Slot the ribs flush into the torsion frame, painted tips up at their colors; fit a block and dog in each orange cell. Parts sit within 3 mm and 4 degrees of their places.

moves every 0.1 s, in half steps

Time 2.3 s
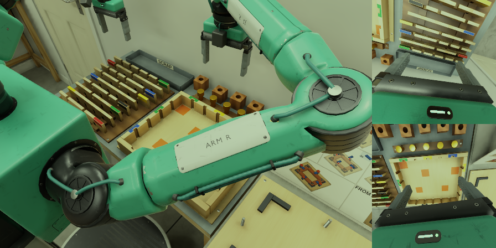C547 R521607406500600499581500441110e548566318 L431611472500600500420500559110e338569476

R498498498 L498498498
B496497500
B486489500
B474479500
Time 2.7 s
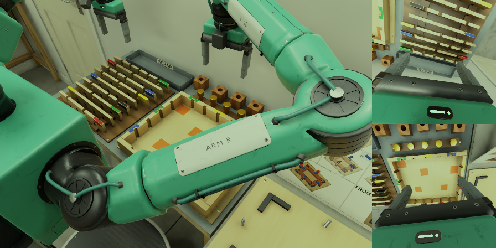C547 R521607403500600499581499441110e548566314 L431612469500600499419500559110e338569472

B464471500
B460468500
B461469499
B467474499
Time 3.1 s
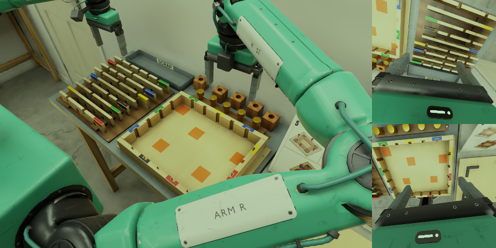C547 R522607378500600500581500441110e549565293 L432610444500600500420500560110e340569451

B478482500
hold
hold
hold
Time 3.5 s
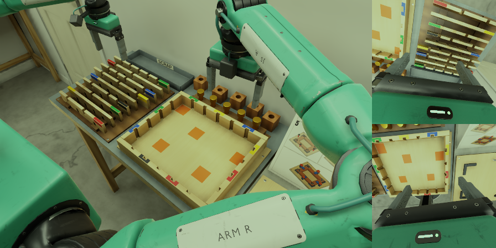C547 R522607375500600499581500441110e549566287 L433611441500600500420500559110e340569444

hold
hold
hold
hold
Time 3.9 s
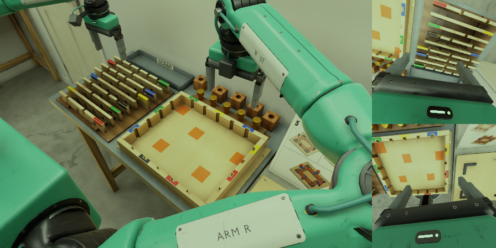C547 R522607374500600500581500441110e549565286 L432611440500600500420500559110e340569444

hold
hold
hold
R500498484 L506506503500502500460
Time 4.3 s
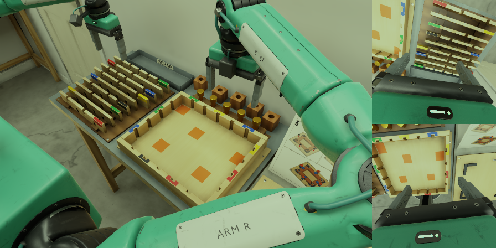C547 R522607375500600499581500441110e549566286 L432611441500600500420500559110e340569444

R507498467 L514518512500508500460
R514498441 L527534524500524500460
R520500416 L536542531500542500460
R527500395 L536544531502556500460
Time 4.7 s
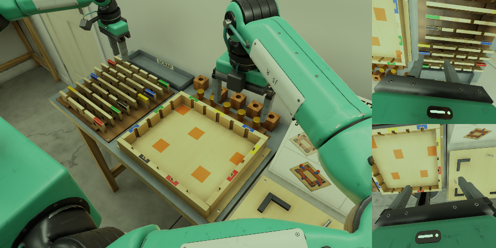C547 R526607360500600500581500441110e551569275 L439619447499600499436500577036e345573447

R529498381e501538391 L533538527502564498480e535524511
R527496375e494544386 L529536526500566498500e531522508
R528496373e487554389 L529536526500568500500e533524509
R529500375e482562395 L529536526500568500500e535528509
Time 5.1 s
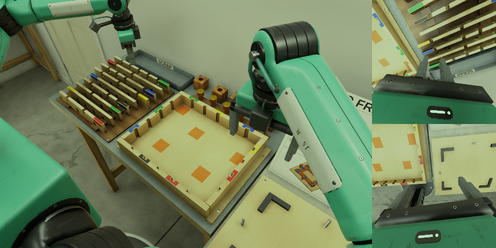C547 R533607334500600500581500441110e550580249 L446628453499600499481500598027e352578449

R528500383 L529534526500564498500e535524507
R518498416 L520526519502546498500e522520505
R509498451 L511516512502530500500e518512502
R504496470 L507510511500522500500
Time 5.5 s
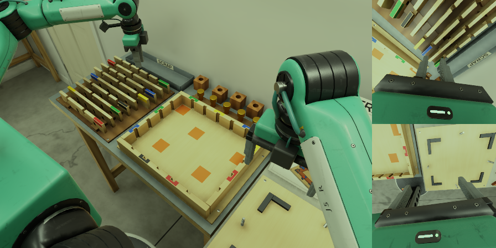C547 R537607318499600500581501441110e546591234 L450633457500600500513500599027e357582450

R504498472 L505512509500520500500
R504498472 L507510507500520498500
R504498470 L507508507500520498500
R504496472 L511512512500528500500
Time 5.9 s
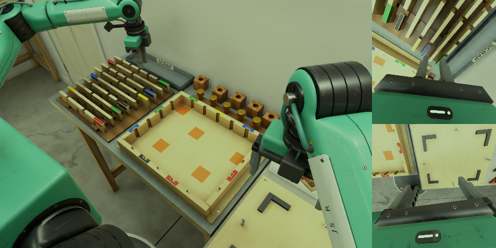C547 R538607312500600500581500441110e544594229 L453635459500600500529500596027e359584450

R503498476 L514520516500538500500
R503498480 L518526519500542500500
R500498488 L525532524500544500500
R497498494 L534542533500544500500e542524500
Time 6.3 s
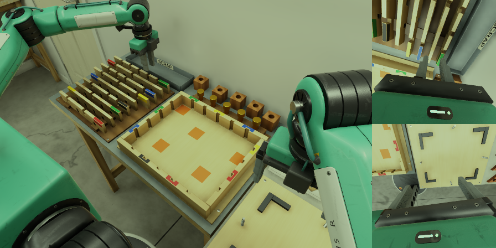C547 R539607308500600500581500441110e541595225 L458642464500600499558501581027e365588451

L534542531502534498500e545516498
R498498500 L523530521502516498500e531514498
L511514512
L501504504
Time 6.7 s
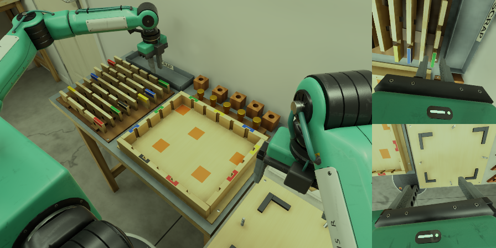C547 R539607308500600500581500441110e541594225 L463648468500600500567500574027e371591451

L496500501500500500500
L496498499
hold
hold
hold
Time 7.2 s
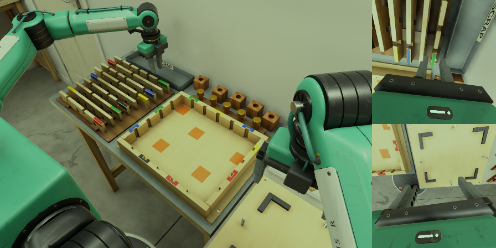C547 R539607308500600500581500441110e541594225 L463648468500600500567500574027e371592451

R494496497 L494496499
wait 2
R496498499
hold
L496500501
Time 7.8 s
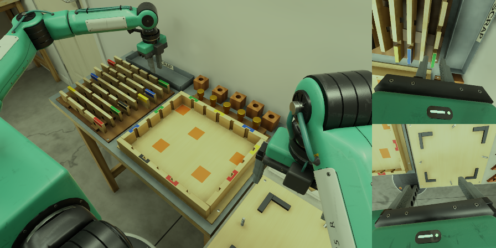C547 R539607308500600500581500441110e541594225 L463648468500600500567500574027e371591451

L487502508
L473508520
L454516540
L437528558
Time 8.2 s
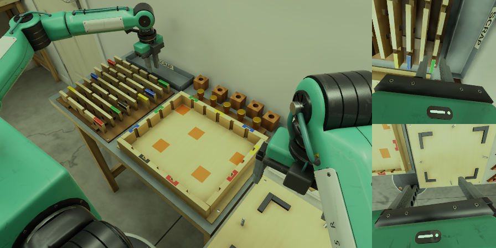C547 R539607308500600500581500441110e541594225 L457650473500600500567500574027e366593451

L428548565e453524506
L433564559e461528505
L454568540e477532503
L477564519e492528501
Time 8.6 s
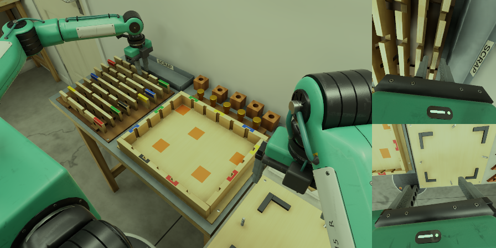C547 R539607308500600500581500441110e541594225 L445663485500600499567500574027e358599452

L493548505
L498532500
L498516498
hold
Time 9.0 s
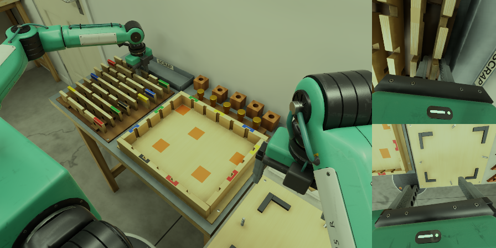C547 R539607308500600500581500441110e541594225 L444671486500600500567500574027e358603452

hold
L498498498500500498473
hold
hold
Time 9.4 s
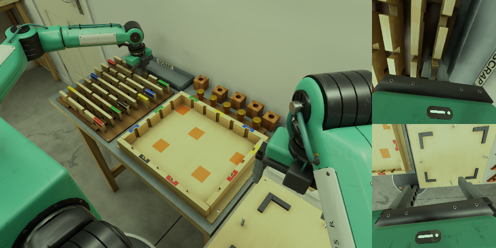C547 R539607308500600500581500441110e541594225 L444671486501600500567500574012e357603452

hold
L498494500
L498484500
L498468500
L499444496
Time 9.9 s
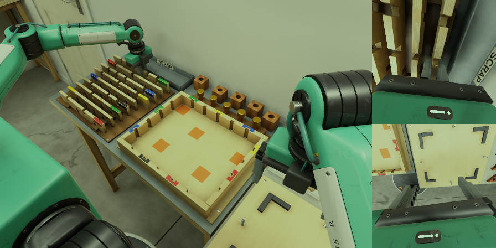C547 R539607308500600500581500441110e541594225 L444668486501600500567500574012e357601452

L504428488
L517428466502496500500
L533442440500486502500e525470497
L545466421500466502500e535476497
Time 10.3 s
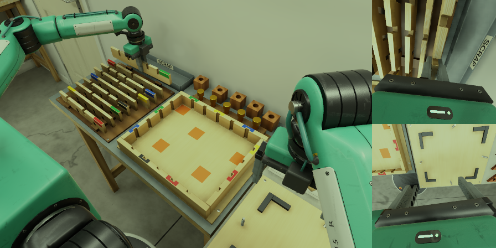C547 R539607308500600500581500441110e541594225 L448654479500600500563500577012e358595452

L548486418500448500500e535486497
L538498427500438500500e533490496
L531498440500434500500e533490496
L527498447500434500500e529492496
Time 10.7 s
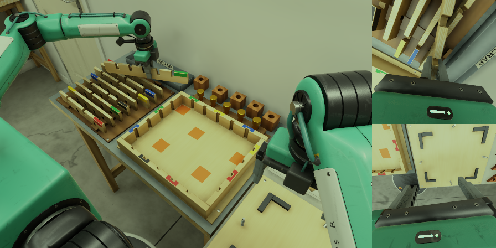C547 R539607308500600500581500441110e541594225 L457652463499600501524499597012e365592451

L527498451500434500500e529496496
L525498453498434500500e529496496
L525496453498434500500e527496496
L525498453500434500500e531494494
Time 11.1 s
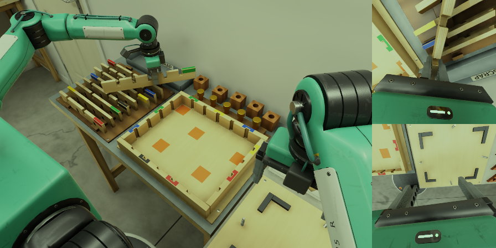C547 R539607308500600500581500441110e541594225 L463652453499600500473500596012e371590450

L525498451500434500500e533490493
L523496451500434500500
L525496451500434500500
L525498453498434500500
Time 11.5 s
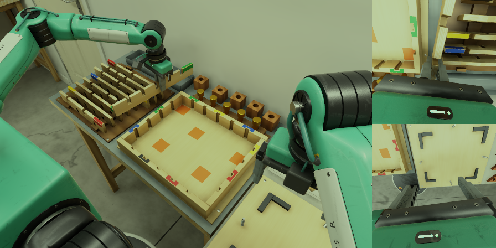C547 R539607308500600500581500441110e541594225 L469652443499600500435499576012e377588449

L525498453498434500500e534492491
L525498453500434500500e534488489
L525498451500434500500e534490489
L525498451498434498500e534492489
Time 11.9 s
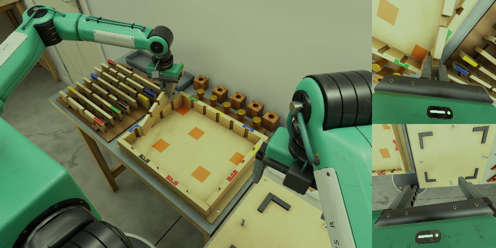C547 R539607308500600500581500441110e541594225 L475653431499600499404499529012e384586447

L525496453498434498500
L523496453498436500500
L525496451500436500500
L527498449500434500500e539486481
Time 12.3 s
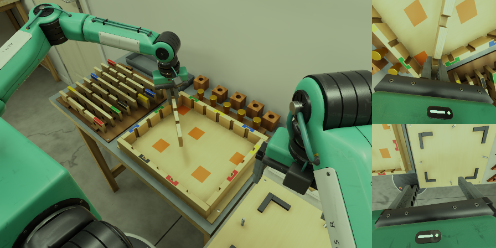C547 R539607308500600500581500441110e541594225 L482652421500600498402500479012e391584444

L528498445498434498500e541486479
L533496438498434498500e548486474
L540496427500438498500
L543498423500456500500
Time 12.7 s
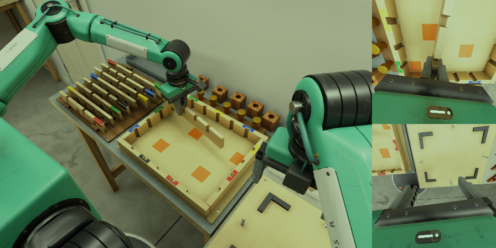C547 R539607308500600500581500441110e541594225 L490652407502600498424500435012e402580438

L540502427498474500500
L527504447498486498500
L512504469500496498500
L502502486
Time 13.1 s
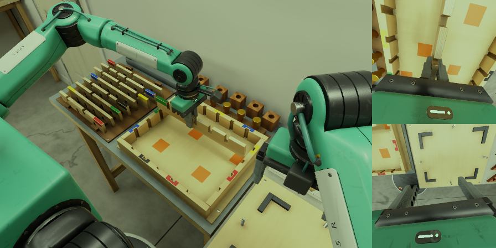C547 R539607308500600500581500441110e541594225 L496653396502600498433500426012e411581433

hold
L498498500
hold
L498500502
L498516502498500500500
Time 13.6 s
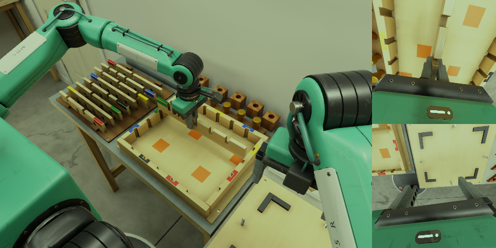C547 R539607308500600500581500441110e541594225 L497654395502600498432500426012e411581433

L498528502
L498526502498498498500e502512502
L496518501
L494512503500500500500
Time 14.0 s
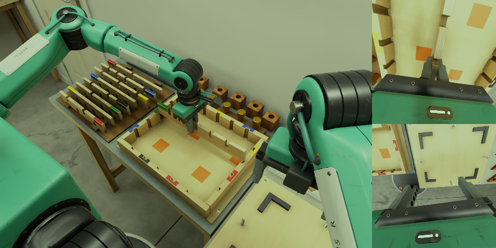C547 R539607308500600500581500441110e541594225 L497660396503600497433499426012e411584433

L494508503502500502500
L496508501504500503500
L496510499506500503500
hold
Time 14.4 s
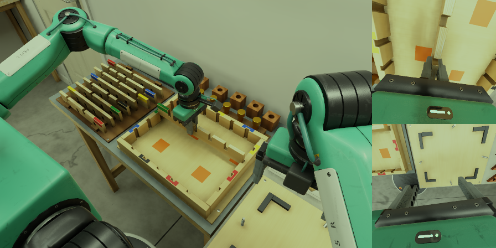C547 R539607308500600500581500441110e541594225 L496662396500600499433500426012e413585433

hold
L496498499
L498510500
L498524498
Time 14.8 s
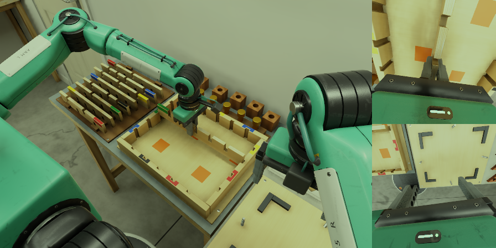C547 R539607308500600500581500441110e541594225 L496664396500600500433500426012e413585432

L498530498
L498528498
L496520499
L496512499500500500500
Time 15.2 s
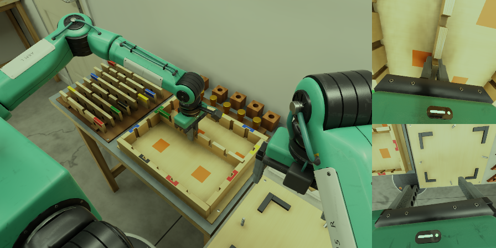C547 R539607308500600500581500441110e541594225 L496670396500600500433500426012e414589433

hold
hold
hold
L496500499500500500515
hold
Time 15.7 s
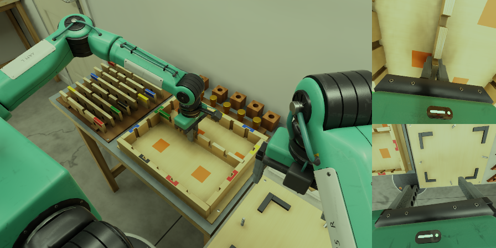C547 R539607308500600500581500441110e541594225 L496671396500600500433500426013e414589433

hold
L498498500
L498492500
L498480500
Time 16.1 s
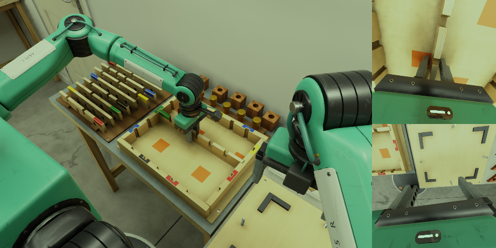C547 R539607308500600500581500441110e541594225 L496670396500600500433500426027e414589432

L498460500e499476496
L496440499e497468495
L481430509e479462505
L456436526
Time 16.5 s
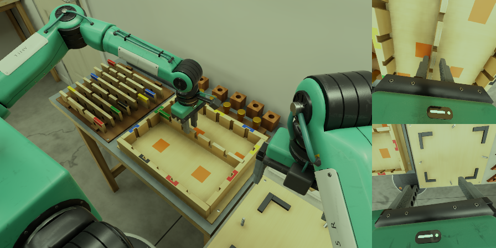C547 R539607308500600500581500441110e541594225 L494658397500600500433500426027e411582433

L429452543
L410470554
L399482561e401486543
L397488560e396490538
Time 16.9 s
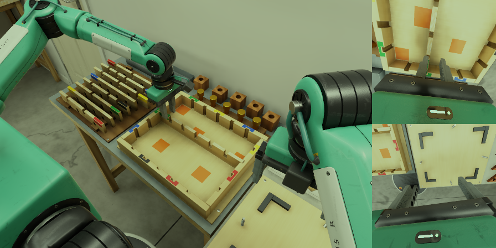C547 R539607308500600500581500441110e541594225 L477652408500600500433500426027e392577442

L397490560e392496534
L397492560e391500527
L397490560e390502521
L397490560e389504513
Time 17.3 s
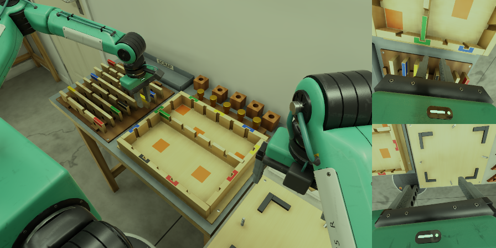C547 R539607308500600500581500441110e541594225 L452650423500600500433500426027e367577448

L396490562e388506507
L399490561e389512501
L405490556e398510494
L416492549
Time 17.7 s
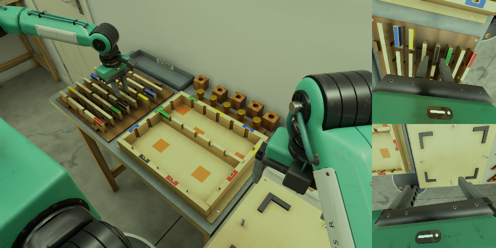C547 R539607308500600500581500441110e541594225 L431648436501600500433500426027e342579448

L436494538
R498498500 L458496525
L478498511
L492498503
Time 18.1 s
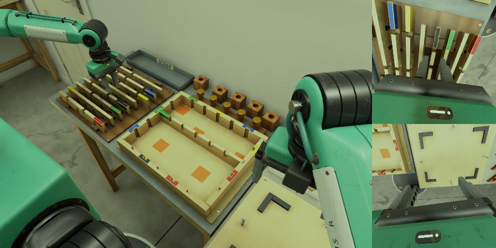C547 R539607308500600500581500441110e541594225 L423647440500600500433500426027e331581446

hold
hold
hold
L489502507
L480510515
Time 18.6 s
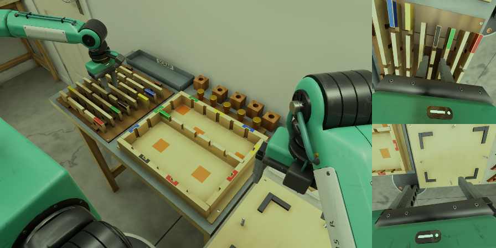C547 R539607308500600500581500441110e541594225 L422648441500600500433500426027e330581446

L464522529
L452536540
L447554545
L450570542e467530493
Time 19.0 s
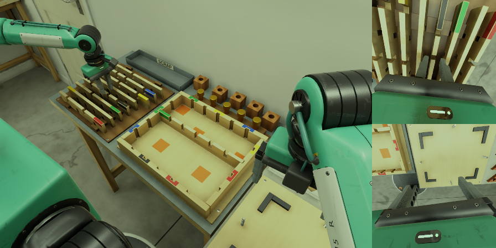C547 R539607308500600500581500441110e541594225 L413658450500600500433500426027e322587445

L466568528
L484558512
L496544501
L498530498
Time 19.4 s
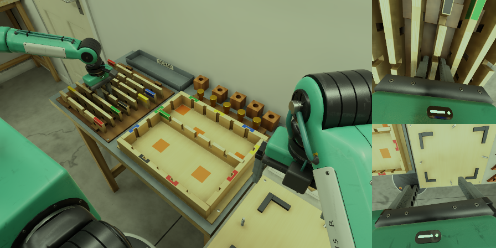C547 R539607308500600500581500441110e541594225 L410669453500600500433500426027e319592444

L498514498
L498502498500500500500
hold
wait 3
L500498500
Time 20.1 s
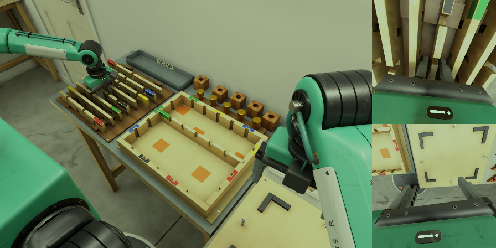C547 R539607308500600500581500441110e541594225 L410671453500600500433500426027e320593445

hold
hold
hold
L498500498500500500473
hold
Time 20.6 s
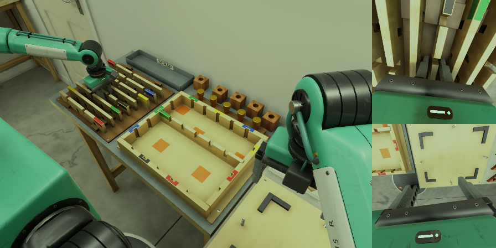C547 R539607308500600500581500441110e541594225 L410671453500600500433500426014e320593445

hold
hold
L498492500
L498478500
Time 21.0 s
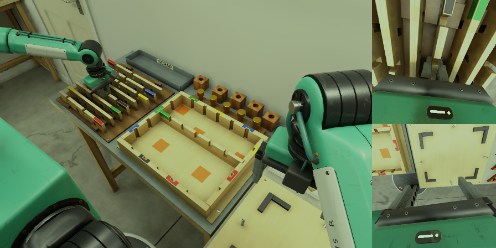C547 R539607308500600500581500441110e541594225 L410670453500600499433499426012e320592445

L500456498
L503434496e499474496
L518428484500502500500e514466500
L545434464500506500500e541468510
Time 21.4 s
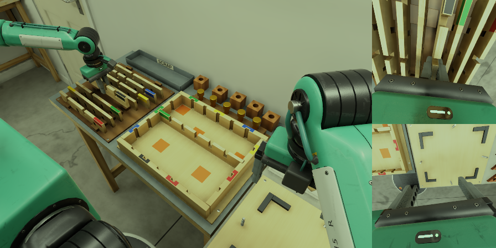C547 R539607308500600500581500441110e541594225 L413657450500600500432500427012e320588444

L570454445500520500500e568472518
L586478433502538500500e592474521
L589494429502554500500e600482520
L582498431500562500500e597490515
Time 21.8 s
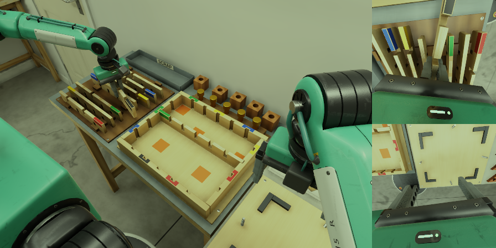C547 R539607308500600500581500441110e541594225 L431653436499600501412500452012e338582448

L578498436500566500500e598492509
L575498438500568500500e596494505
L575498438502568498500e593496501
L575498438502566498500e593500497
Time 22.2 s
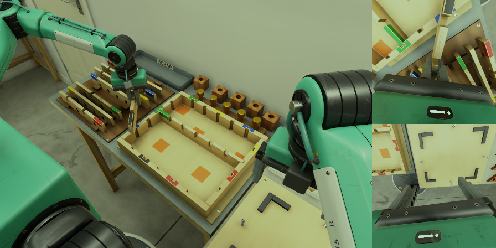C547 R539607308500600500581500441110e541594225 L446653424499600502400499495012e359580449

L577498440500566498500e592502493
L577498440500566498500e595504487
L579498436502566498500e598506481
L584498431502564498500e600506476
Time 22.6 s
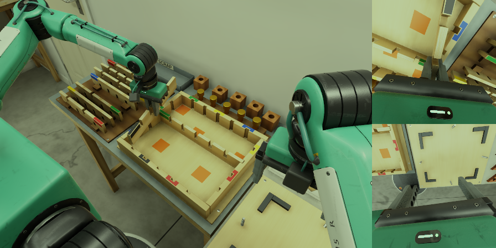C547 R539607308500600500581500441110e541594225 L467653409501600503413499550012e380581447

L582498431500550498500e599508469
L578500436500532498500e591508466
L559506452500516498500
L534512470
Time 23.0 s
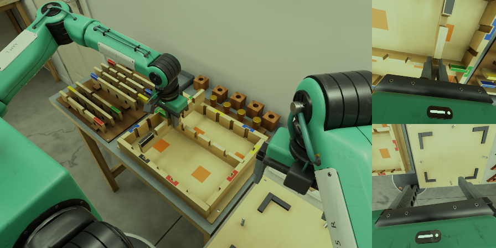C547 R539607308500600500581500441110e541594225 L482654397502600503426500567012e399582440

L514510486
L503504496500500500500
hold
L496498499
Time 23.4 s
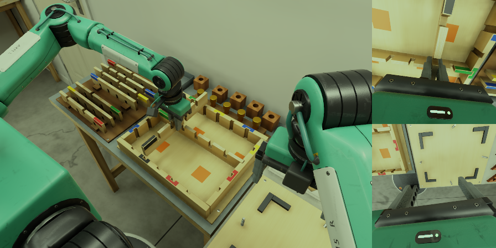C547 R539607308500600500581500441110e541594225 L483655396502600503426500567012e402583439

hold
hold
hold
L494496499
hold
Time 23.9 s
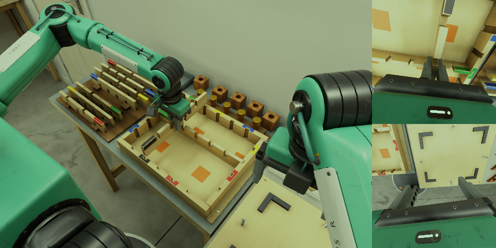C547 R539607308500600500581500441110e541594225 L483655396502600503426500567012e402583439

L496498499
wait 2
L496508499
L496520499502500498500
L496520499
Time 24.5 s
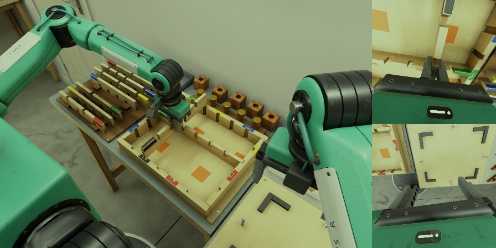C547 R539607308500600500581500441110e541594225 L483658396502600503426500567012e402585439

L496514499
L494512497500500500500
L494510497498500502500
L496510497495500503500
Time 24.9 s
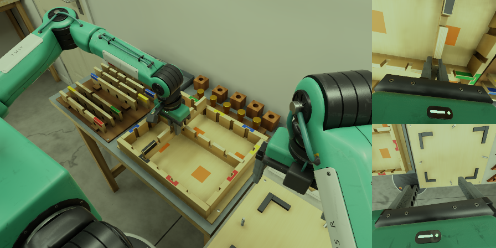C547 R539607308500600500581500441110e541594225 L483661395502600503426500567012e402586439

L494512497495500505500
L494508497
hold
hold
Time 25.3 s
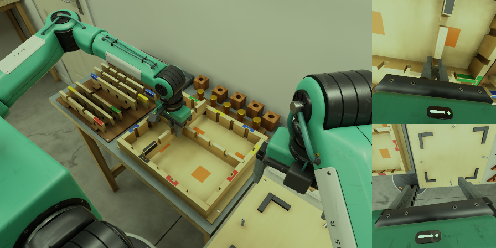C547 R539607308500600500581500441110e541594225 L483663395499600500426499567012e403588440

hold
L496512499
L498526500
L498532500e506514499
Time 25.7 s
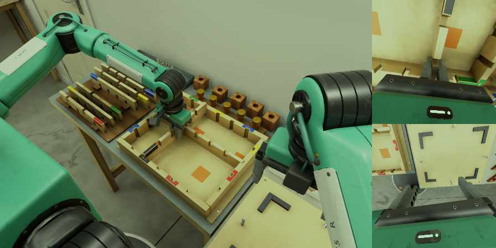C547 R539607308500600500581500441110e541594225 L483666395499600500426499567012e403590440

L498528500498500500500
L498520502
L498512502500500498500
L496504499
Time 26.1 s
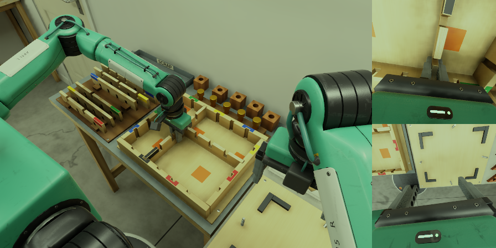C547 R539607308500600500581500441110e541594225 L483671396500600500426500567012e404592440

hold
hold
L496500499498500502515
hold
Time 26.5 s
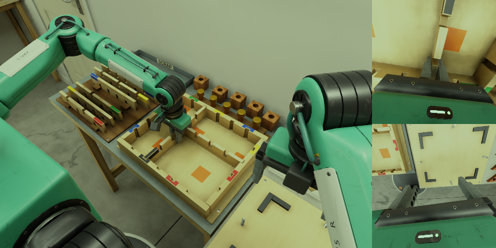C547 R539607308500600500581500441110e541594225 L483671395500600500426500567024e404592440

hold
L498498500
L498494500
L498484500
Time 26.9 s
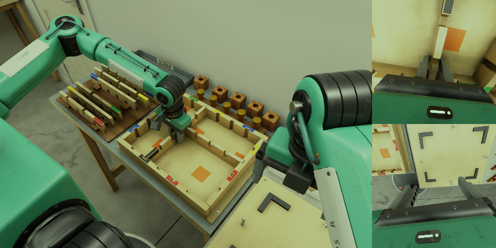C547 R539607308500600500581500441110e541594225 L483670396500600500426500567027e404593440

L498468500
L496446501
L493428509500498500500e486460500
L477432537500484500500
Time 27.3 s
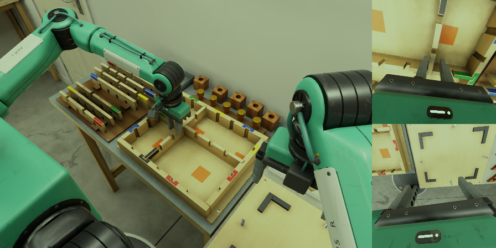C547 R539607308500600500581500441110e541594225 L482658397500600500424500566027e401587440

L458446567500468500500
L451466578500450500500
L453482576500438500500e439484520
L458490573500434500500
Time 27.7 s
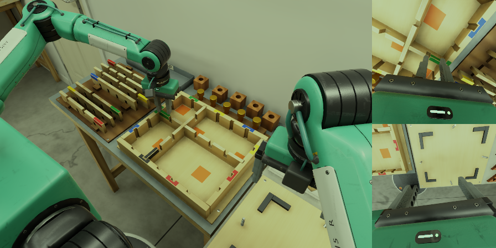C547 R539607308500600500581500441110e541594225 L472652414500600500405500531027e387582445

L460492569500432500500
L460492567500432500500
L458492569502432500500e450490509
L458492569502432500500e455488506
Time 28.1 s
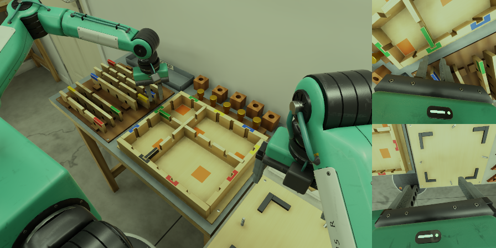C547 R539607308500600500581500441110e541594225 L464650429500600500402500479027e375580448

L458490569500432500500e453492506
L456492571500432500500e453498506
L455490575500436500500e455498504
L453492578500448500500e455500504
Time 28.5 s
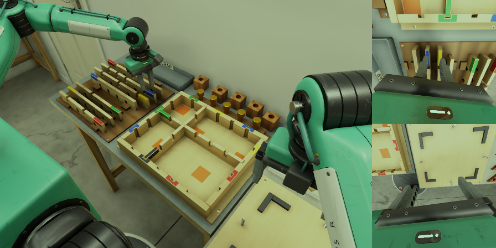C547 R539607308500600500581500441110e541594225 L455649445500600499424500435027e364579449

L453492574500462500500
L464492558500480500500
L477496535
L490496517502500500500
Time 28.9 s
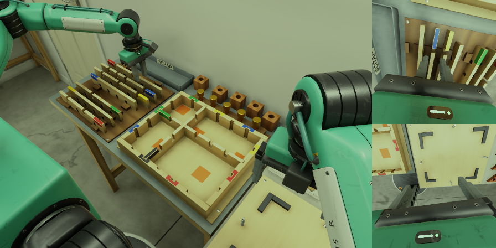C547 R539607308500600500581500441110e541594225 L448648456500600499433500426027e356580449

hold
L498498498
L498500498500500500500
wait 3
L498498498
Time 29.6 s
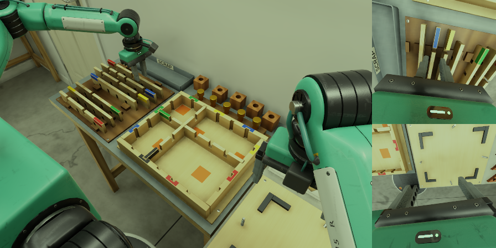C547 R539607308500600500581500441110e541594225 L448648456500600500433500426027e356580449

hold
hold
hold
L489504507
L480510515
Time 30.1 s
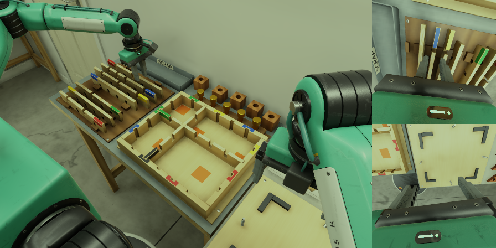C547 R539607308500600500581500441110e541594225 L448648457500600500433500426027e355580449

L463522531
L450534543e465518503
L445552547e465524503
L450566542
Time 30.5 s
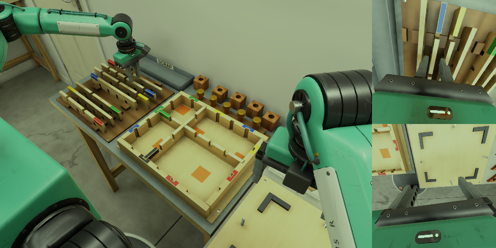C547 R539607308500600500581500441110e541594225 L439656465500600500433500426027e348584450

L466568528
L484560512
L494544503
L498528500
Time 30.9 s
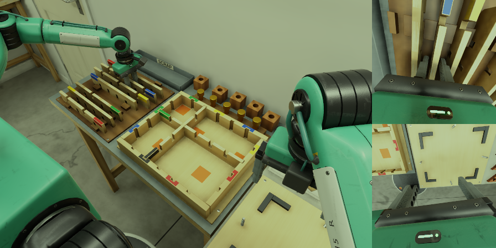C547 R539607308500600500581500441110e541594225 L434669469500600499433500426027e346591451

L498514498
hold
hold
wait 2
L498498500500500500473
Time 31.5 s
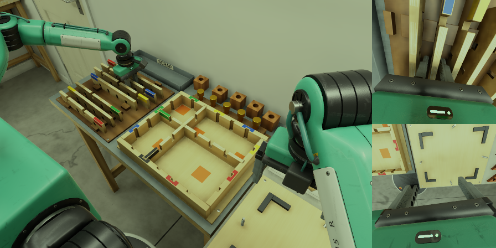C547 R539607308500600500581500441110e541594225 L434671469500600500433500426027e346591451

hold
hold
hold
L498496500
L498486500
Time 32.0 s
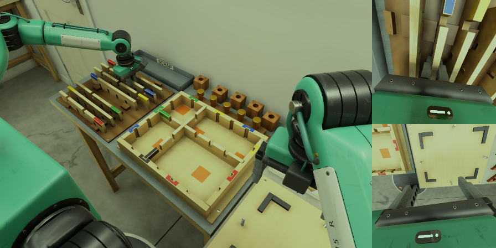C547 R539607308500600500581500441110e541594225 L434671469500600500433500426012e346591451

L498470500e500486498
L499446496e499472496
L501428490e499466494
L513428465500504500500
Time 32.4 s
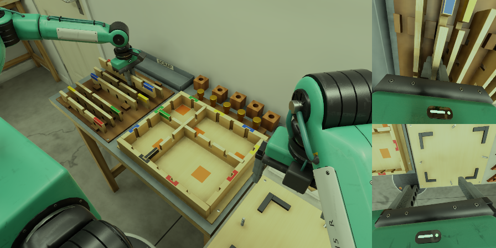C547 R539607308500600500581500441110e541594225 L435663469500600500433500426012e345586450

L523442439500514500500
L531464420500534500500
L534484416500552500500
L531498425500562502500e536494501
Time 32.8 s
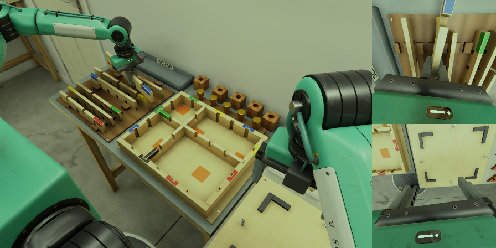C547 R539607308500600500581500441110e541594225 L441653453500600500417500444012e349582450

L525500437500564500500e534494501
L520498444500564500500
L517498450500566500500
L519498452500566500500
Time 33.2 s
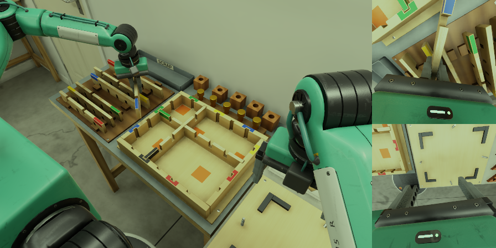C547 R539607308500600500581500441110e541594225 L446653440500600500400500491012e355582450

L519498452500564500500e528500500
L517498450500564500500e531498498
L517496450500564498500e531502498
L519496450500566498500e533504498
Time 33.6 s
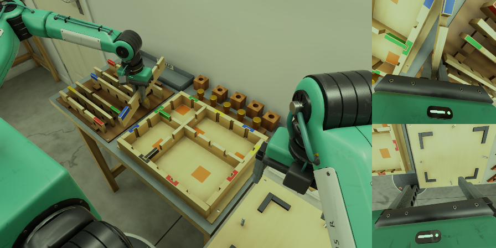C547 R539607308500600500581500441110e541594225 L451653429500600500408500540012e361582450

L519498452500566498500e533504498
L517500452500564500500e533504498
L517498452502564498500e535504497
L519496450502566498500e535504497
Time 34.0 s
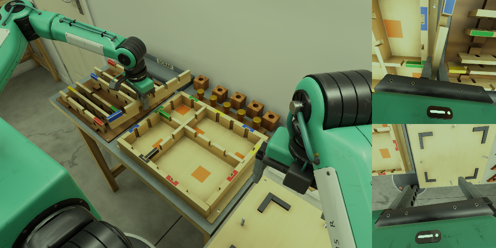C547 R539607308500600500581500441110e541594225 L456653419501600501439500579012e368583449

L519496450500566498500e537506495
L517498452500564500500e537506495
L517500452500564500500e539504493
L519498450500564498500
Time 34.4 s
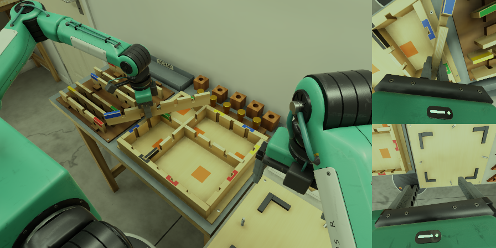C547 R539607308500600500581500441110e541594225 L460653408501600500484500599012e376583448

L519496450498566498500
L517498450498566500500
L518498446500564500500
L523498435500564498500e557504482
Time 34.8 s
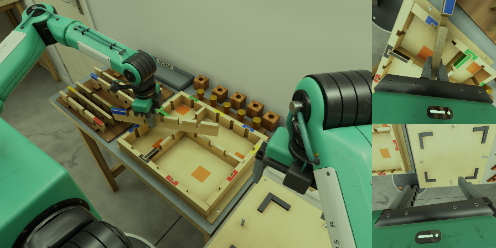C547 R539607308500600500581500441110e541594225 L465653397501600499534501594012e386586446

L529498425500562498500e564500477
L531500420500548498500e571504471
L529506421498530498500e567506471
L520512446498514498500e550510477
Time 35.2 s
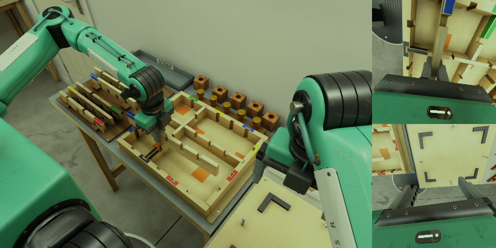C547 R539607308500600500581500441110e541594225 L472654380502600498566500576012e400586440

L510514473
L501508490
hold
L496498497500500500500
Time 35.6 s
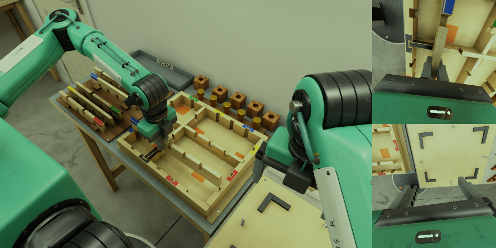C547 R539607308500600500581500441110e541594225 L473656377502600498567500574012e403587439

hold
L498500500
L498508502
L498518502498500498500
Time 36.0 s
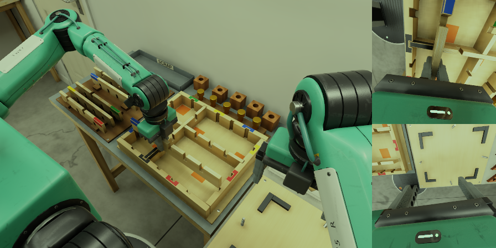C547 R539607308500600500581500441110e541594225 L473657376502600498567500574012e404588439

L496520499
L496516501
L496512501
L494508501502500502500
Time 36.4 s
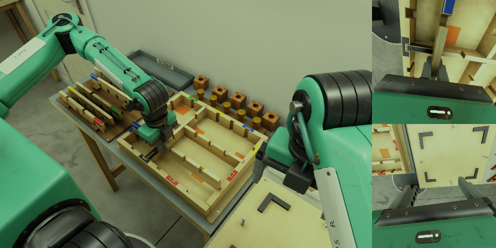C547 R539607308500600500581500441110e541594225 L473661377502600498567500574012e404591440

L494508501503500505500
L496508501505500505500
L496506501
hold
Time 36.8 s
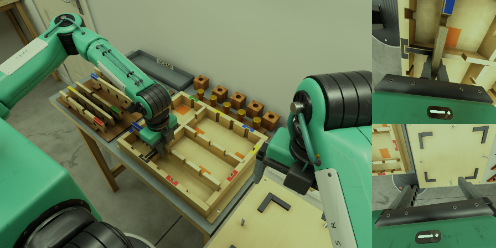C547 R539607308500600500581500441110e541594225 L473663377499600500567500574012e406591438

hold
hold
L498512500
L498524498
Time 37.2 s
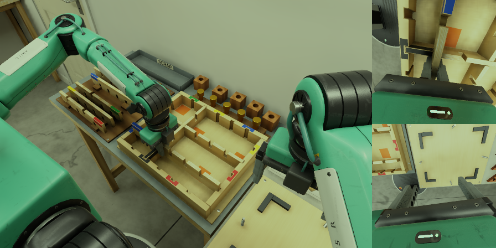C547 R539607308500600500581500441110e541594225 L473664377499600500567500574012e406591438

L498530498
L498528500
L498520500
L498512498e502502500
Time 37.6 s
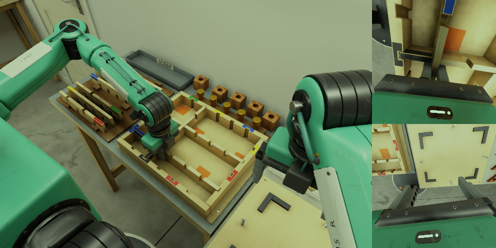C547 R539607308500600500581500441110e541594225 L473670377499600500567500574012e407595438

hold
hold
hold
hold
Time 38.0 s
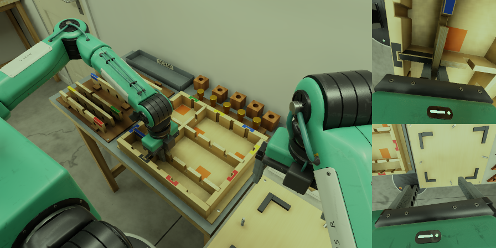C547 R539607308500600500581500441110e541594225 L473671377500600500567500574012e407595438

L498500500500500500515
hold
hold
hold
L496496499
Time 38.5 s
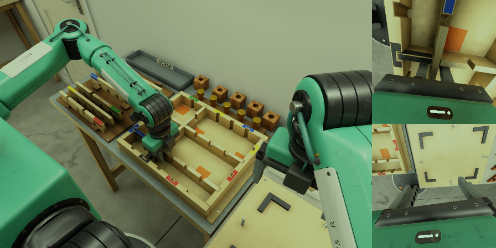C547 R539607308500600500581500441110e541594225 L473671377500600500567500574027e407595438

L496486499
L498470502
L496446501
L489428505
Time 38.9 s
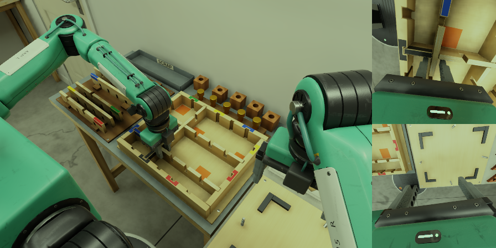C547 R539607308500600500581500441110e541594225 L473663377500600500567500574027e406591439

L463432519
L436444538e430464527
L412462554
L397478560
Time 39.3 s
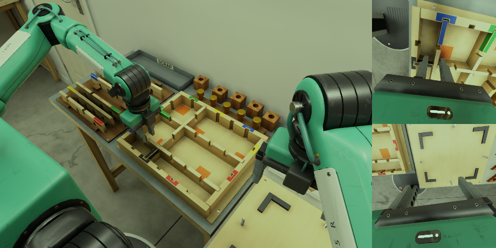C547 R539607308500600500581500441110e541594225 L458652386500600500567500574027e391584444

L392486564
L392488564e367500528
L392490564e362500517
L390490564e356508508
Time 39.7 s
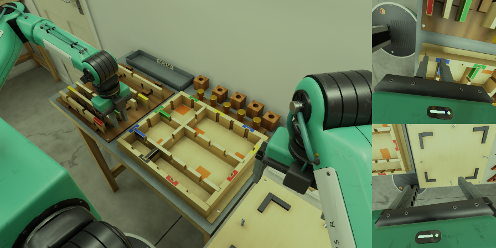C547 R539607308500600500581500441110e541594225 L435650400500600500567500574027e361584450

L390490566e355516496
L392490564e357516484
L403492557e366516477
L418492549
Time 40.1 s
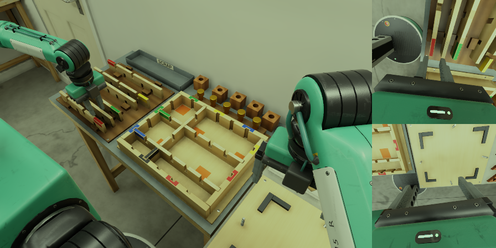C547 R539607308500600500581500441110e541594225 L413648413501600500567500574027e329588447

L443494534
L465496521
L484498510
hold
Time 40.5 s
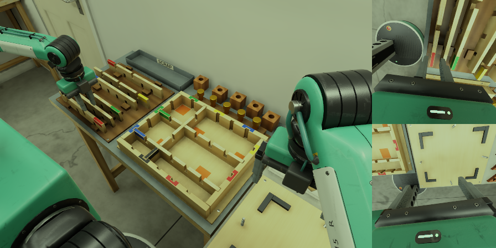C547 R539607308500600500581500441110e541594225 L407647417500600500567500574027e318590444

L498500500
hold
L496500499
L489502507
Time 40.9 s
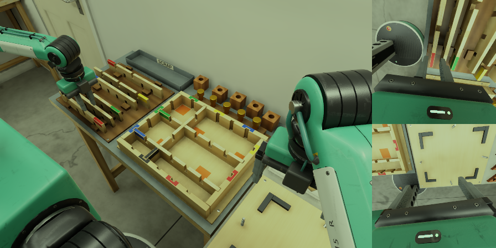C547 R539607308500600500581500441110e541594225 L407648417500600500567500574027e317590443

L475508519
L454518538
L436530554
L427548563
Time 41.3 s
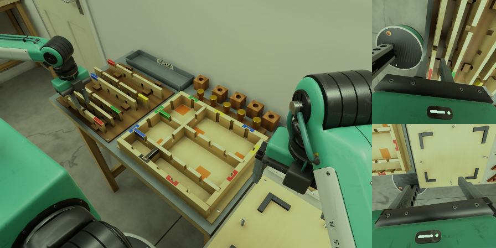C547 R539607308500600500581500441110e541594225 L396653427500600500567500574027e306595438

L431564561502500500500
L452570542
L475566519e484510488
L491552505e502506500
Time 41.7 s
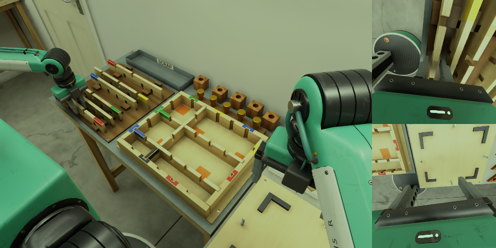C547 R539607308500600500581500441110e541594225 L388666434500600500567500574027e295601432

L498534500
L498516498
L498504500
hold
hold
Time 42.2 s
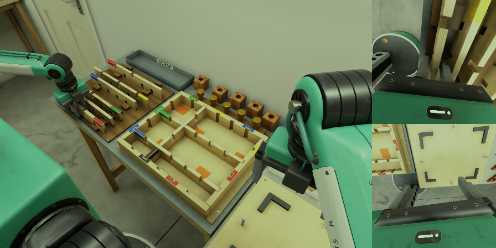C547 R539607308500600500581500441110e541594225 L387671435500600500567500574027e295602432

hold
hold
L498498498500500500473
hold
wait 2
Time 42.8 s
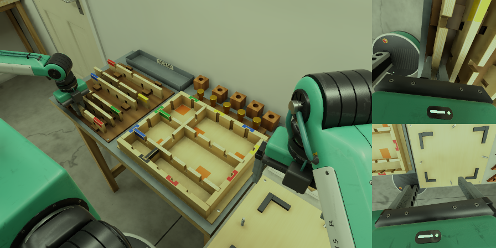C547 R539607308500600500581500441110e541594225 L387671435500600500567500574011e295602432

L500492498
L500480498
L500458498
L502436498
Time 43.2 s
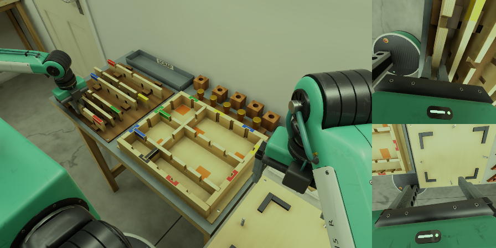C547 R539607308500600500581500441110e541594225 L388667435500600500567500574012e295602432

L522428489
L550434475500502500500e554466534
L580454461500510500500e588462553
L602476451500520500500e617466561
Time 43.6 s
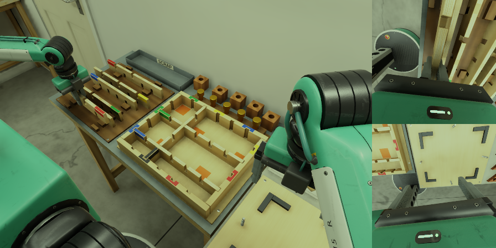C547 R539607308500600500581500441110e541594225 L398654430500600501569500572012e305595438

L612494447498530500500
L613498445498542498500
L613498445498552498500
L613500445498556498500e640486527
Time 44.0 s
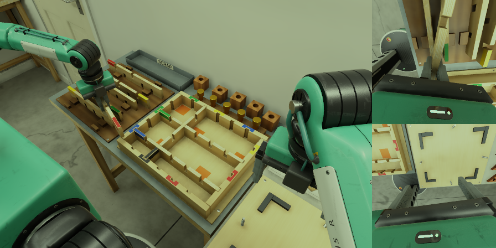C547 R539607308500600500581500441110e541594225 L423653418499600500588501548012e335591449

L613500445498558498500e641490516
L613498445498560498500e639494505
L611498445498560498500e636500495
L610498447498558498500e631504486
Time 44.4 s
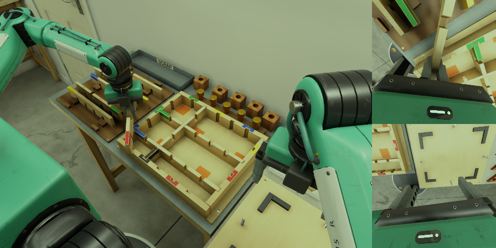C547 R539607308500600500581500441110e541594225 L448653406499600499600501505012e366589451

L612500447498558498500e631506476
L612500447498560498500e623508469
L610498449498558498500e623512458
L610498449498556498500e615516453
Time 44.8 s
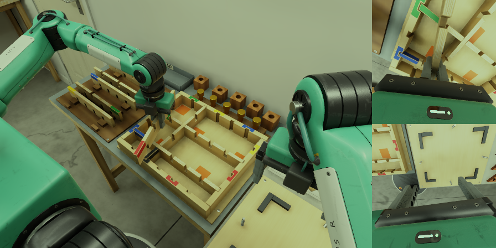C547 R539607308500600500581500441110e541594225 L473653395498600498593501462012e394590444

L610498449498550498500e613514445
L612498449500542498500e608510436
L606500452500530498500e598508433
L593504458500516498500
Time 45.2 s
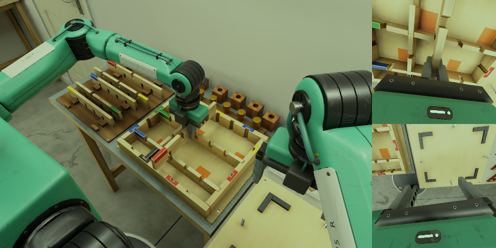C547 R539607308500600500581500441110e541594225 L494653384497600498577500437012e417592431

L569508469500508498500
L539512483
L517510494
L504504501
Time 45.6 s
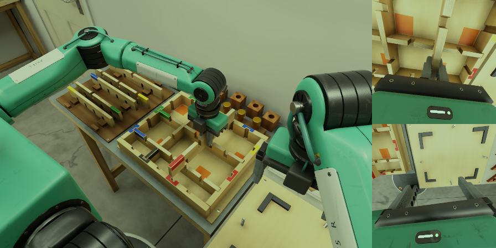C547 R539607308500600500581500441110e541594225 L508656378498600498574500433012e426595423

hold
hold
hold
L498508502
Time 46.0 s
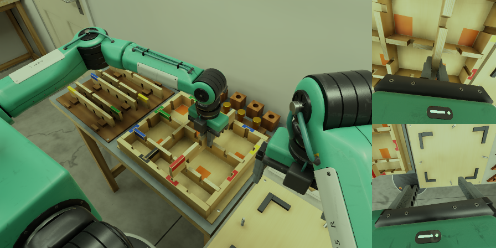C547 R539607308500600500581500441110e541594225 L508656378498600498574500433012e426595423

L498520502498500502500
L498520502
L500514502
L500512502
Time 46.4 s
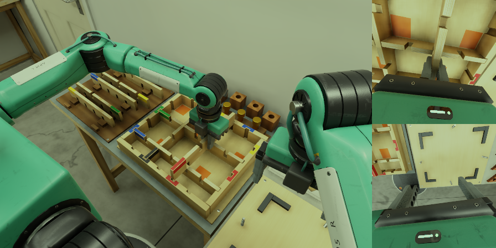C547 R539607308500600500581500441110e541594225 L508660379497600497574500433012e427598423

L500510502503500496500
L500510502505500495500
L500510502505500495500
L500506502
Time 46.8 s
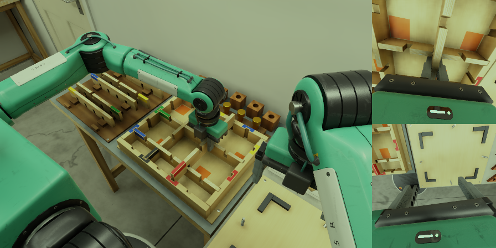C547 R539607308500600500581500441110e541594225 L508663379500600500574500433012e427599423

hold
L500500502500500500500
hold
L500502502
L498512500e507502495
L496524499
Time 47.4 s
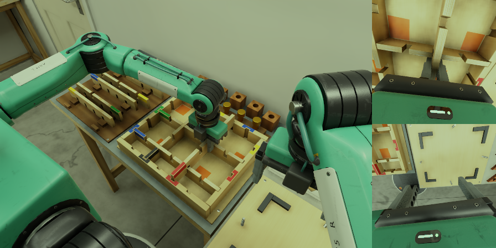C547 R539607308500600500581500441110e541594225 L508664379500600500574500433012e427599423

L496530499
L496530499
L496518497
L496510497
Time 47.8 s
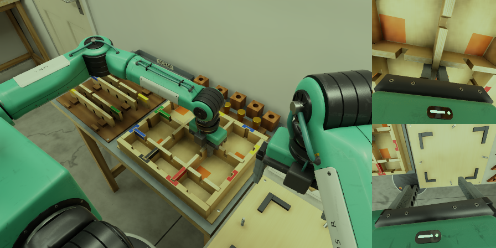C547 R539607308500600500581500441110e541594225 L508671379500600500574500433012e427602423

L498504500
hold
hold
hold
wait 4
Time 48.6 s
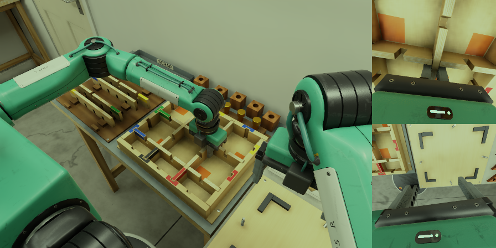C547 R539607308500600500581500441110e541594225 L508671379500600500574500433012e427602423

L498502500500500500515
hold
hold
hold
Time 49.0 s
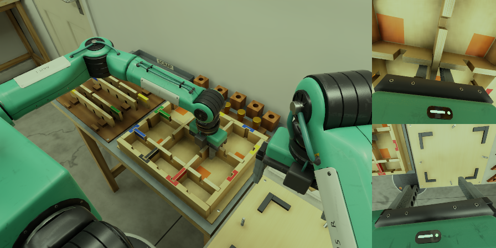C547 R539607308500600500581500441110e541594225 L508672379500600500574500433027e427603423

L496492499
L496480499
L498462500
L496440501
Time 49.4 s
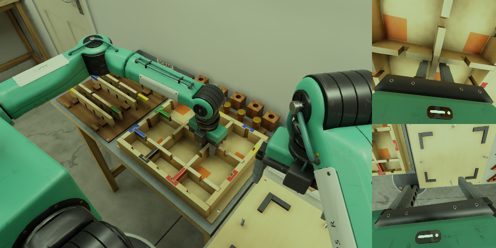C547 R539607308500600500581500441110e541594225 L508666379500600500574500433027e427601423

L486428512500498500500
L465434536502492498500
L442450557500480500500e443464545
L427468575500460500500
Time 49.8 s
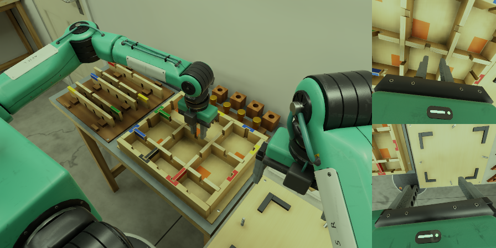C547 R539607308500600500581500441110e541594225 L500653388500600500581500442027e419593430

L422482582500446500500
L422490580498438500500
L427492577500436502500e419488543
L427492575500434502500e422484536
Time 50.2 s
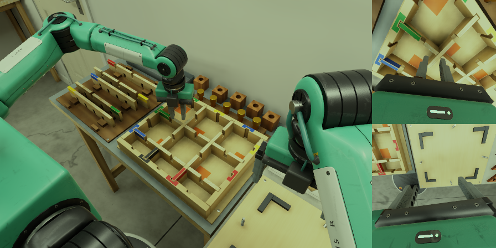C547 R539607308500600500581500441110e541594225 L483651405500600500599500485027e400590441

L427490573500434500500
L427492575500434500500
L429492577500434500500
L429492575500436500500e421494519
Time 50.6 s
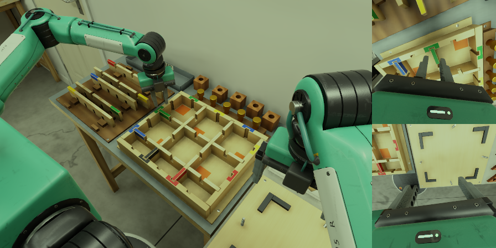C547 R539607308500600500581500441110e541594225 L468650422501600500594499535027e381589448

L427492577500436502500e417488515
L422490580500438502500
L422490580500448500500
L427492575500466500500
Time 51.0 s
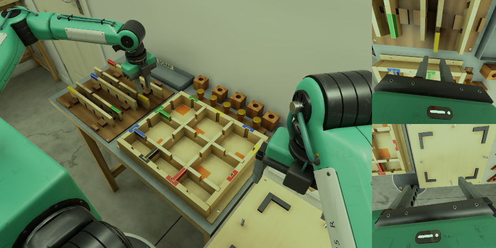C547 R539607308500600500581500441110e541594225 L452648439501600500571500570027e361588451

L439494560500482500500e439502502
L460496541e464498499
L479496521502498500500
L491498509
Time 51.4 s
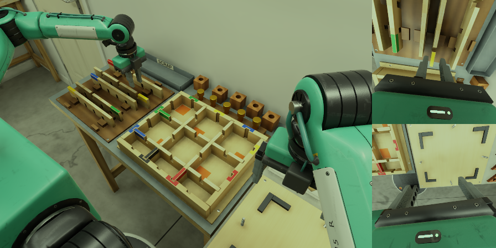C547 R539607308500600500581500441110e541594225 L444648447501600500567499574027e351588451

L496498501
hold
hold
L489502507
L475508519
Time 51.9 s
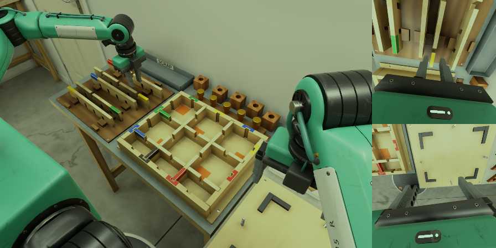C547 R539607308500600500581500441110e541594225 L444648448500600501567499574027e350588451

L454518538
L436528556
L426546565500500502500e438526495
L429562561e448528495
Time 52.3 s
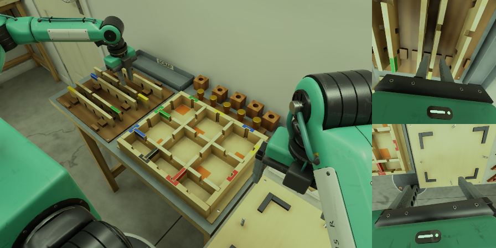C547 R539607308500600500581500441110e541594225 L432654459500600500567500574027e339593450

L450570542e468526496
L475566521500500500500
L491550507
L496534499
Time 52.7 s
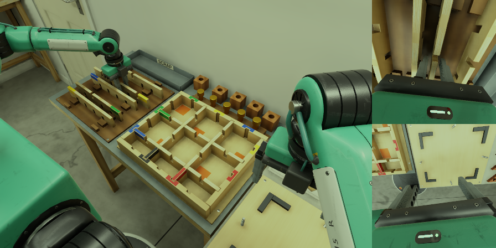C547 R539607308500600500581500441110e541594225 L425668465500600500567501574027e334598450

L498518498
hold
hold
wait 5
L498498498500500500473
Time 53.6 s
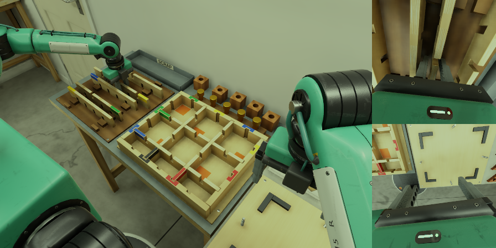C547 R539607308500600500581500441110e541594225 L425671465500600500567500574027e334599450

hold
L498498500
hold
L498492500
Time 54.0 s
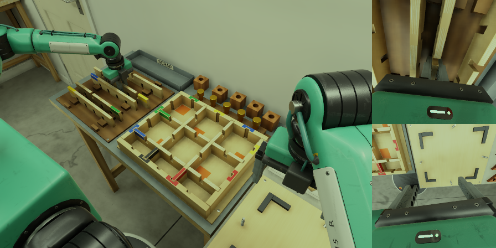C547 R539607308500600500581500441110e541594225 L425671465499600500567500574012e335599450

L498480498
L498460498
L500442498
L514432490
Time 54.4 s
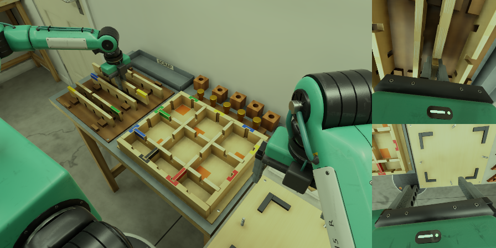C547 R539607308500600500581500441110e541594225 L425663465500600500567500574012e334597450

L536432473e532470504
L559448454e557470508
L581472439e580478509
L592490432e596486507
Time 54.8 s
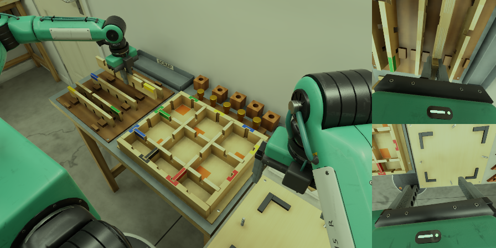C547 R539607308500600500581500441110e541594225 L437653456499600500567500574012e345591451

L594496430
L592496430
L593500428502500500500e606496492
L592498430e605492486
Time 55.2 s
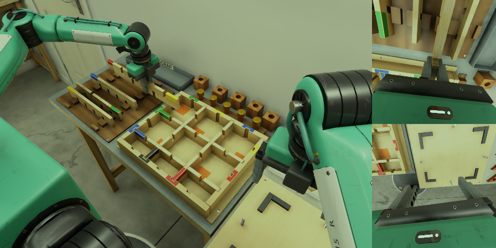C547 R539607308500600500581500441110e541594225 L459653441498600500567501574012e367589451

L592496430e606496480
L592498430e607500474
L592498430502500500500e608500466
L592496430e604500460
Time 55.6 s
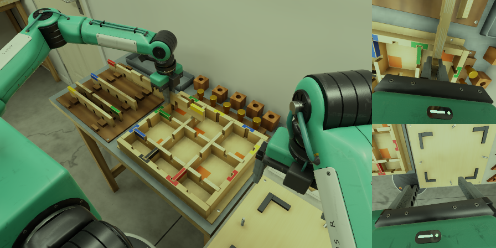C547 R539607308500600500581500441110e541594225 L480653425498600501567500574012e390588445

L592496430e603504454
L592498430e602508448
L592498430e601506439
L586500435e594506436
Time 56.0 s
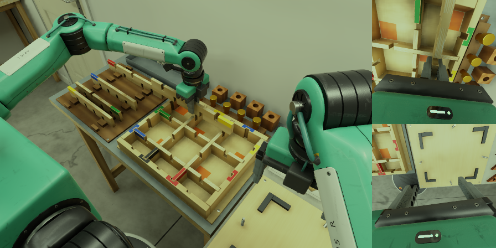C547 R539607308500600500581500441110e541594225 L501653410497600502567501574012e412589434

L572502445
L552508461
L529512478
L512508489
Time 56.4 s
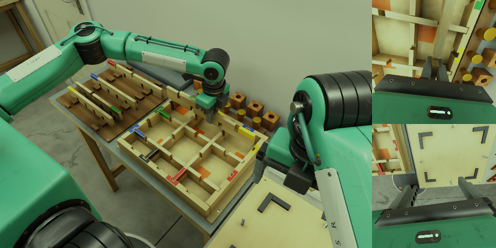C547 R539607308500600500581500441110e541594225 L514655401498600502567500574012e425592424

L501502496502500500500
hold
hold
hold
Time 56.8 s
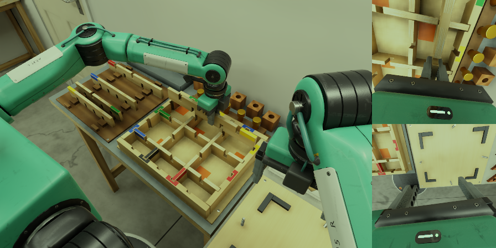C547 R539607308500600500581500441110e541594225 L514655400497600503567500574012e426592424

hold
hold
L496498501
hold
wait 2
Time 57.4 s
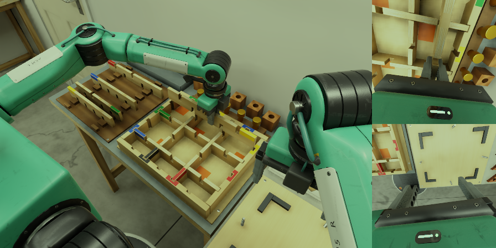C547 R539607308500600500581500441110e541594225 L514655401497600502567500574012e425592424

L498508500
L498516500
L498518498502500502500
L498514498
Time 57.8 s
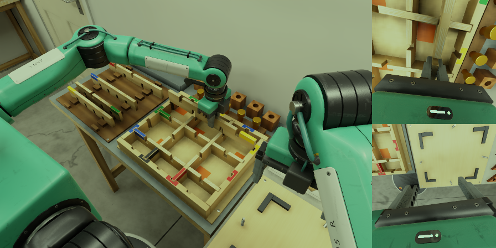C547 R539607308500600500581500441110e541594225 L514659400496600503567500574012e426594423

L500512498500500500500
L500510498498500498500
L498508498497500495500
L498510498495500493500
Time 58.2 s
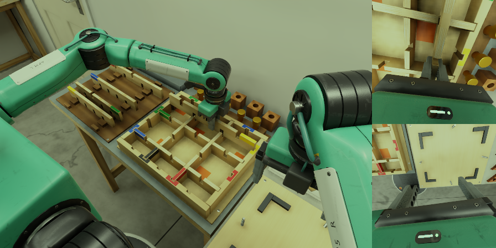C547 R539607308500600500581500441110e541594225 L515662400499600501567500574012e426596424

hold
hold
hold
hold
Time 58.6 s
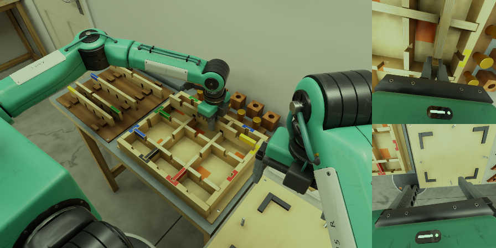C547 R539607308500600500581500441110e541594225 L515663400499600500567500574012e425597425

L496510499
L496524501e502510498
L496532501
L496528499
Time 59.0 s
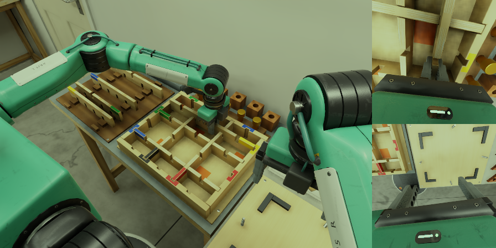C547 R539607308500600500581500441110e541594225 L514668400499600500567500574012e425599425

L496520499
L498510500
L498504500
hold
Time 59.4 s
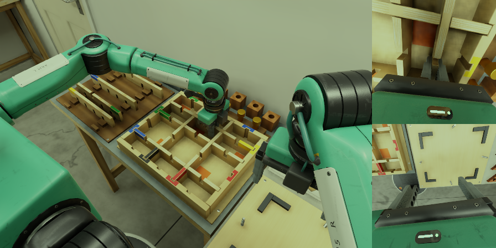C547 R539607308500600500581500441110e541594225 L514671400499600500567500574012e426601424

hold
L496498499500500498515
hold
hold
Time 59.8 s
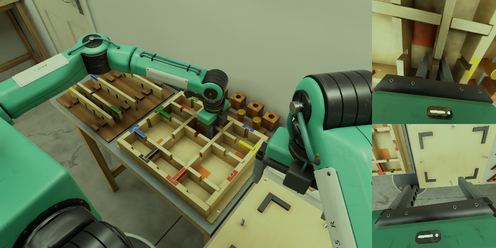C547 R539607308500600500581500441110e541594225 L514671400500600501567500574027e425601425

L498498500
L498496500
L498486500
L496472499
L496448499
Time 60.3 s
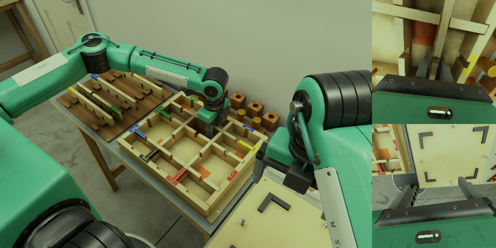C547 R539607308500600500581500441110e541594225 L514668400500600501567500574027e425599425

L490430501e496464501
L464432511e475458519
L434446521e448462539
L407464530498500500500e422472556
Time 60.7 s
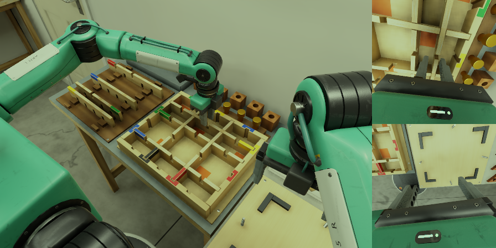C547 R539607308500600500581500441110e541594225 L507655402500600501567499574027e418591430

L390478535
L384486538
L384490536
L384492536e399492543
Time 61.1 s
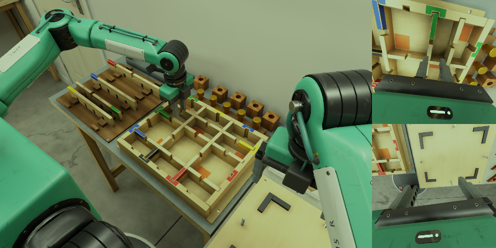C547 R539607308500600500581500441110e541594225 L483651410501600500567499574027e396588443

L384492536e392492538
L384492536e389496531
L382494538e386500525
L382492538e380502518
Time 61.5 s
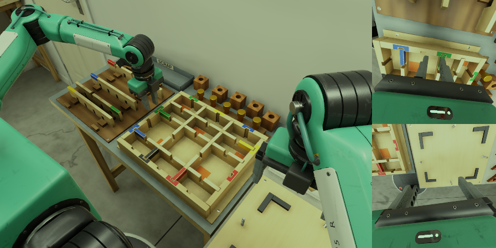C547 R539607308500600500581500441110e541594225 L458650418501600500567499574027e371586450

L384492538e380504510
L384494536e379504501
L386494537
L397492532
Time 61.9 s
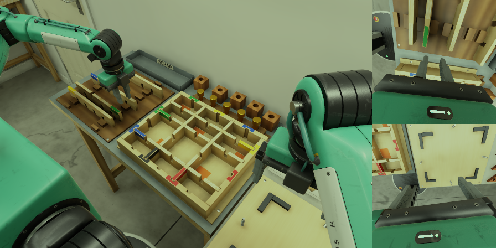C547 R539607308500600500581500441110e541594225 L434648427501600500567499574027e343587450

L414494526
L441496518
L464498511
L483498506
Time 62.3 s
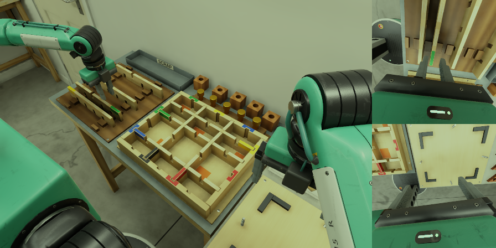C547 R539607308500600500581500441110e541594225 L420647431500600500567500574027e328590447

hold
hold
hold
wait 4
L489504509
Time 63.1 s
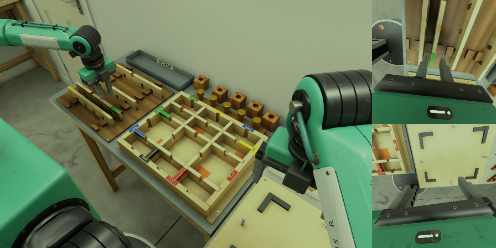C547 R539607308500600500581500441110e541594225 L420648431500600500567500574027e328590447

L475510519
L454518538e454510485
L436528554
L427546563
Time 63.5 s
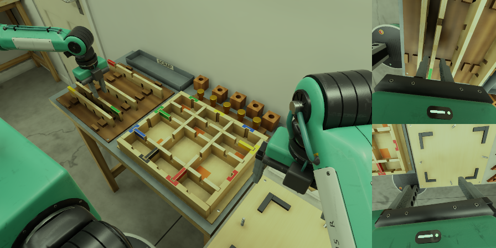C547 R539607308500600500581500441110e541594225 L409653441500600500567500574027e318593444

L429564561
L452568542
L475566521
L491552507
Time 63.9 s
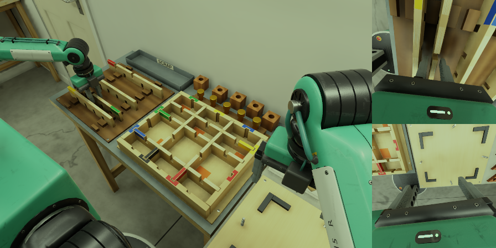C547 R539607308500600500581500441110e541594225 L400668449500600500567500574027e308600440

L496534499
L498516498
hold
hold
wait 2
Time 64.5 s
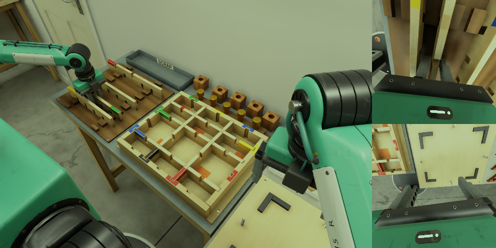C547 R539607308500600500581500441110e541594225 L400671449500600500567500574027e308601440

Le504492501
L500498498
hold
hold
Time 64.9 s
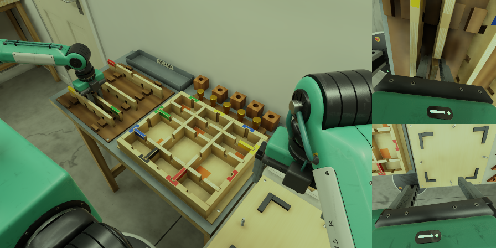C547 R539607308500600500581500441110e541594225 L400671449500600500567500574027e309600440

hold
hold
L498498500500500500473
hold
hold
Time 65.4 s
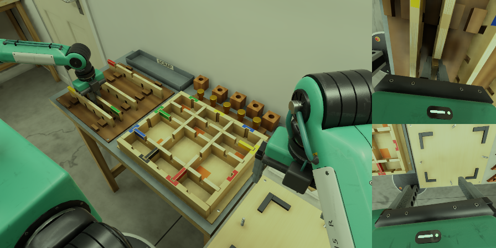C547 R539607308500600500581500441110e541594225 L400671449500600500567500574011e309600440

hold
L498492498
L498480498
L500460498
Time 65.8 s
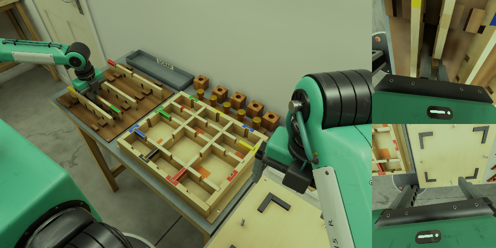C547 R539607308500600500581500441110e541594225 L400669449500600500567500574012e308600440

L502438498
L518428488500498500500
L542432472500494500500
L569452457500482500500
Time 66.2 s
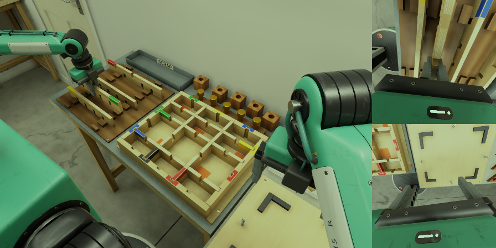C547 R539607308500600500581500441110e541594225 L405655446500600500565500576012e312596441

L586476447500462500500e588474536
L589494444498446500500e598476534
L582498449498438498500e593478525
L575500452499434496500
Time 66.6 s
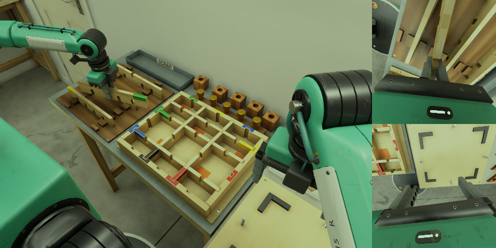C547 R539607308500600499581500441110e541594225 L424653435500600500534500594012e332590448

L573496454501434496500
L571498453500434498500
L573498456500432498500e590488506
L573498454500432498500e589484502
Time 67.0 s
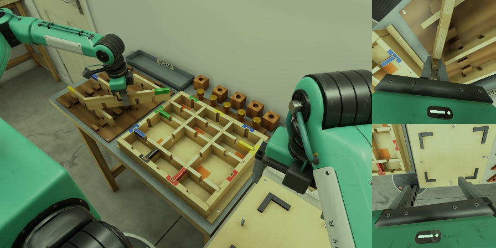C547 R539607308500600500581500441110e541594225 L440653425501600501483500599012e351588451

L573498454500434498500e591482497
L575498452501436496500e592486493
L580498448501436496500e597490487
L582498449500446498500e599492481
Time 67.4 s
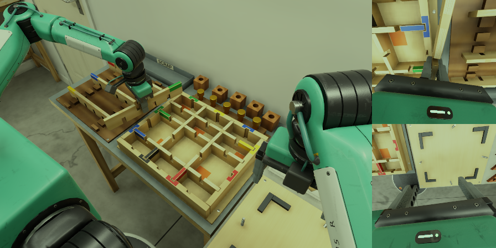C547 R539607308500600500581500441110e541594225 L455653416502600502443499582012e372584449

L580500450500466498500e596496477
L562506460500482498500e573502480
L536512477
L514510490
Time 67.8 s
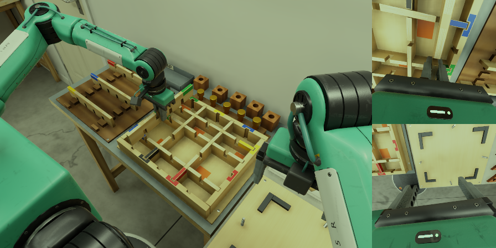C547 R539607308500600500581500441110e541594225 L472655406501600502426499567012e388584445

hold
hold
hold
hold
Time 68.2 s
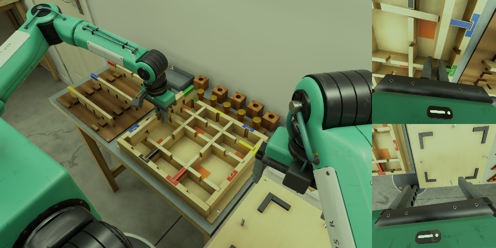C547 R539607308500600500581500441110e541594225 L472655406502600502426500567012e388585445

hold
hold
L496498501
hold
L496498499
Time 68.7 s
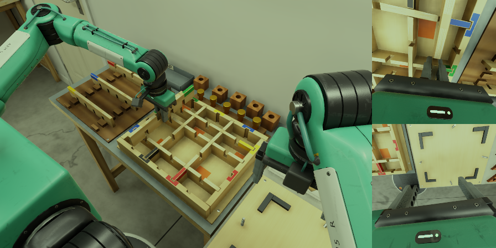C547 R539607308500600500581500441110e541594225 L472655406502600502426500567012e388585445

hold
hold
L496508499
L496520497502500498500
L496520497
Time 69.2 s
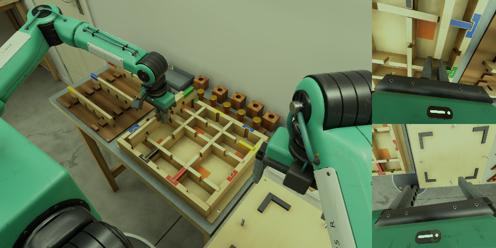C547 R539607308500600500581500441110e541594225 L472658406502600503426500567012e388586445

L496514497500500498500
L494512497498500500500
L492512497498500502500
L494510497495500503500
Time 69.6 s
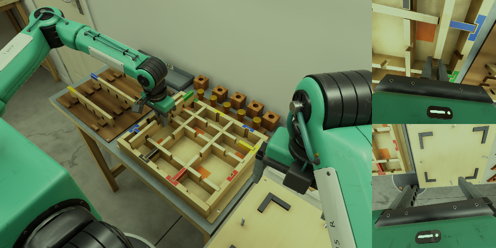C547 R539607308500600500581500441110e541594225 L471661405502600502426500567012e388588446

L494512497495500505500
hold
hold
hold
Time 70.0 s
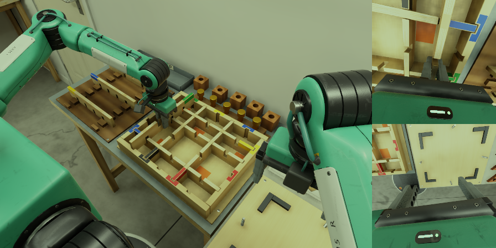C547 R539607308500600500581500441110e541594225 L471662405500600500426500567012e389589446

L496512499
L498526500
L498532500
L498530500e508514499
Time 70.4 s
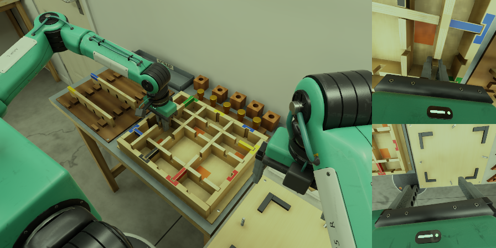C547 R539607308500600500581500441110e541594225 L471666405500600500426500567012e390592446

L498522500e506506499
L496512499
L498504500
hold
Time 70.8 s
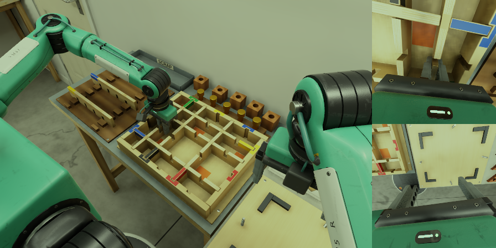C547 R539607308500600500581500441110e541594225 L471671405500600500426500567012e390593446

hold
hold
L496500499498500500515
hold
hold
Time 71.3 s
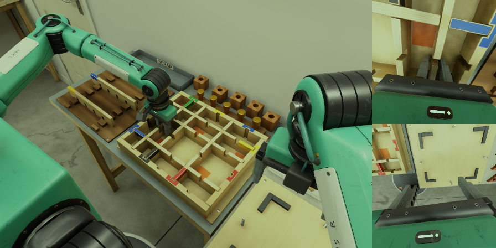C547 R539607308500600500581500441110e541594225 L471671405500600500426500567027e390593446

hold
L498490500
L498478500
L498460500
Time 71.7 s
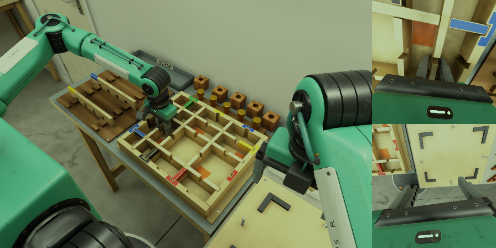C547 R539607308500600500581500441110e541594225 L471669405500600499426500567027e390592446

L498436502
L491428521500510500500
L483438552500526500500
L480456570500542500500
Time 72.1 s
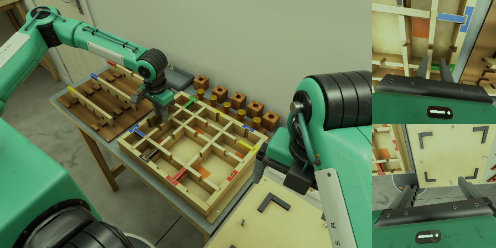C547 R539607308500600500581500441110e541594225 L470655411500600500432500574027e385587447

L480474570500556500500e464496509
L481486564502564500500
L481490562502566500500
L481492562502566500500
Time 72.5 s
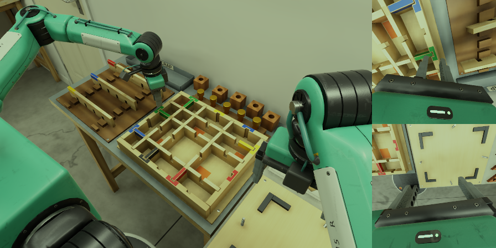C547 R539607308500600500581500441110e541594225 L466652425500600500472500596027e376587449

L481492564500566500500
L481492562500566500500e477506505
L481492562502568500500e479502503
L481490562502568500500e481506503
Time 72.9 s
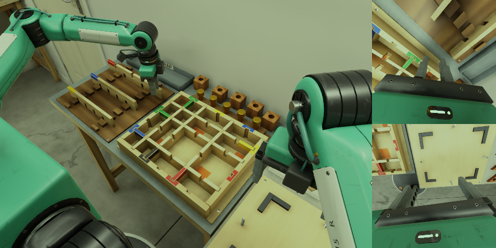C547 R539607308500600500581500441110e541594225 L463650439500600500522500598027e370589450

L479492562500566500500e483508504
L479490568500560500500
L477490576500550498500
L480492568502534498500
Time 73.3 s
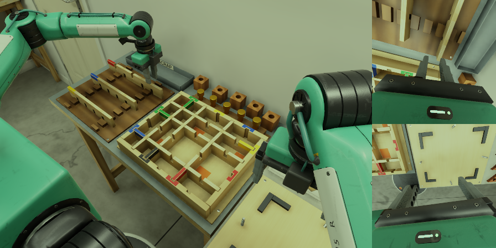C547 R539607308500600500581500441110e541594225 L459648454500600499562500579027e365591451

L485494548502516500500
L490494525
hold
hold
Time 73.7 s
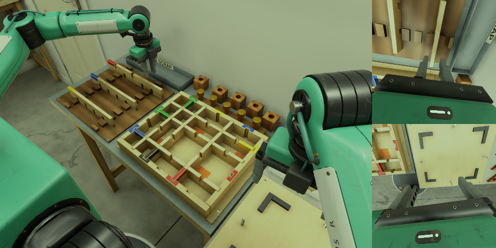C547 R539607308500600500581500441110e541594225 L457647461500600500567500574027e364591451

L498500500
hold
L492502503
L482504512
L466512530
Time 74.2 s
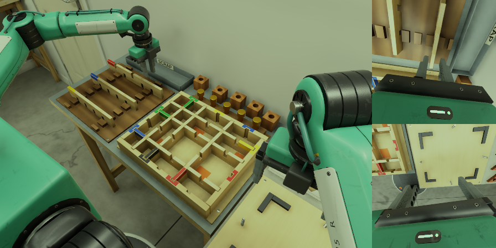C547 R539607308500600500581500441110e541594225 L456648463500600500567500574027e363592451

L445520549e459508502
L429536559
L425554562
L438568552
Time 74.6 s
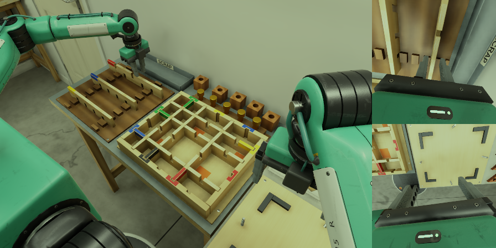C547 R539607308500600500581500441110e541594225 L442656475500600500567500574027e351596452

L463570531
L484560512e500524502
L496542501e504512501
L498524498
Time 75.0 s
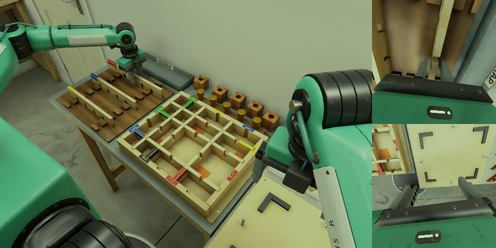C547 R539607308500600500581500441110e541594225 L438669479500600500567500574027e349601452

hold
L498500500
hold
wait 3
L500496498
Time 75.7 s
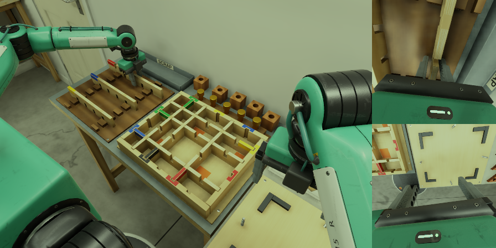C547 R539607308500600500581500441110e541594225 L437671479500600500567500574027e349602452

hold
hold
hold
L498500500500500500473
hold
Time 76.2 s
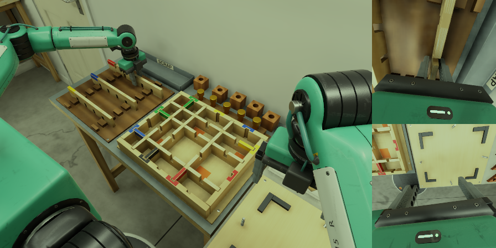C547 R539607308500600500581500441110e541594225 L438671479500600500567500574013e349602452

hold
hold
L498490500
L498478500
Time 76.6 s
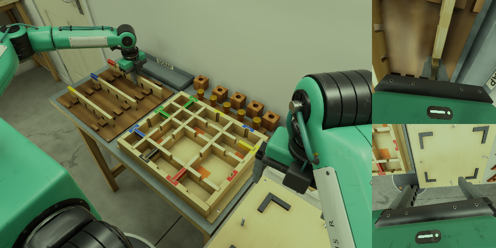C547 R539607308500600500581500441110e541594225 L438670479500600500567500574012e349602452

L498458498
L499438494
L509428479500498500500
L523432451500492500500e514466498
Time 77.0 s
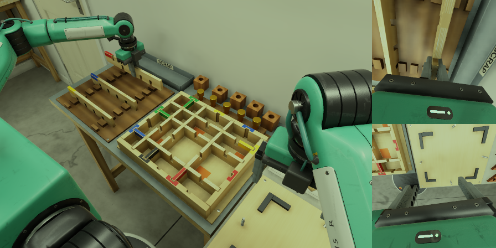C547 R539607308500600500581500441110e541594225 L439657476500600500566500575012e349597452

L536452426500478500500
L542476415500458500500
L540492419500442500500
L534498430500436500500e538488499
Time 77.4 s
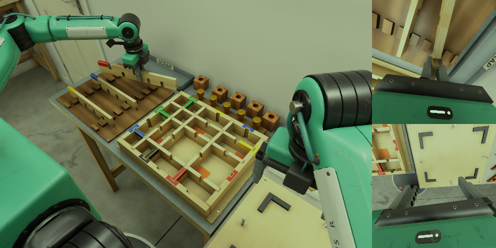C547 R539607308500600500581500441110e541594225 L448652458500600501537499593012e354593452

L528498441498434500500
L524498447498434500500
L523498449500434500500
L523498451500434500500e533488496
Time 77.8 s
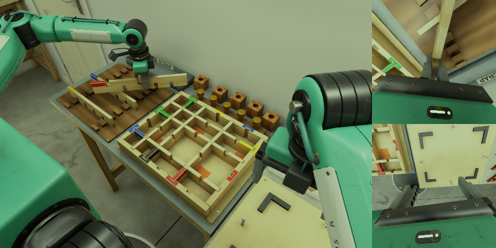C547 R539607308500600500581500441110e541594225 L454653447499600500487499599012e361591451

L523498451500434500500
L523496451500434500500
L523498449498434500500
L523498449498434500500e533490494
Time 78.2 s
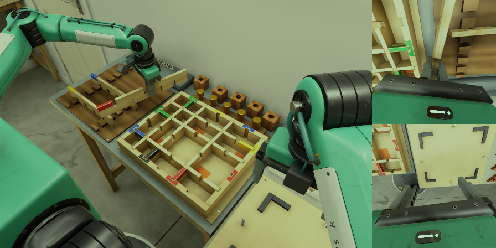C547 R539607308500600500581500441110e541594225 L460653436499600499440500580012e368589451

L523498451500434500500e535486493
L523496451500434500500e535490493
L521496448498434500500e538492491
L523496449498434500500e540490489
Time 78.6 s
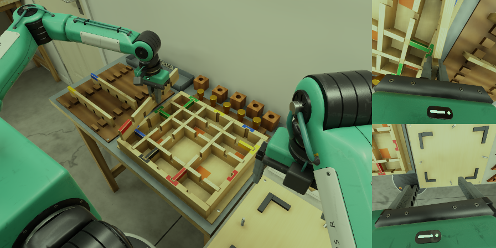C547 R539607308500600500581500441110e541594225 L466652425499600499409499541012e375586449

L523498451498434500500e538490489
L523498451500434500500
L523498451500434500500
L523498449498434498500
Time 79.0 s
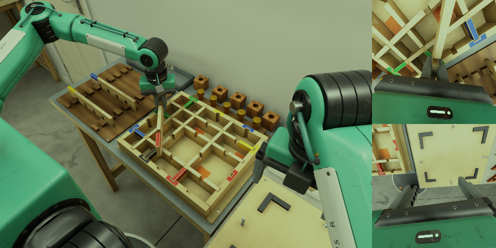C547 R539607308500600500581500441110e541594225 L471653414499600498400499492012e384584446

L523496449498434498500e536486485
L524496447500434500500e541482481
L529496439500434500500e550484477
L534498428498436498500e558488472
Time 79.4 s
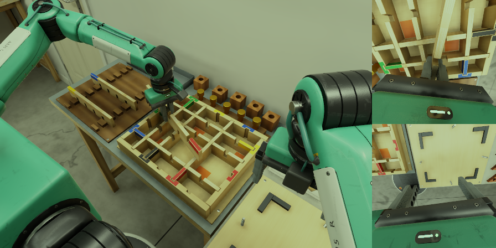C547 R539607308500600500581500441110e541594225 L478652401501600498417499445012e393580442

L539500423498446498500e563486466
L539502421500462500500
L531506434500478500500
L518512458e535498479
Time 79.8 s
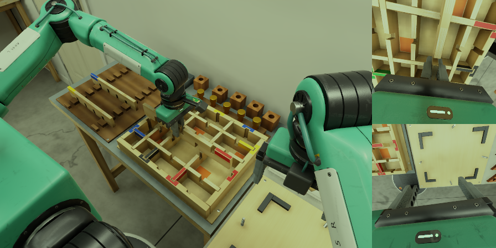C547 R539607308500600500581500441110e541594225 L486654386501600498433500426012e407578435

L505510480e518498488
L499504494e507498495
hold
hold
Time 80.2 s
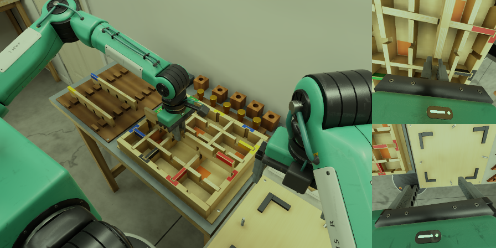C547 R539607308500600500581500441110e541593225 L487655385501600498433499426012e409577433

L498508498500500498500e502500498
L498518498498500498500e505498497
L496518499498500498500e505500497
L496514501e502500498
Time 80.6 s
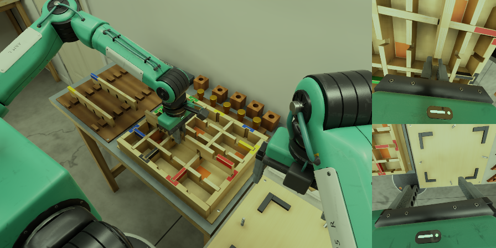C547 R539607308500600500581500441110e541594225 L487659385502600497433500426012e409576433

L496512501e506504497
L494510503502500502500e507498495
L494510501503500505500e511498491
L496508499506500503500e516498488
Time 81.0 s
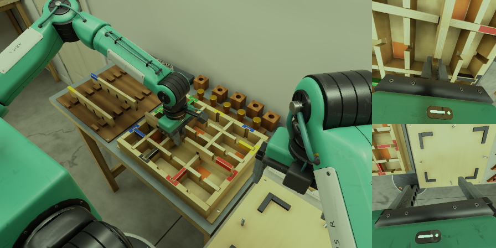C547 R539607308500600500581500441110e541594225 L486662385500600499433500426012e410576432

L498504500504500503500e511498491
Le505500497
hold
hold
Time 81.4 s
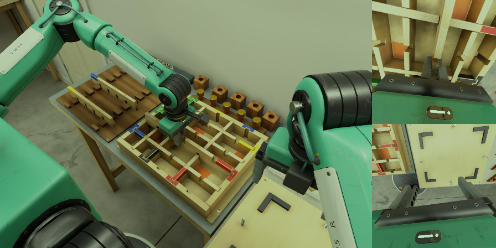C547 R539607308500600500581500441110e541594225 L486663385499600500433500426012e412575430

L498512500e506502497
L498526498e511502493
L498530498e513504492
L498528500e511504493
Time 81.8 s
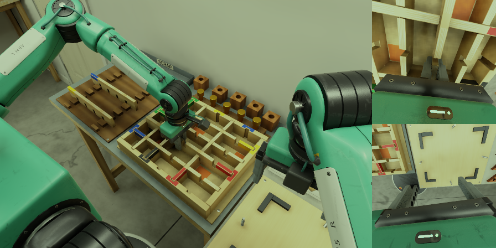C547 R539607308500600500581500441110e541594225 L486668385499600500433500426012e413575429

L498520500e509504495
L498512498e507502495
Le505502497
hold
hold
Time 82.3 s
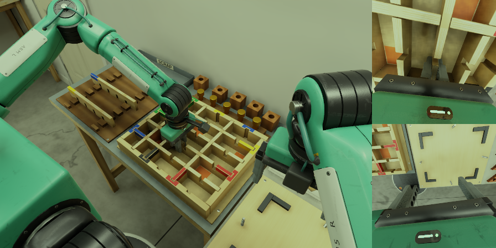C547 R539607308500600500581500441110e541594225 L486671385500600500433500426012e414576428

L498500500500500500515
hold
hold
L496498499
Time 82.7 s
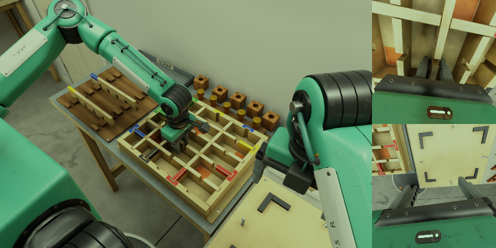C547 R539607308500600500581500441110e541594225 L486671385499600500433500426027e415576428

L496490499
L496480499
L496462499
L496440501
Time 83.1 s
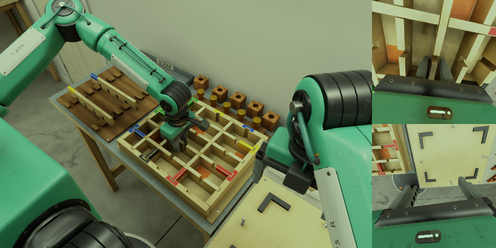C547 R539607308500600500581500441110e541594225 L486667385499600500433500426027e413574429

L483430510
L454438524e447460519
L426452538e425462530
L406470552e408476540
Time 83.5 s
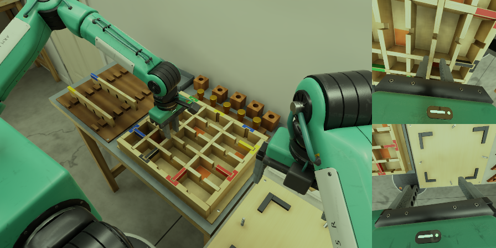C547 R539607308500600500581500441110e541593225 L477654390500600500433500426027e401565433

L395484556e395486542
L393490556e390492539
L393490556e386496533
L395490556e383500528
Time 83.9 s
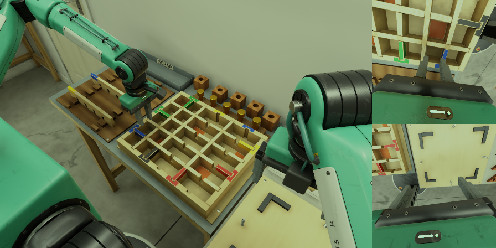C547 R539607308500600500581500441110e541594225 L455651402500600500433500426027e377563441

L393492558e378506521
L393492558e373510515
L393490558e372516506
L393490556e371520498
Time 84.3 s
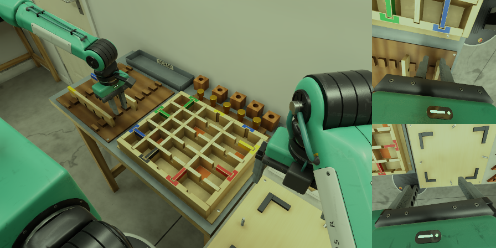C547 R539607308500600500581500441110e541594225 L432649415500600500433500426027e348565444

L402492553e378526491
L415492547e395526485
L435494535e419522487
L457496522e449516491
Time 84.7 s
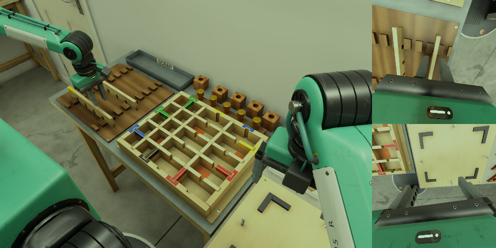C547 R539607308500600500581500441110e541594225 L414648424501600500433500426027e325570441

L476498513e477508495
L491498505e494502499
L498498500500500500500e502500500
hold
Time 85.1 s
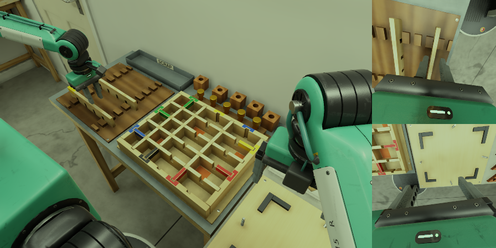C547 R539607308500600500581500441110e541594225 L411648426500600500433500426027e321572440

hold
L491502507
L480510515
L464522529
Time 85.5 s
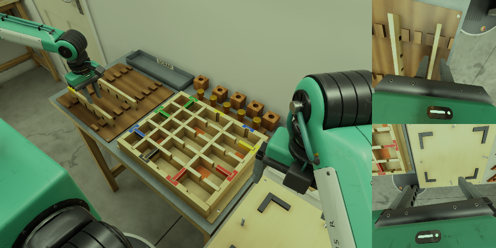C547 R539607308500600500581500441110e541594225 L408649428500600500433500426027e319573440

L450534542e449546491
L445554547e445564492
L450568542e454570494
L468568528e476556499
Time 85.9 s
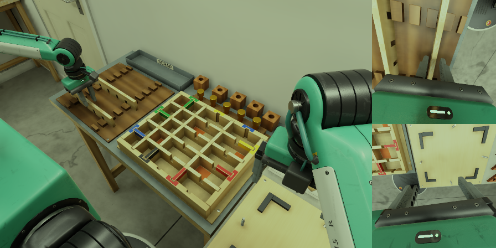C547 R539607308500600500581500441110e541594225 L398662438500600499433500426027e308586438

L484560512
L496544501
L498528498
L498514498
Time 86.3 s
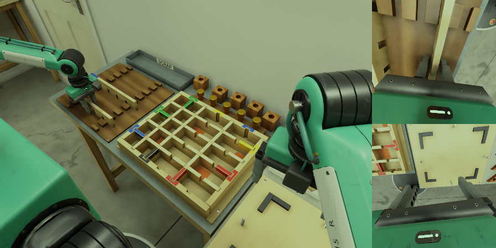C547 R539607308500600500581500441110e541594225 L397671439500600500433500426027e307591438

hold
hold
hold
L500498498500500500473
hold
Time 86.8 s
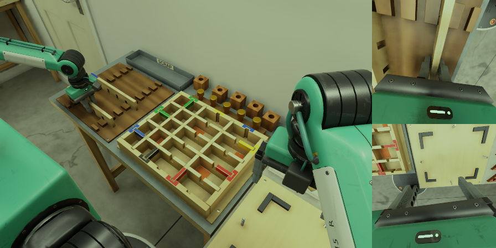C547 R539607308500600500581500441110e541594225 L397671439500600500433500426011e307591439

L498498500
hold
L498492500
L498480500
L500460498
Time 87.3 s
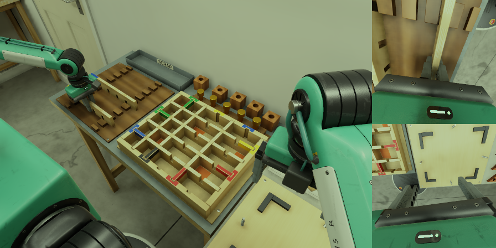C547 R539607308500600500581500441110e541594225 L397669439500600500433500426012e307591438

L503440496
L518430488
L544432474500502500500e542460516
L570450459500512500500e579448527
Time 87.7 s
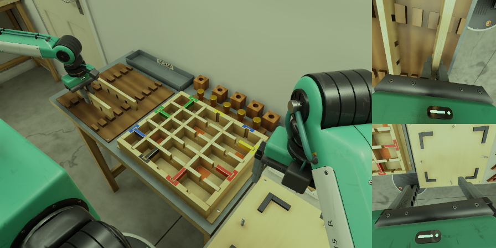C547 R539607308500600500581500441110e541594225 L402656436500600500432500426012e310586439

L592474448500524502500
L603492444500538500500
L603498442500552500500
L601498443500560498500e628478520
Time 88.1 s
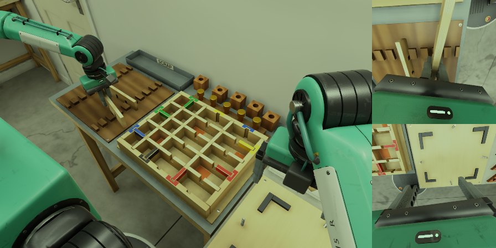C547 R539607308500600499581500441110e541594225 L423653425499600500415499448012e335577446

L599498443500564498500
L599498443502566498500
L599500443502566498500
L598498445500564498500e618500490
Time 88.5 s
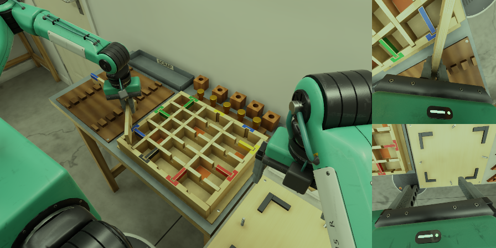C547 R539607308500600500581500441110e541594225 L445653412499600502400499494012e363575448

L598498447500564498500e616502482
L598498445502564498500e612508477
L596498445502564498500e609514473
L598498445500560498500e608512464
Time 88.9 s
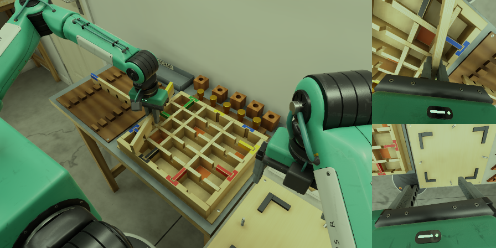C547 R539607308500600500581500441110e541594225 L468653400500600502409499542012e388576443

L601498443500550498500
L596500447500536498500
L583504453500520498500
L561506466500508498500
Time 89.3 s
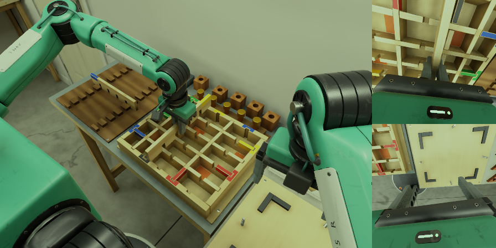C547 R539607308500600500581500441110e541594225 L489653388501600502425499566012e409580434

L535510481
L515510492500500498500
hold
hold
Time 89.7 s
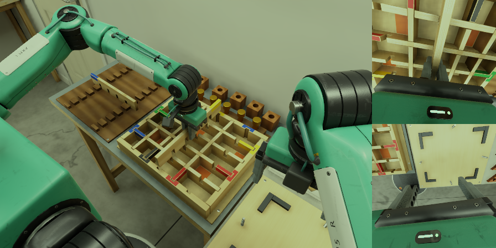C547 R539607308500600500581500441110e541593225 L494655386502600502426500567012e414582431

hold
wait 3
L496498501
hold
hold
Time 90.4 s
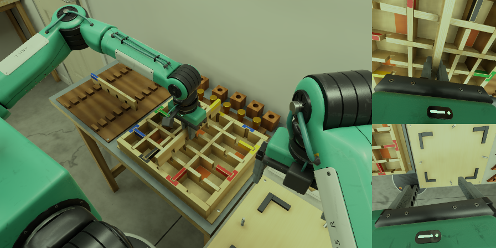C547 R539607308500600500581500441110e541594225 L494656386502600502426500567012e414582431

hold
L496508499
L496518497502500498500e506506497
L496520497e506506497
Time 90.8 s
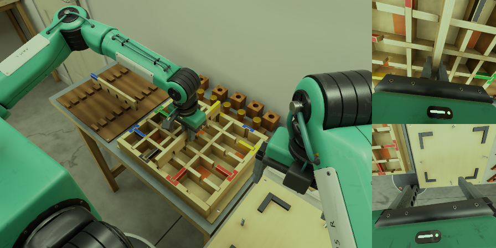C547 R539607308500600500581500441110e541594225 L494658386502600503426500567012e414583431

L496516497e506506497
L494512497
L494510497498500502500
L494510497495500503500
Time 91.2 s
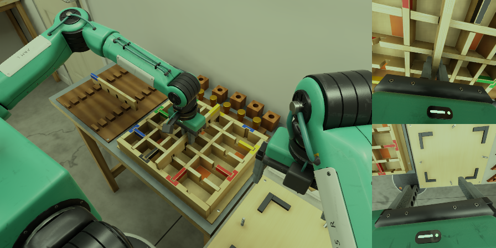C547 R539607308500600500581500441110e541594225 L494661385502600502426500567012e415584431

L496512497495500505500
hold
hold
hold
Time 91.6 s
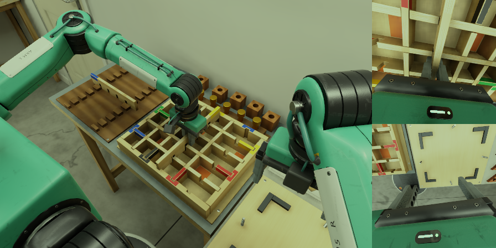C547 R539607308500600500581500441110e541594225 L494663385499600500426499567012e416586431

L496512499
L498526500
L498532500
L498528500
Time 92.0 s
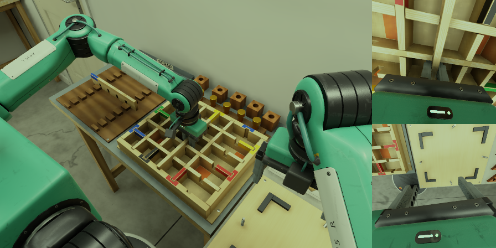C547 R539607308500600500581500441110e541594225 L494669385499600500426499567012e416589431

L498520500
L498512500
hold
hold
hold
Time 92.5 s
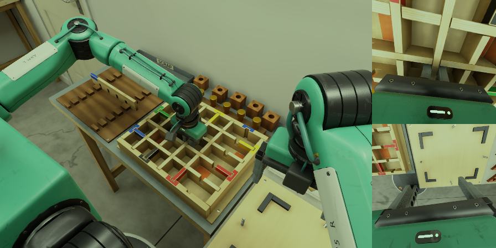C547 R539607308500600500581500441110e541594225 L494671385499600500426499567012e417591431

L498500500500500500515
hold
hold
hold
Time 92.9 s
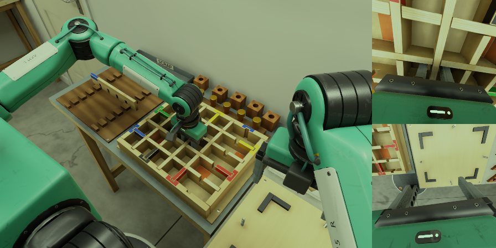C547 R539607308500600500581500441110e541594225 L494671385499600500426499567027e417591431

L496492499
L496480499
L496460501e494474499
L496438501
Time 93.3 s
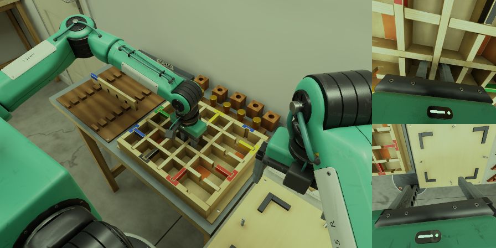C547 R539607308500600500581500441110e541594225 L494668385499600500426499567027e416588431

L484430514500504500500
L461436535498512500500
L440452556500524500500
L426472570500542500500e417488545
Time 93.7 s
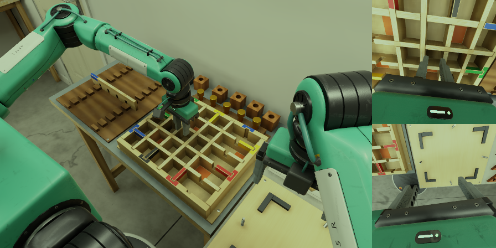C547 R539607308500600500581500441110e541593225 L487654393500600500433500574027e406582436

L423484572500556500500
L428490567500562500500
L431494563500564502500
L433492563500566502500e421508527
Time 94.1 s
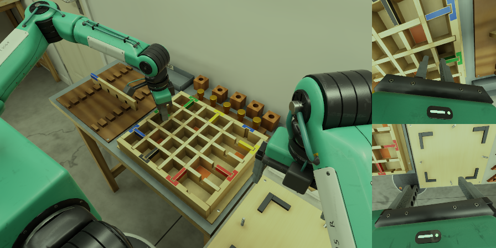C547 R539607308500600500581500441110e541594225 L471652408500600500472500596027e387583445

L433492563500566500500e420506523
L430492565500564500500
L430492565502564500500
L433492563502564500500
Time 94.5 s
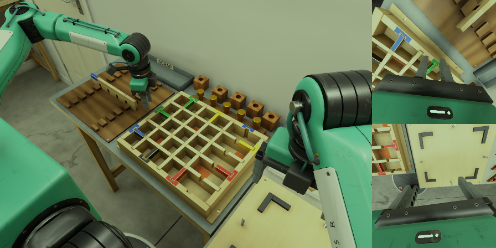C547 R539607308500600500581500441110e541594225 L456650422500600500521500598027e368585450

L430492565500564500500e420510507
L424492570500562502500e413510504
L424492570500552500500e419510499
L430492565500534500500
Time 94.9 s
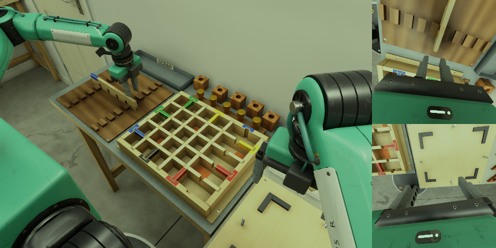C547 R539607308500600500581500441110e541594225 L441649437500600500561500579027e349587451

L444492551502518500500
L463494533
L481498518
L493498507
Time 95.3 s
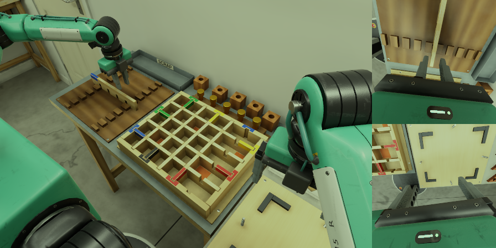C547 R539607308500600500581500441110e541594225 L432648445500600500567500574027e339589450

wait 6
L498500498
hold
hold
L498498500
L496498501
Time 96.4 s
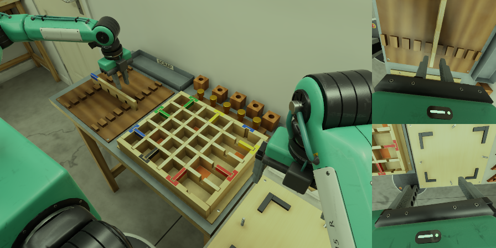C547 R539607308500600500581500441110e541594225 L432648445500600500567500574027e339589450

L489502509
L475508519
L454518538
L436528554e445514488
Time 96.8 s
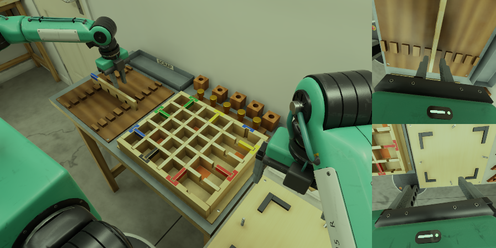C547 R539607308500600500581500441110e541594225 L427650450500600500567500574027e334591449

L427546563
L429562561500502500500
L450570542
L475566521
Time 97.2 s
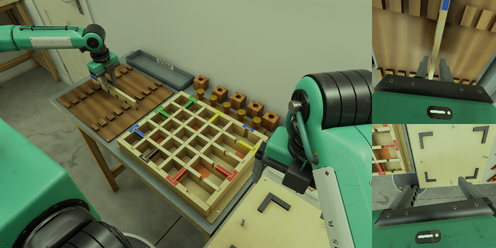C547 R539607308500600500581500441110e541594225 L414663462500600500568500574027e323597446

L491550505
L498534500
L498518498
hold
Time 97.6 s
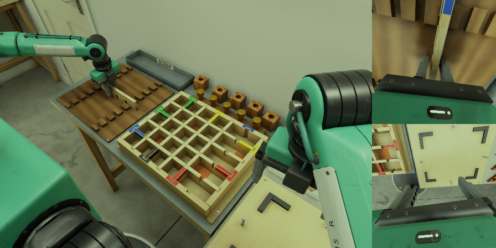C547 R539607308500600500581500441110e541594225 L413671463500600500568500574027e322600446

hold
hold
L500498500500500500473
hold
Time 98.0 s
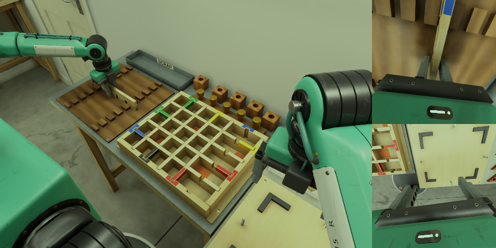C547 R539607308500600500581500441110e541594225 L413671463500600500568500574013e322600446

hold
L498498498
L498490498
L498480500e504486501
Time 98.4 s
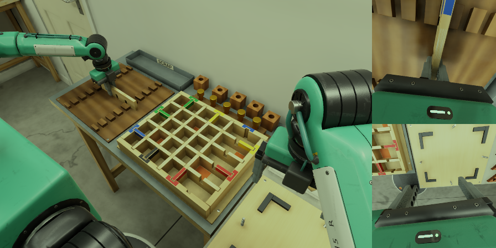C547 R539607308500600500581500441110e541594225 L413670463500600500568500574012e322600446

L500460498
L503438496
L514428484
L537434465
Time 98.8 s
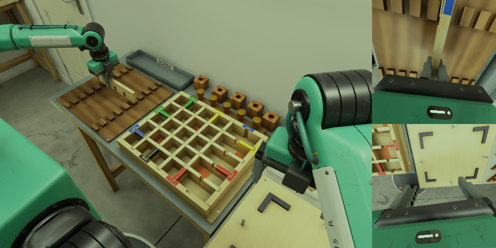C547 R539607308500600500581500441110e541594225 L415657461500600500567500574012e323596446

L562452444500506500500e559472514
L581476428500514500500
L588490419498524500500
L590496416498534500500
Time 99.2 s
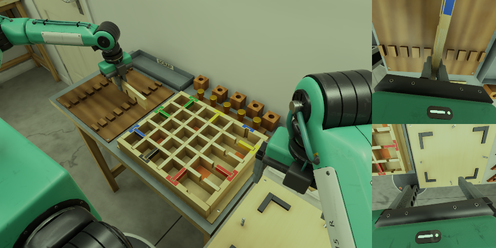C547 R539607308500600500581500441110e541594225 L433653445499600500577501564012e338591450

L590498416498544498500e599492512
L588498417498550498500e602492506
L588498417498552498500e605496500
L590498418498552498500e612502493
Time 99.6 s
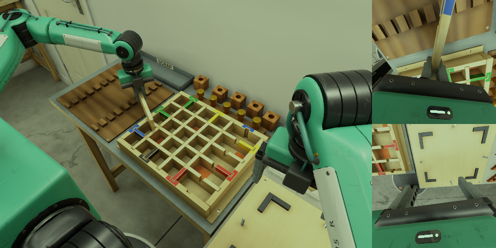C547 R539607308500600500581500441110e541594225 L453653427500600499595501531012e361590451

L590498418498554498500e611500487
L588498417498554498500e612502479
L588496419500552498500e611504473
L586498419500552500500e612506465
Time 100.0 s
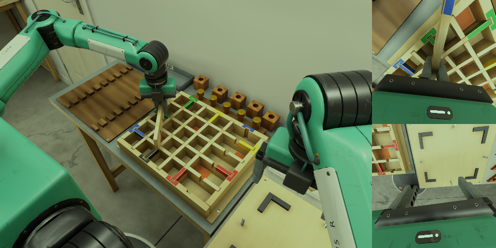C547 R539607308500600500581500441110e541594225 L474653409499600498600501490012e385590447

L586498417498554500500e609508459
L588498417498554498500e606510452
L588496419498550498500e605510444
L588498419498548500500e600508437
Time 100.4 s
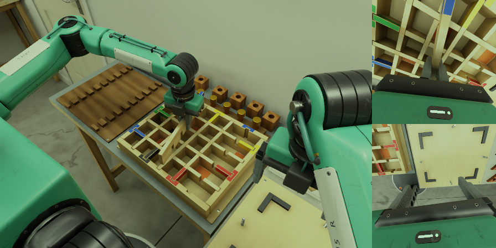C547 R539607308500600500581500441110e541594225 L494653391498600497588501452012e409591437

L586498419500542500500
L588498419500532498500
L581500424500522498500
L570502435500512498500e571510425
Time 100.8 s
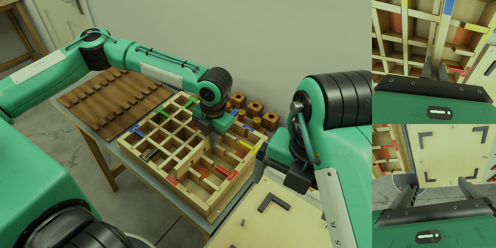C547 R539607308500600500581500441110e541593225 L513653374497600498575501433012e429594420

L553506453500504498500e551508440
L530512474e529512464
L512512489e515512482
Le505504493
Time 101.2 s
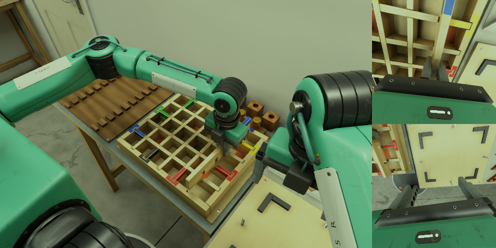C547 R539607308500600500581500441110e541593225 L519656368498600498574500433012e437596411

hold
hold
hold
L498508500
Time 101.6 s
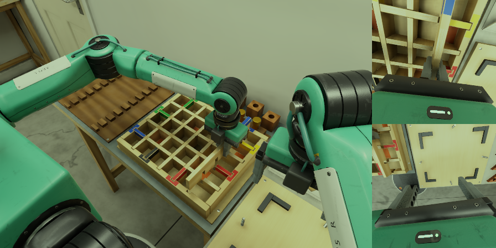C547 R539607308500600500581500441110e541593225 L519656368498600498574500433012e437596411

L498518498498500502500
L498518498
L498514502
L499512504
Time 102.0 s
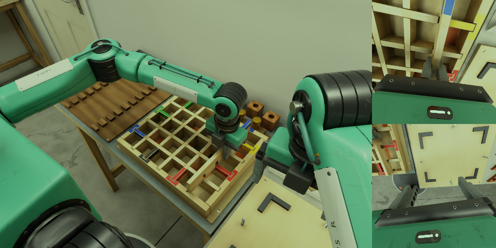C547 R539607308500600500581500441110e541593225 L519660368497600497574500433012e437598411

L499510504503500496500
L500510502505500495500
L500512500507500495500
hold
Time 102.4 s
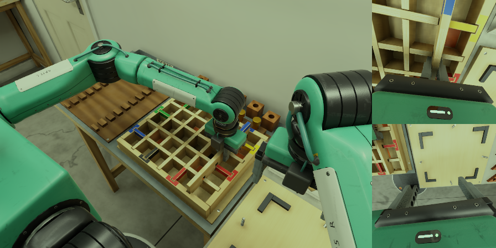C547 R539607308500600500581500441110e541593225 L519663369499600500574501433012e437599411

L500500500500500498500
hold
hold
L498512500
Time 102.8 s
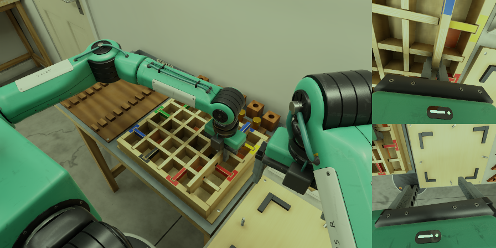C547 R539607308500600500581500441110e541593225 L519663369500600500574500433012e437599411

L496526497
L496532497
L496528499e505510495
L496522499e505506495
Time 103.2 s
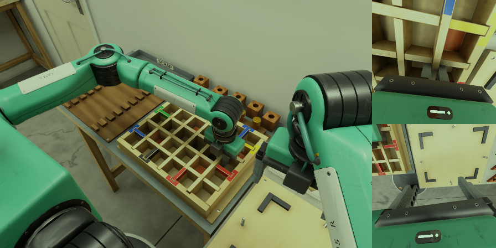C547 R539607308500600500581500441110e541594225 L519670369500600500574500433012e437602411

L498510500e505506495
L498504500e505506495
Le503506496
hold
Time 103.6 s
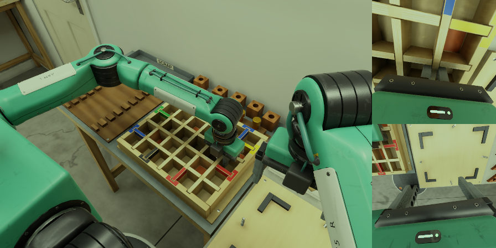C547 R539607308500600500581500441110e541594225 L519671369500600500574500433012e437603411

hold
L498492500500500500500
hold
hold
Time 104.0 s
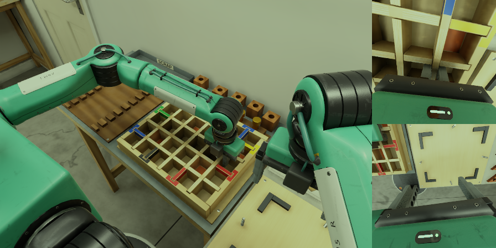C547 R539607308500600500581500441110e541594225 L519671369500600500574500433012e437602411

hold
R496498499500500500460 L496498499500500500515
R496498499500500500460
R496498499500500500460
R496498499500500500473
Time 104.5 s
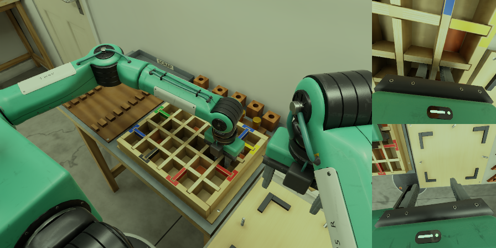C547 R539607308499600500581500441067e541594225 L519671369500600500574500433027e437602411

L498498500
hold
hold
L496490499
L496480499
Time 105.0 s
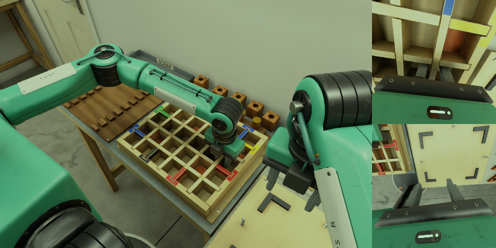C547 R539607308499600500581500441058e541594225 L519670369500600500574500433027e437602411

L496456499
L494430499e498464500
L469420506e481452520
L437424516e460450543
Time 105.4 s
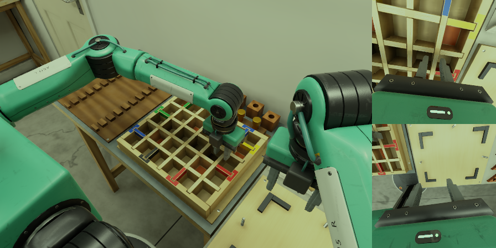C547 R539607308499600500581500441058e541593225 L517657369500600501574500433027e435595414

R492500511 L410436524
R489502525500500498500 L393448528
R481510548e509464523 L385458528
R474518573503502496500e516454543 L385460528e417472561
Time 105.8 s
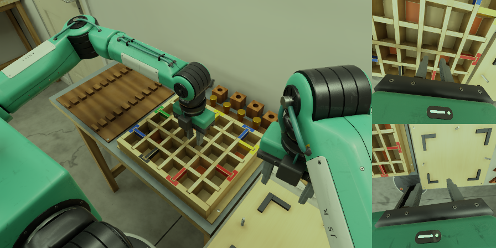C547 R537608313500600500581500441058e542588228 L496646375501600501574500433027e419587428

R466526596505502495500e523448564 L385460530e413472557
R462530612509502493500 L383462530e410478552
R463532620511504491500 L383462528e407482548
R469534621513506492500 L383460528e403482541
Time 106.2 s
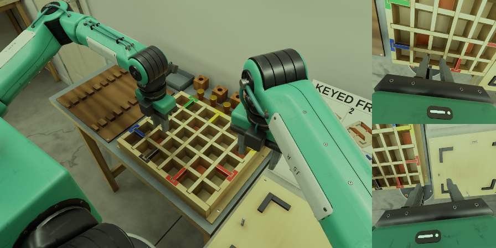C547 R530615336505600504579499439058e546574244 L471637381501600501574500433027e399581440

R481540621516506490500 L383460528e398482536
R493544620516506490500 L385460528e393486532
R508548618516504490500 L385460528e387490527
R525552614514504490500 L385460528e382492520
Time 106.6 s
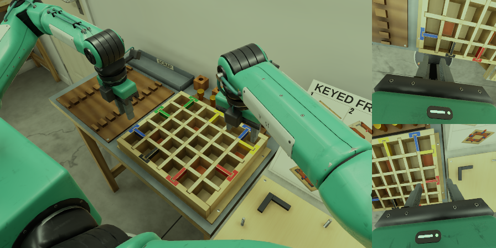C547 R528626362512598513577500436058e548564266 L446629388501600501574500433027e375577447

R540556606514506488500 L383462528e377496513
R553558600514506488500 L385462528e374500507
R564558592514506490500 L395464526e383504500
R573558583511504491500 L408468520e398508494
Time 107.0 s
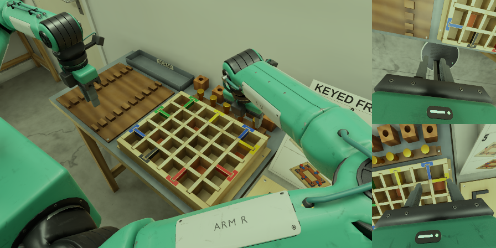C547 R539639385520596521574500433058e549565284 L422621394501600501574500433027e348577448

R575554571509502493500 L434478513e424506492
R568548560505502495500 L458486508
R553534542 L479492503
R535520525
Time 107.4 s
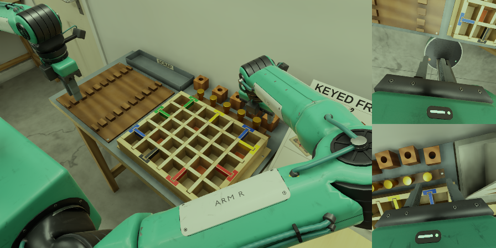C547 R552650398523594524573500432058e550571296 L412618396500600501574500433027e336577446

R517506510
R506500503502500498500 L498498498
hold
hold
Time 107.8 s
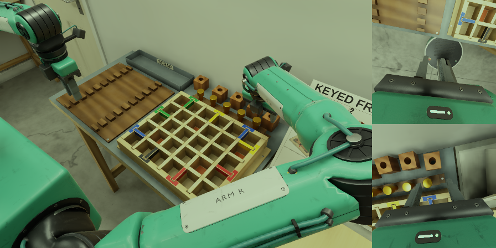C547 R555651400523594525573500432058e550572297 L412617396500600501574500433027e336577446

hold
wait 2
R501496496
hold
R500498498
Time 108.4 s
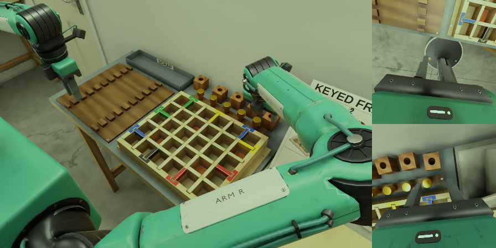C547 R555651400523594525573500432058e550572297 L412617396500600501574500433027e336577447

hold
hold
R505500507 L498498498500500500540
R516504518 L498498498500500500540
R534516535500502500500 L500500500500500500540
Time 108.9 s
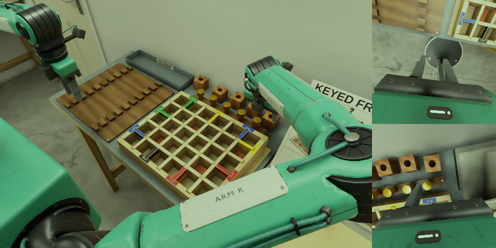C547 R557651402523594525573500432058e550573299 L412617396500600500574500433049e336577446

R544528545 L500500500500500500540
R537544537500502500500 L498498500500500500540
R523552523 L498498498500500500522
R509544509
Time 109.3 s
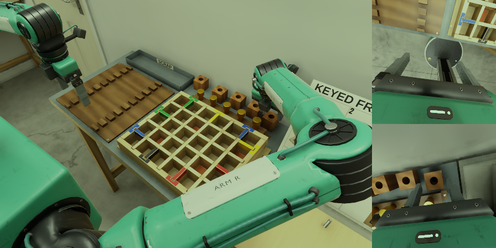C547 R565661410523594524572500431058e550580307 L412618397500600500574500433110e336578447

R500528500
R498512498
hold
hold
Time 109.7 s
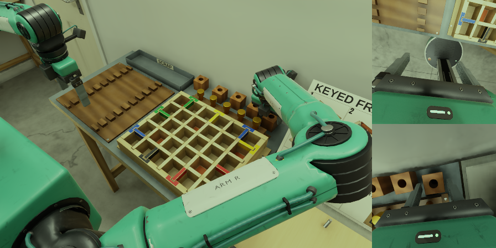C547 R565665411524594525572500431058e550582308 L412617396500600500574500433110e336577447

hold
R498498498500500500460
R498498498500500500460
R498498498500500500460
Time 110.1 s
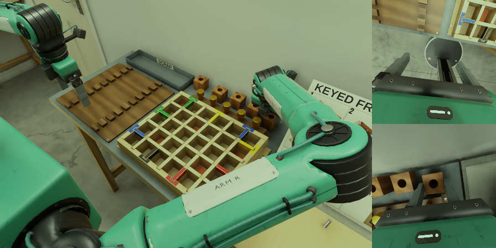C547 R565665411524594524572500431046e550582308 L412617396500600500574500433110e336578447

R498498500500500500490
R498492500500500500490
R498480498500500500490
R500458498
R498434498e494474497
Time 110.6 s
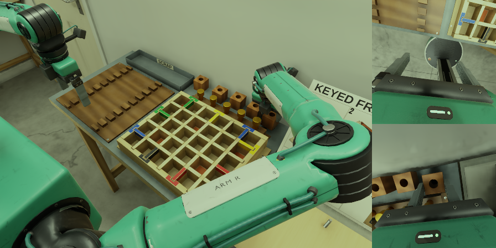C547 R565661411524594524572500431046e550580308 L412618396500600500574500433110e336578447

R495422495e493466493
R488426488e494466487
R472442470
R451464443
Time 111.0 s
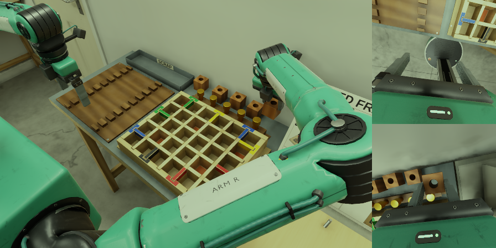C547 R563647409524594525572500431046e549573303 L412617396500600500574500433110e336577447

R434482422500498500500
R425492415500496500500e506484430
R421498412e503488434
R419500412500498500500e503494436
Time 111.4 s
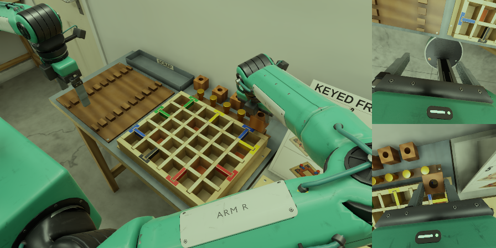C547 R547644390524594525574500432046e550569287 L412617396500600500574500433110e336578447

R427504417500498500500e506510440
R437508429e511528451
R453514447e508528469
R474518470
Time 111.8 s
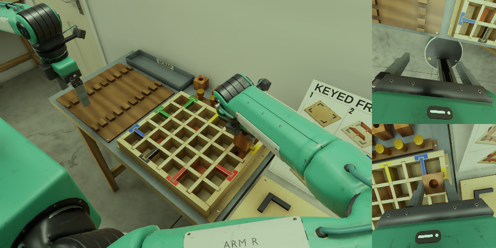C547 R533646374523594526574500433046e552573275 L412617396500600500574500433110e336578447

R488516488
hold
hold
hold
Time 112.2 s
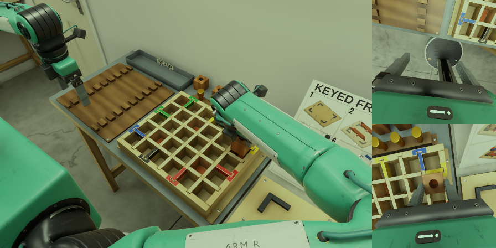C547 R532648373523594525574500433046e552574275 L412617396500600500574500433110e336578447

R498504498500498500500
R498512498
R498516498
R498518498
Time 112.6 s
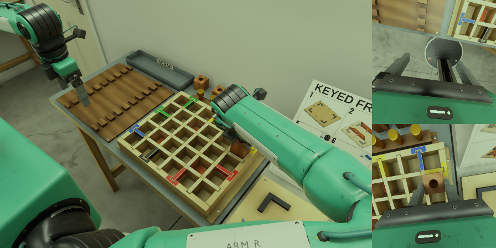C547 R532651373523594525575500434046e553575275 L412617396500600500574500433110e336578447

R498522498
R498528498
R500532500
R498530500
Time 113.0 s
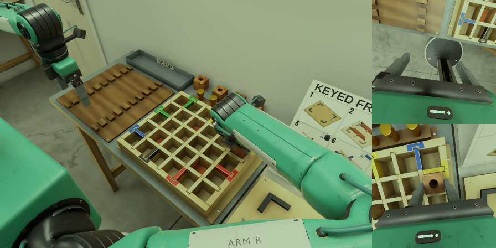C547 R532658373523594525575500434046e553577276 L412618396500600500574500433110e336578447

R498520498
R498510498
R498504498
hold
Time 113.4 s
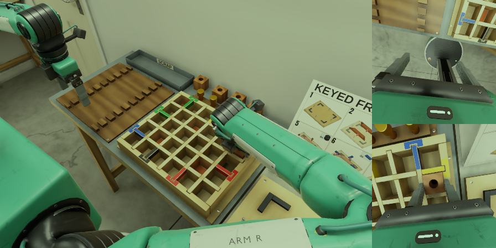C547 R532660373523594525575500434046e554579277 L412617396500600500574500433110e336578447

hold
hold
R498498500500500500512
hold
hold
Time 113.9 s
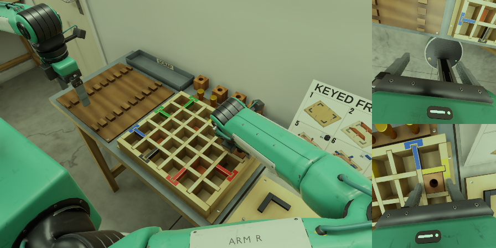C547 R532660373522594525575500434058e554579277 L412617396500600500574500433110e336578447

hold
R500492500
R500482502
R504470515e494478513
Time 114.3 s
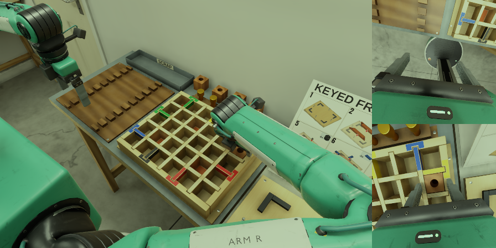C547 R532658374522594525575500434058e554578277 L412617396500600500574500433110e336578447

R509462538e494474531
R517466565e492480555
R526478588e491488578
R530486603500498500500e490496589
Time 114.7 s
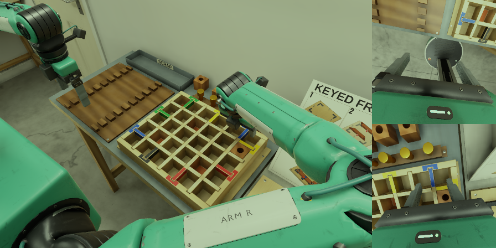C547 R537652390523594525575500434058e552574288 L412617396500600500574500433110e336578447

R530492605e485500595
R529496597
R525496582
R518496561
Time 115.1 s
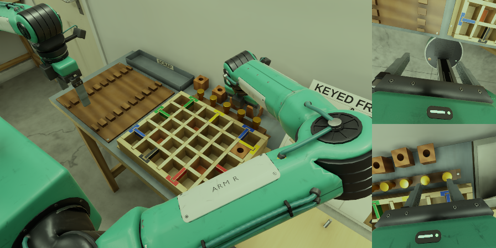C547 R543651410522594525575500434058e549574306 L412618396500600500574500433110e336578447

R513496540
R507498519
hold
hold
R498498498500500500500
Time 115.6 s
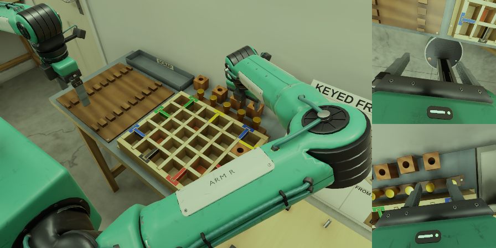C547 R544651414523594525575500434058e547575311 L412617396500600500574500433110e336578447

hold
R504500503
R512502512
R525510526
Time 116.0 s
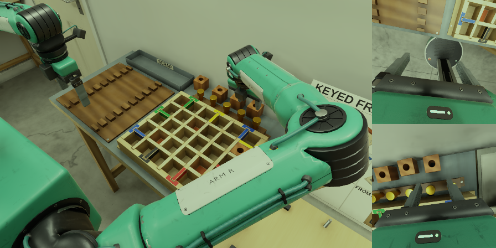C547 R546652416523594525575500434058e547576312 L412617396500600500574500433110e336578447

R539520542
R540534546
R530550534e490532543
R516550516
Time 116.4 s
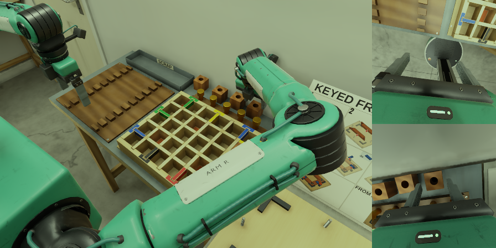C547 R554661425522594525575500434058e545582320 L412618397500600500574500433110e336578447

R505538505
R500522498
hold
hold
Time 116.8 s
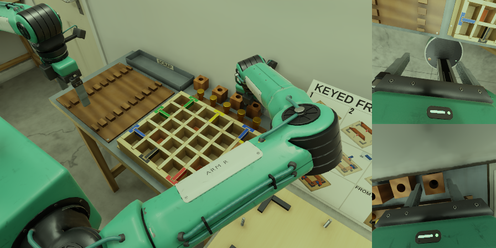C547 R554665425523594525575500434058e545585322 L412617396500600500574500433110e336577447

hold
R500498498500500500460
R500498498500500500460
R498498498500500500460
R498498498500500500490
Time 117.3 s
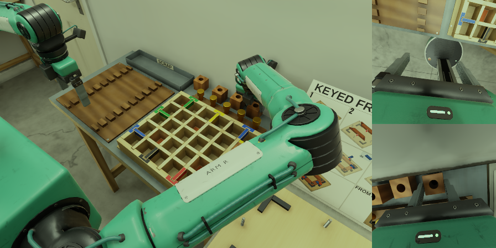C547 R554665425523594525575500434046e545585322 L412618396500600500574500433110e336577447

R498492498500500500490
R498478498500500500490
R498454498
R498428498
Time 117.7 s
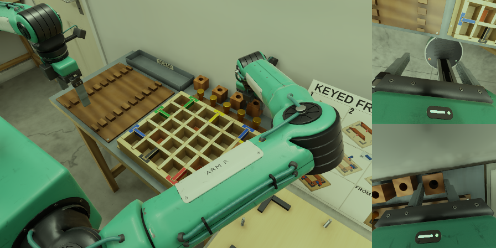C547 R554660425523594525575500434046e545583321 L412618396500600500574500433110e336577447

R493418491500502500500
R483424479500506500500
R465446459500518500500
R445468434500538500500e496454469
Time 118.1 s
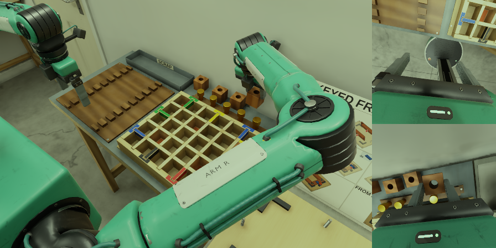C547 R550645421524594524571500429046e545575316 L412618396500600500574500433110e336577447

R434486420500554500500e493454475
R434494422500562500500e490462486
R438500425500566500500e488470496
R438502425500568500500e488474500
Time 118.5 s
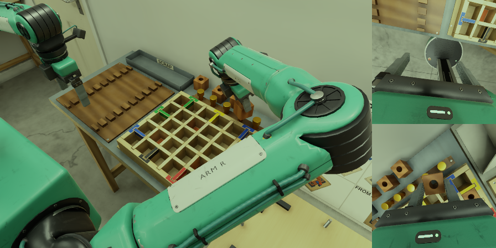C547 R537644404533594512533500406046e543566311 L412618396500600500574500433110e336578447

R438500425500568502500e487476504
R436500422498568502500e487478504
R436500422498570502500e487480506
R436500424500570500500e489482505
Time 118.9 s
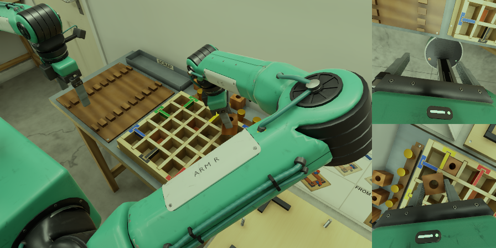C547 R524644387534594494482500402046e541560311 L412618396500600500574500433110e336578447

R432500422500568500500e490482501
R425502415500566502500e493484495
R425504417498554502500e495486491
R430506422498534502500e497490492
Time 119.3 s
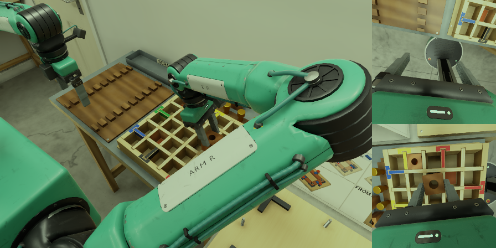C547 R509645370527594479440500420046e539556309 L412618396500600500574500433110e336578447

R446512440500518500500e499496496
R468518465e500502502
R486518484500502502500
hold
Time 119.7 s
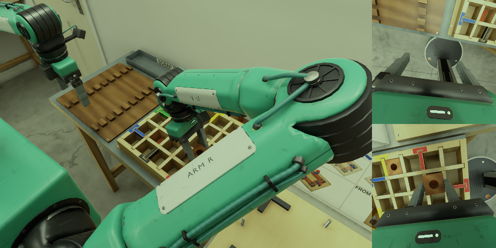C547 R501648361525594477434499425046e539556308 L412618396500600500574500433110e336578447

hold
R498498498
hold
R500502498
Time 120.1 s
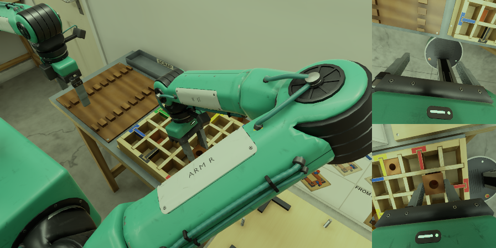C547 R501648361525594477434499425046e539556308 L412617396500600500574500433110e336578447

R503508496498502498500
R505512497
R502516498
R500520498
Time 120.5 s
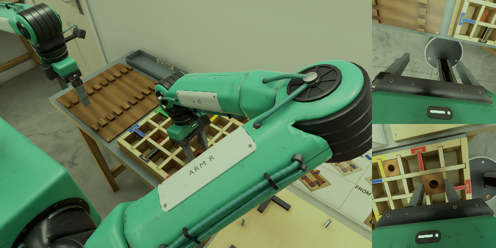C547 R502651361526594476433499426046e540557309 L412618396500600500574500433110e336578447

R498524498
R498528498
R500530500
R500526500
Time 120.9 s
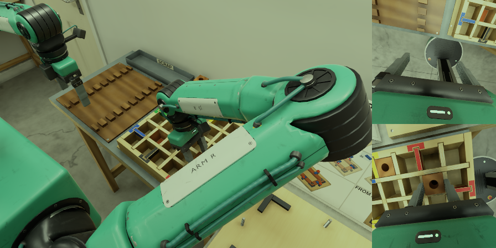C547 R502657361526594476433499426046e540560312 L412618396500600500574500433110e336578447

R498518498
hold
R498500498
hold
hold
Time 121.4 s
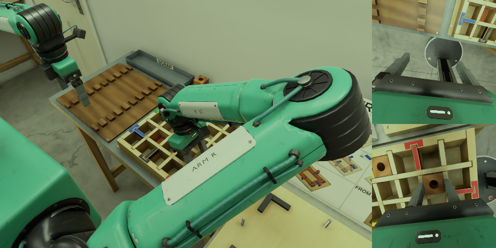C547 R501660361526594476433499426046e541562313 L412618396500600500574500433110e336578447

R500498498500500500512
hold
hold
hold
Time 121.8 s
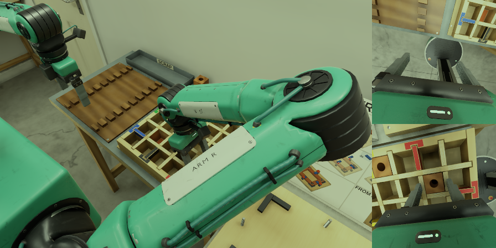C547 R502660361526594476433499426058e541562313 L412618396500600500574500433110e336578447

R500494500
R500482500e497488495
R508470515500496500500e495484495
R521464539500486500500e494488503
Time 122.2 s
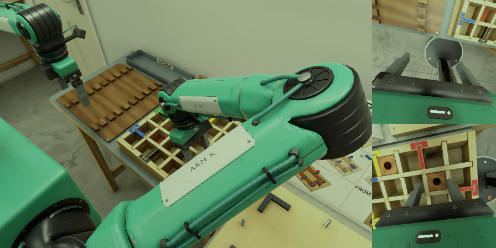C547 R503655364526594477435499424058e540560312 L412617396500600500574500433110e336578447

R530468561500472500500e494496511
R534480573502454500500e496504518
R536490574502442500500e498510518
R535494569500438500500
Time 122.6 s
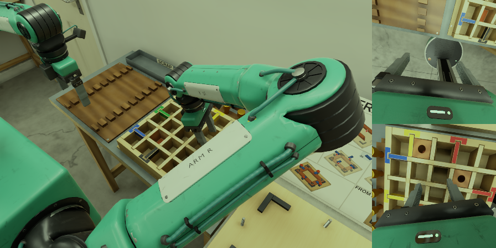C547 R511652380532594487466499406058e539560315 L412618396500600500574500433110e336578447

R531496567500436498500
R531498567502436498500
R531498567502436500500
R531498567500438500500e505516505
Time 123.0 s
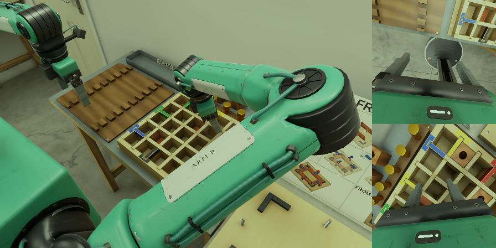C547 R517652395534594504514499401058e540564317 L412618396500600500574500433110e336578447

R529498565500438500500e505516507
R527496566500436500500e507522507
R529496567502436500500e509526505
R531498571502438500500
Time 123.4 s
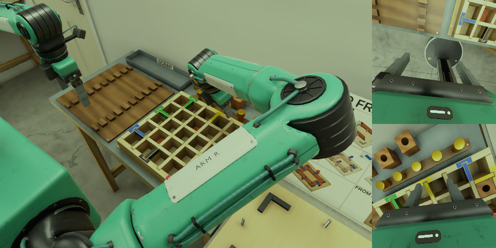C547 R524651411528594519558500419058e541568318 L412618396500600500574500433110e336578447

R532498573500446500500
R530498573500460500500
R526496560502476500500
R519496539
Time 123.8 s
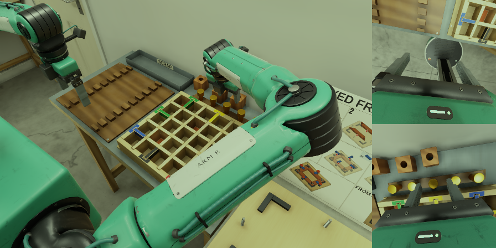C547 R530651425521594526577500436058e541574323 L412618397500600500574500433110e336577447

R509498519
R503498506500500498500
hold
hold
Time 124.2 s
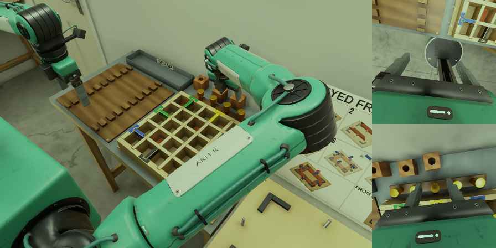C547 R531651427522594526577500436058e541575325 L412618396500600500574500433110e336577447

R507500505
R518504517
R532516535
R540528548500498500500
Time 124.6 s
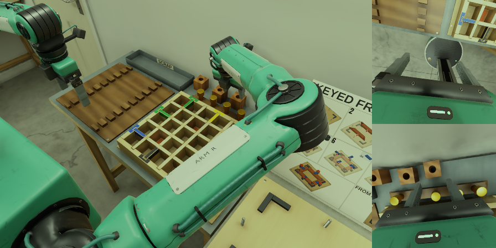C547 R536654433522594526577499436058e540578328 L412617396500600500574500433110e336577447

R535544541
R522552527e489540533
R513544510e493528523 L499498496
R502528500e496518512
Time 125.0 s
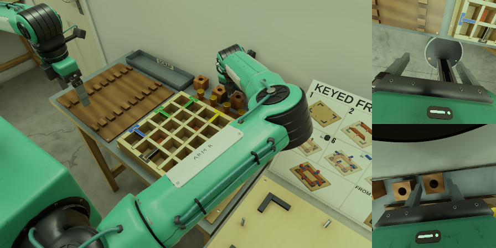C547 R540664439522594526578499437058e538585335 L412618396500600500574500433110e336577447

R498512498e497510508
R498504498
hold
hold
R500498498500500500460
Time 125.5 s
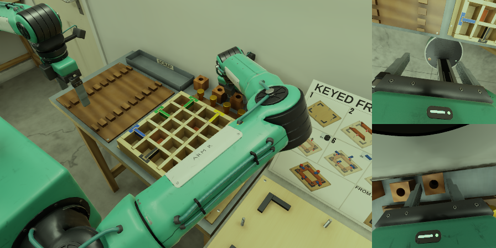C547 R540665439522594526578499437058e538586335 L412618396500600500574500433110e336578446

R500498498500500500460
R498498498500500500460
R498498498500500500490
R498490498500500500490
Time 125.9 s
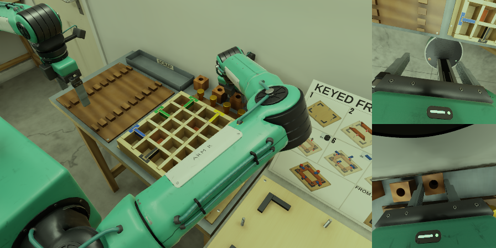C547 R540665439522594526578499437046e538586335 L412618396500600500574500433110e336578447

R500478498500500500490
R501456496
R501430496
R493418493
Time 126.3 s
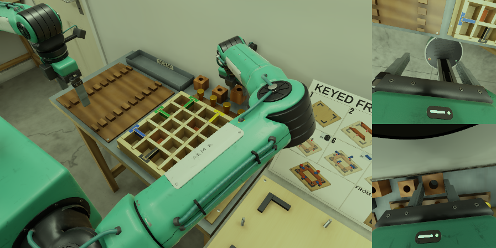C547 R540654439522594526578499437046e538582334 L412618396500600500574500433110e336578447

R482426483
R460446466
R435468445500502500500e507460467
R417484428500504500500e507460463
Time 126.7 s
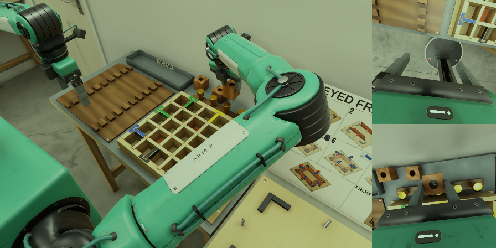C547 R530644430522594526577499436046e539573328 L412617396500600500574500433110e336577447

R408494423500504500500e505466466
R404500420e502470472
R404502418500504502500e499472476
R410504423
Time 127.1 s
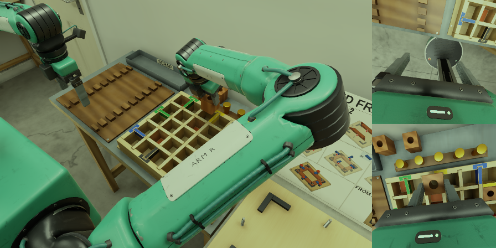C547 R509645412523594526575500434046e539565320 L412618396500600500574500433110e336578447

R421508432500502500500
R442512452
R468518471
R486518486
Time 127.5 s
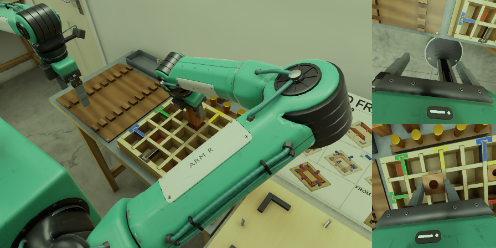C547 R499648403523594525575499434046e539563319 L412617396500600500574500433110e336578447

R495508495
hold
hold
hold
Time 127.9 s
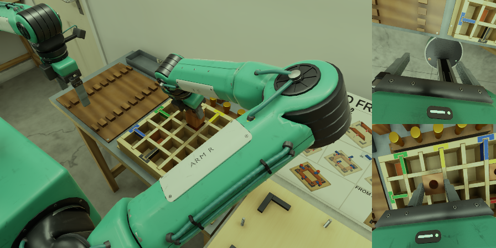C547 R499648403523594525575500434046e539563319 L412618396500600500574500433110e336578447

R501506496
R501514494500500502500
R501518494
R501518496500500500500
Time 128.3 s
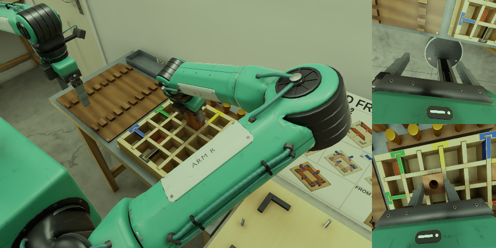C547 R499651403522594525575500434046e539565320 L412618396500600500574500433110e336578447

R500522498e499506510
R498526500
R498528500
R500528498
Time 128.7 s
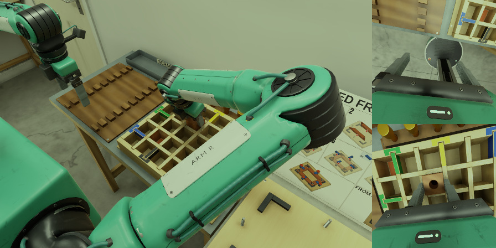C547 R499658403522594525575500434046e539567322 L412618396500600500574500433110e336578447

R500518498
R499510496
hold
R500500498
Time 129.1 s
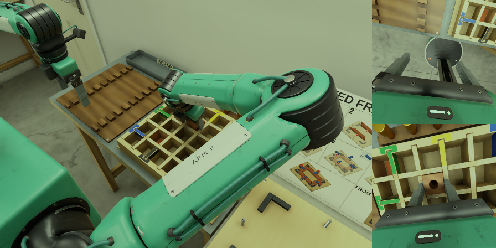C547 R499660403522594525575500434046e540569323 L412618396500600500574500433110e336578447

hold
hold
R500498498500500500512
hold
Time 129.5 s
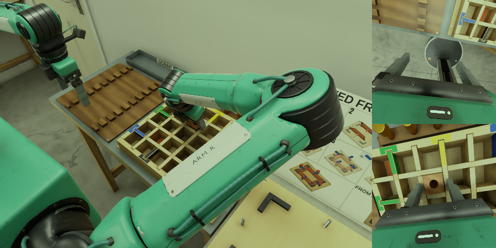C547 R499660403522594525575500434059e540569323 L412618396500600500574500433110e336578447

hold
hold
R498496498
R500484500
R505472509
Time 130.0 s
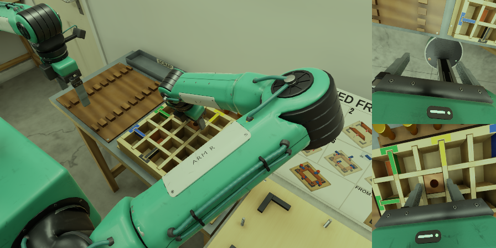C547 R499660403522594525575500434058e539568323 L412618396500600500574500433110e336578447

R515464534
R529464567
R540474592e480510544
R546486605e474520557
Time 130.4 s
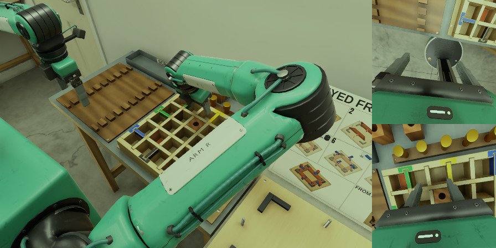C547 R505652417522594525575500434058e537568327 L412617396500600500574500433110e336577447

R545494601e474528559
R538496588e477532551
R528496562e480524540
R517498535500500500500
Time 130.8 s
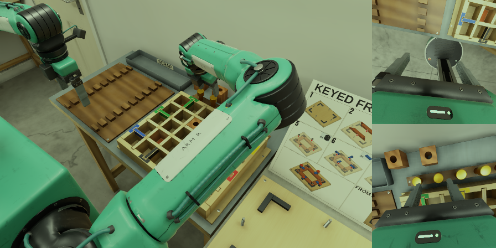C547 R513652436522594525575500434058e532573338 L412618397500600500574500433110e336577447

R508496513
R502498502
hold
hold
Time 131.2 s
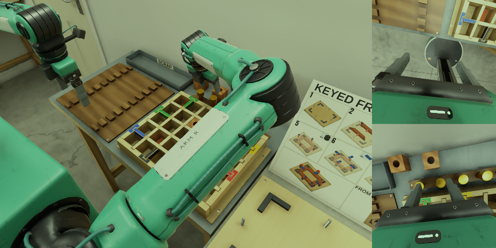C547 R514651438522594524575500434058e531574339 L412618396500600500574500433110e336577447

R507500507
R520504519
R534514535
R544526546
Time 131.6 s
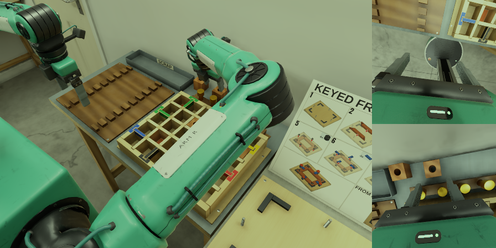C547 R519654445522594524575500434058e530577342 L412617396500600500574500433110e336577447

R539544542
R526554528
R512546512
R504530501
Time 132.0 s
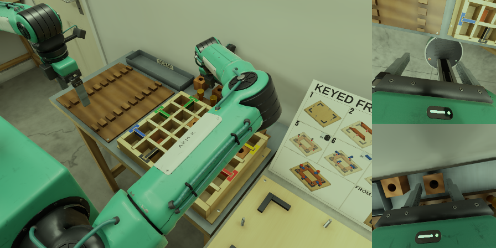C547 R524664451522594524575499434058e527586348 L412618396500600500574500433110e336577447

R501512496
R501502496
hold
hold
R500498498500500500460
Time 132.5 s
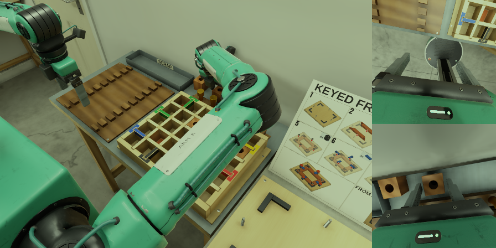C547 R524665450522594525575500434058e528587348 L412618396500600500574500433110e336577447

R500498498500500500460
R498498498500500500460
R498498498502500500490
R500496498502500500490
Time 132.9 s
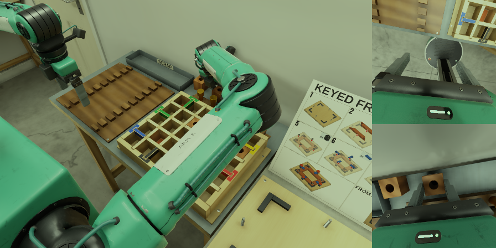C547 R524665450522594525575500434046e528587348 L412618396500600500574500433110e336577447

R501484496500500500490
R501468496
R500442498
R497422495
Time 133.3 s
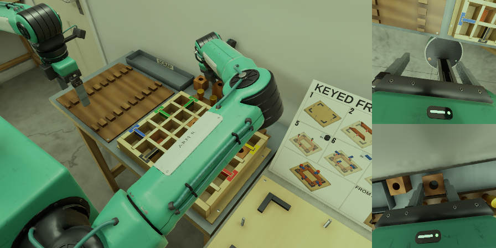C547 R524656450522594525575500434046e528584347 L412618396500600500574500433110e336577447

R488420486e495458489
R476432472e500456482
R455456449e510458471
R431478428e515460462
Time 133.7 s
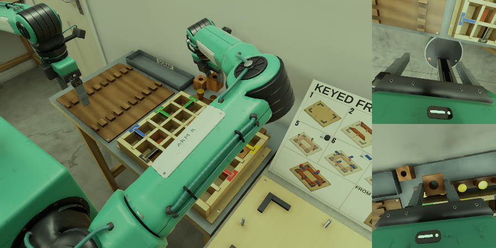C547 R517645442523594525575500434046e529574341 L412618396500600500574500433110e336577447

R419492414e513462463
R416496410
R414498407
R412502407
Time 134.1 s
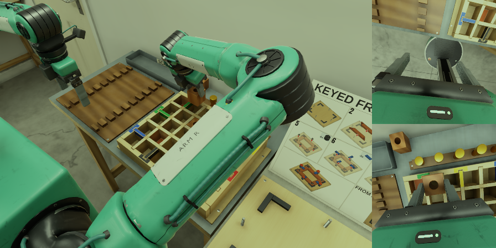C547 R498644423523594525575500434046e532565333 L412618396500600500574500433110e336578447

R412500409e497470481
R412500409e492468487
R412500409500500500500e489472492
R414502409e486476498
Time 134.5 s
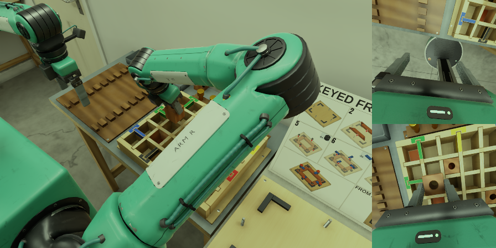C547 R480645403523594525575500434046e530558329 L412618396500600500574500433110e336577447

R422506419e485480504
R435512432500500502500e484486510
R458516456
R479518477
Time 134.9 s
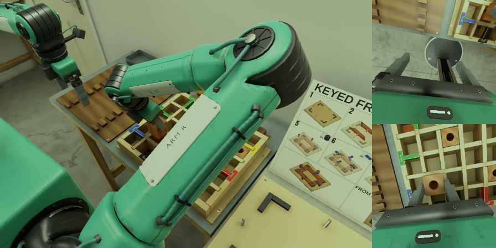C547 R468647391522594525575500433046e526555331 L412617396500600500574500433110e336578447

R493512491
hold
hold
hold
R500506498
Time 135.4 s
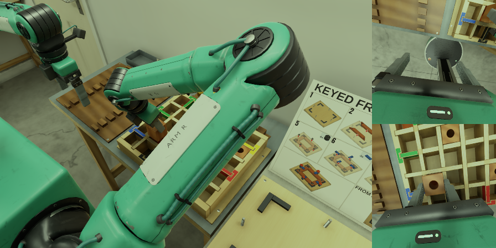C547 R468649390522594525575500433046e526555332 L412618396500600500574500433110e336578447

R502514498498500500500
R503518496
R503518496
R500522498
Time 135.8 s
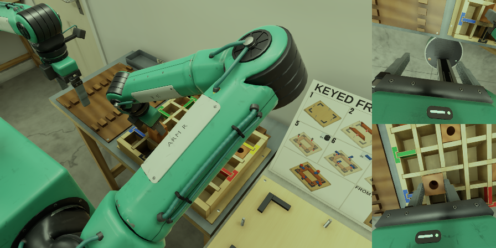C547 R468652390522595524575499433046e527558333 L412618396500600500574500433110e336578447

R500526498
R500528498
R500526498
R498520498
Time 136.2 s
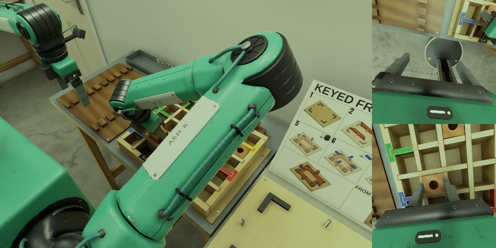C547 R468659390522595524575499434046e527561336 L412618396500600500574500433110e336578447

R498510498
hold
hold
hold
R500500498502500500512
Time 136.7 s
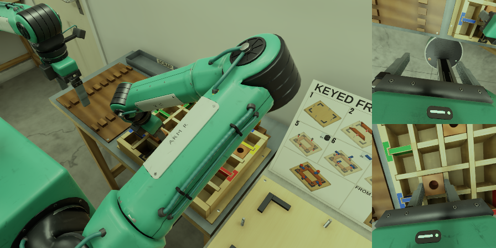C547 R468660390522595524575499433046e526562337 L412618396500600500574500433110e336578447

hold
R500498498500500500500
hold
R500492498
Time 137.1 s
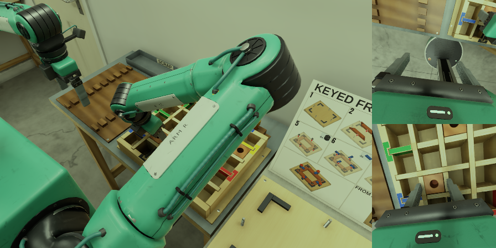C547 R468660390522594524575499433058e527562337 L412618396500600500574500433110e336578447

R502482500e497486494
R508470515
R519462539
R531468567
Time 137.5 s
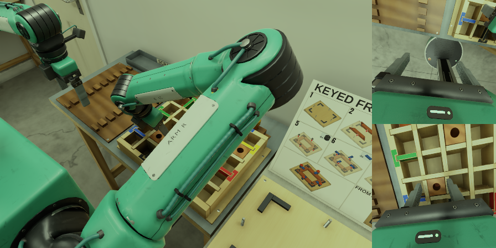C547 R470655395522594524575499433058e526559335 L412617396500600500574500433110e336577447

R540480590
R544490603
R546494607500498500500e490528531
R548496606e485530536
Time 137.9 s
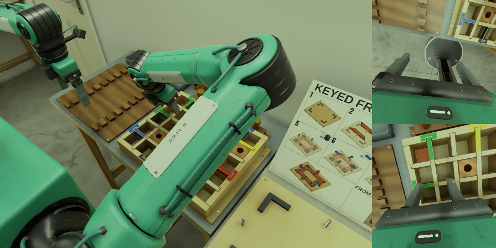C547 R479652417522595524575499434058e525564340 L412618396500600500574500433110e336578447

R548496606e482534540
R546498605e478538543
R546498605502498500500e473542547
R543498599
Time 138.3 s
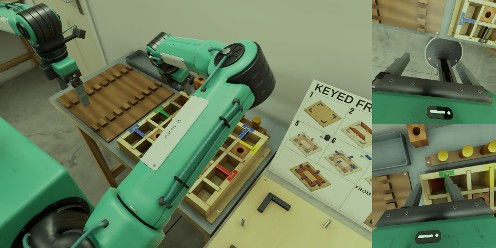C547 R489652441521595524576500435058e520572349 L412618396500600500574500433110e336577447

R537498586
R527498564
R519498539
R511498520
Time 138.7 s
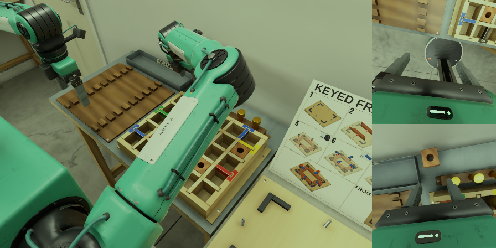C547 R496651456521595525576500435058e515579356 L412618397500600500574500433110e336577447

hold
hold
hold
R507498507
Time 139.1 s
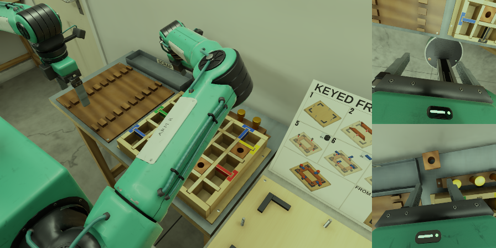C547 R496652457522594525576500435058e514579357 L412618396500600500574500433110e336577447

R518502519
R534514535
R546528547
R539544540
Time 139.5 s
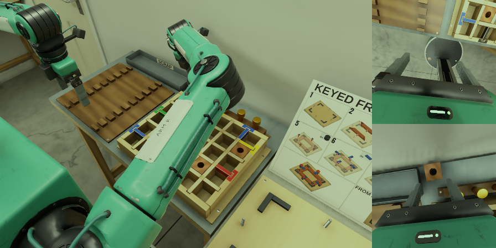C547 R503655465521594525576500435058e511586361 L412618396500600500574500433110e336577447

R525552524
R513544510
R504530501
R501514496
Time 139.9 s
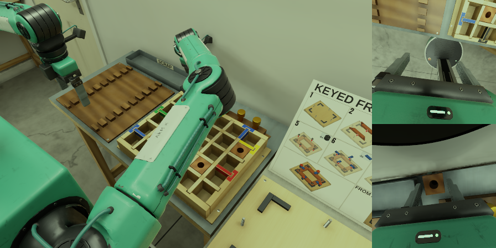C547 R506664469522594525576500435058e508593364 L412618396500600500574500433110e336577447

hold
hold
hold
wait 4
R501496496500498500460
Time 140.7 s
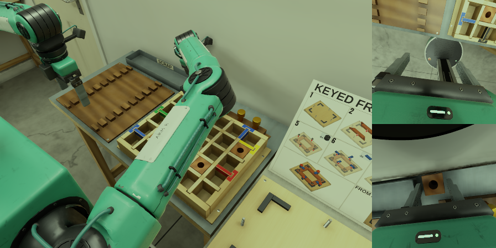C547 R506665469522594525576500435058e508594364 L412618396500600500574500433110e336577447

R501496496500498500460
R501498496500500500460
R501498496500500500490
R501492496500500500490
R501480496500500500490
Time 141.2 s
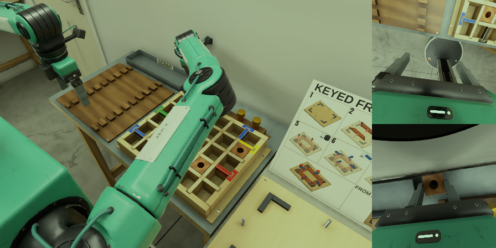C547 R506664469522594525577500436046e508594364 L412618396500600500574500433110e336577447

R501456496
R498430498
R495420491
R491426481
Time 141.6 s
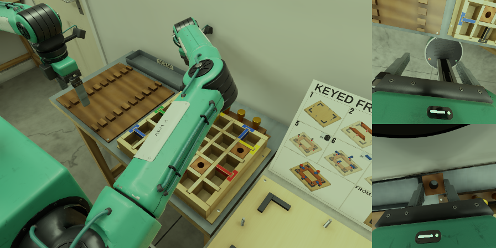C547 R506652469522594525577500436046e509587363 L412618396500600500574500433110e336577447

R478442457
R458464427502502500500e538444457
R446484406e541442449
R440494395500502502500
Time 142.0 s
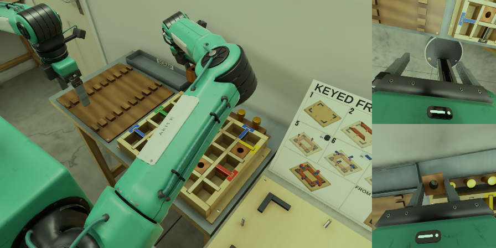C547 R498644455522594526576500435046e516574353 L412618396500600500574500433110e336577447

R443502399
R449510414498502500500
R462516436
R479518463
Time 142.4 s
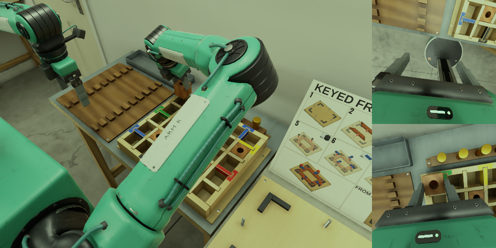C547 R488646436523594525575500434046e522568346 L412618396500600500574500433110e336578447

R492514483
R499508494
hold
hold
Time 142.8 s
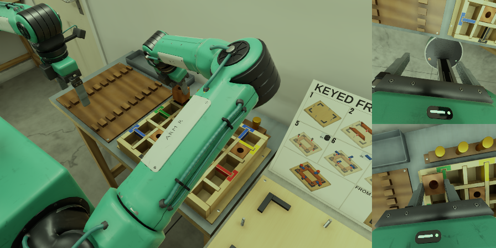C547 R487649434522594525575500434046e522568345 L412618396500600500574500433110e336578447

hold
R501504496
R501512494
R501516494
R501516496
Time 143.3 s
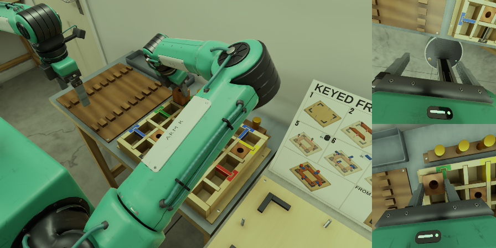C547 R487651434522594525575500434046e523569346 L412618396500600500574500433110e336578447

R500520498e497510508
R500526498e497512510
R500528498
R498528498
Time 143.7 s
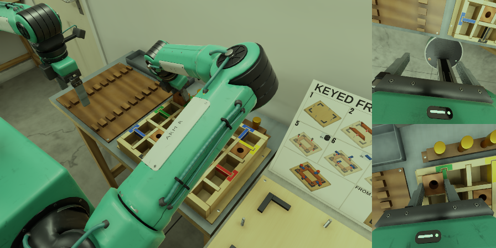C547 R487657434522594524575500434046e522571347 L412617396500600500574500433110e336577447

R500520498
R498510498
hold
R498500498
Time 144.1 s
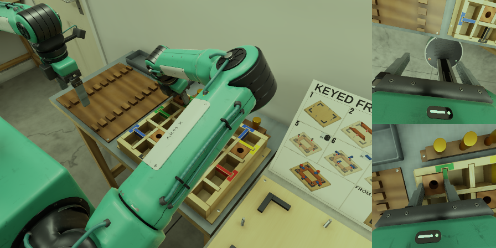C547 R487660434523594524575499434046e522573348 L412618396500600500574500433110e336577447

hold
hold
R500498498500500502510
R500498498500500502508
hold
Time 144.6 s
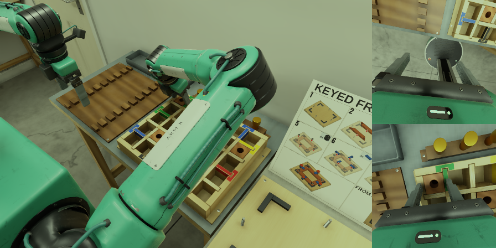C547 R487660434522595524575499434055e522573348 L412618396500600500574500433110e336577447

hold
R501496496
R501488496
R500476498
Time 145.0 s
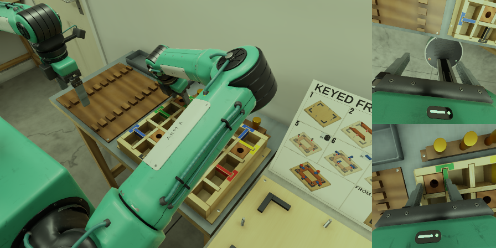C547 R487659434522595524575500434054e522573348 L412618396500600500574500433110e336577447

R508466501497500504500
R519460507493500507500
R544470518482500516500
R562486531472500524500
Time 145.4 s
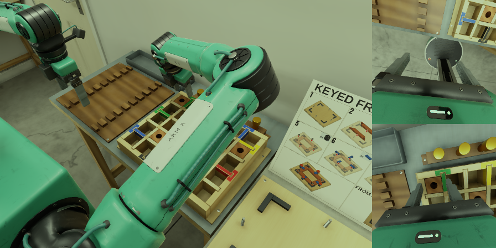C547 R491652437516597518575500434054e524573347 L412617396500600500574500433110e336577447

R570508536472500526500
R564520533477500523500
R544536520484500514500
R521546509493500505500
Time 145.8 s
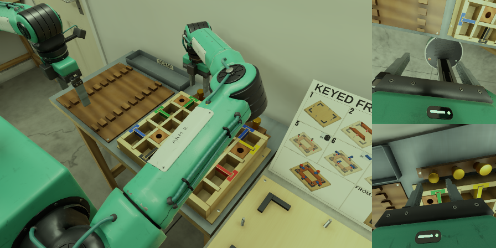C547 R504656444500600499575500434054e521586353 L412618397500600500574500433110e336577447

R506538501
R502526498
R501512496
hold
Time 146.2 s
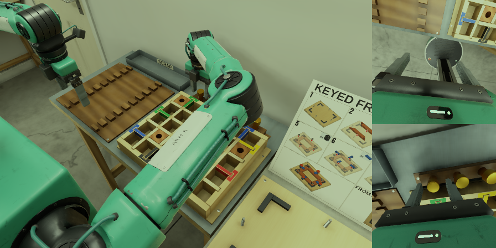C547 R505663445499600499575500434054e521590354 L412618396500600500574500433110e336577447

hold
R500498498500500500460
R500498498500500500460
R500498498500500500460
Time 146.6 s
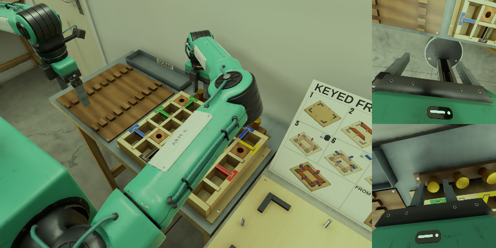C547 R505663445499600499575500434029e521590355 L412618396500600500574500433110e336577447

R501498496502500500471
R501496496
R501484496
R500466498
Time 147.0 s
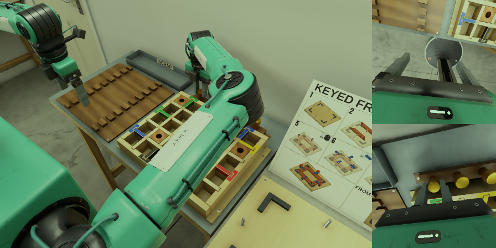C547 R505662445499600500575500434027e521590354 L412618396500600500574500433110e336577447

R500438498
R495418493500500500500e490458499
R472424480
R446444468
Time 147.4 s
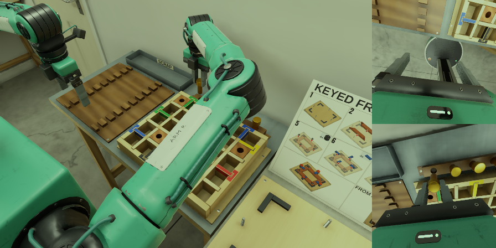C547 R503648444499600500575500434027e521581352 L412618396500600500574500433110e336577447

R427470458
R423492455
R444510466
R468514481
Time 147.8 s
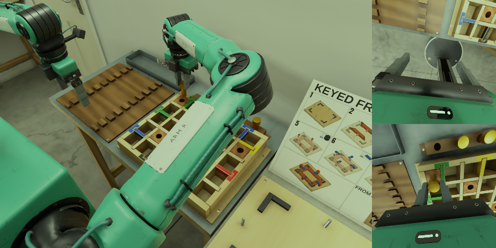C547 R488646435500600499575500434027e522576349 L412617396500600500574500433110e336578447

R487510490
hold
hold
hold
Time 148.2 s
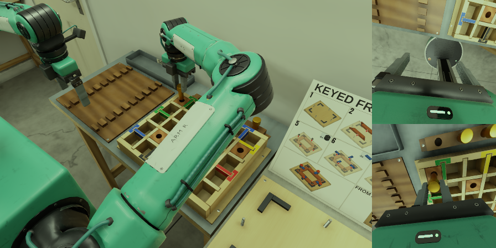C547 R486647434499600499575500434027e523577349 L412618396500600500574500433110e336578447

R501502496
R503510496
R503516496500500498500
R501522496
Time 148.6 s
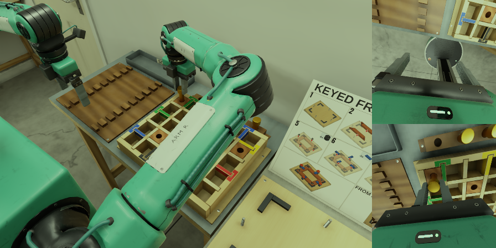C547 R487650434500600499575500434027e523578349 L412618396500600500574500433110e336578447

R499526496
R500530498e499514504
R500530498e497514508
R500530498e499518506
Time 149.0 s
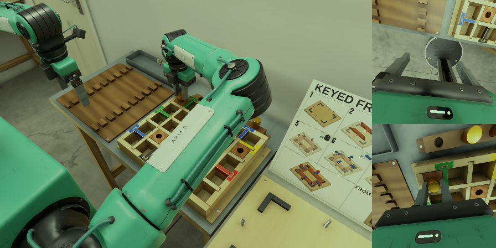C547 R487657434500600499575499434027e523581350 L412618396500600500574500433110e336577447

R501522496e499516506
R501512496
R501504496
hold
hold
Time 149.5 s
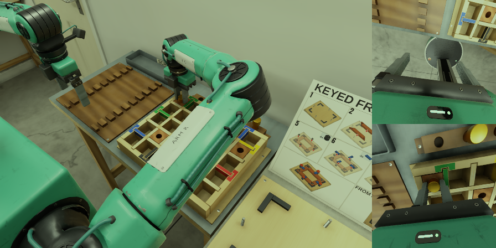C547 R487660434500600499575499434027e523583351 L412618396500600500574500433110e336577447

hold
R500500498500500500515
hold
hold
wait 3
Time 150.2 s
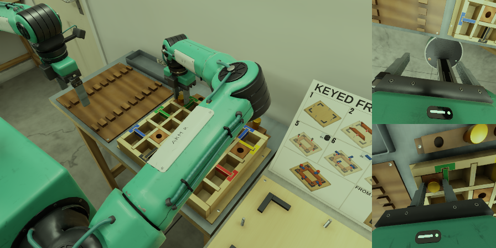C547 R487661434500600499575499434042e523583351 L412618396500600500574500433110e336578447

hold
hold
R501490496
R501478496
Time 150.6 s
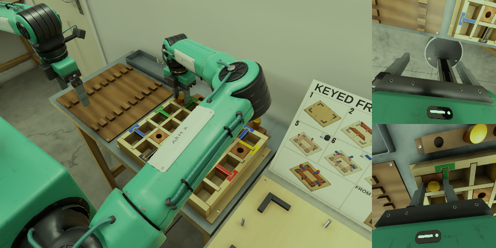C547 R487659434500600499575499434042e523583351 L412618396500600500574500433110e336578447

R506466497
R521458497
R549462497
R583478497
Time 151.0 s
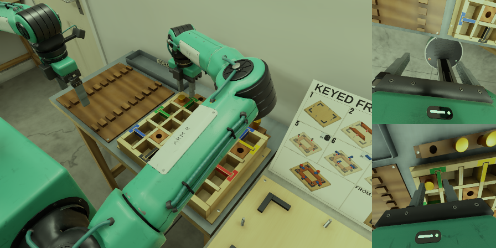C547 R494652434500600499575499434042e524580348 L412618396500600500574500433110e336577447

R605494498
R607506499
R587520498e516520490
R555542498
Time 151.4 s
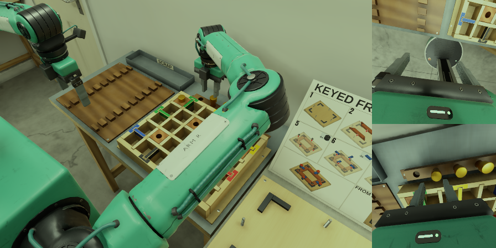C547 R515655435500600499575500434042e530583344 L412617396500600500574500433110e336577447

R525546497
R506538497
R500522498
R498508498
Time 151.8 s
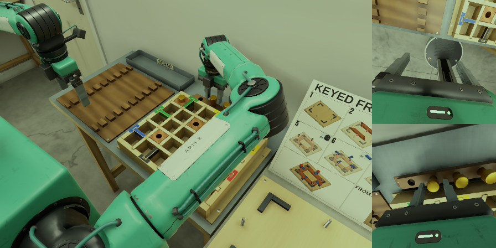C547 R517662435500600499575500434042e531587344 L412618396500600500574500433110e336577447

hold
hold
R500498498500502500460
R500498498500502500460
R500498498502500500468
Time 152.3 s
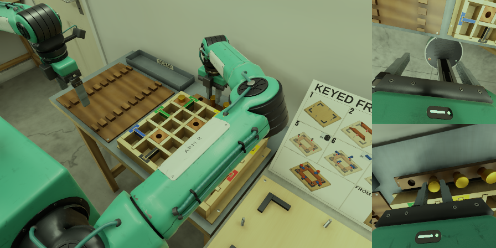C547 R517662435500600499574499433028e531588344 L412618396500600500574500433110e336577447

hold
R499492496
R499482496
R500460498500500500500
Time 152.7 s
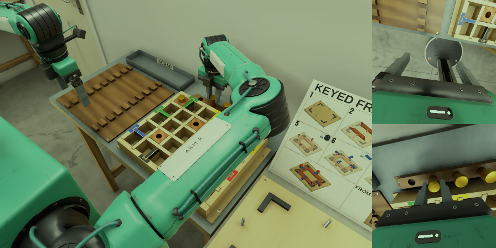C547 R517661435500600500575500433027e531587344 L412618396500600500574500433110e336577447

R500438498
R493426491
R481430479
R461446462e505462478
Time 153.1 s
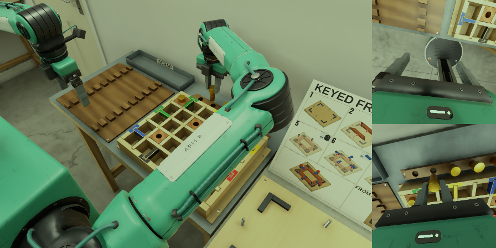C547 R515648433500600500574500433027e531580341 L412618396500600500574500433110e336577447

R437470443e510462469
R421488427
R414496419
R412498419
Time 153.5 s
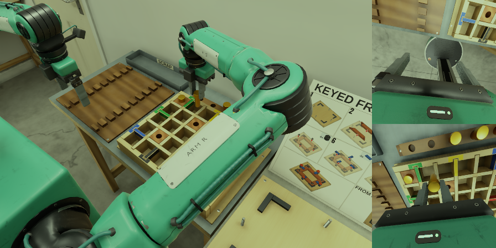C547 R499644418500600500574500433027e535572333 L412617396500600500574500433110e336578447

R412498419e505476478
R412496419e500474482
R412496419e495476489
R417500426e495482495
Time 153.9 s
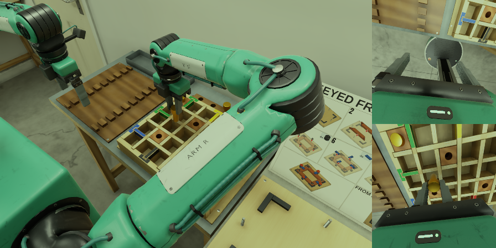C547 R480644401500600499574500433027e535566329 L412618396500600500574500433110e336577447

R428502436e492486501
R448508452e493494505
R470514472
R486512486
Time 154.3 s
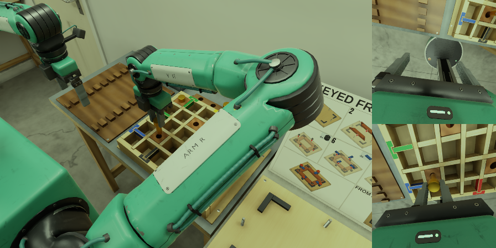C547 R469646390500600499574500433027e534564329 L412617396500600500574500433110e336577447

R495506493
hold
hold
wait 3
R500498500
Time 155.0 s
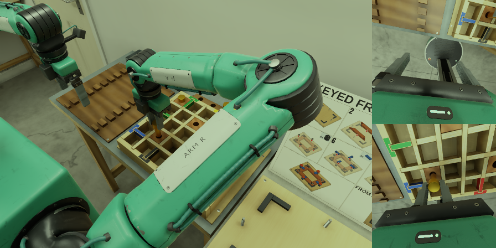C547 R468647390500600499574500433027e534565329 L412618396500600500574500433110e336577447

hold
hold
hold
R498502498
R500508500
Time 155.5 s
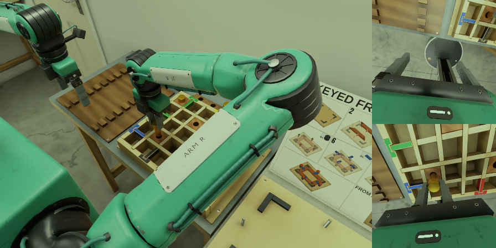C547 R468648390500600499574500433027e534565330 L412618396500600500574500433110e336577447

R500516500
R500522498
R500526498502500498500
R500530498
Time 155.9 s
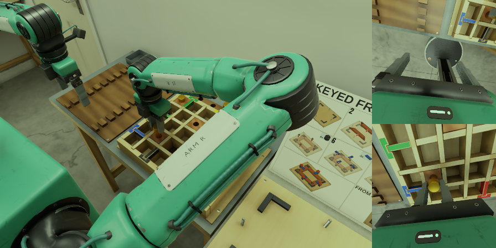C547 R468653390500600499574500433027e534567331 L412618396500600500574500433110e336577447

R498532498500500500500
R498530498
R500522498e499506506
R500512498e499506504
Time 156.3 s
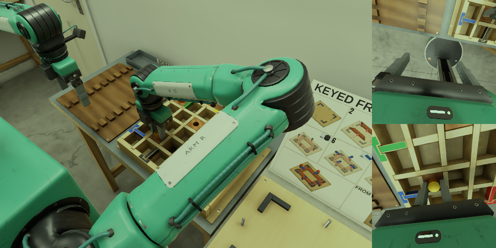C547 R468659390500600499574500433027e534570333 L412618396500600500574500433110e336578447

R498504498e499506504
Re500502502
hold
hold
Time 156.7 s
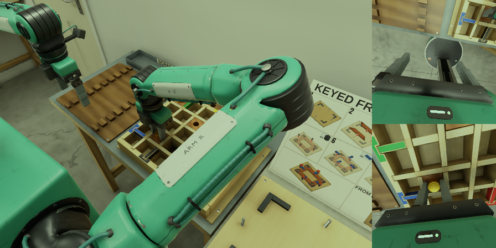C547 R468660391500600499574499433027e533570334 L412618396500600500574500433110e336578447

R500498498
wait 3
R500498498500500500515
hold
hold
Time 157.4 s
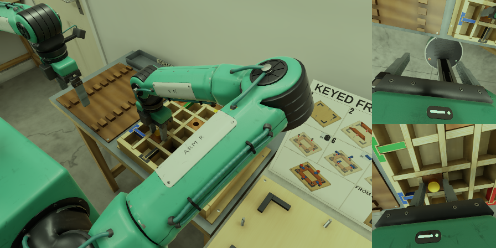C547 R468660391500600499574499433042e533570334 L412618396500600500574500433110e336578447

hold
R498496498
R499486496
R504472499
R517460506
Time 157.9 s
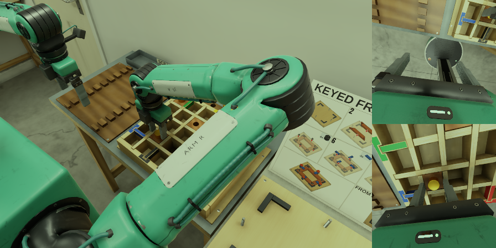C547 R469657391500600499574499433042e534569333 L412618396500600500574500433110e336578447

R538462517
R568476534
R590490547e519516482
R601498554e518522486
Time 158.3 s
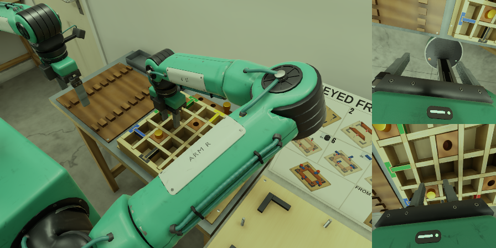C547 R482652398500600499574500433042e537570328 L412617396500600500574500433110e336578447

R603498555e513524494
R603500555e510524499
R603500555e505524507
R603500555e500524514
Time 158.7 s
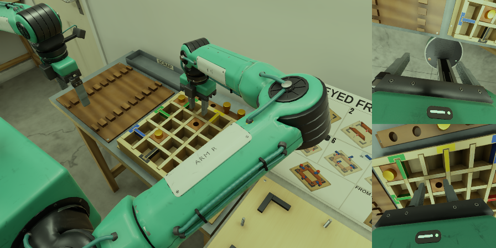C547 R505652411500600499575500433042e539575327 L412617396500600500574500433110e336577447

R601502554
R596506552
R579518541
R549538527
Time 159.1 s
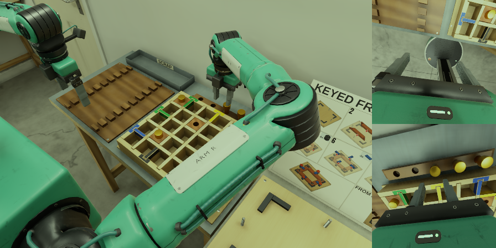C547 R525654423499600499575500433042e539581332 L412618396500600500574500433110e336577447

R522548513500500500500
R508540503
R500526498
hold
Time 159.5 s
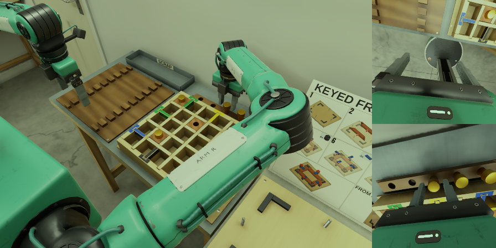C547 R528662425499600499575500433042e539587334 L412618396500600500574500433110e336577447

hold
hold
hold
R500498498500500500460
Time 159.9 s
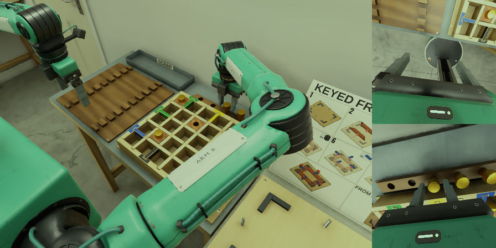C547 R528663425499600499575500433041e539587334 L412618396500600500574500433110e336577447

R500498498500500500460
R498498498500500500470
hold
R498494498
R498486498
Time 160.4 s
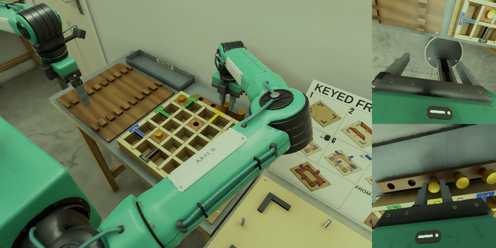C547 R528662425499600499575500433027e539587334 L412618396500600500574500433110e336577447

R498468498
R500446498e494474497
R497432495e492466497
R486428488e495464491
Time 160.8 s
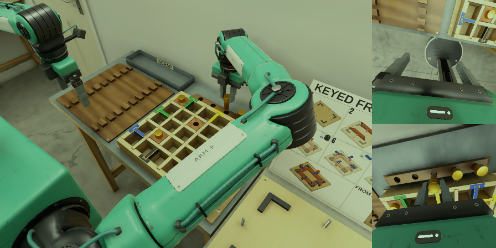C547 R527651424500600499575500433027e538581333 L412618396500600500574500433110e336577447

R469438478
R445462460
R425482445
R414492438
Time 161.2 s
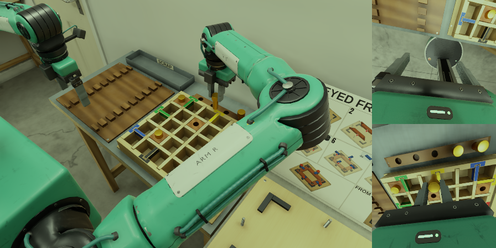C547 R515644415500600499574500433027e540575327 L412618396500600500574500433110e336577447

R414496438e506478475
R425502445500500500500e502482482
R443506458e501492492
R465512475e500500498
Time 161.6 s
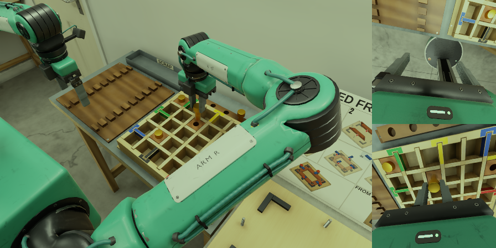C547 R500645404500600499574500433027e540571323 L412617396500600500574500433110e336577447

R484514488
hold
hold
hold
R499502496
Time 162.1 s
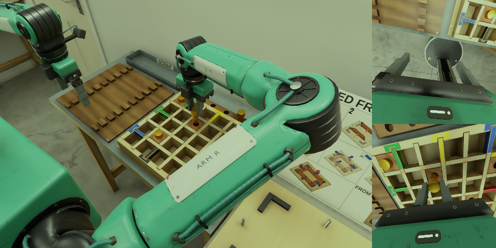C547 R499647404500600499574500433027e540571323 L412618396500600500574500433110e336578447

R501510494
R503518494
R501522496502500500500
R498526498
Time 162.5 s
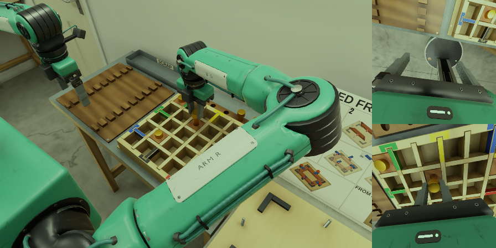C547 R499651403500600499574500433027e541573323 L412618396500600500574500433110e336578447

R500530498
R500530498
R498528498
R498522498
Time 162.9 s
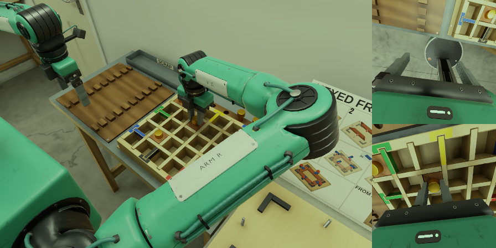C547 R499658403499600500574500433027e542577324 L412618396500600500574500433110e336578447

R500514498
hold
R498500498
hold
hold
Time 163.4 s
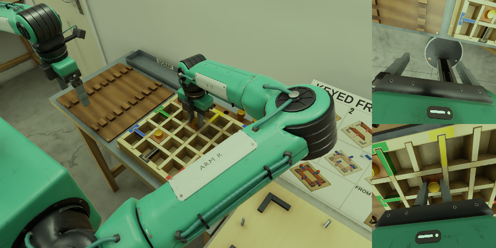C547 R499660403500600499575500433027e542578324 L412618396500600500574500433110e336578447

R500498498
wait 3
R500498498500500500515
hold
hold
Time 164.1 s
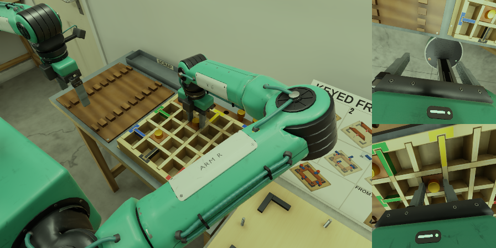C547 R499660403499600499574500433042e542578324 L412618396500600500574500433110e336578447

hold
R498494498
R498486498
R504474499
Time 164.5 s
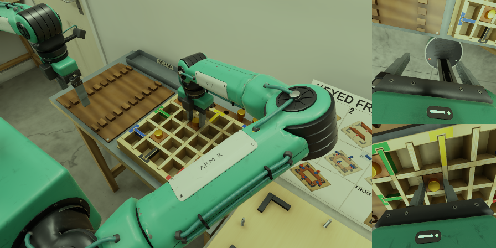C547 R499658403499600499574500433042e542577324 L412618396500600500574500433110e336578447

R518460502
R539460507
R569474516
R596490523
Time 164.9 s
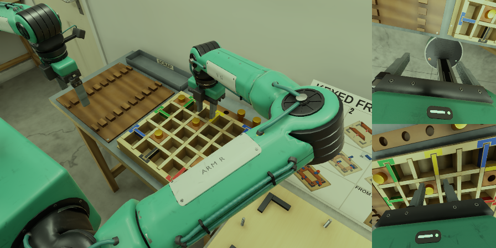C547 R511651406499600500574500433042e543576321 L412617396500600500574500433110e336578447

R609498527e506516497
R612502526
R604506524
R586518520
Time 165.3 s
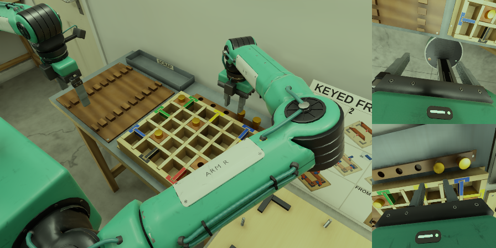C547 R534653413499600499575500433042e545580321 L412618396500600500574500433110e336578447

R555538512
R525548506
R508540501
R500524500
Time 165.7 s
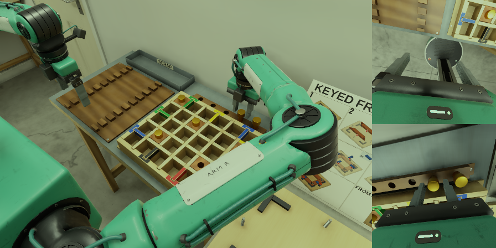C547 R540662414499600500575500433042e545586323 L412618396500600500574500433110e336578447

R498510498
hold
R498498498
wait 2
R498498498500500500460
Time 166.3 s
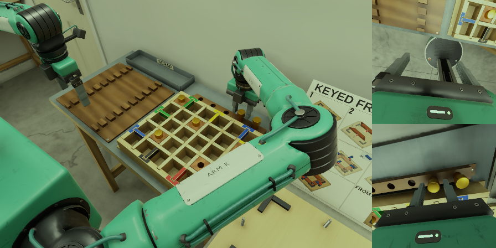C547 R540663414500600500575500433042e545587323 L412618396500600500574500433110e336578447

R498498498500500500460
R498498498500500500463
hold
hold
R498488498
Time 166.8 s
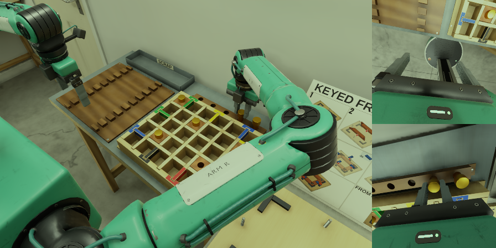C547 R540663414500600500575500433027e545587323 L412618396500600500574500433110e336578447

R498476498
R500454498e494476503
R498432498
R489424488
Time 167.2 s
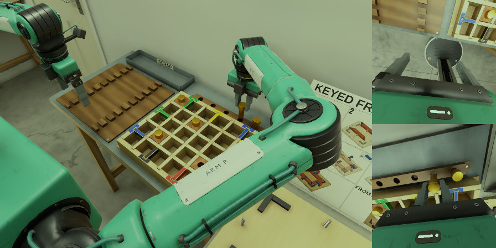C547 R539652414500600500575500433027e545582322 L412618396500600500574500433110e336578446

R480432473
R465454447
R446478424
R436492408e519484434
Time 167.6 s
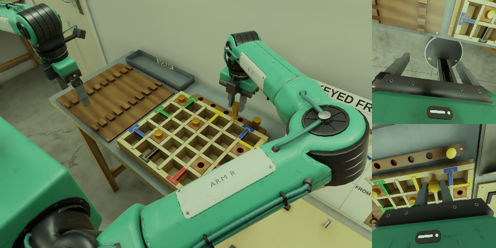C547 R530644401500600500575500433027e547576312 L412618396500600500574500433110e336578446

R433496404500500500500e515482433
R431498404e513486435
R429498403e510492439
R431498404500500500500e508494443
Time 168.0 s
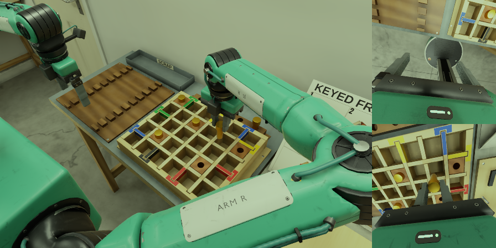C547 R515644380500600500575500433027e550573297 L412618396500600500574500433110e336578447

R430500406e508496445
R437502415e507498452
R448506426e503502466
R463510448e503504480
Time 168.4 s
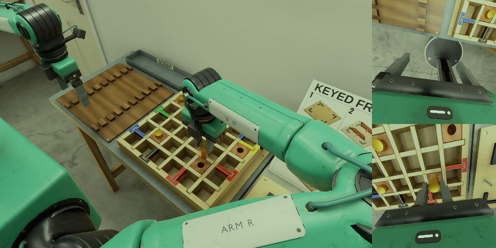C547 R503645363500600500575500433027e552572286 L412618396500600500574500433110e336578447

R480514473
R491510489
R496504497
hold
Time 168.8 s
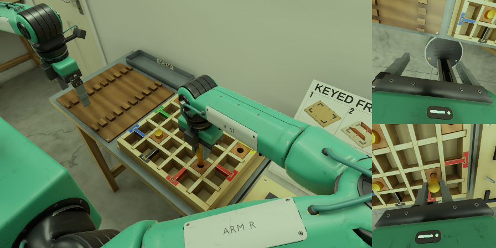C547 R502647361500600500575500433027e552573285 L412618396500600500574500433110e336578447

hold
R498502498
R499508496
R498516498
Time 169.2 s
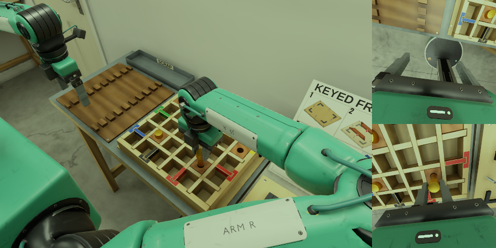C547 R502649361500600500574500433027e552573285 L412617396500600500574500433110e336578447

R498522498
R498526498
R500530500
R498532500
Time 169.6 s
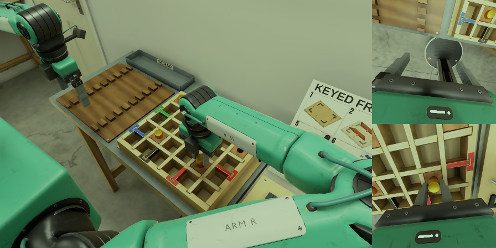C547 R502656361500600500574500433027e553576286 L412617396500600500574500433110e336578447

R498530498e500508512
R498522498
R498512498500500500500
R498504498
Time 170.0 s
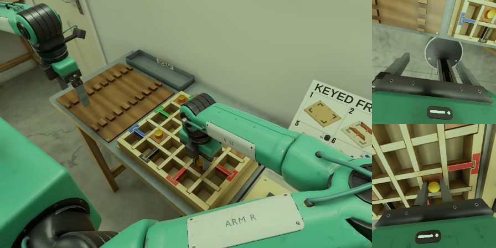C547 R501660360500600500575500433027e553578288 L412617396500600500574500433110e336578447

hold
hold
R498502498500500500515
hold
hold
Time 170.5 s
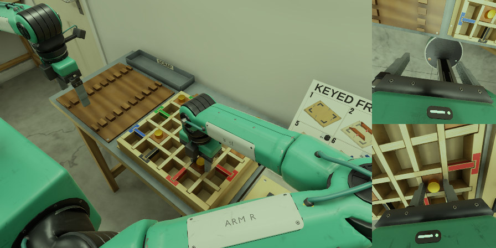C547 R501660360500600499575500433042e553578288 L412618396500600500574500433110e336578447

R500498500
R500490500
R498480498
R504470503
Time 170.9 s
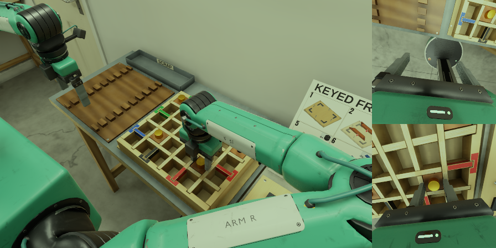C547 R502658361500600499575500433042e553578287 L412617396500600500574500433110e336578447

R513460510
R533462527
R558476548e499496510
R574490565e498502526
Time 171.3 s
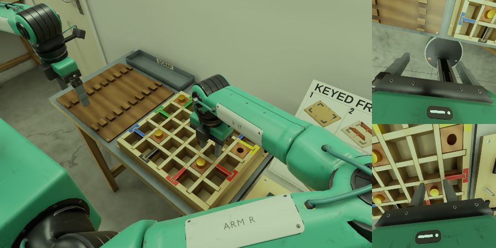C547 R511652369500600500575500433042e553576287 L412617396500600500574500433110e336578447

R583498572e497504538
R585500572500500500500e496508542
R587498573e496510546
R587498573e495514552
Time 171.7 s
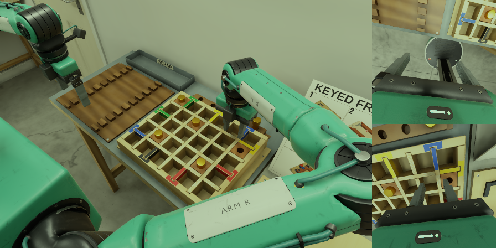C547 R530651386499600499575500433042e552577295 L412617396500600500574500433110e336578447

R587500575e492514559
R585504572
R578508567
R560524551
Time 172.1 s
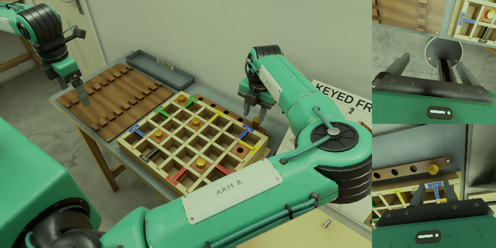C547 R548653401499600499575500433042e550581308 L412618396500600500574500433110e336578447

R534542529
R516548512
R504538503
R498520500500500500500
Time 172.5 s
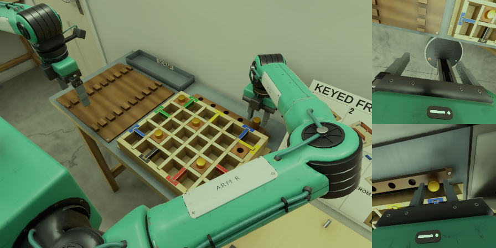C547 R551662404500600500575500433042e550586312 L412617396500600500574500433110e336578447

R498508498
hold
hold
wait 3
R498496500
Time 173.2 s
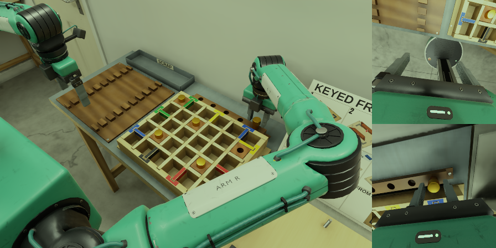C547 R551663404499600499575500433042e550587313 L412617396500600500574500433110e336578447

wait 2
R498498498
hold
R498498498500500500460
R498498498500500500460
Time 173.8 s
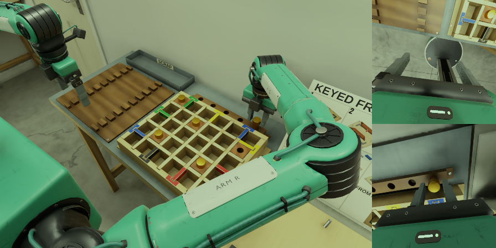C547 R551662404499600499575500433029e550587313 L412618396500600500574500433110e336578447

R498498498500500500461
hold
R498496498
R498488498
R498474498e495486503
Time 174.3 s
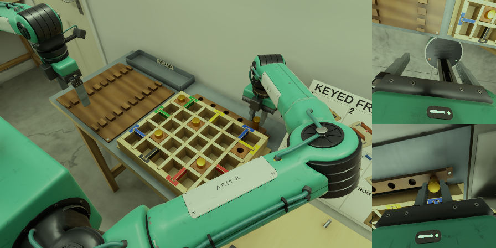C547 R551662404499600499575500433027e550587313 L412618396500600500574500433110e336578447

R498452498e494474501
R496434497
R491428489
R485434476
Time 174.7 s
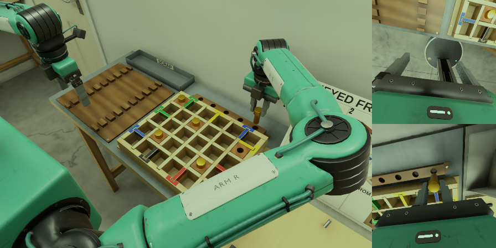C547 R550648403499600499575500433027e549580311 L412618396500600500574500433110e336578446

R471454449
R454476425
R446490412500500500500e515490423
R444496407e510490425
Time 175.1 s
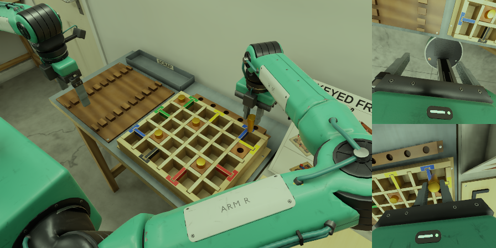C547 R540644386500600500575500433027e552577297 L412617396500600500574500433110e336578447

R449502418e509498435
R459506434e507504450
R474510458
R487514478500500500500
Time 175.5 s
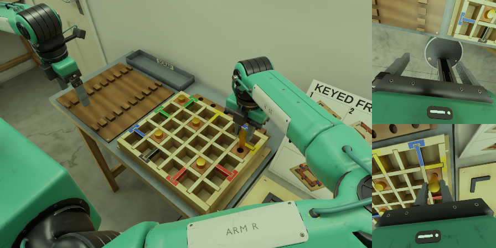C547 R533646374499600499575500433027e553577284 L412617396500600500574500433110e336578447

R493510491
hold
hold
R498502498
R496508497
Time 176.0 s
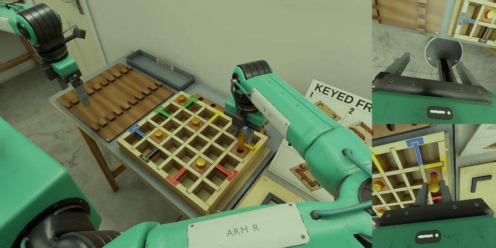C547 R533647374499600499575500433027e553577284 L412617396500600500574500433110e336578447

R496516497
R498522500
R500526500
R498530498
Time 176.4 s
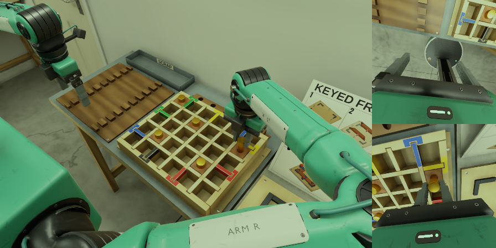C547 R532652374499600499575500433027e554580284 L412617396500600500574500433110e336578447

R498530498
R498530498
R498522500e501506508
R498512500e499500510
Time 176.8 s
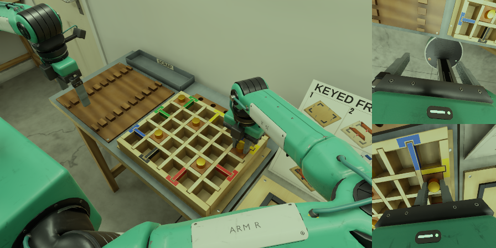C547 R532659373499600499575500433027e555582285 L412618396500600500574500433110e336578447

R498504500
hold
hold
R498500498500500500533
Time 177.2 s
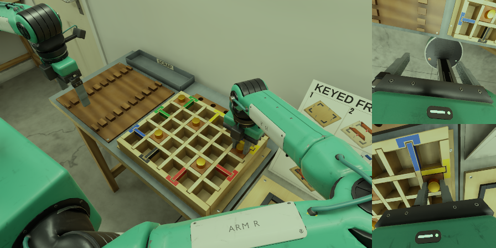C547 R532660374499600500575500433027e554582286 L412617396500600500574500433110e336578447

hold
hold
hold
R498496500
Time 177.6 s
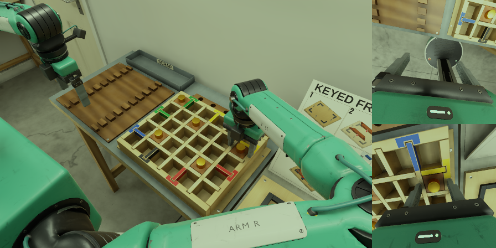C547 R532660373499600499575500433060e554582286 L412617396500600500574500433110e336578447

R498484500
R498466498
R495436493
R486412484
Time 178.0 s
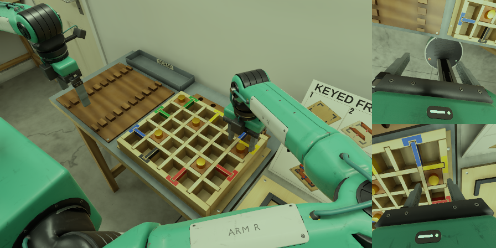C547 R532650373499600500575500433060e554580284 L412618396500600500574500433110e336578447

R466400465e490462468
R451402447e490464456
R446414438e488468454
R450434441
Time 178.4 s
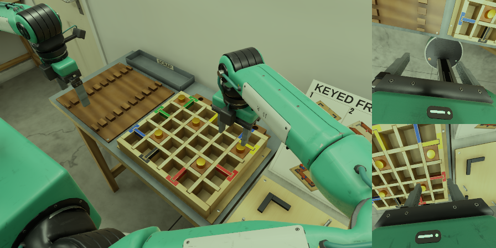C547 R522631362500600500575500433060e552572274 L412617396500600500574500433110e336578447

R462454456
R476472472
R486488486
hold
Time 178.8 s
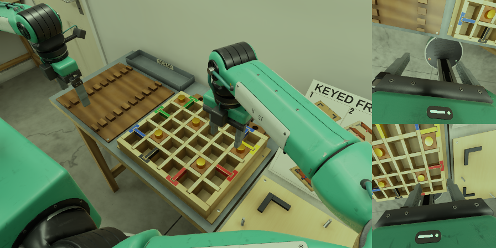C547 R517626357499600499574500433060e551571270 L412617396500600500574500433110e336578447

hold
hold
hold
hold
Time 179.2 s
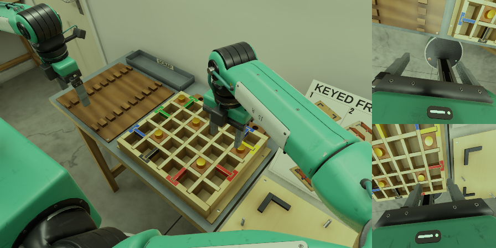C547 R517626357499600499574500433060e551571270 L412617396500600500574500433110e336578447

hold
hold
hold
hold
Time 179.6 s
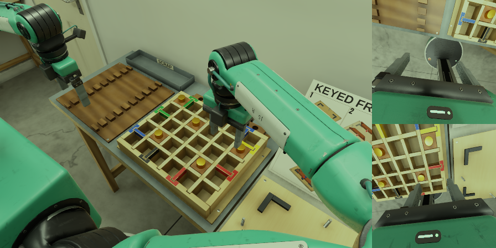C547 R517626357499600499574500433060e551571270 L412617396500600500574500433110e336578447

done
